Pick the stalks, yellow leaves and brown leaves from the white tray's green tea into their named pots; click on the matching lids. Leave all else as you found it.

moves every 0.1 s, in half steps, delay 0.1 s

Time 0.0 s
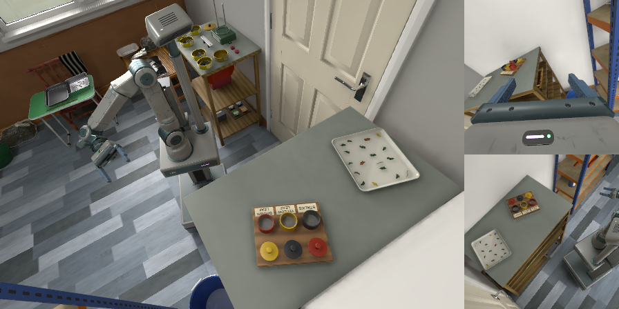C554 R357693375564526428425542448110e386641462

hold
B500500502
B500500506
B500500513
B500500521
B500500528
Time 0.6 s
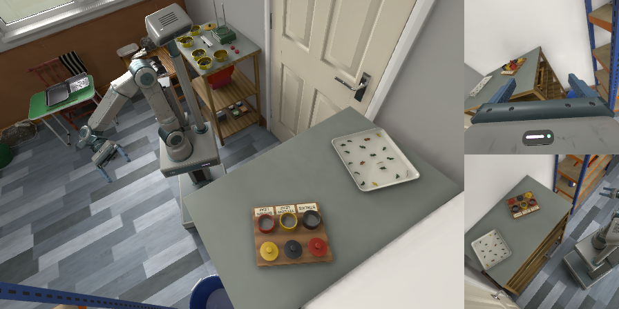C554 R357693375565526428426542448110e386641462

B500500534
B500500540
R501500499 B500500546
B500500552
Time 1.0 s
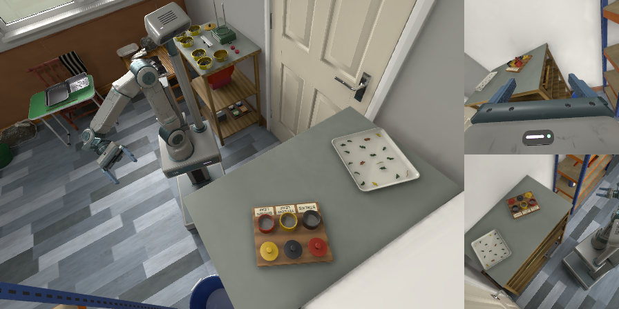C554 R367693373571526435431542441110e387641462

B500500557
R501500501 B500500563
B500500567
B500500572
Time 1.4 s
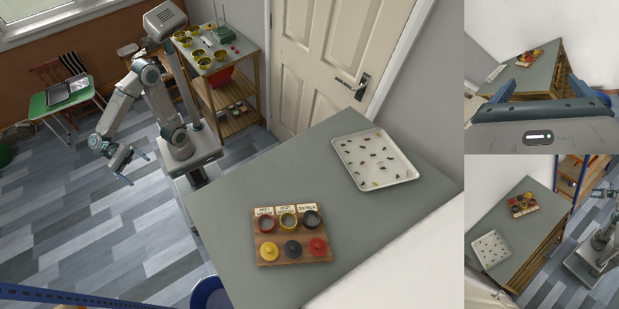C554 R383693372581526447441542431110e389641463

B500500576
B500500581
B500500584
B500500586
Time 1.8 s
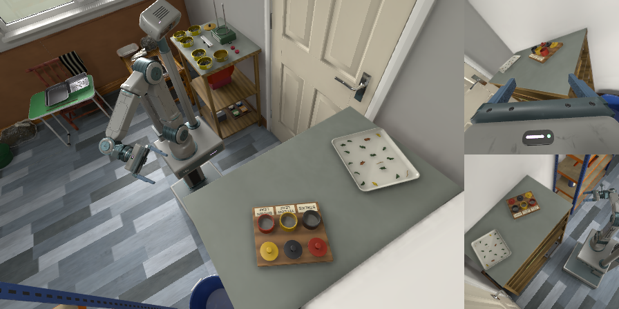C554 R401693375589526462454542421110e391641466

B500500588
B500500591
B500500593
B500500593
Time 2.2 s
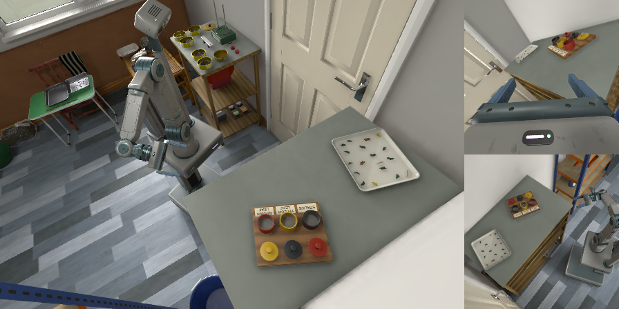C554 R427693384596526487477542412110e393641468

B500500593
B500500593
B500500593
B500500591
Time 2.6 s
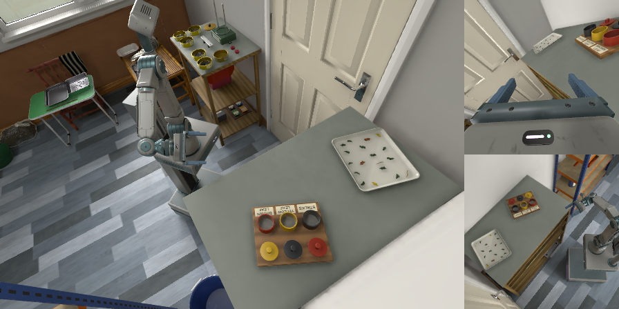C554 R449693399596526512501542409110e394641472

B500500589
B500500587
B500500584
B500500581
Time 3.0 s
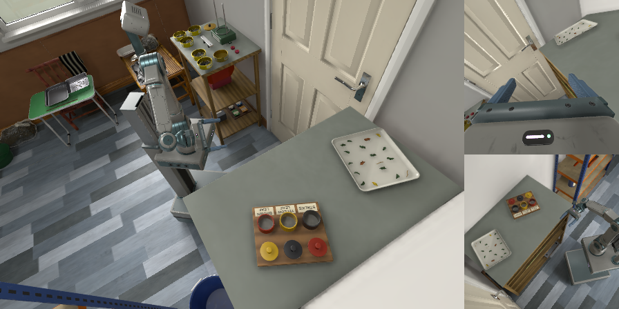C554 R464693416591526533520542411110e394641475

B500500577
B500500573
B500500569
B500500564
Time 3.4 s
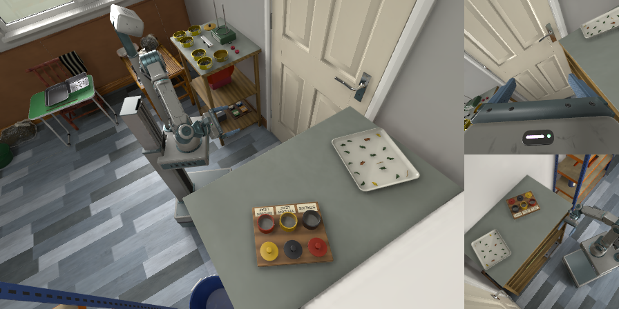C554 R475693438580526555542542419110e393641478

B500500558
B500500552
B500500546
B500500540
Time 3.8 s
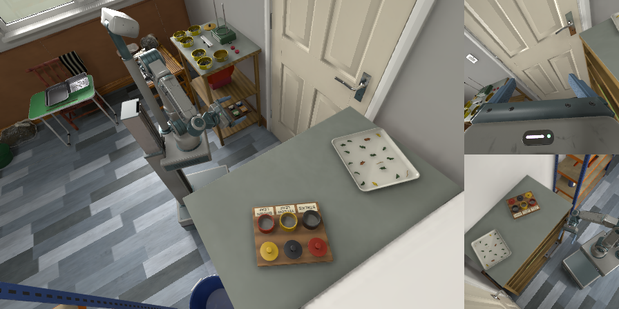C554 R480693455570526567555542427110e392641480

B500500534
B500500528
R500500497 B500500521
B500500514
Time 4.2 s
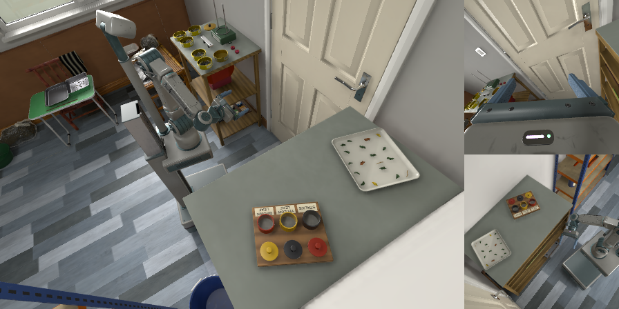C554 R481693465562526574562542433110e392641481

B500500507
B503500502
B512500500
B526500499
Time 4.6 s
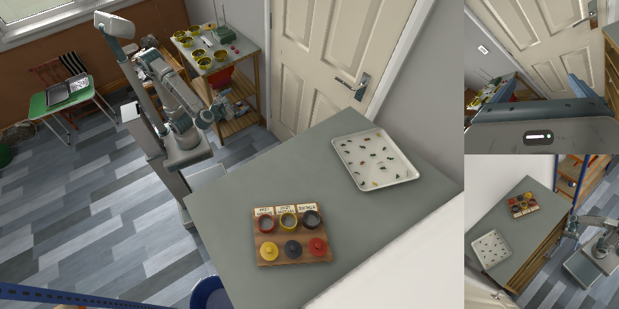C554 R482693467560526575564542435110e392641481

B539500499
B550500499
B559500500
B565500500
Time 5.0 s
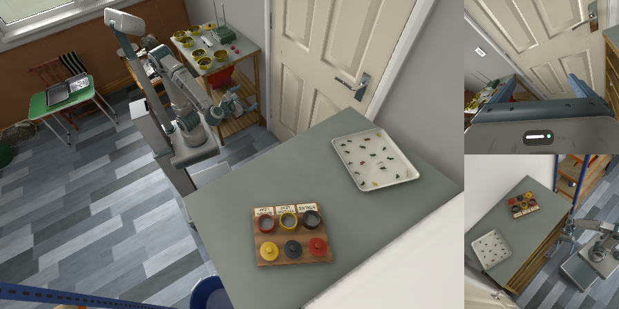C554 R492693471560526575563542435110e405641486

B569500500
B570500500
B568500500
B563500500
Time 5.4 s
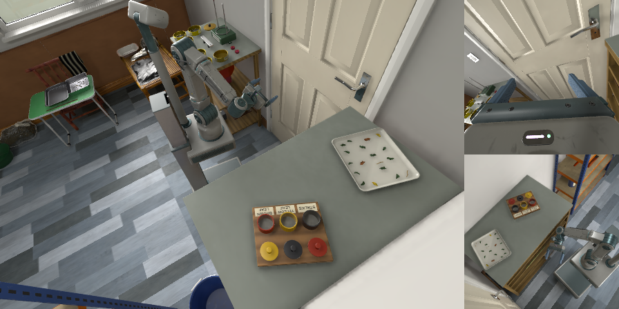C554 R520693482560526575563542435110e430641496

B556500500
B547500500
B536500500
B523500500
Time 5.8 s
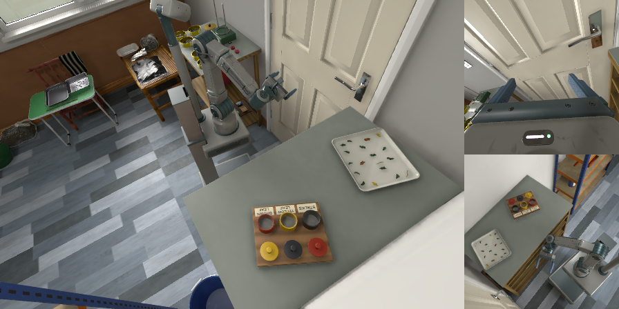C554 R542693491560526575563542435110e452641505

hold
B502500496
B501500489
B503500480
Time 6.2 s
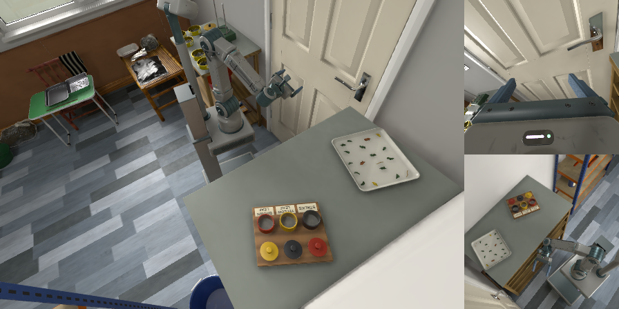C554 R547693493560526575563542435110e457641507

B505500471
B507500463
R499500499 B508500456
R501500499 B509500449
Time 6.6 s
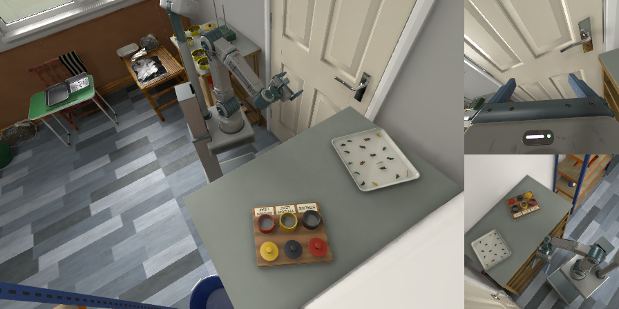C554 R548693486566526571559542431110e460641507

B510499443
B512499436
B513499431
B513499426
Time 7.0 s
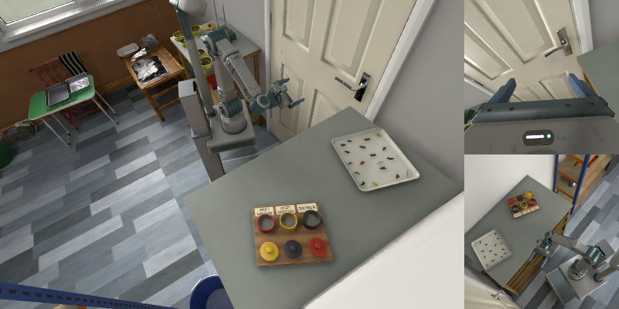C554 R549693472576526560547542422110e464641506

R499500499 B514499421
B515499417
B515499414
R501500499 B515499411
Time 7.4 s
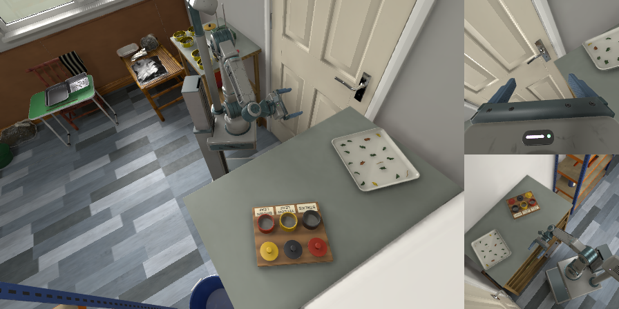C554 R546693454586526545532542415110e471641503

B516498409
B517498408
B516498409
B516498411
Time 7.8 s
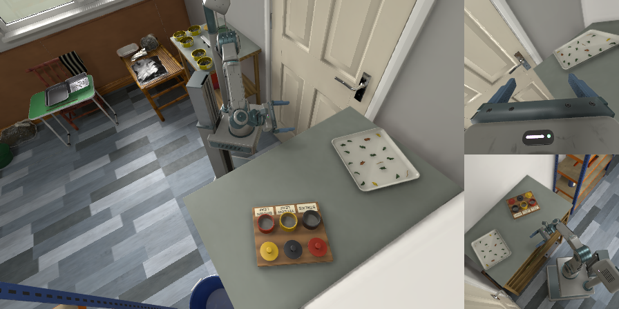C554 R537693430595526519507542409110e477641498

B515498413
B515498415
B515498418
B514499422
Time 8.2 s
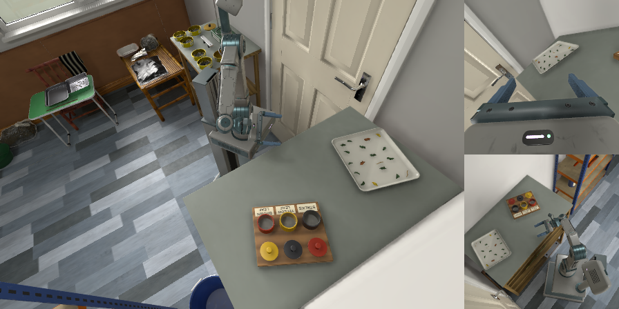C554 R523693411596526495484542411110e482641492

B513499426
B512499431
B512499436
B510499443
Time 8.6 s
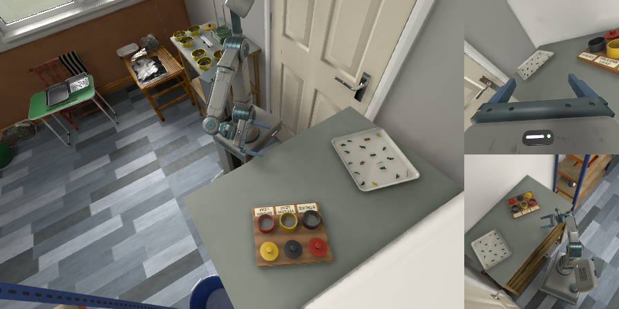C554 R507693398593526475466542416110e485641486

R501500501 B509499450
R501500501 B507499457
B506499464
B505499472
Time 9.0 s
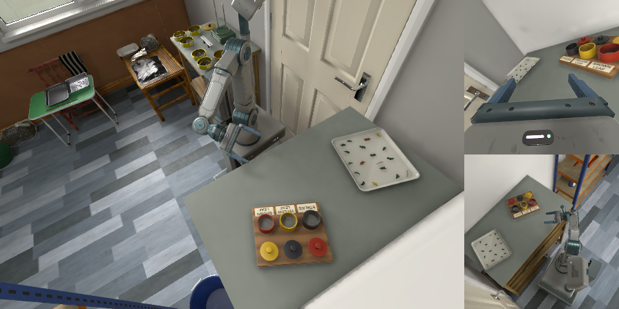C554 R496693391589526461454542422110e486641482

B504499480
B502499489
R501500501
hold
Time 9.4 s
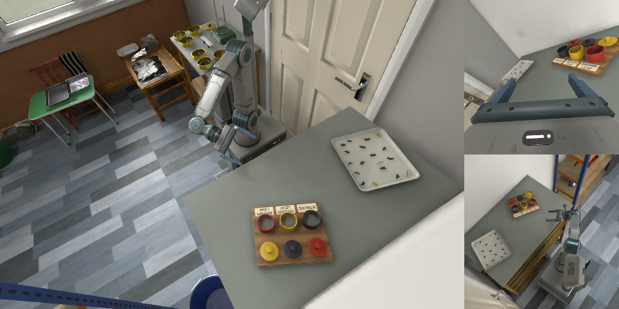C554 R491693389586526456449542425110e486641480

hold
hold
hold
R538504500496488507500 B500500500
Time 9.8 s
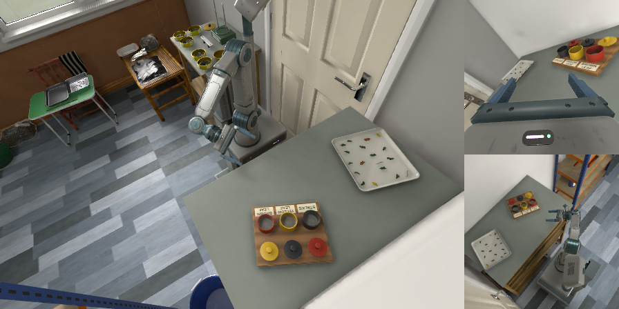C554 R491693389586526456449542425110e487641480

R579508500494476514500
R606510500491470519500
R606510500489470518500
R605508501488468517500
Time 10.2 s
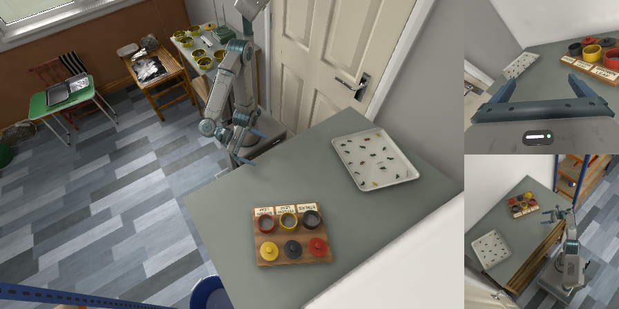C554 R506695389589533468458533416110e488641481

R606508500488468517500
R606510500488468517500
R602510501487468515500
R600510502485468514500
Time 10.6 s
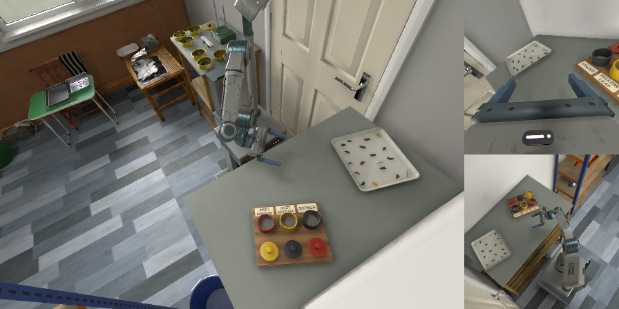C554 R527697389590541486475522406110e488641479

R600510502485468514500
R602510501485468514500
R599510501485466514500
R599508501485466511500
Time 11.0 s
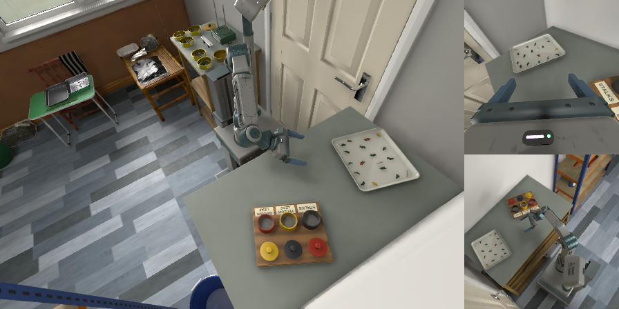C554 R548699389587549502496511401110e487641472

R598508502485468511500
R596510501487474509500
R588510500490480507500
R555508501494488503500
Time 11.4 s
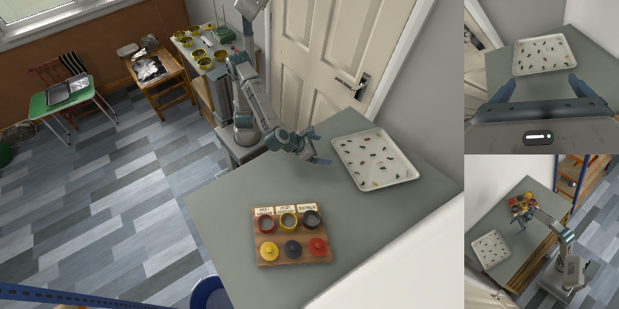C554 R567701389581557515517502401110e488643460

R520504501
R499502501
hold
hold
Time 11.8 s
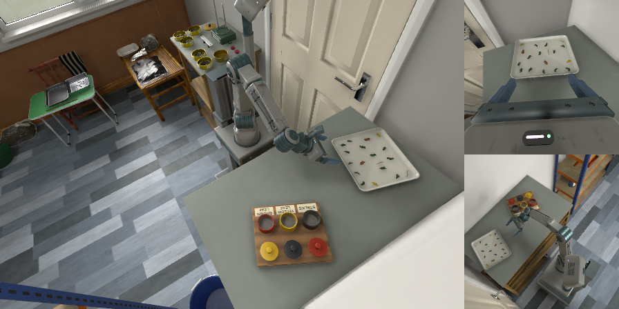C554 R572702389580558517521500402110e489644455

hold
hold
R540514501500500500460
R581530504500498500460
R610542507500496503460e521520437
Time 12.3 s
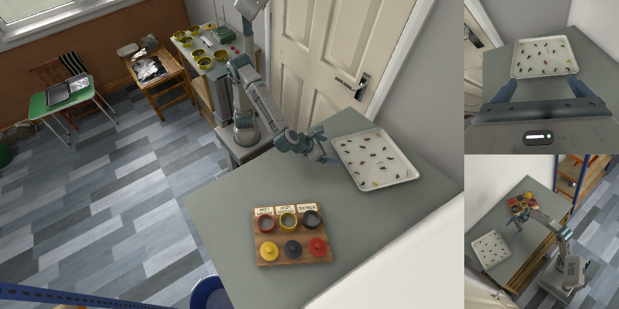C554 R574703389580557517520500402090e489644455

R612544505500496503460
R612542505499496501467
R613542507499496501500
R616542507499496501500
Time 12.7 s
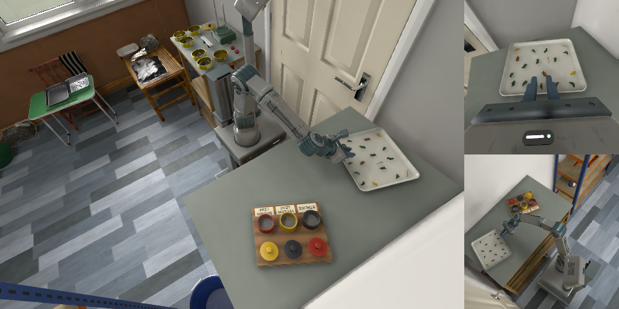C554 R596712390578559519524500403017e495649441

R613542507
R606546505499498501500
R597546505500498503500
R576550503500498500500
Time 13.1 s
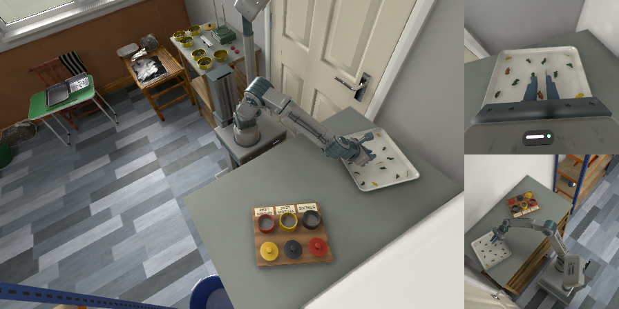C554 R619721391577560521526500404017e507657430

R551548502500498500500
R523534501
R507516499
hold
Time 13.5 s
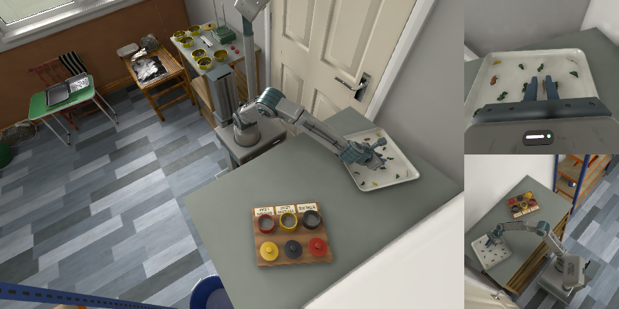C554 R630730392576561523528500404017e516664424

hold
hold
hold
R500500500
R506504500
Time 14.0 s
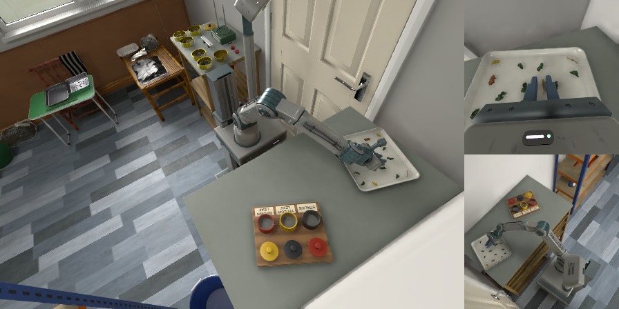C554 R630730392576561522528500404017e516664424

R508508500
R508510500
R503510500
R500510500
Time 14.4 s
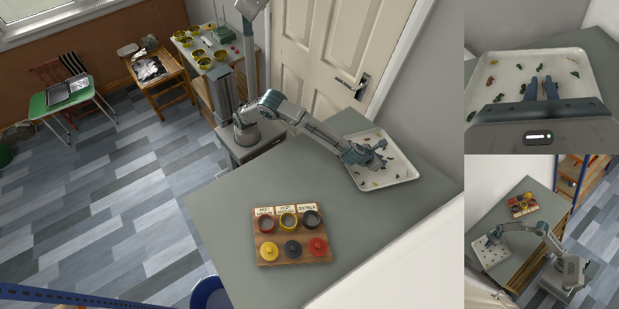C554 R632732392576561522528500404017e517665423

R500512500
R500512500
R500512500
R500512500
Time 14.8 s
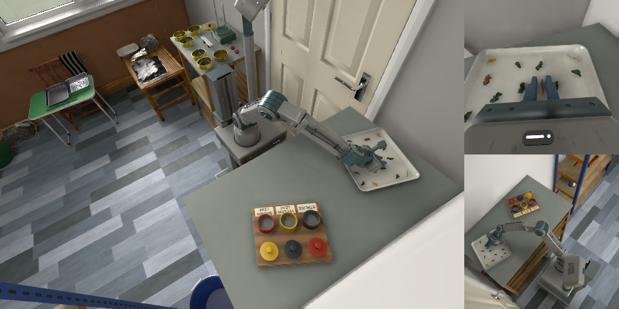C554 R632734392576561522528500404017e518666422

R500512500
R500500500
hold
hold
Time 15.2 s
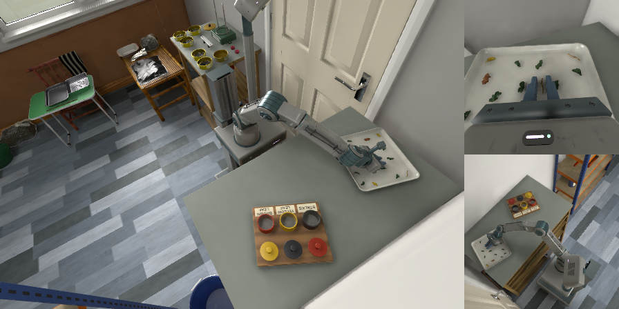C554 R632735392577560522528500404017e517666421

hold
hold
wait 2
R500500500500500500489
hold
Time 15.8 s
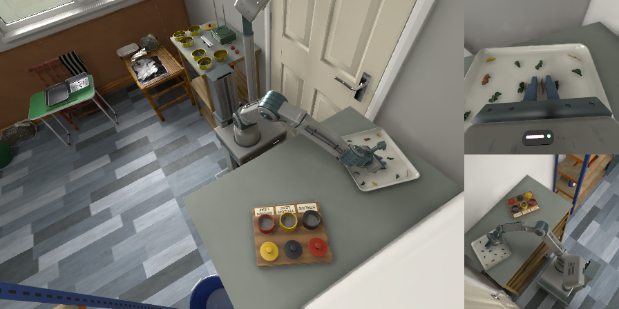C554 R632735392576561522528500404017e518666422

hold
hold
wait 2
R499476501500504500500
R497448500500508500500
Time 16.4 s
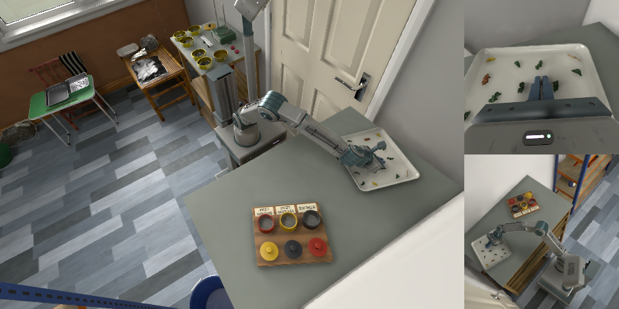C554 R632735392576561522528500404004e518666422

R490420495500516500500
R478412485500526500500
R450428467500532500500
R423456449500534500500
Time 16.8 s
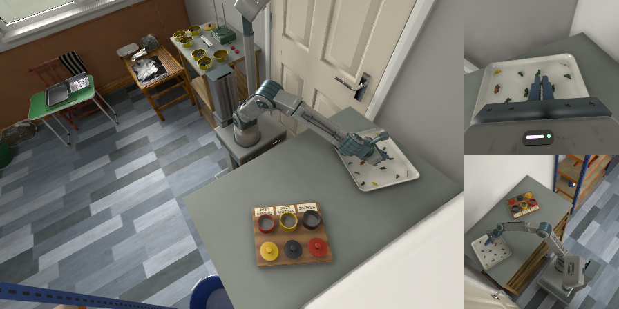C554 R629719390579561511514500401004e515659430

R405480436501534501500
R401492431500536503500
R401496434499536501500
R398498434500534500500
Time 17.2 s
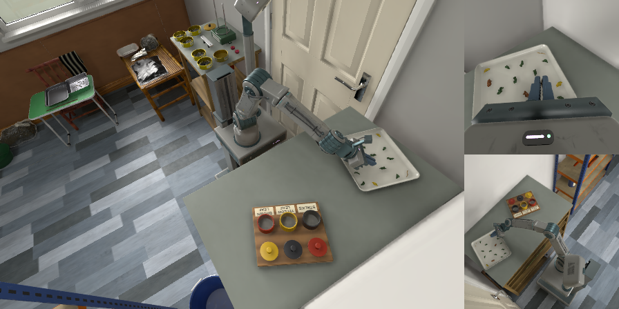C554 R613715379579561495493500400004e505651439

R398498431500534500500
R398498431501536501500
R399496433501536501500
R398496434499536501500
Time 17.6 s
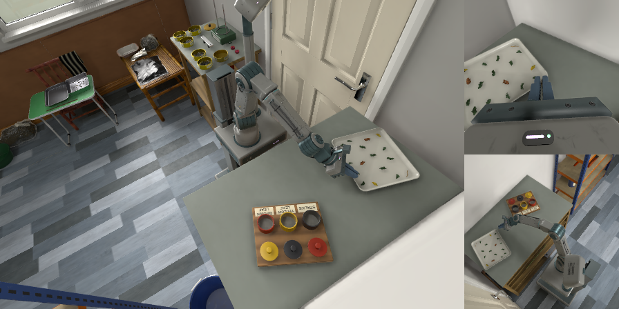C554 R589715364574561473466500406004e497647445

R396498433499536501500
R396498433501536501500
R398496431501534501500
R398496431500534500500
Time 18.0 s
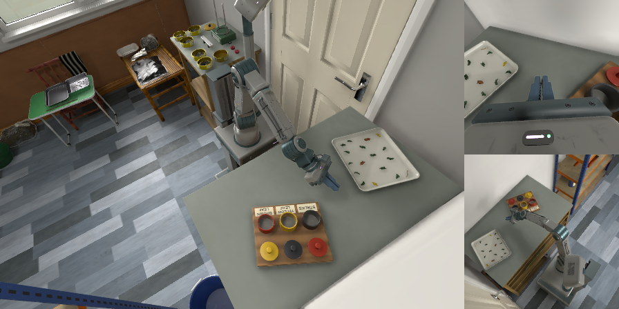C554 R568714351565562456444500417004e493645450

R399496433500536500500
R400498437500536500500
R413498444501530501500
R427498453501524501500
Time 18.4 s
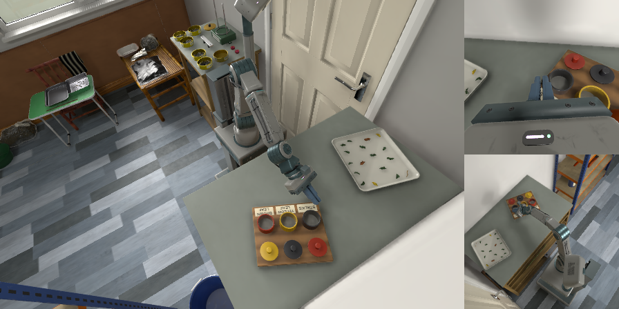C554 R551713339554562443427500431004e491645450

R457500472499514501500
R485504490
R500504500500502500500
hold
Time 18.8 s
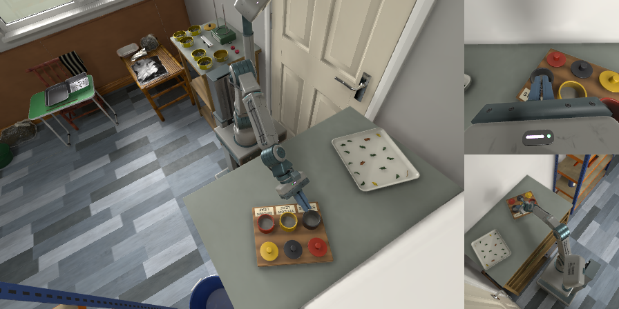C554 R541713333547562437420500440004e491645449

hold
hold
R515510484
R528520466
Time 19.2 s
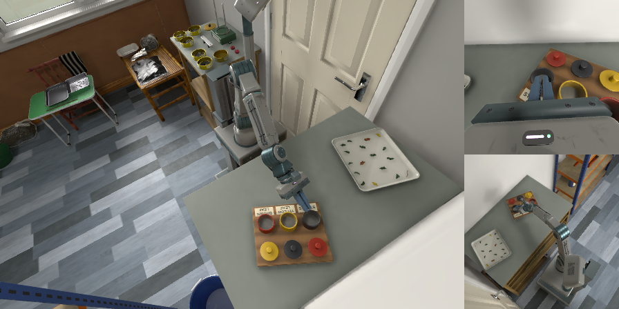C554 R541714333547562437420500440004e491645449

R531534460
R522540471e502518455
R512538486
R503532494500500500507
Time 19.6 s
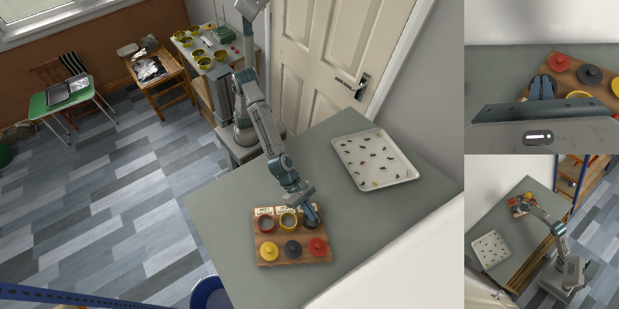C554 R546720326547562437420500440004e493649441

R500518500
hold
R497500500
R499500499
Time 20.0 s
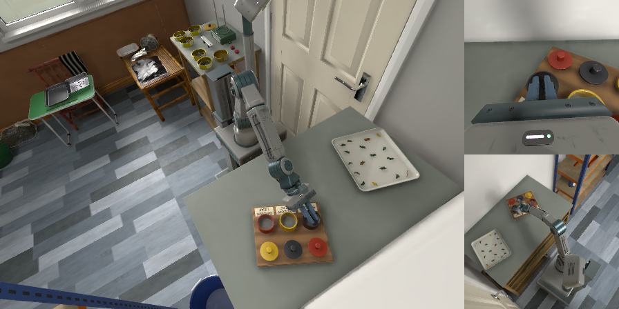C554 R546724326547562437420500440011e492650438

hold
hold
hold
hold
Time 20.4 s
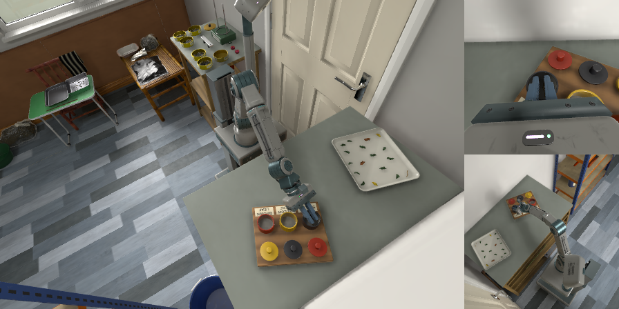C554 R546724326547562437420500440011e492650438

R504472502497502497500
R512446508493506496511
R543444526489510494500
R576466541486512491500
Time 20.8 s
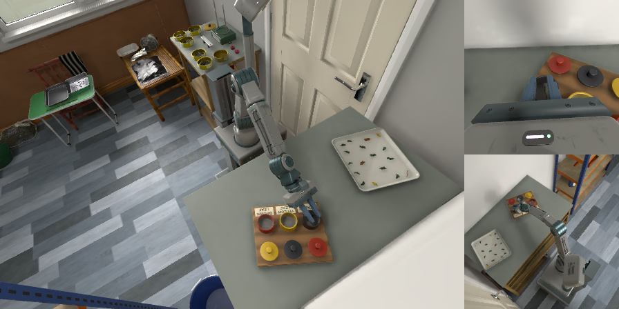C554 R548717327546559434418500442022e492649440

R597490549485514490500
R601502550485516490500
R603506555486516491500
R606506555488514492500
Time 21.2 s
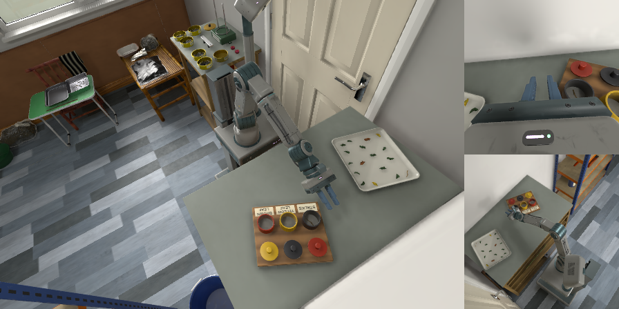C554 R567715336543549424413500451022e496647445

R606506555489514494500
R604506553490516495500
R606506552492516497500
R606506552496516498500
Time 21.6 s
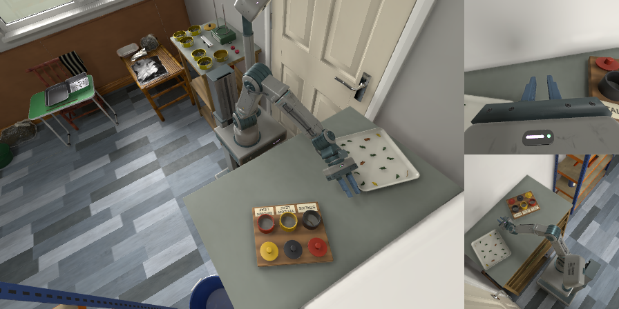C554 R586716346537542417409500459022e505649444

R604508551499514499500
R604508553500514500500
R606506552504514502500
R606506552507516502500
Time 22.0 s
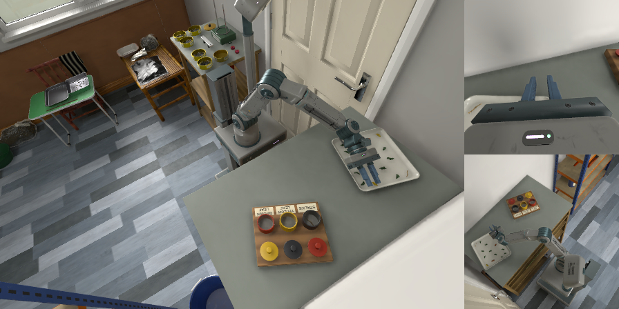C554 R610717357528540413405500470022e519655440

R606506552510516502500
R606508552511514503500
R606508552514514503500
R604510551515514502500
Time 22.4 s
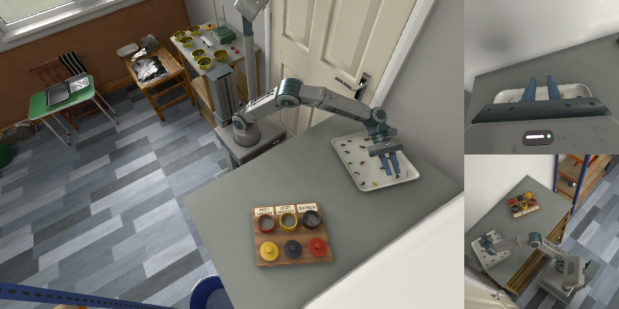C554 R631719367517547413402500480022e536666438

R599518547515514502500
R586530540515514502500
R554546526513510502500
R525554512508506500500
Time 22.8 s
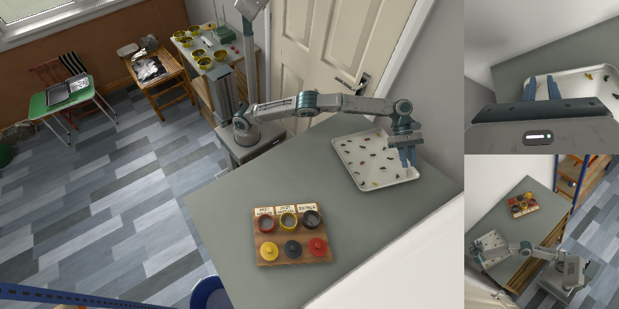C554 R650724377508557418400499491022e557686441

R506538500
R500518497
hold
hold
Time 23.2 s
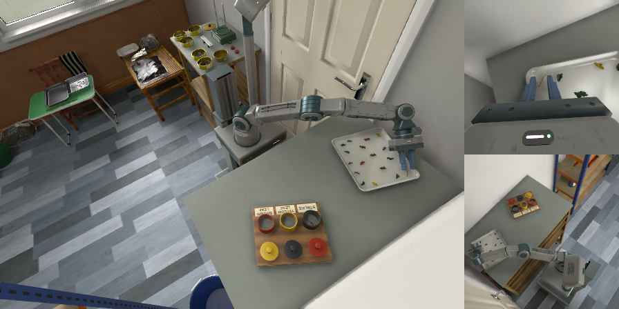C554 R652731377506559419400499492022e562693441

hold
hold
R500500500500502500496
R502502496
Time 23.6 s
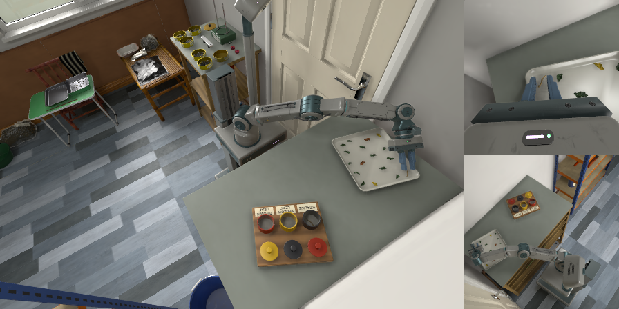C554 R652731377506559419400500492022e562693441

R504504493
R505506490
R505506490
R502508493
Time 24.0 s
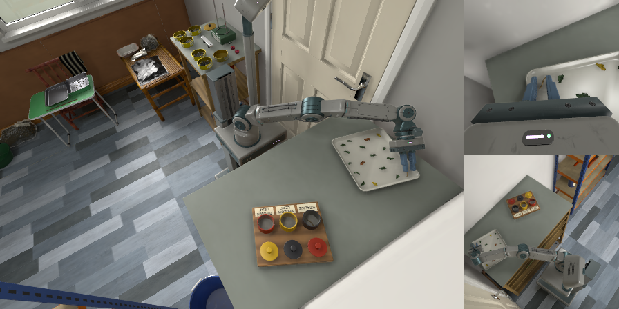C554 R653731376505559419400500493018e563695441

R502510496
R499510499
R500512500
R500512500
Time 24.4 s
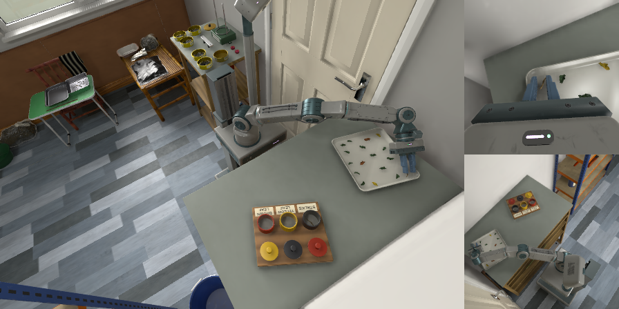C554 R653733375506559419400500493018e564696441

R499512499
R500500500
hold
hold
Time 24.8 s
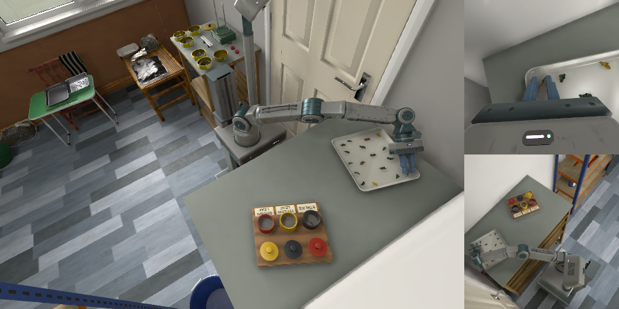C554 R653734375506558419400500493018e564696441

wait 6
R499500499500500500488
hold
hold
hold
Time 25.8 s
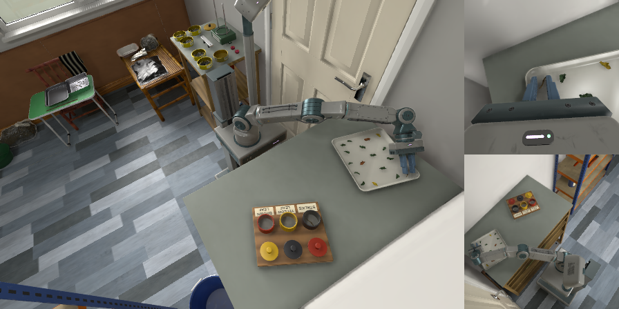C554 R653734375506558419400500493018e564696441

hold
R500502500
hold
hold
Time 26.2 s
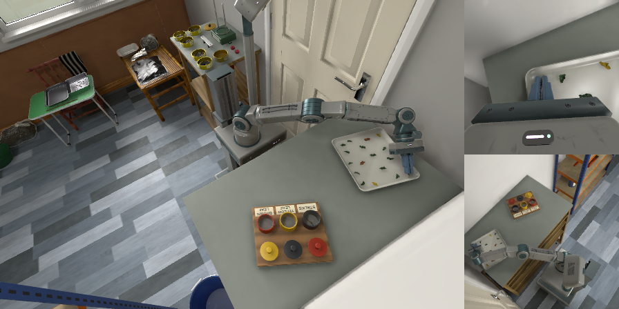C554 R653734375506558419400500493003e564696441

R500476500
R497448500501498499500
R483420494
R462414483
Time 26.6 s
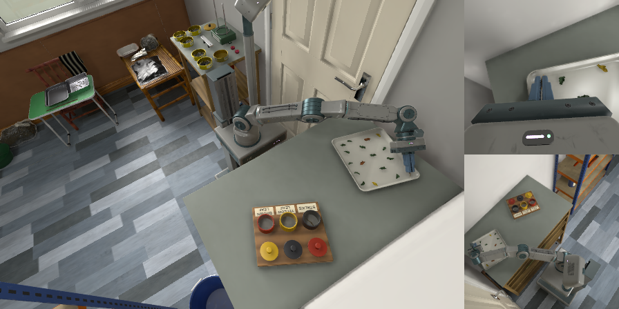C554 R653730375506559419400500492003e563695441

R432436468
R407466458501500501500
R390486452
R389492451503498500500
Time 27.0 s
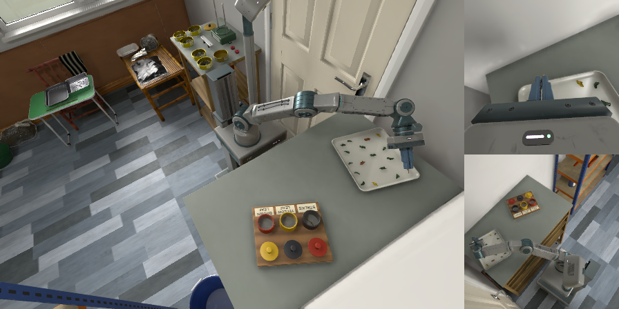C554 R641717370506559419400500492003e551681437

R390496452
R389498451
R390498452
R391498451503500500500
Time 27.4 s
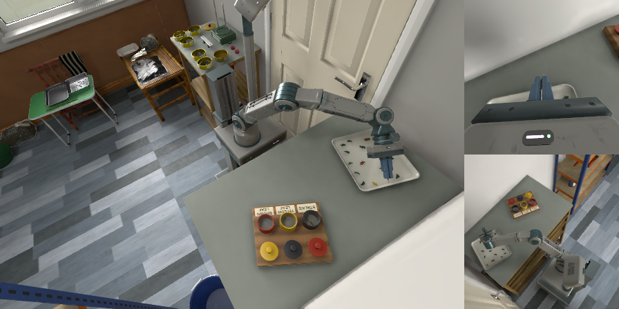C554 R618716360507560420400500491003e532665434

R391496451
R390496449
R390496452501498501500
R390498452
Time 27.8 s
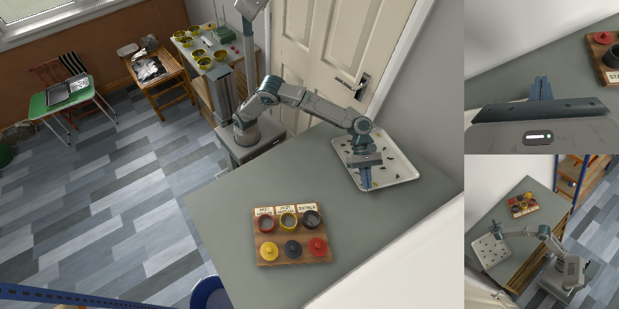C554 R596715350508561421400500491003e516657435

R390496452
R391496451501500499500
R391496451
R390498449
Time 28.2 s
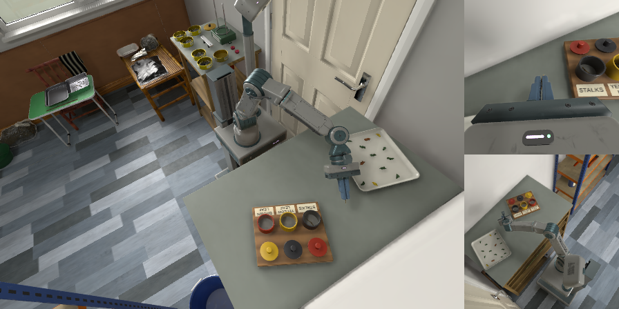C554 R574715341508561421401500489003e504651439

R391498451501498501500
R398502455
R418520464
R443540474
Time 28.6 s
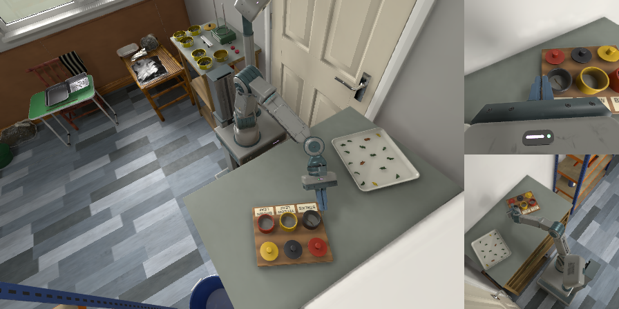C554 R552715331509562422401500489003e495648442

R472548485
R489540494500500500508
R499522501
R501508501
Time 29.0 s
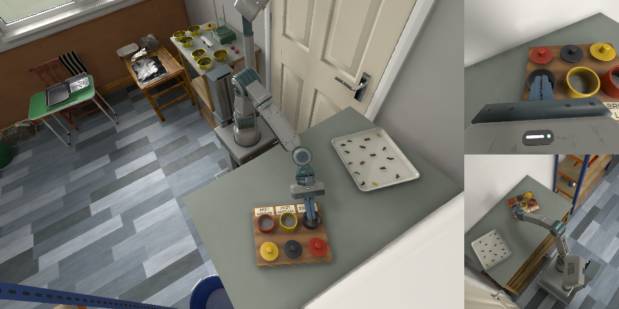C554 R544723327509562422401500488007e494649439

hold
hold
hold
hold
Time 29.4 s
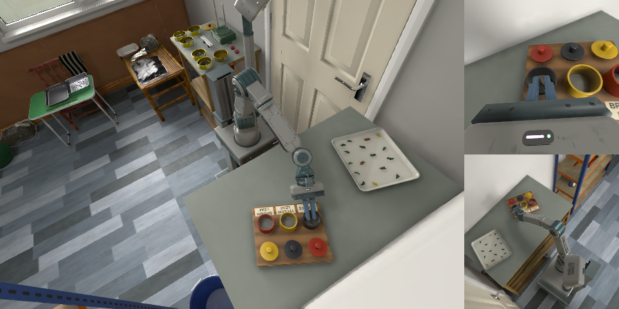C554 R544724328509562422401500488011e494649439

hold
R503474503500498500500
R511450506500494500512
R540446523500488500500
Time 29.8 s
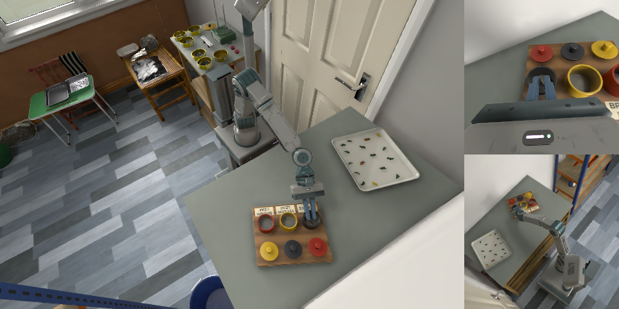C554 R545723328509562422401500488011e494649440

R572466537500484500500
R600488549500482500500
R607502553500482500500
R608508555499482499500
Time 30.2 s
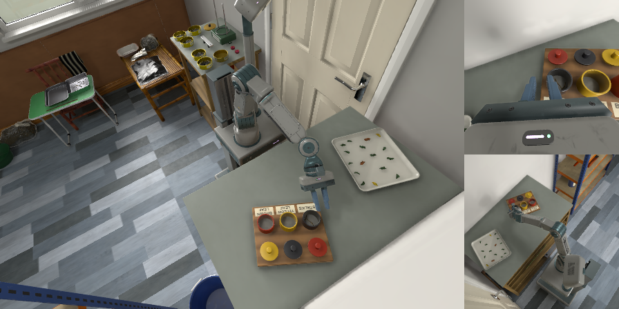C554 R554715333516562423402500480023e495648443

R608510555499480499500
R611510555499480499500
R608510555500480500500
R608510555500482500500e530514480
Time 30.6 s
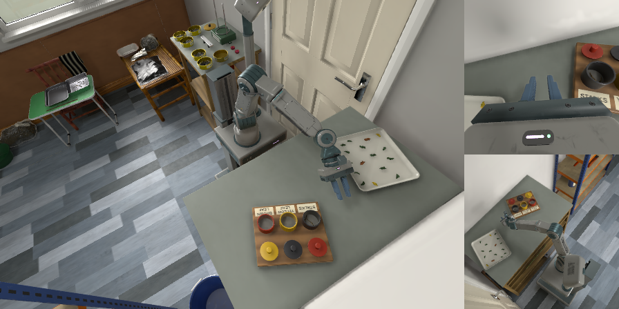C554 R579717345527561426406500466023e501649442

R607508553499482499500
R608508555499480499500
R608510555499480499500
R599524550499482499500
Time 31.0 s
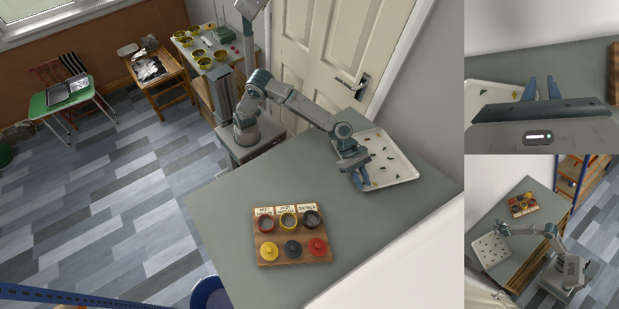C554 R601718356537561430411500454023e508652438

R582538541499484499500
R550552524500486500500
R521556511500490500500
R501542501
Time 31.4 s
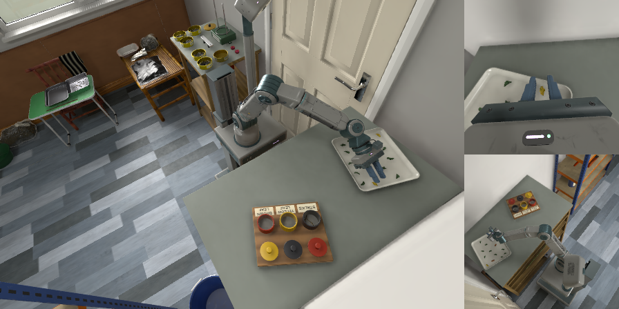C554 R617724364544560434417500445023e516657434

R500520500
hold
hold
hold
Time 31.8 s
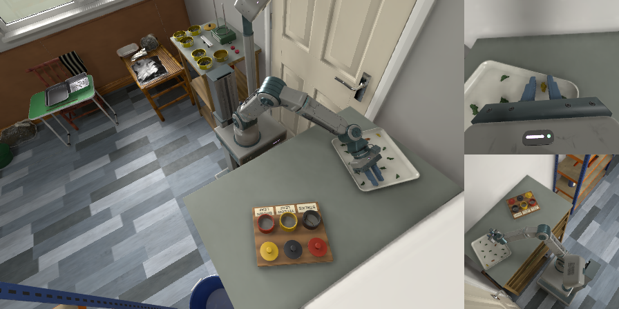C554 R619731364546560435418500442023e518658433

R499500501
R496504501
R493508504
R494510503
R497512500
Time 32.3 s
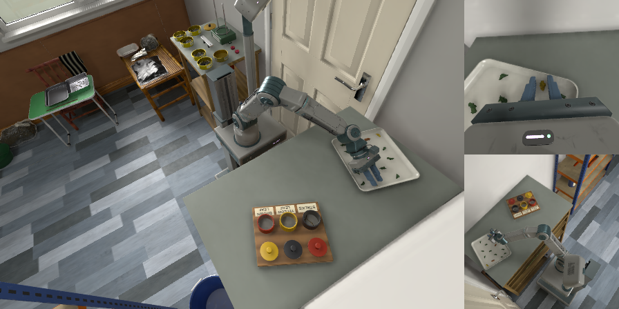C554 R618732365546561435418501442023e518658433

R499514499
R499514499
R500512500
R500512500
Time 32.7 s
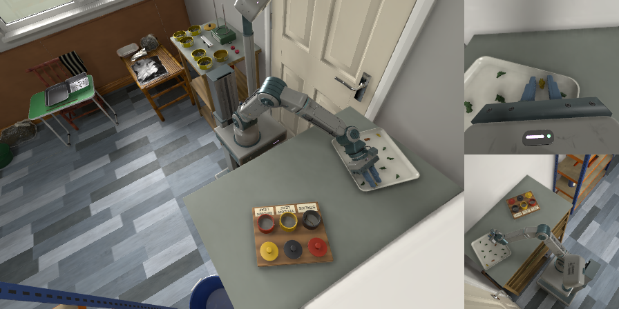C554 R618734365546560435419500442023e518658433

R500500500
hold
hold
hold
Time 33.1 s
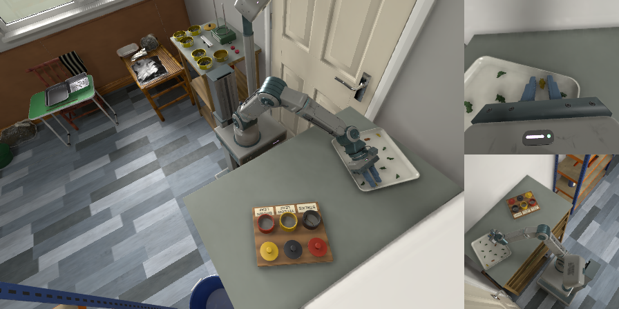C554 R618734365546560435419500442023e518658433

hold
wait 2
R500500500500500500489
hold
hold
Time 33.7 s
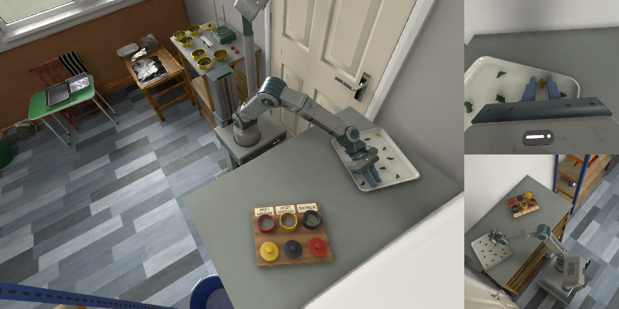C554 R618734365546560435418500442014e518658433

hold
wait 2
R500476500500502500500
R497450500500504500500
R487422495500508500500
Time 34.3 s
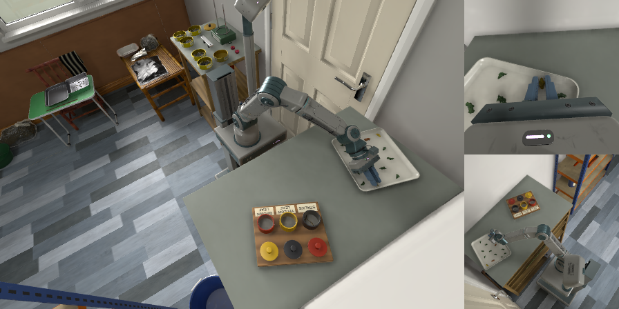C554 R618732365546560435418500443013e518658433

R469418488500514500500
R440434474500516500500
R412460461501518501500
R396482455501518501500
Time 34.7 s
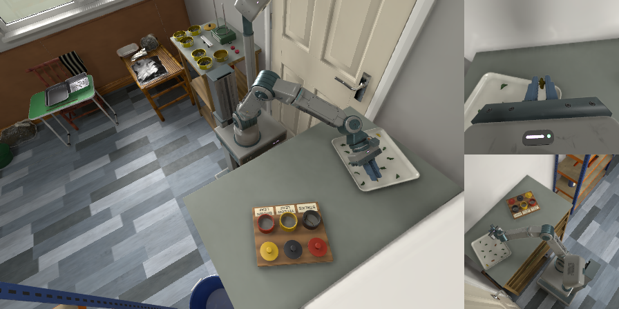C554 R609718361539560431413500451013e513654438

R391492454501518501500
R391498454500518500500
R390498452500520500500
R390498452500520500500
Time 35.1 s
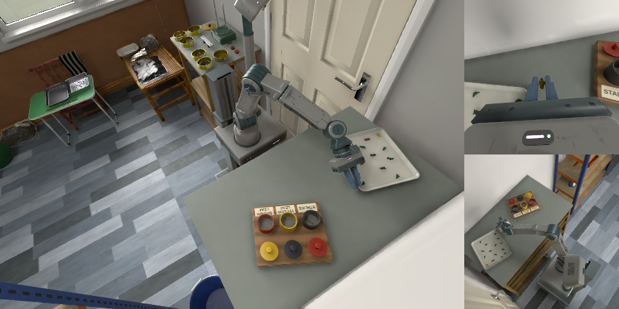C554 R587716352530561427407500462013e504649443

R390496452501520501500
R393496452501518501500
R393496452501518501500
R391498454501518501500
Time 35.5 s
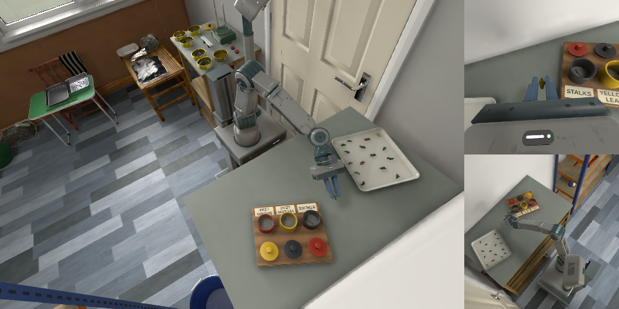C554 R565715343520562424403500475013e498647446

R391496454500520500500
R391496454500520500500
R391498454501518499500
R394498454503518500500
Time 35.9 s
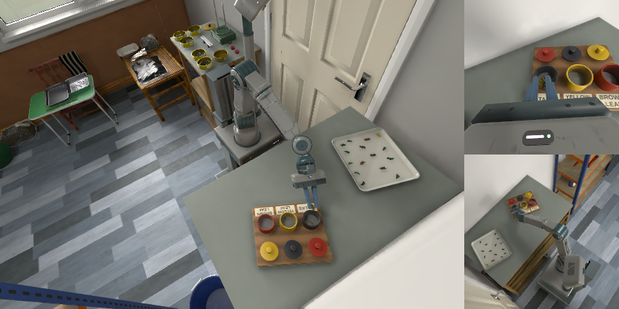C554 R543715334510562422401500488013e493646448

R400502457501518501500
R422522466501516501500
R446542477500512500500
R474546489500508500500
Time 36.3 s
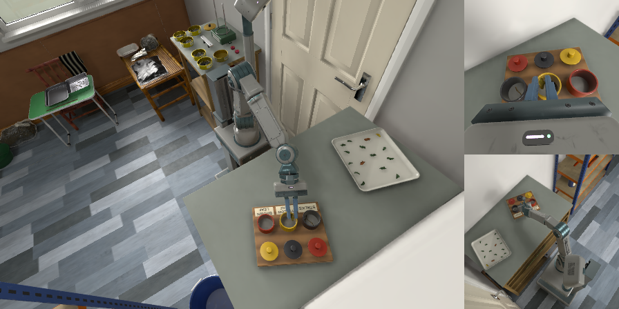C554 R525717326501563422400500499013e490646446

R493538496500504500504
R500522500
R500510500500500500500
hold
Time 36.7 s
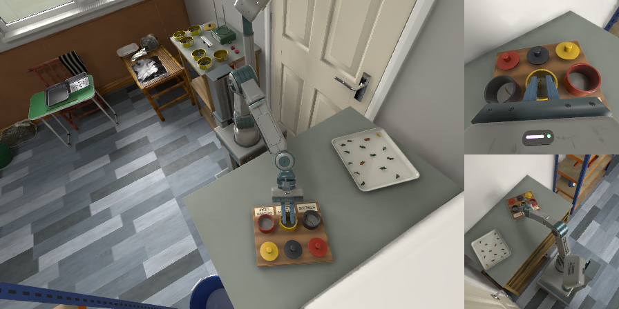C554 R523724325499563422400500502017e491648442

hold
hold
hold
R504472504500498500500
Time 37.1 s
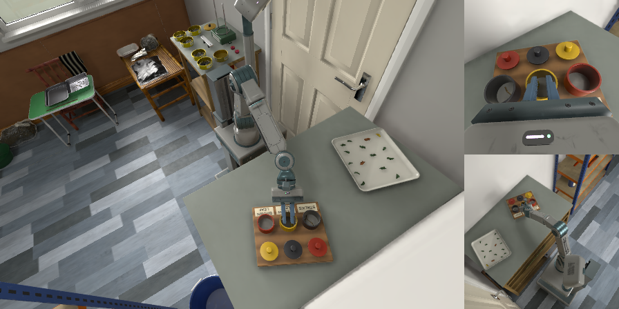C554 R523724325499563422400500502017e491648442

R512448510500496500506
R536444532499492501500
R563464556500490500500
R585486574500486500500
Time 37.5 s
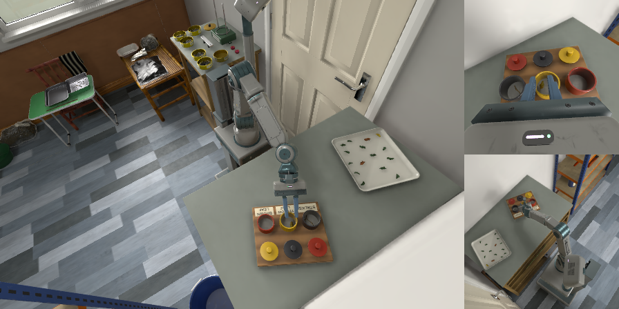C554 R526716327501563422400500499023e490646447

R590498580500486500500
R590506580500486500500
R592506581500488500500
R592506581500488500500
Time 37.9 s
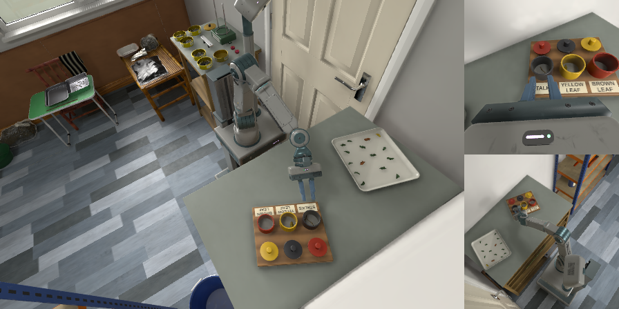C554 R543715343508562422401500490023e493644455

R592504581499486499500
R590506580500486500500
R590506580500486500500
R592506581500488500500
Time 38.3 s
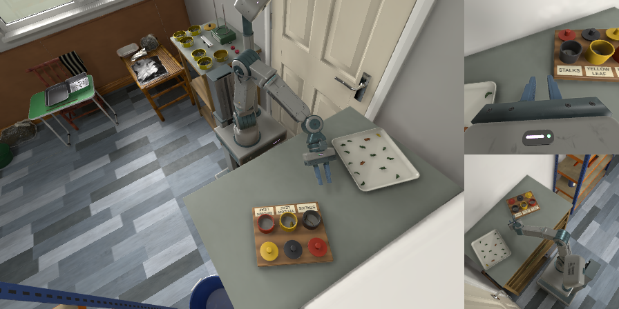C554 R564716361516562423402500479023e495643460

R592506581500488500500
R592504581500486500500e516504491
R590504580500486500500
R589506578500486500500
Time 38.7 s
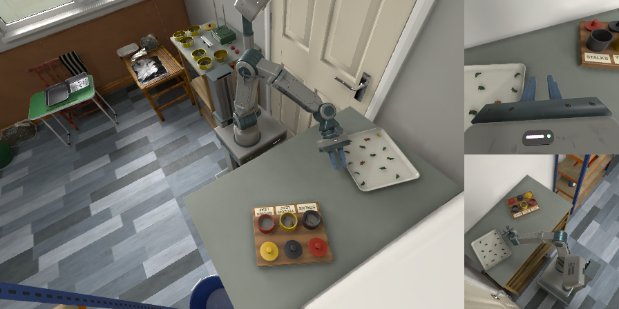C554 R583717377523562425404500470023e499644460

R592506581500486500500
R592504581500486500500
R590504583500486500500
R590506580499488499500
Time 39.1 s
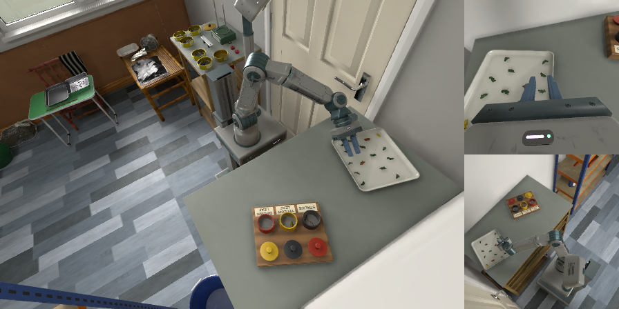C554 R602717393530562427408500462023e505645456

R592506581499488499500
R592506581500486500500
R590504580500486500500
R590504580500486500500
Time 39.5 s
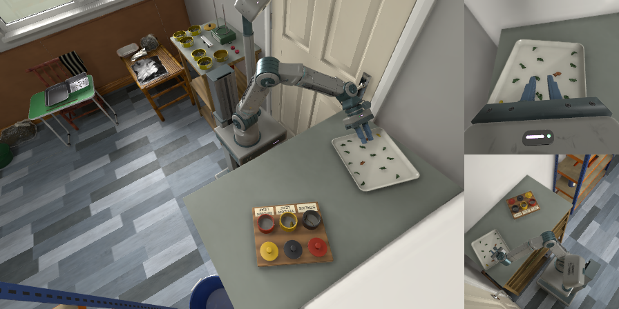C554 R618718408536561429411500455023e516649452

R590508580501486499500
R581522572499486499500e564536490
R567538560499488499500
R541552535500492500500
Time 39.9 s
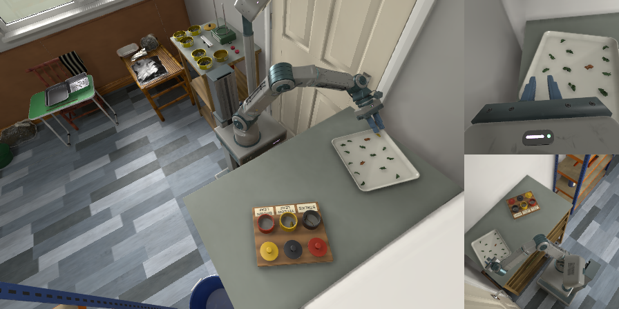C554 R638722425543561433416500446023e529656450

R518556516500494500500
R501540501
R500520500
R500504500
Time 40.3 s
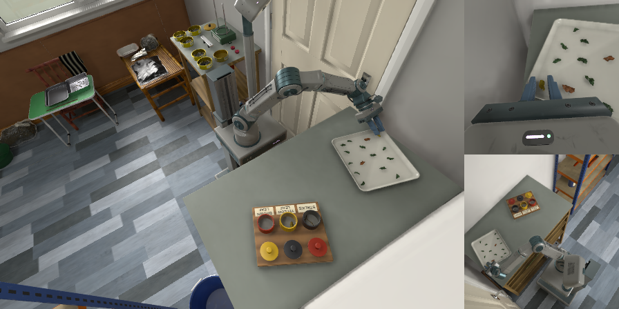C554 R642731428545561435418499443023e536661449

hold
hold
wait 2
R499502499
R502506496
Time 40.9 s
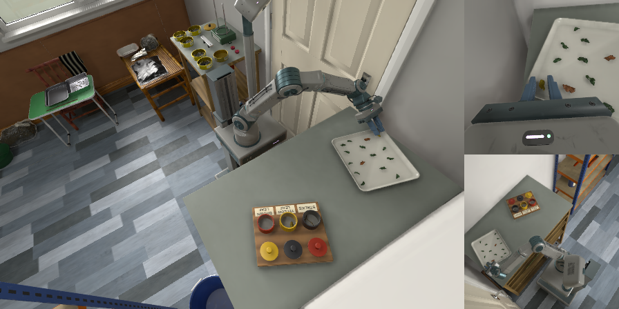C554 R642731428545561435418500443023e536661449

R503510494
R504510496
R501510499
R500510500
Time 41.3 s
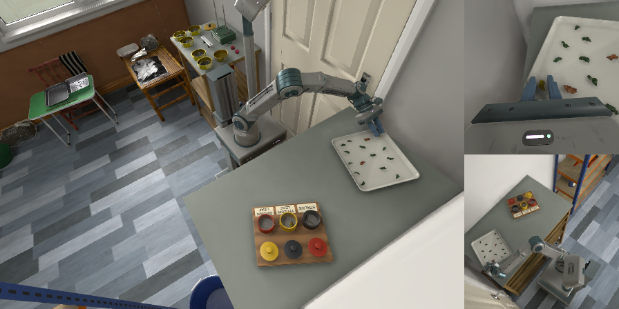C554 R642733428545561435418500443023e537662448

R500512500
R500512500
R500500500
hold
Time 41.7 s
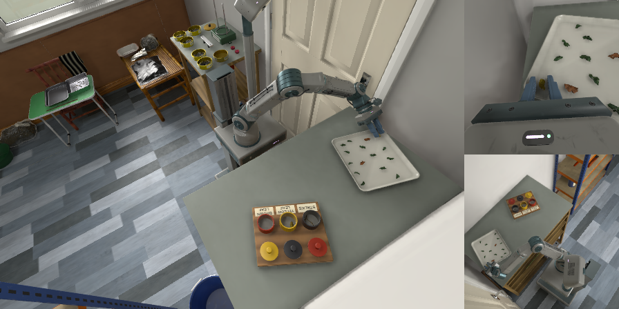C554 R642734428546560434418500443023e538662448

hold
hold
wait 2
R499500499
R499500499501500499489
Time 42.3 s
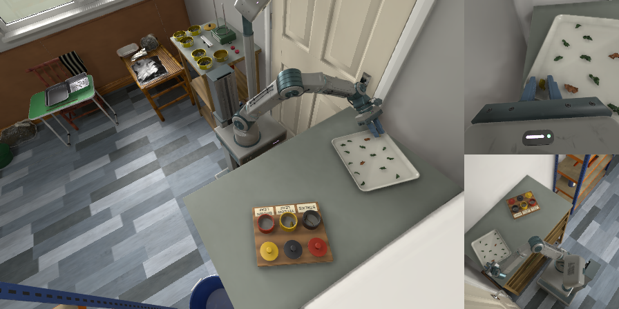C554 R642734428545561435418500443023e538662448

hold
R500500500500500500500
hold
hold
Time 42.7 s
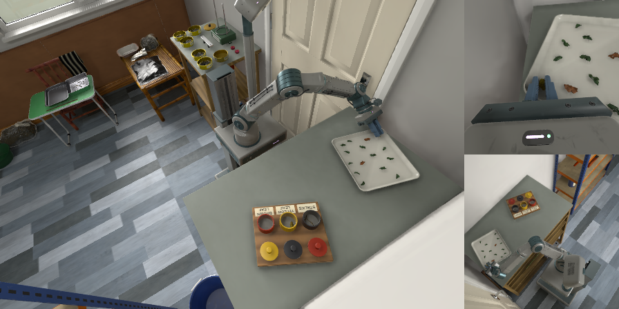C554 R642734427545561435418500443013e537662448

hold
R499474501
R496446498500502500500
R485418490500506500500
R470416473500510500500
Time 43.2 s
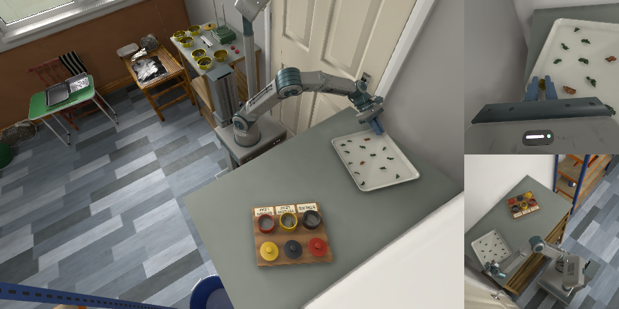C554 R642729427545561435418500443013e536660449

R445436453500512500500
R422464431500514500500
R408486419500514500500
R408496416500514500500
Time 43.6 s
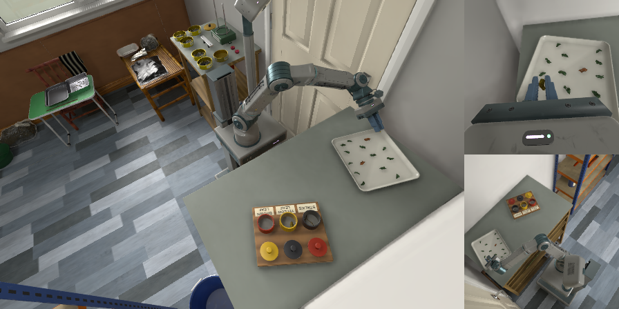C554 R632717419540561431414500450013e525654451

R408500419501514501500
R410498420501514501500
R408496419500514500500
R408496419500512500500
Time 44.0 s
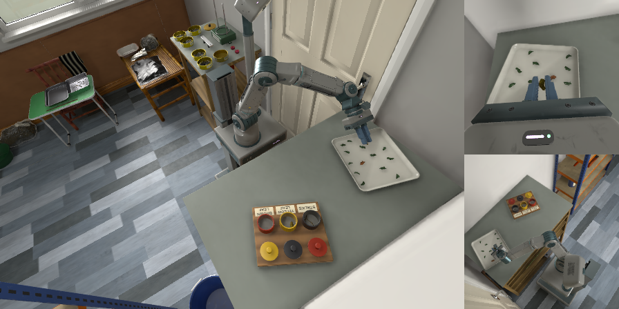C554 R613716402533561428409500458013e512648453

R407498420500512500500
R407498420500514500500
R408498419500514500500
R410498417501514501500
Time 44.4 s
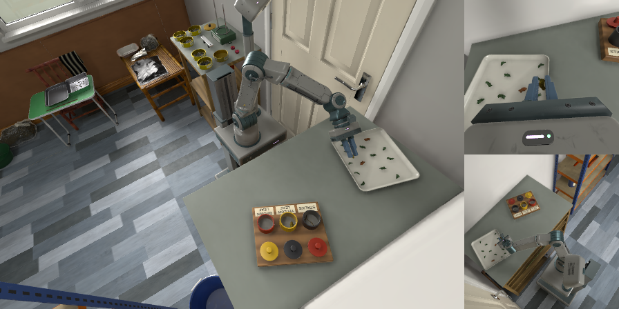C554 R594715386527561425406500466013e503645458

R408498419501514501500
R408496419500514500500
R408496419500512500500
R408498419500512500500
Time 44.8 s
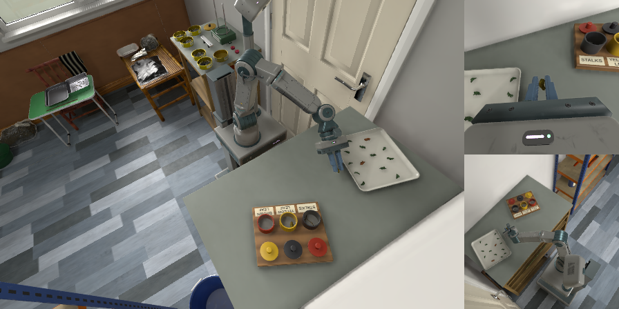C554 R576715370519562424403500476013e498643460

R408498419500514500500
R410496420500514500500
R408496419500514500500
R407498420500512500500
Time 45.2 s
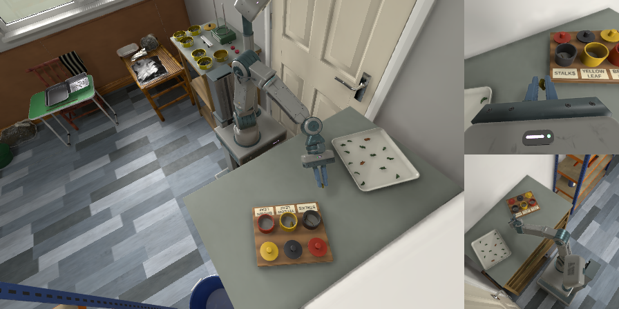C554 R557715354512562423401500484013e495643459

R407498420500512500500
R410498420500514500500e482508463
R410498420500514500500
R414504425500512500500
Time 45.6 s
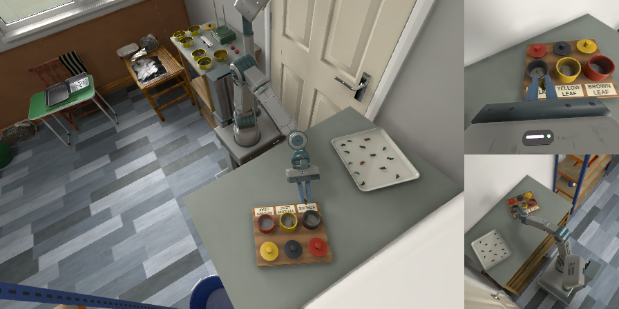C554 R538714338505562422400500493013e492644453

R431520441500510500500
R456540462500508500500
R478546479500506500500
R493540493500502500503
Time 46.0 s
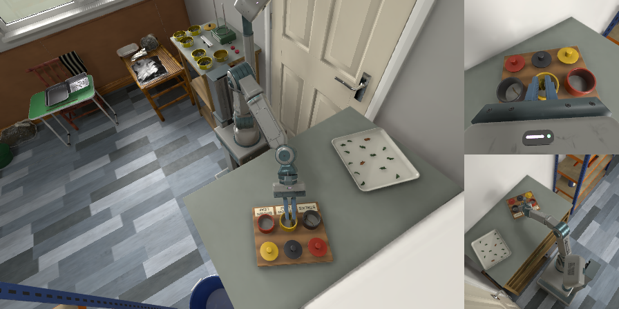C554 R524718326500563422400500501013e489647445

R500522500
hold
hold
hold
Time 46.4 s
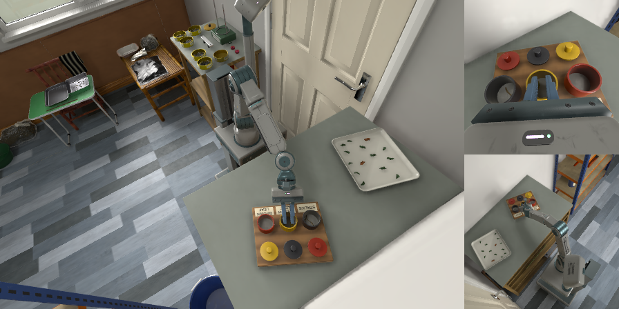C554 R523724325499563422400500502016e490648442

hold
hold
hold
hold
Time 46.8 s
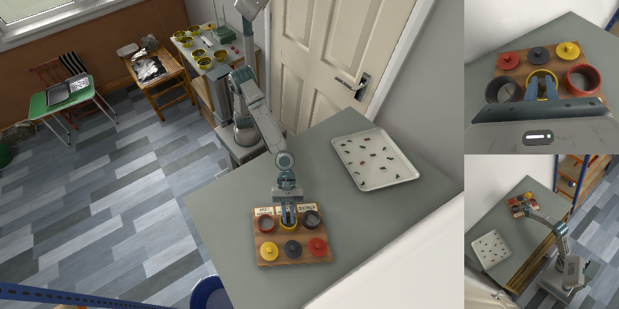C554 R523723325499563422400500502016e490648442

hold
R503472503499496501500
R511448512497488500510
R536446535494476500500
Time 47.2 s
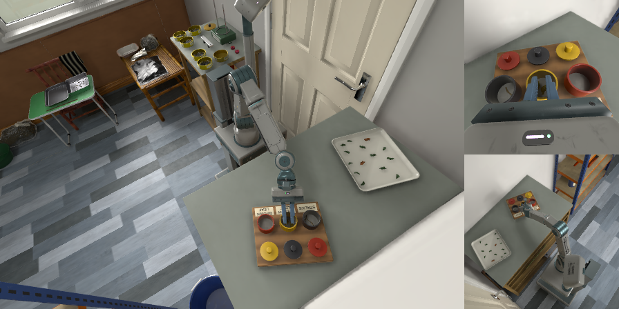C554 R523722325499563422400500501016e490648443

R561466560494466500500
R582486577494460500500
R586498581493460498500
R588506582493460498500
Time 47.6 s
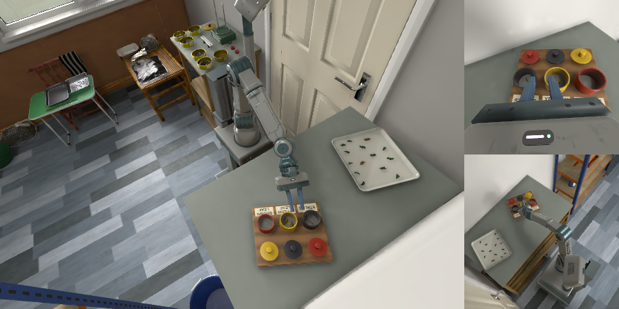C554 R534714335516560421402500480026e489644454

R590506583494460497500
R590506583496458498500
R589506584496458498500
R589508584497458497500
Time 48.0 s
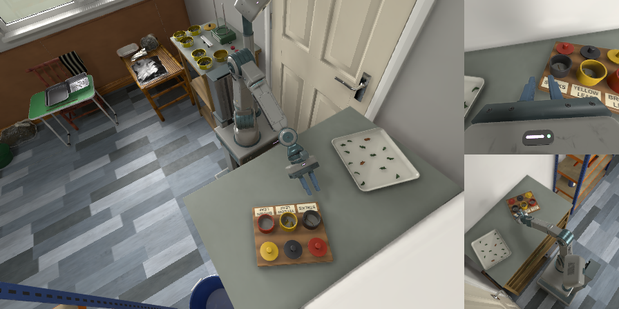C554 R552715352538556426411500453026e490642463

R589508584497458497500
R588508582499458499500
R589506584500458500500
R589506584500460500500
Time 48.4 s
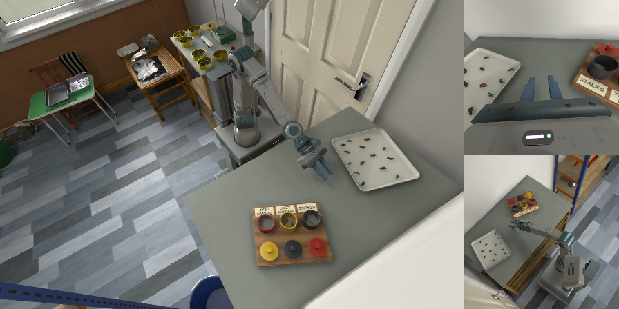C554 R570716369559554440429500430026e491642467

R589506587501460499500
R587506585501458499500
R589504584501458501500
R588504582500458503500
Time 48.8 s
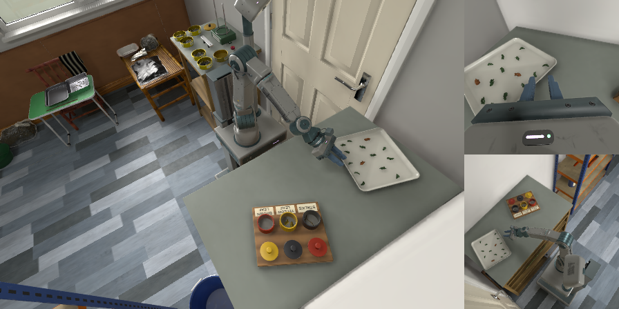C554 R588717386574554459451500413026e492642466

R589504584501458504500
R587506585501458504500
R587506585501460504500
R587504585501460504500
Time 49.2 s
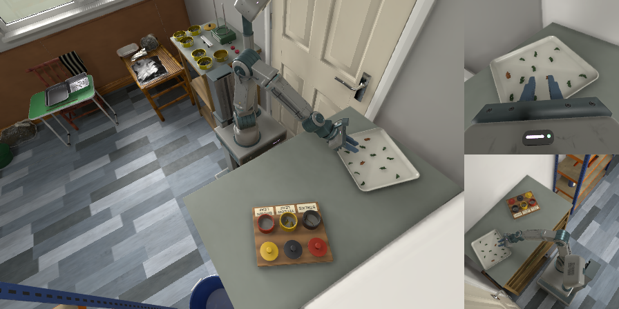C554 R606718403581556482478500402026e496643459

R585506582501460504500
R577522574500460506500
R563540562500462506500
R538556538500472506500
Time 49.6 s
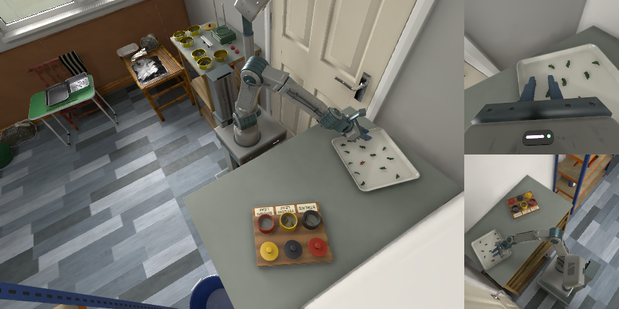C554 R623721419580560505506500400026e504647450

R515560516500482503500
R501542501500490500500
R499520499
hold
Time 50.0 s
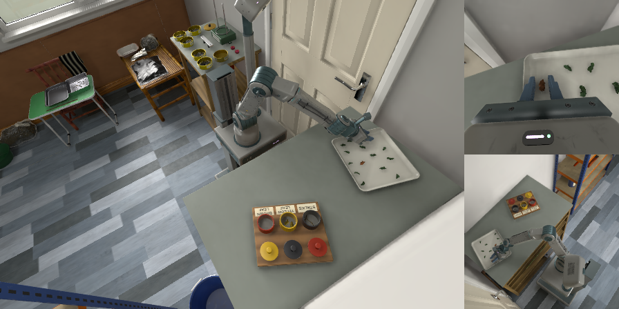C554 R628731424577562516521500402026e511652441

hold
hold
hold
R501502501
R503504503
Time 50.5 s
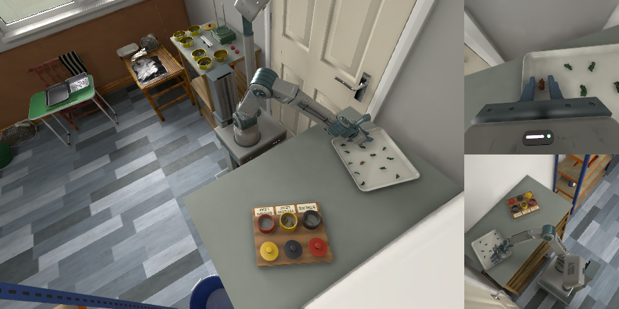C554 R628732424577561517522500402026e511652440

R504508504
R504510504
R503512503
R501512501
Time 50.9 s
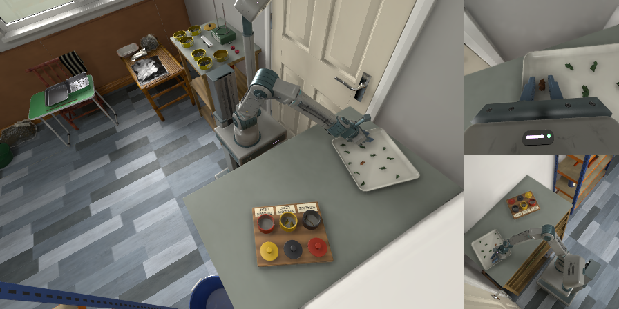C554 R629733425577561517522500402026e511653439

R500512500
R499512499
R500500500
hold
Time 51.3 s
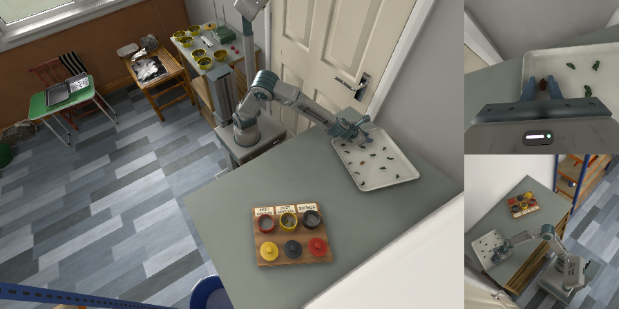C554 R629735425578561517522500402026e512654438

hold
R499500499
hold
hold
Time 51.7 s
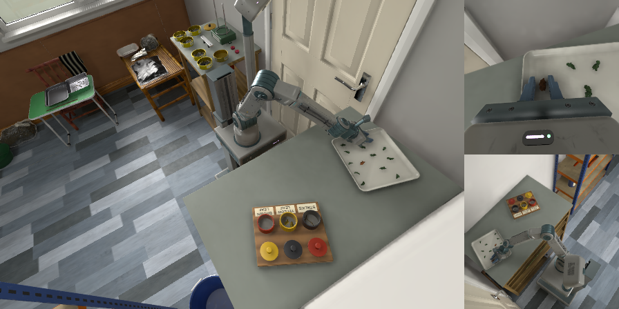C554 R629735425577561517522500402026e512654438

hold
R500500500500500500487
hold
hold
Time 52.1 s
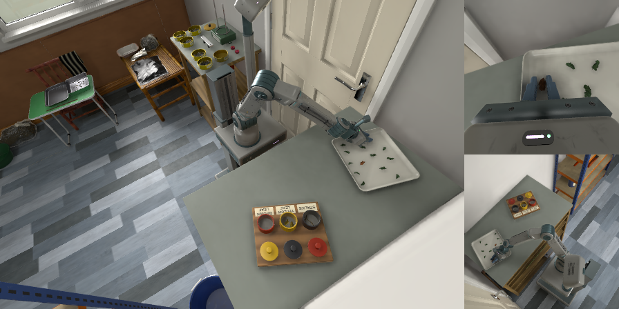C554 R629735425577561517522500402015e512653438

hold
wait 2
R500474500500502500500
R497444497500506500500
R486416491500512500500
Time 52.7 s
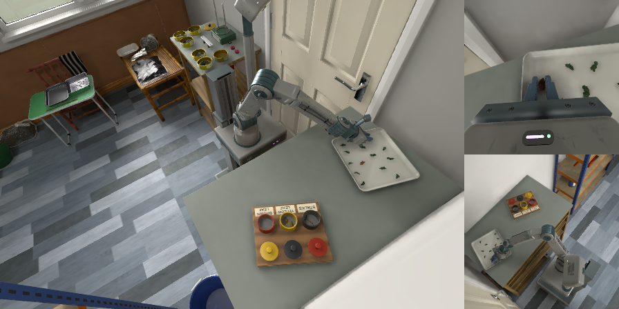C554 R629734425577561517521500402015e511653439

R468412478500518500500
R444434454500522500500
R419464433499524501500
R405488422500524500500
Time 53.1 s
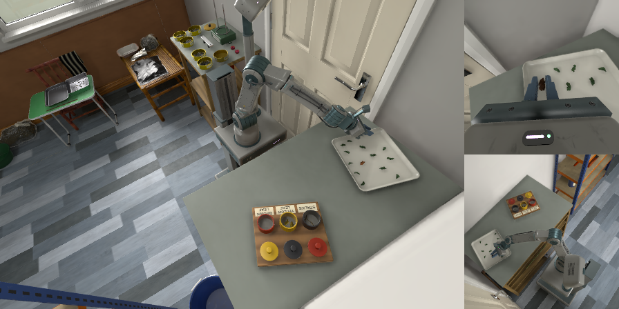C554 R621717419579562506508500400015e505647452

R402496419500524500500
R404498420500524500500
R404498420500524503500
R402498421500524503500
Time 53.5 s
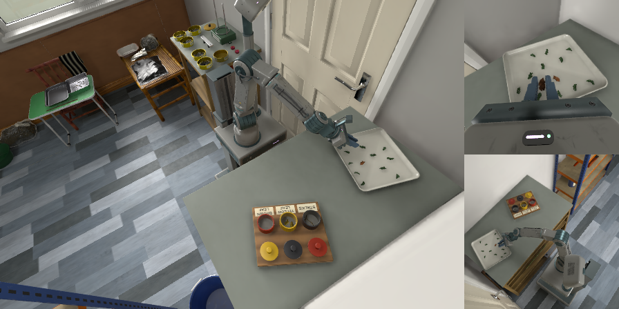C554 R601716403579561493491500400015e496643460

R404498420500524500500
R404500420500524500500
R402500419500524500500
R401498420499524501500
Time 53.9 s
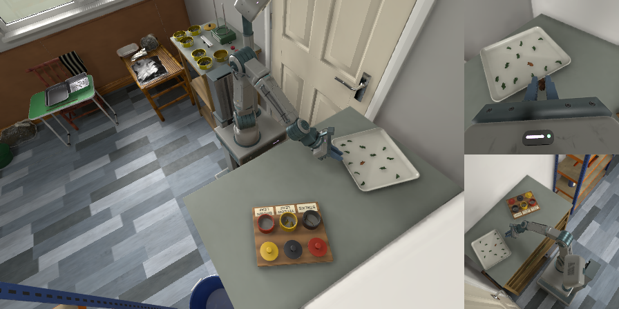C554 R581715387576562480474500403015e492642464

R402496421500524500500
R404498420501524501500
R402498419501524501500
R402498419499524501500
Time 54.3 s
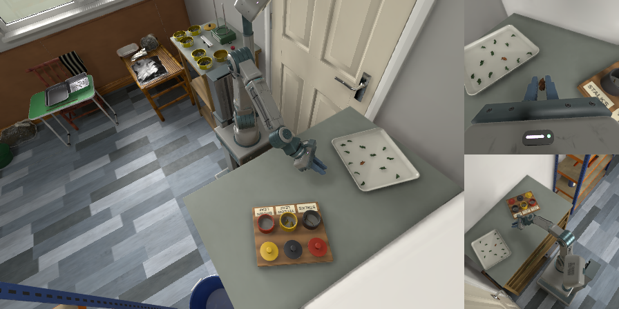C554 R562715371571562468459500409015e490642465

R402498421500524500500
R402498421500524500500
R401496420500524500500
R401498420499524501500
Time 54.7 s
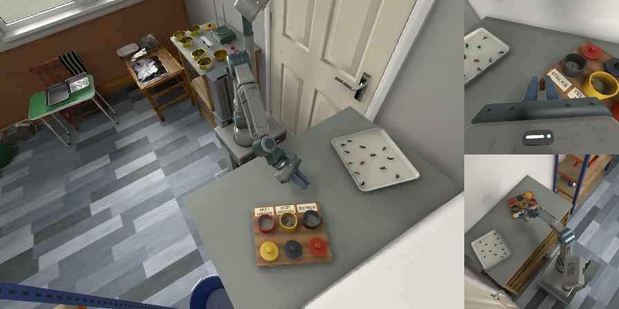C554 R542714355565562456444500417015e488643461

R401498420500524500500
R401498420500524500500
R401496420500524500500
R404498423500524500500
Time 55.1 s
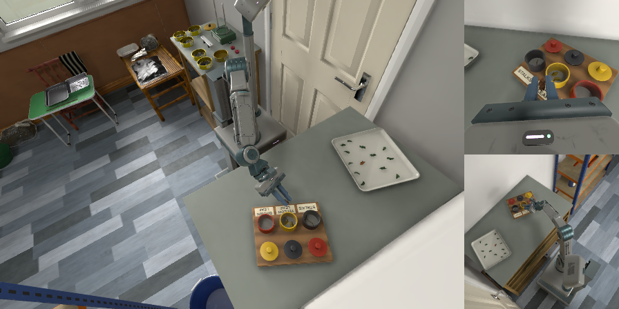C554 R522714339557562446431500427015e485644453

R409502426500524500500e480514455
R427522439500520500500e480514458
R449540460499516501500e484514465
R475548479499510501500
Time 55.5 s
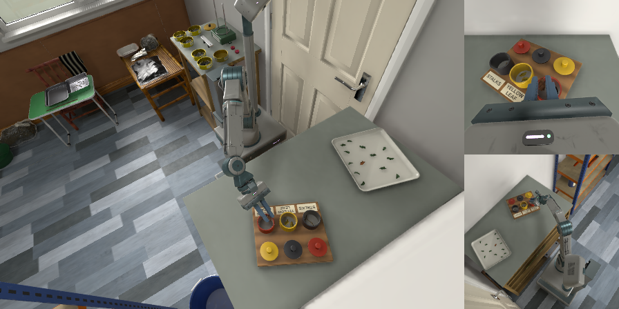C554 R505716326548563439421501438015e482647444

R492540494500506500503
R500522500
hold
hold
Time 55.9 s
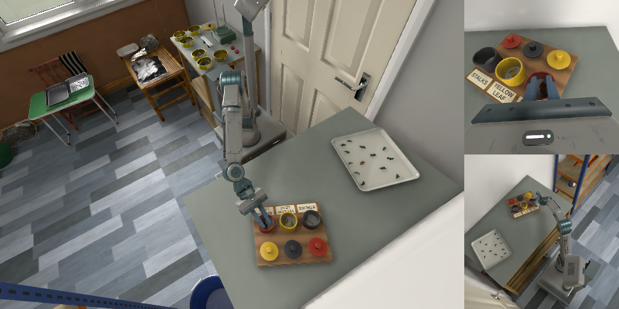C554 R503723324546563437419500441018e481649441

R500500500
hold
hold
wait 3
R504474504500494500500
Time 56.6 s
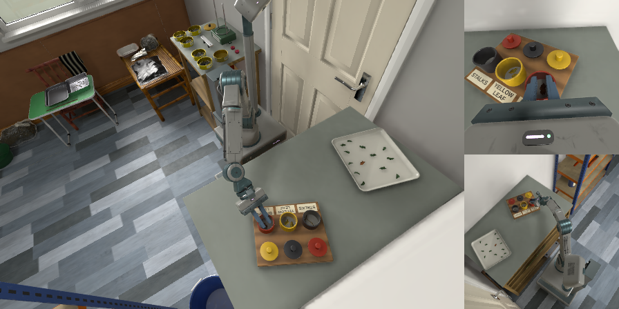C554 R503723324546563437419500441018e481649440

R514450509500488500506
R541448527499478501500
R573466547499470501500
R597488560500464500500
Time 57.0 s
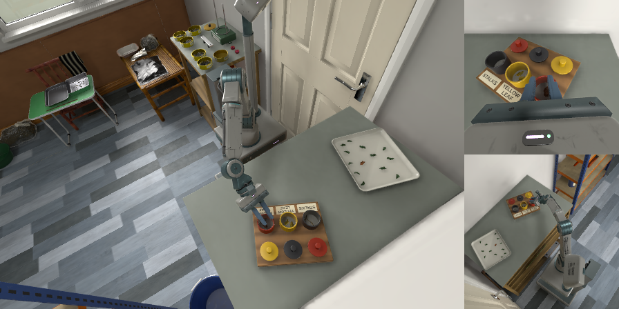C554 R506716326551563441424500435024e481648443

R604498565500462500500
R605506566500462500500
R605506566500462500500
R605506566500462500500
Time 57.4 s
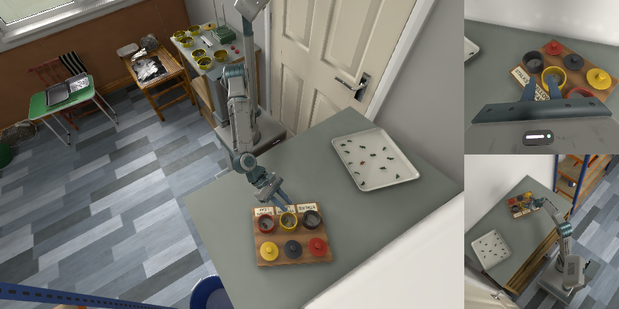C554 R526715338564563455443499418024e484646447

R602506566500462500500
R602506566501460499500
R604506567501460499500
R604506565500462500500
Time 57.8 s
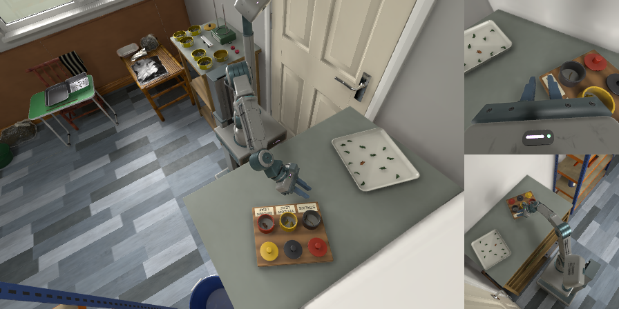C554 R547716352573563474467500406024e487646447

R602506566500462500500
R602506566500462500500
R601506565501464499500
R601506565501464499500
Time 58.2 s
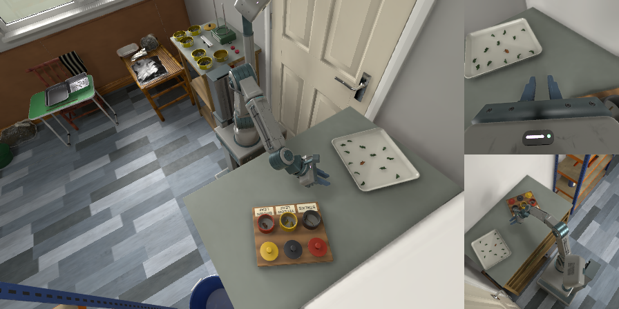C554 R568717365578563494493500400024e491647444

R601506565499462499500
R599506566499462499500e530520461
R599506566500464500500
R598504564501464499500
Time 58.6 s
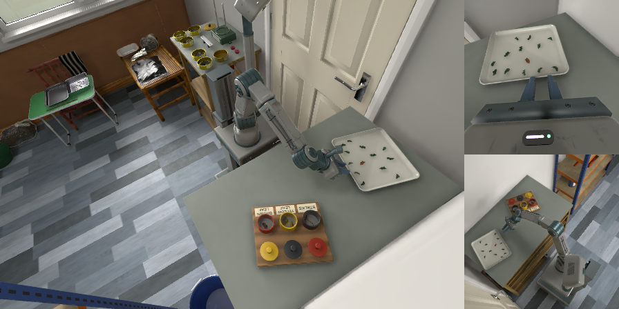C554 R589718378577562515519500402024e497651437

R597508563501464499500
R587524556500466500500
R569542545500468500500
R540556526499476499500
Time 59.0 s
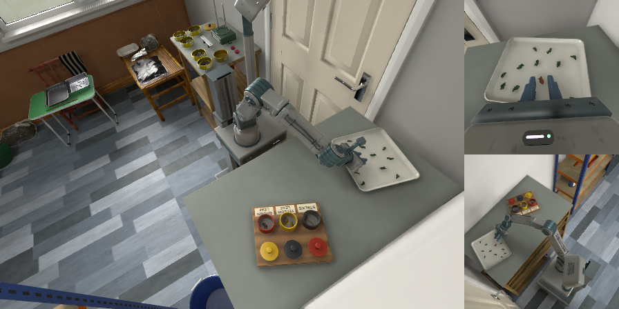C554 R606720389572562532540500408024e507657429

R515558510501484499500
R501538501
R500518500500498500500
R500504500
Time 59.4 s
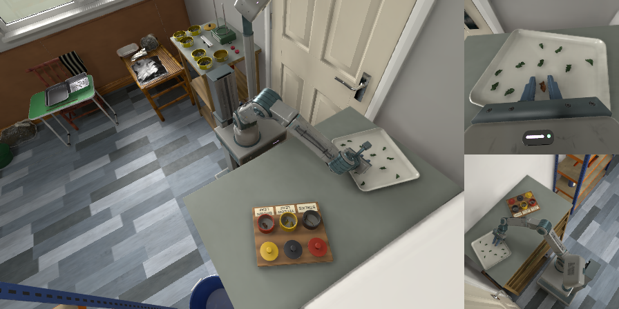C554 R613731394566561543554501416024e512663422

hold
hold
R499500499
R500504500
R500510500
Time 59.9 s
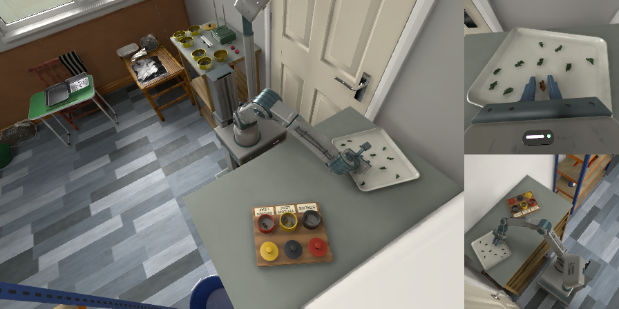C554 R613732394566562542554500416024e512663422

R500512500
R499512501
R499512501
R500512500
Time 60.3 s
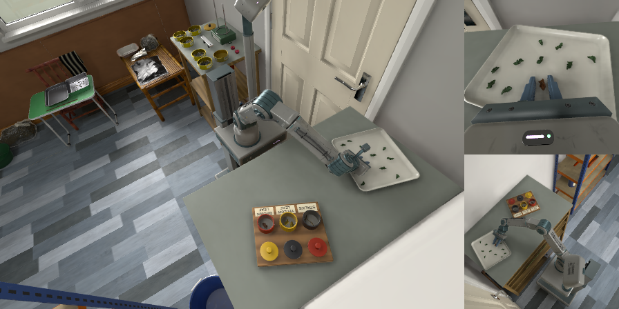C554 R613734394566562542554500416024e512664422

R501512499
R500500500
hold
hold
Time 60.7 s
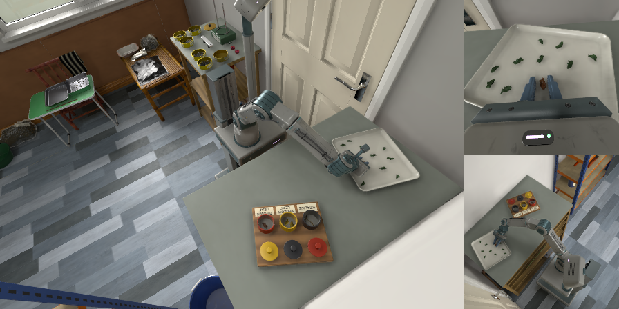C554 R613735394566561543554500416024e512664421

hold
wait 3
R500500500500500500487
hold
R500502500
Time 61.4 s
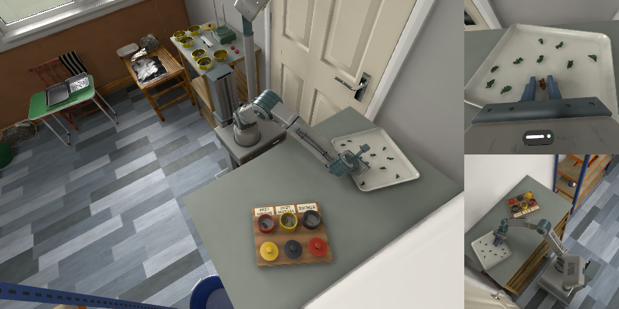C554 R613735394566562542554500416014e512664421

hold
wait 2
R500476500500502500500
R499448499500508500500
R489420494500518500500
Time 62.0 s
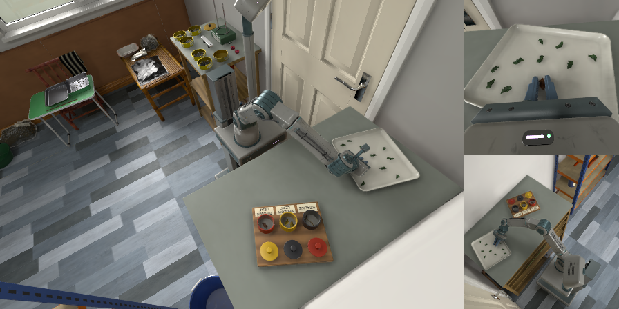C554 R613734394566562542554500416013e512664422

R475412485500526500500
R446432465500532500500
R421460448500536500500
R402484436500536500500
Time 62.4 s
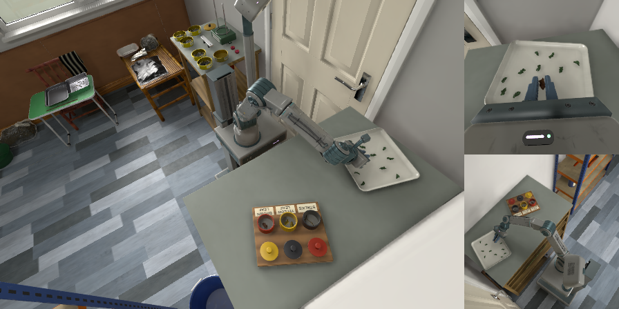C554 R608718391572562531539500408013e506655432

R401492434500536500500
R399498435500536500500
R399498435499536501500
R398498434499536501500
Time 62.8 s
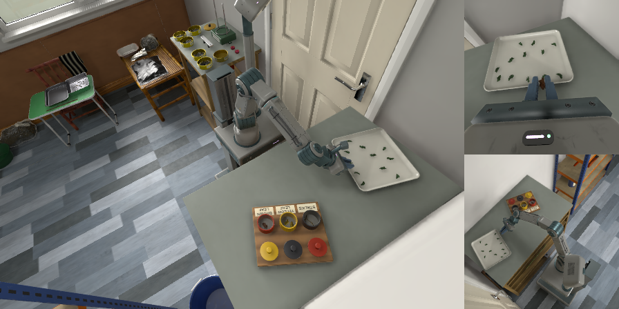C554 R588716378578562511514500401013e497649440

R399496435501536501500
R399498435501536501500
R398498434500536500500
R396496433500536500500
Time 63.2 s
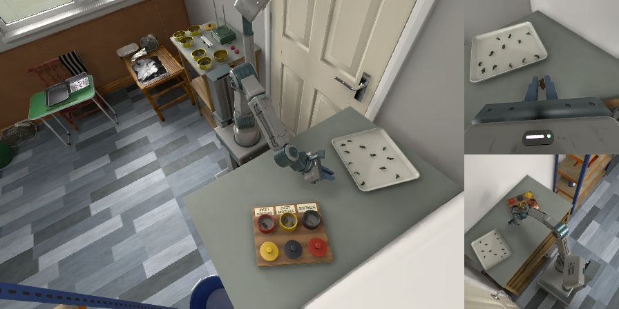C554 R568715365578562492489500401013e491647446

R398498434500536500500
R398498434499536501500
R396496435499538501500
R395496434501538501500
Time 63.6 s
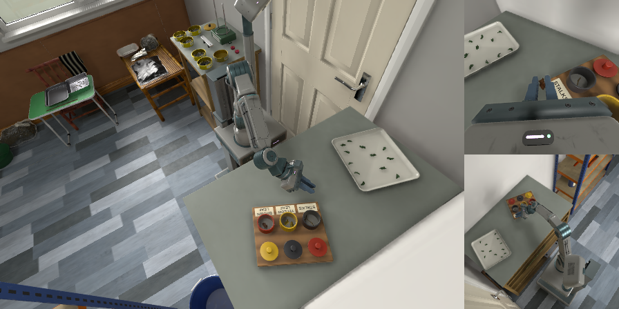C554 R547715352573562472464500407013e487646448

R395498434501538501500
R396498433500536500500
R396498435500536500500
R396498435500536500500
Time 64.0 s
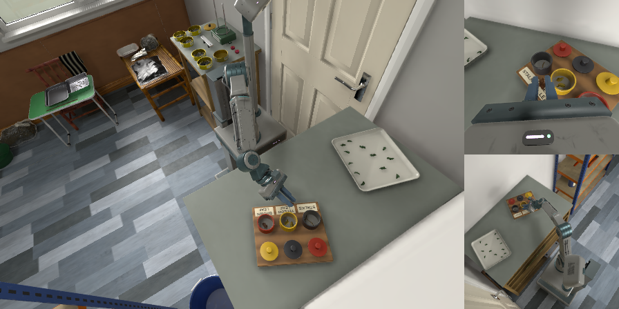C554 R526714339563563454442500419013e485646448

R402502438500536500500
R423522452500532500500
R449540468500526500500
R477548484500516500500
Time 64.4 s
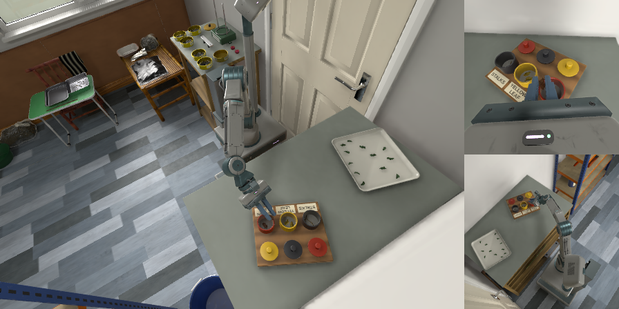C554 R506715327551563441424500435013e483647444

R492540494500506503504
R500524500
R501508501500500500500
Re492500500
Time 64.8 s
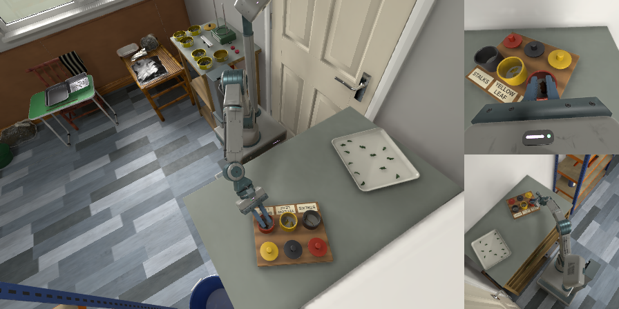C554 R503723325546563437420500441017e482648441

hold
hold
hold
hold
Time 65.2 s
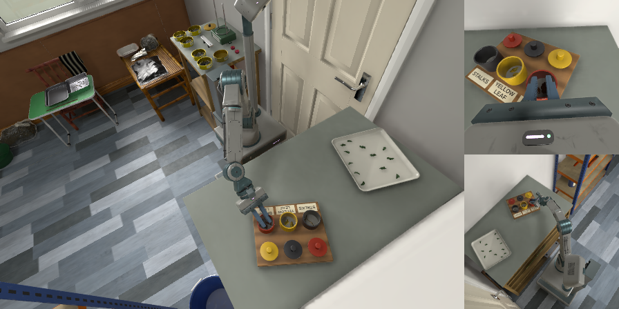C554 R503723325546563437419500441017e481648441

hold
hold
R500476500
R499454496501500501519
R498444477503500503500
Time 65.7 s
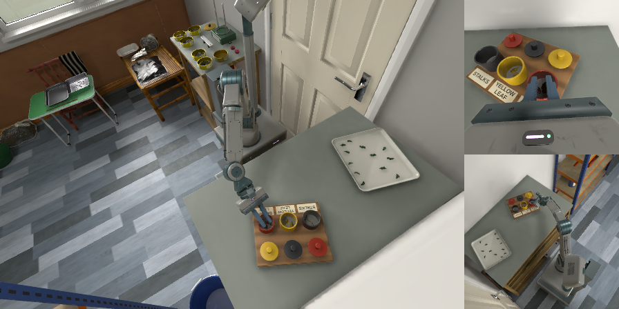C554 R503722325546563438420500441017e481648441

R496452455505500506500
R494472429507502504500
R493490422507502504500
R493500428
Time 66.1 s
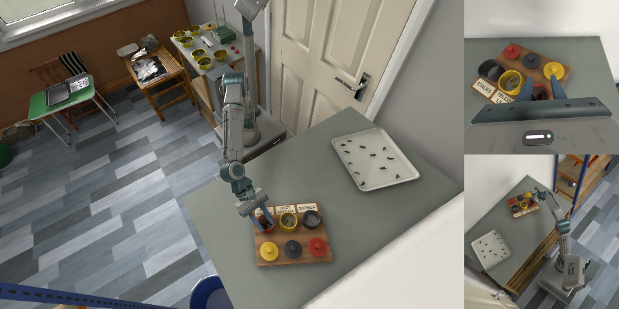C554 R502713317544566440419500441036e483650437

R495502442
R497502467
R498502489
R500502500
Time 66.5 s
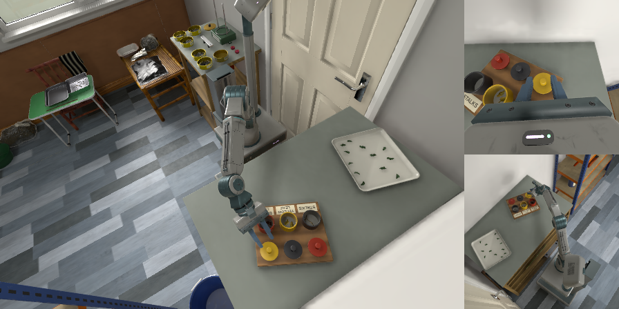C554 R501713305543568441419500441036e483656426

R499500501500500500500
R500500500
hold
hold
R509522489
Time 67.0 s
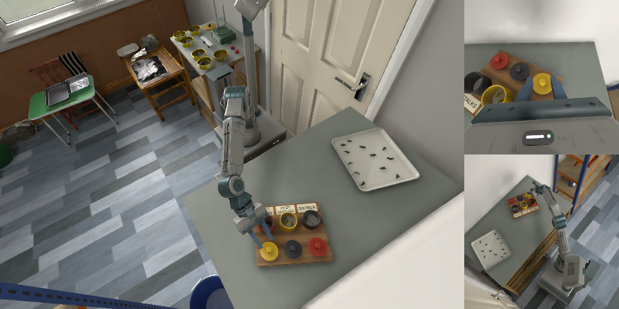C554 R501713305543568441419500441036e483656426

R515544478
R516558477
R510554485
R503542494
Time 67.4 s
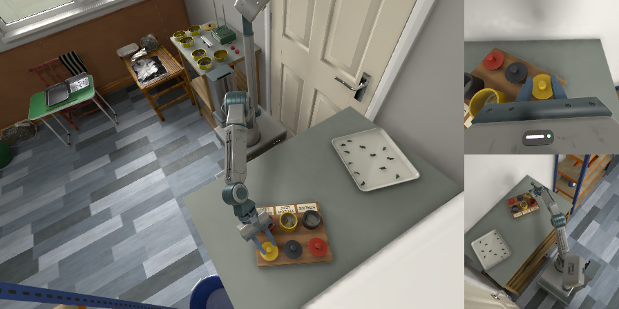C554 R503722301543568441419500441036e484659422

R500532497
R500518500
R499508501
hold
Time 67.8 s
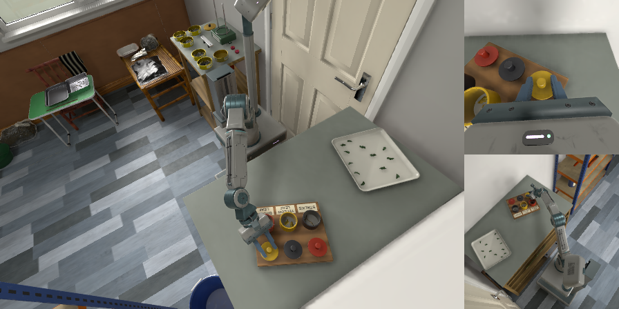C554 R504727301543568441419500441036e483661419

R499500501500500500464
R500500500
hold
hold
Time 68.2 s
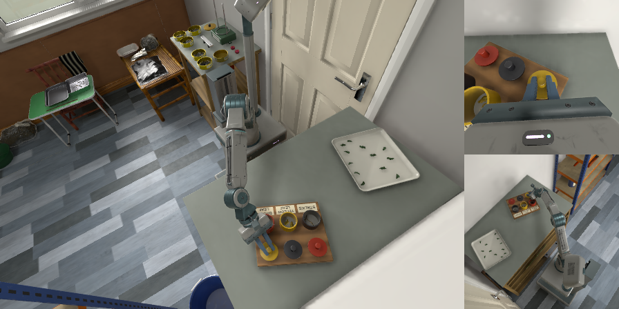C554 R504728301543568441419500441018e483660419

R500494500
R500470500
R503444503
R516432520
R532436541
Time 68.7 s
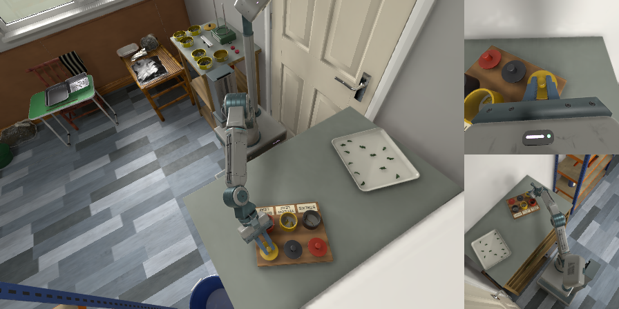C554 R504722301543568441419500441017e484660421

R550460566
R561484580
R565500584
R561502577
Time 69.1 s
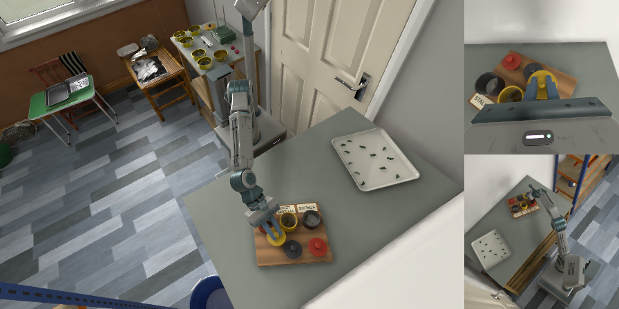C554 R512714312543568440419500442017e487652433

R550506563
R535512547
R517512525
R508508509
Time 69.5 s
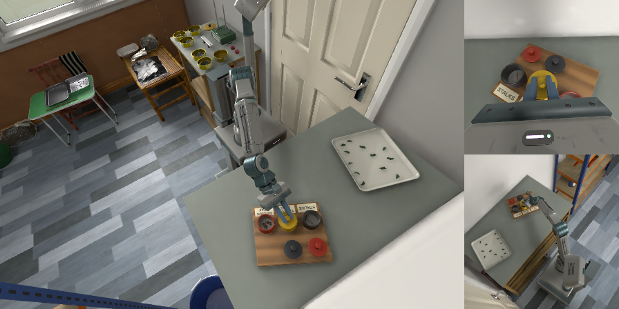C554 R523715325543568440419500441017e490647443

hold
R500502500
hold
hold
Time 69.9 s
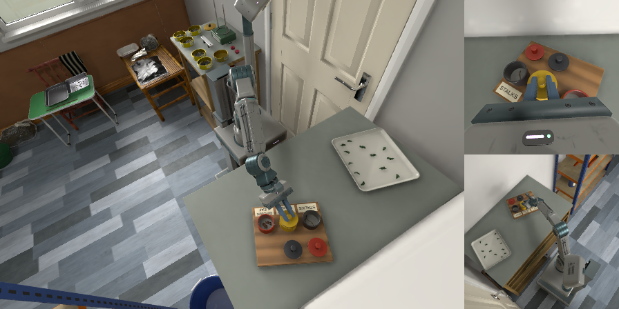C554 R524716326543568441419500441017e490647444

hold
R497506500
R496512501
R499516501
R500516500
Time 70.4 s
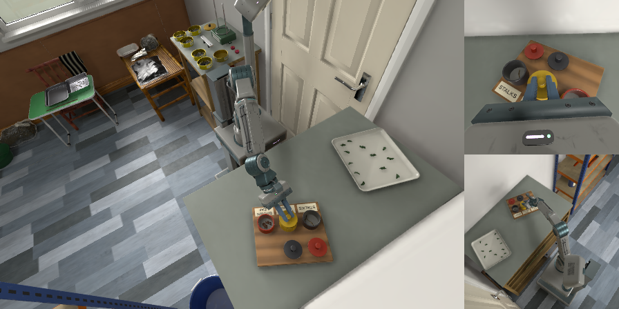C554 R523717326543568441419500441017e489647444

R500516500
R499516501
R499516501
R499522501
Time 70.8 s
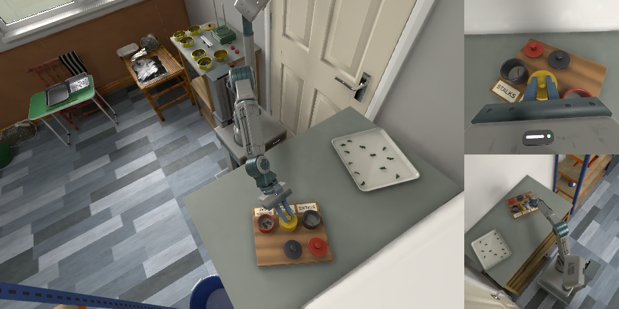C554 R524719326543567440419500441017e489647443

R497528500
R497532500
R497534500
hold
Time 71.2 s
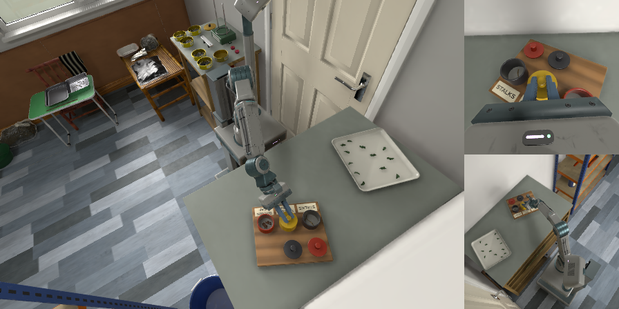C554 R524720326544566439419499441018e489647443

hold
R499516501
R499502501508500503519
R499500501
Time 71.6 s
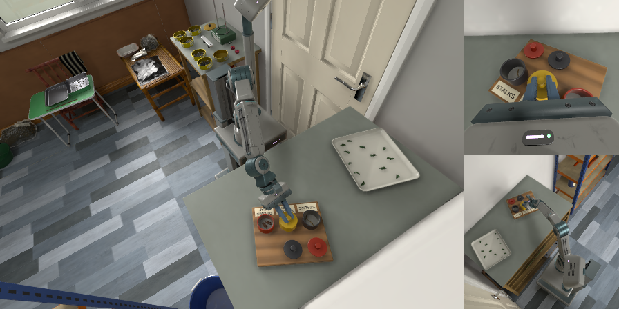C554 R524720326544565439419499441017e489647443

R496500498
hold
R500496500
R504476496500498500500
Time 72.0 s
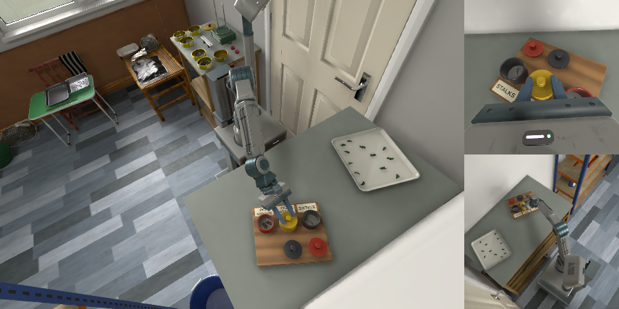C554 R523720327543568441419500441036e489648443

R513458488500492500500
R537462466499484501500
R559480443500476500500
R571496429500472500500
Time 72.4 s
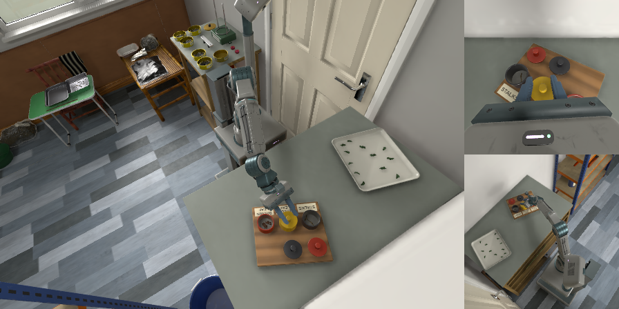C554 R526713324546568443422500437036e490648441

R568500432500474500500
R559500446499482499500
R545500458
R525502474
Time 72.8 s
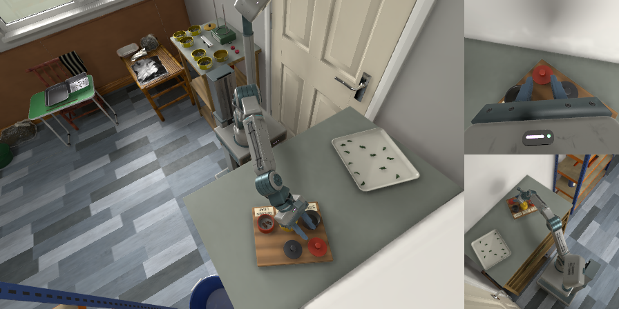C554 R539713310555569452434500425036e494657424

R509502489
hold
hold
R512522489
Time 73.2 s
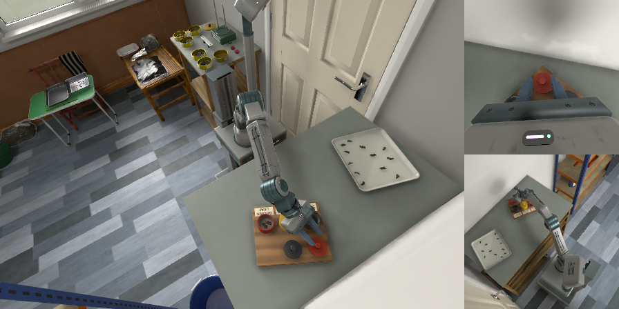C554 R543714307555568452434500424036e496660421

R523544481
R525558480
R516552485e498520477
R506542495
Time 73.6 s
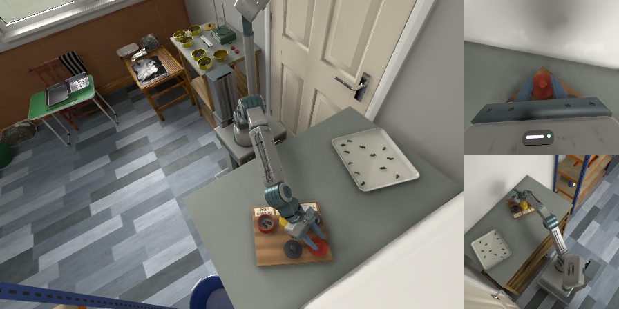C554 R546721304555568452435500424036e497663417

R501534499
R500520500
hold
hold
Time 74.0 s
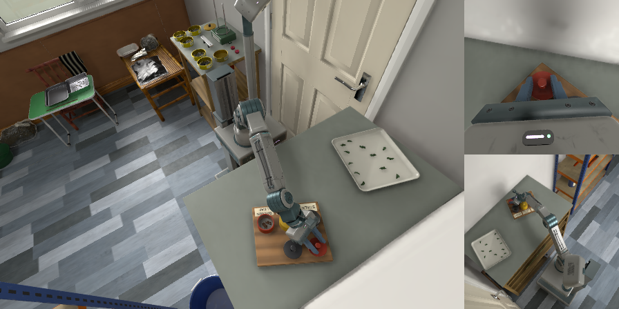C554 R547727303555568452435500424036e496665415

R500500500500500500464
hold
hold
hold
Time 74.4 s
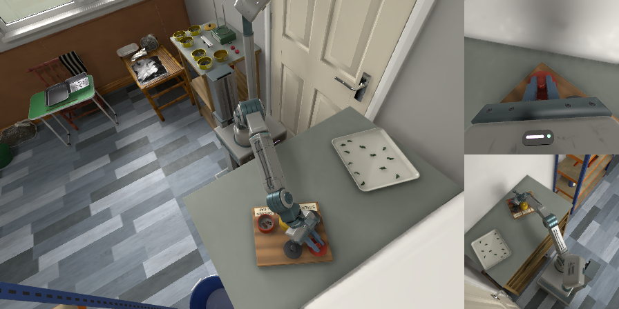C554 R547728303555568452434500424018e496665415

R500496500
R500470500
R499440501
R490416507
R477414513
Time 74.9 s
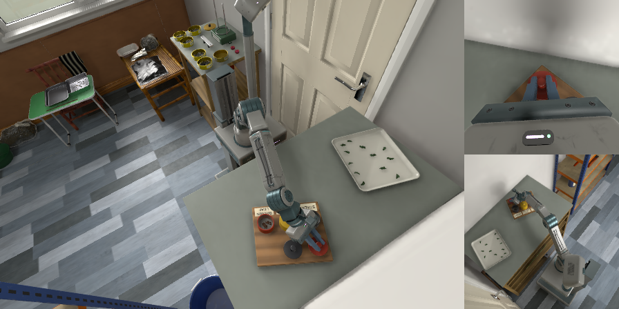C554 R547722303555568452434500424018e497664416

R445440526500498500500
R415474541
R396496550500500500500
R395500551
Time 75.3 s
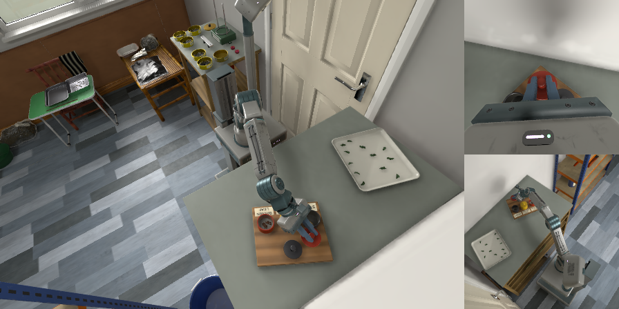C554 R537710308556568452435500424018e493658423

R399502550
R398502549
R404502546
R414506542
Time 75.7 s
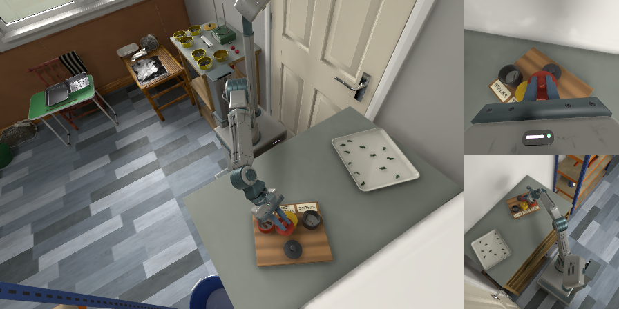C554 R516710319556568452435500424018e484652433

R440522529
R463536516
R486534505
R496518501
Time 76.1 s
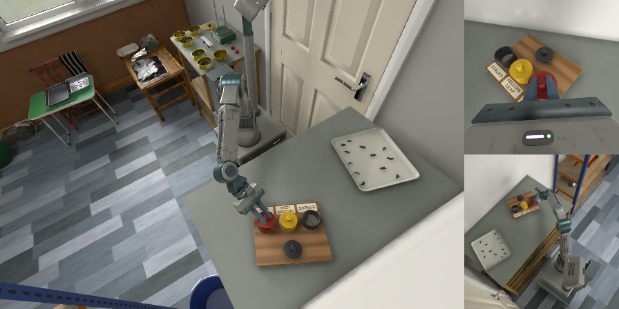C554 R503714325556568452435500424018e480650438

R500504500
hold
hold
R500508503
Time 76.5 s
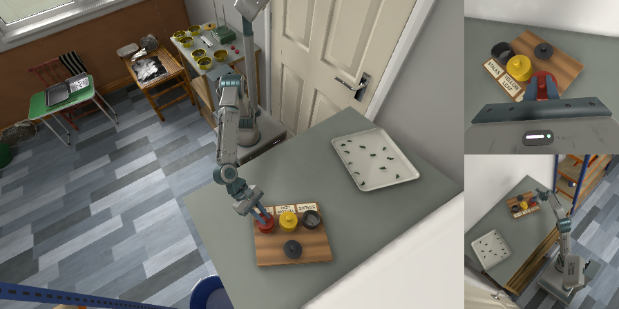C554 R503716325556568452435500424018e480650437

R500514503
R499518501
R500516500
R499516501
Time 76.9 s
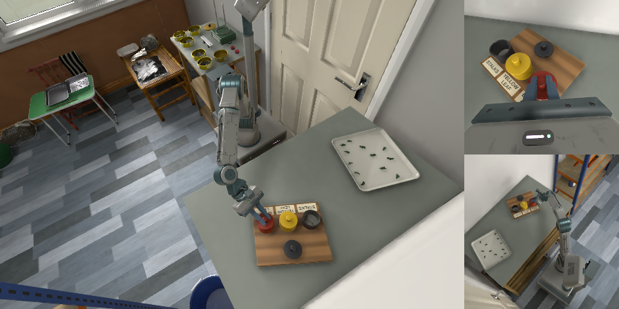C554 R503719326556568452435500424018e480650437

R497518503501500501500
R497520500
R497526500
R497532500
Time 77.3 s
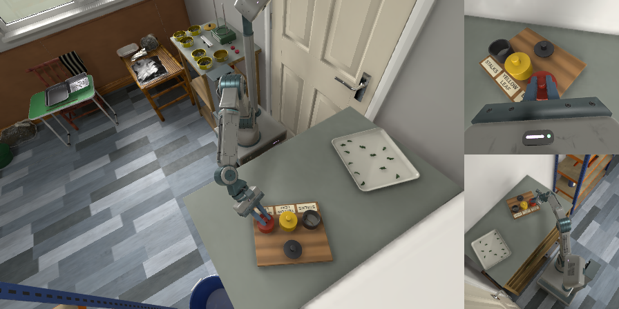C554 R503719326556567451435500424018e480650436

R497536500
R496536501
hold
hold
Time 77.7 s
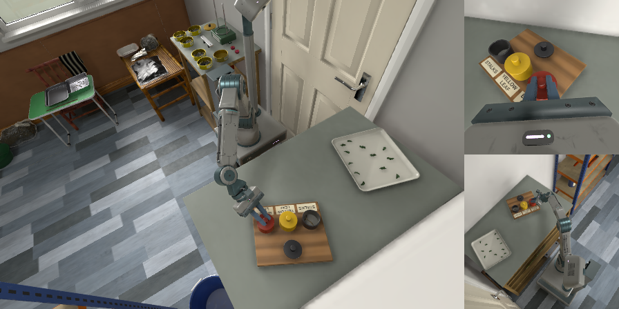C554 R503720326557565450435499424018e479651436

R497518503
R497504503507500504518
R497500503
R500500503504500504500
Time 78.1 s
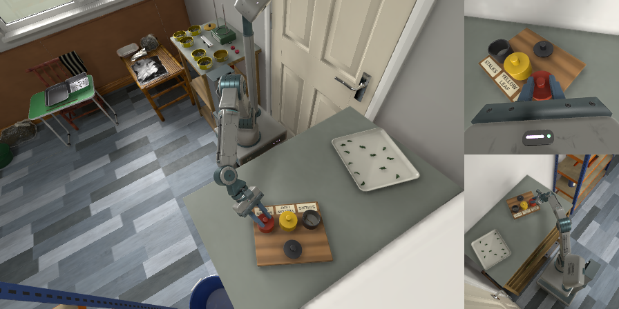C554 R502720326557567451435500424036e479651437

hold
R501496499
R504478493501498501500
R513460485501496501500
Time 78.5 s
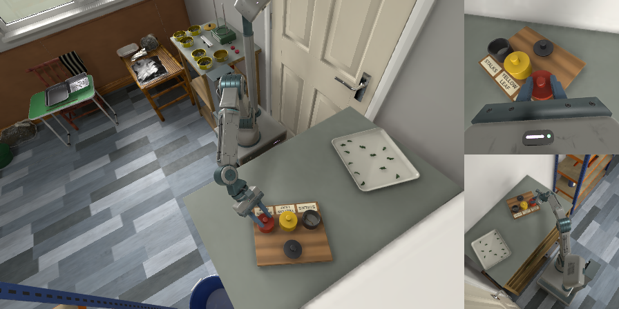C554 R502719326555568452435500424036e480650437

R535464464501490501500
R556482443503484503500
R565500429504482504500
R563502430503484506500
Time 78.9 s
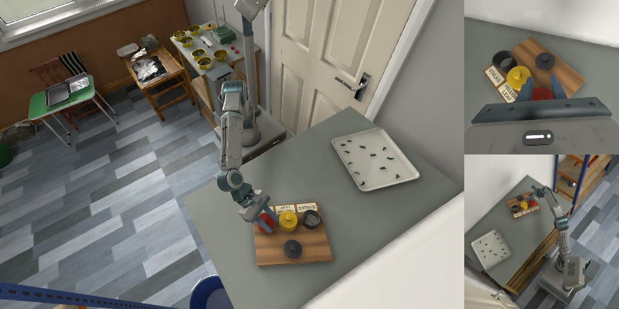C554 R510713317557570458441500419036e482654430

R553500442501490504500
R541500453
R524504473
R510504490499500499500
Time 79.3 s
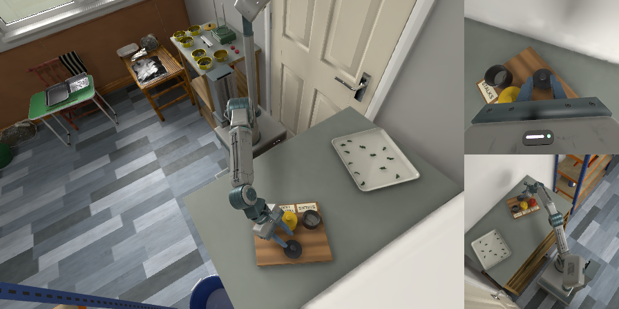C554 R519714307558573463446500416036e486663417

hold
hold
R499500499
hold
hold
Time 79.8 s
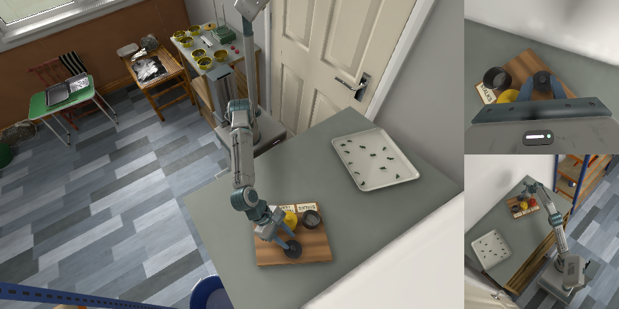C554 R521714305558572462446500416036e486664415

R513522491
R525544483
R526556481
R516552488
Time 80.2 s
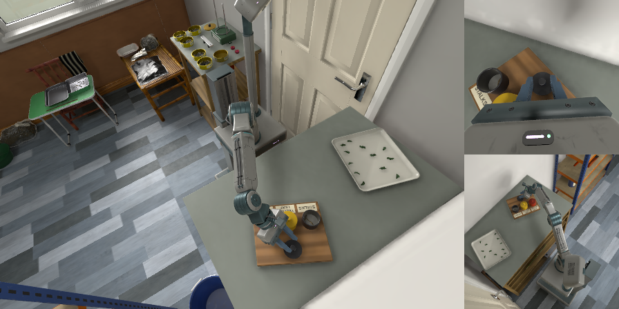C554 R524720303558572462446500416036e487666413

R507542496
R504534499
R500518500
hold
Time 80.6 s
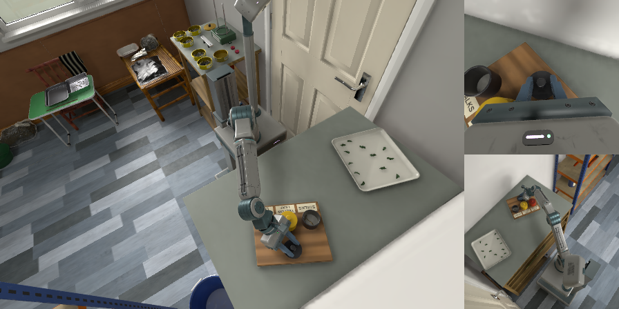C554 R525728302558572462446500416036e488668411

R497502500
R500502500500500500464
hold
hold
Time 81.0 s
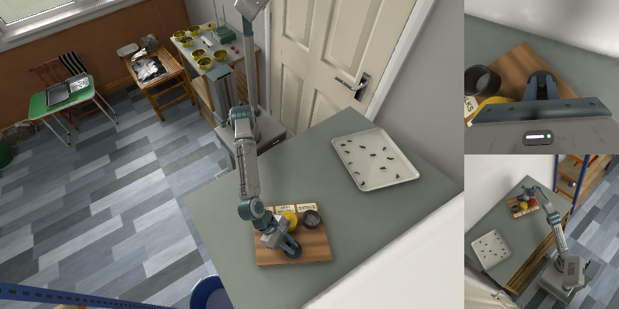C554 R525728302559572462446500416018e487668411

hold
R500498500
R500474500
R503446503
R516430520
R532436541
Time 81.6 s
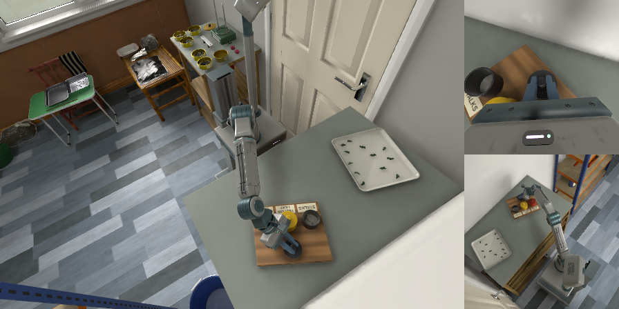C554 R525723302558572462446500416018e488667412

R551460564
R561482580
R565498584
R561500577
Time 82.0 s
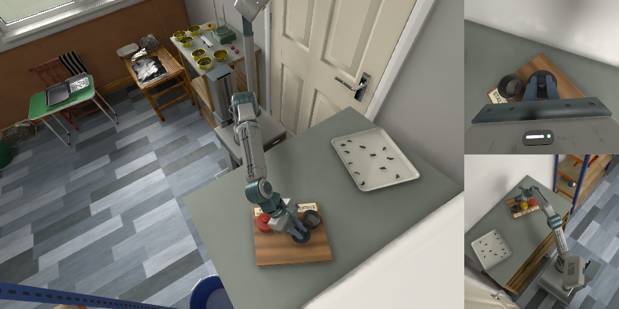C554 R534714313558572462446499416018e491659422

R547508563
R535512547
R519512526
R508508509
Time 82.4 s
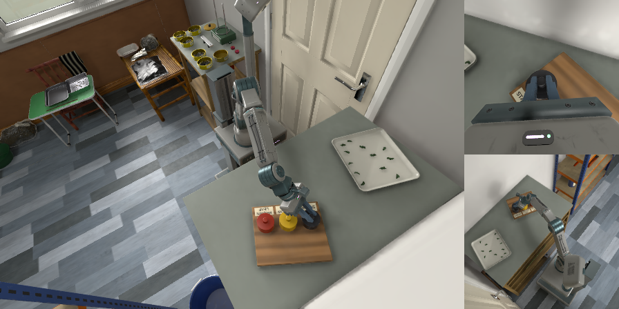C554 R544715327558572462446499416018e493652433

hold
R499502499
hold
hold
hold
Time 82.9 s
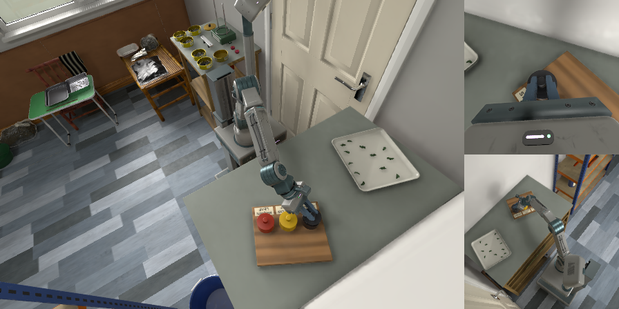C554 R545717328558572462446499416018e494652434

R500506500
R499512501
R497516500
R497516500
R500514500
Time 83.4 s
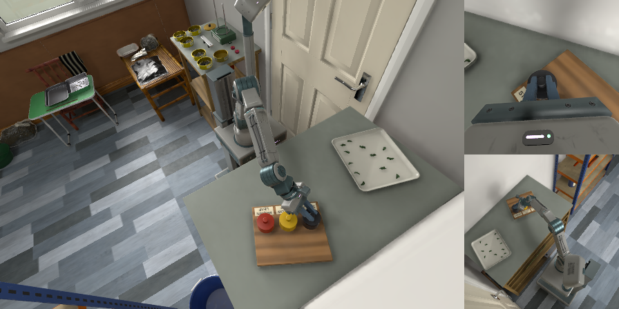C554 R545719328558572462446499416018e493652433

R500516500501500501500
R500518500
R500524500
R500530500
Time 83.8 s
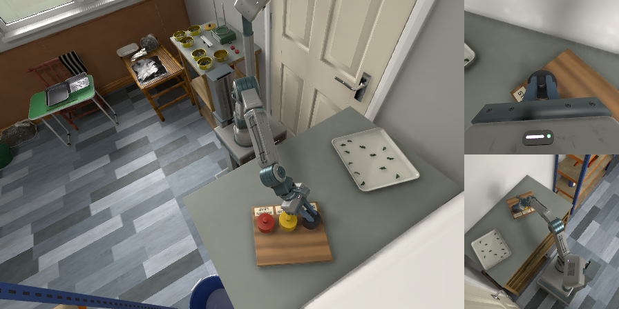C554 R545719328559571462446499416018e493652433

R500536500e495506488
hold
hold
hold
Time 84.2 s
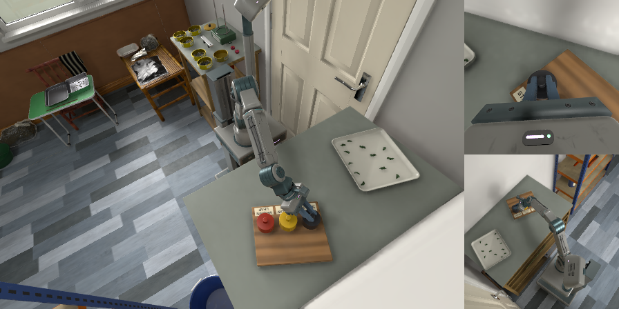C554 R545720328560570461446499416018e492652432

R500518500
R500504500507500504519
R500500500504500504500
hold
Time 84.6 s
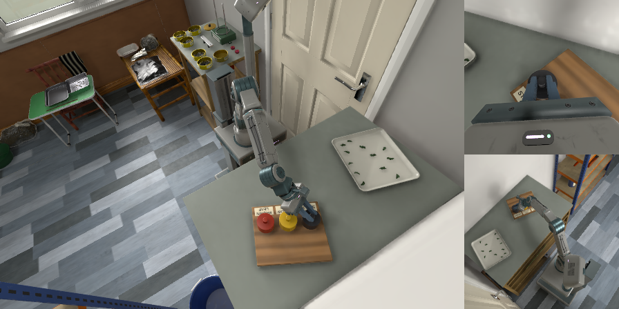C554 R545720328559571462446500416033e492653433

hold
R500496500
R500472500500500500500
R497442503499500499523
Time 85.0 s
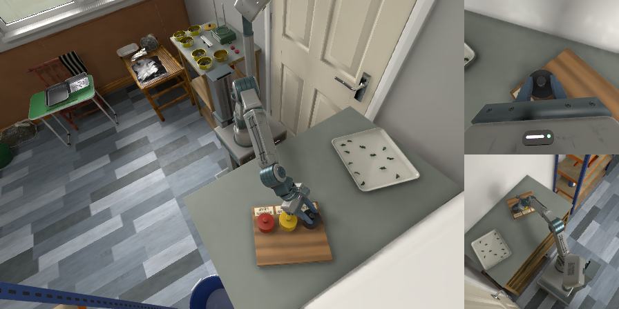C554 R545720328558572462446500416036e493653433

R485418511496500493500
R470410520493500490500
R452412528493500490500
R443420536493500490500
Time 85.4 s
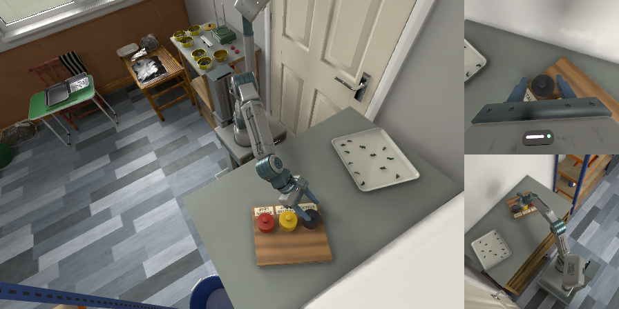C554 R542706330561569461446500416059e491650438

R443432536493500490500
R452444531495500491500
R472466517497498494500
R490488507
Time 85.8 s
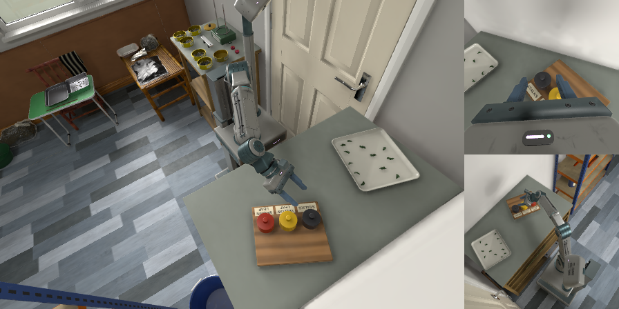C554 R531691337565563457446499416059e487645449

hold
hold
hold
hold
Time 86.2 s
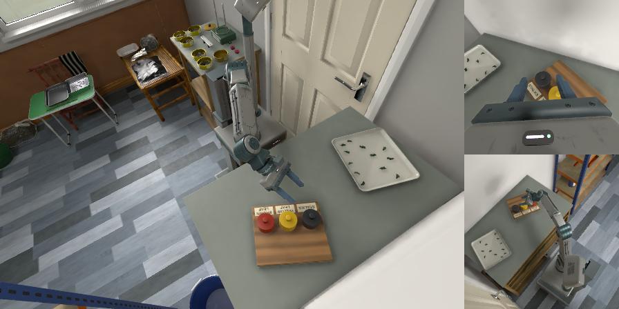C554 R530689338566562458446500416059e486645450

hold
hold
hold
hold
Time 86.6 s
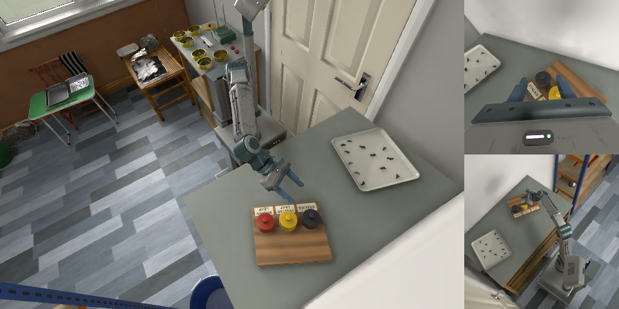C554 R530689338566562458446500416059e486645450

hold
hold
hold
hold
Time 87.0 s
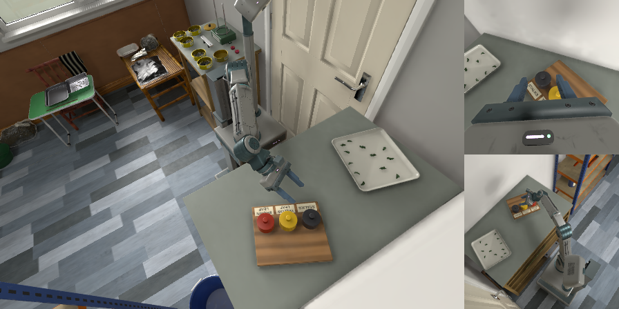C554 R530690338566562458446500416059e486645450

done
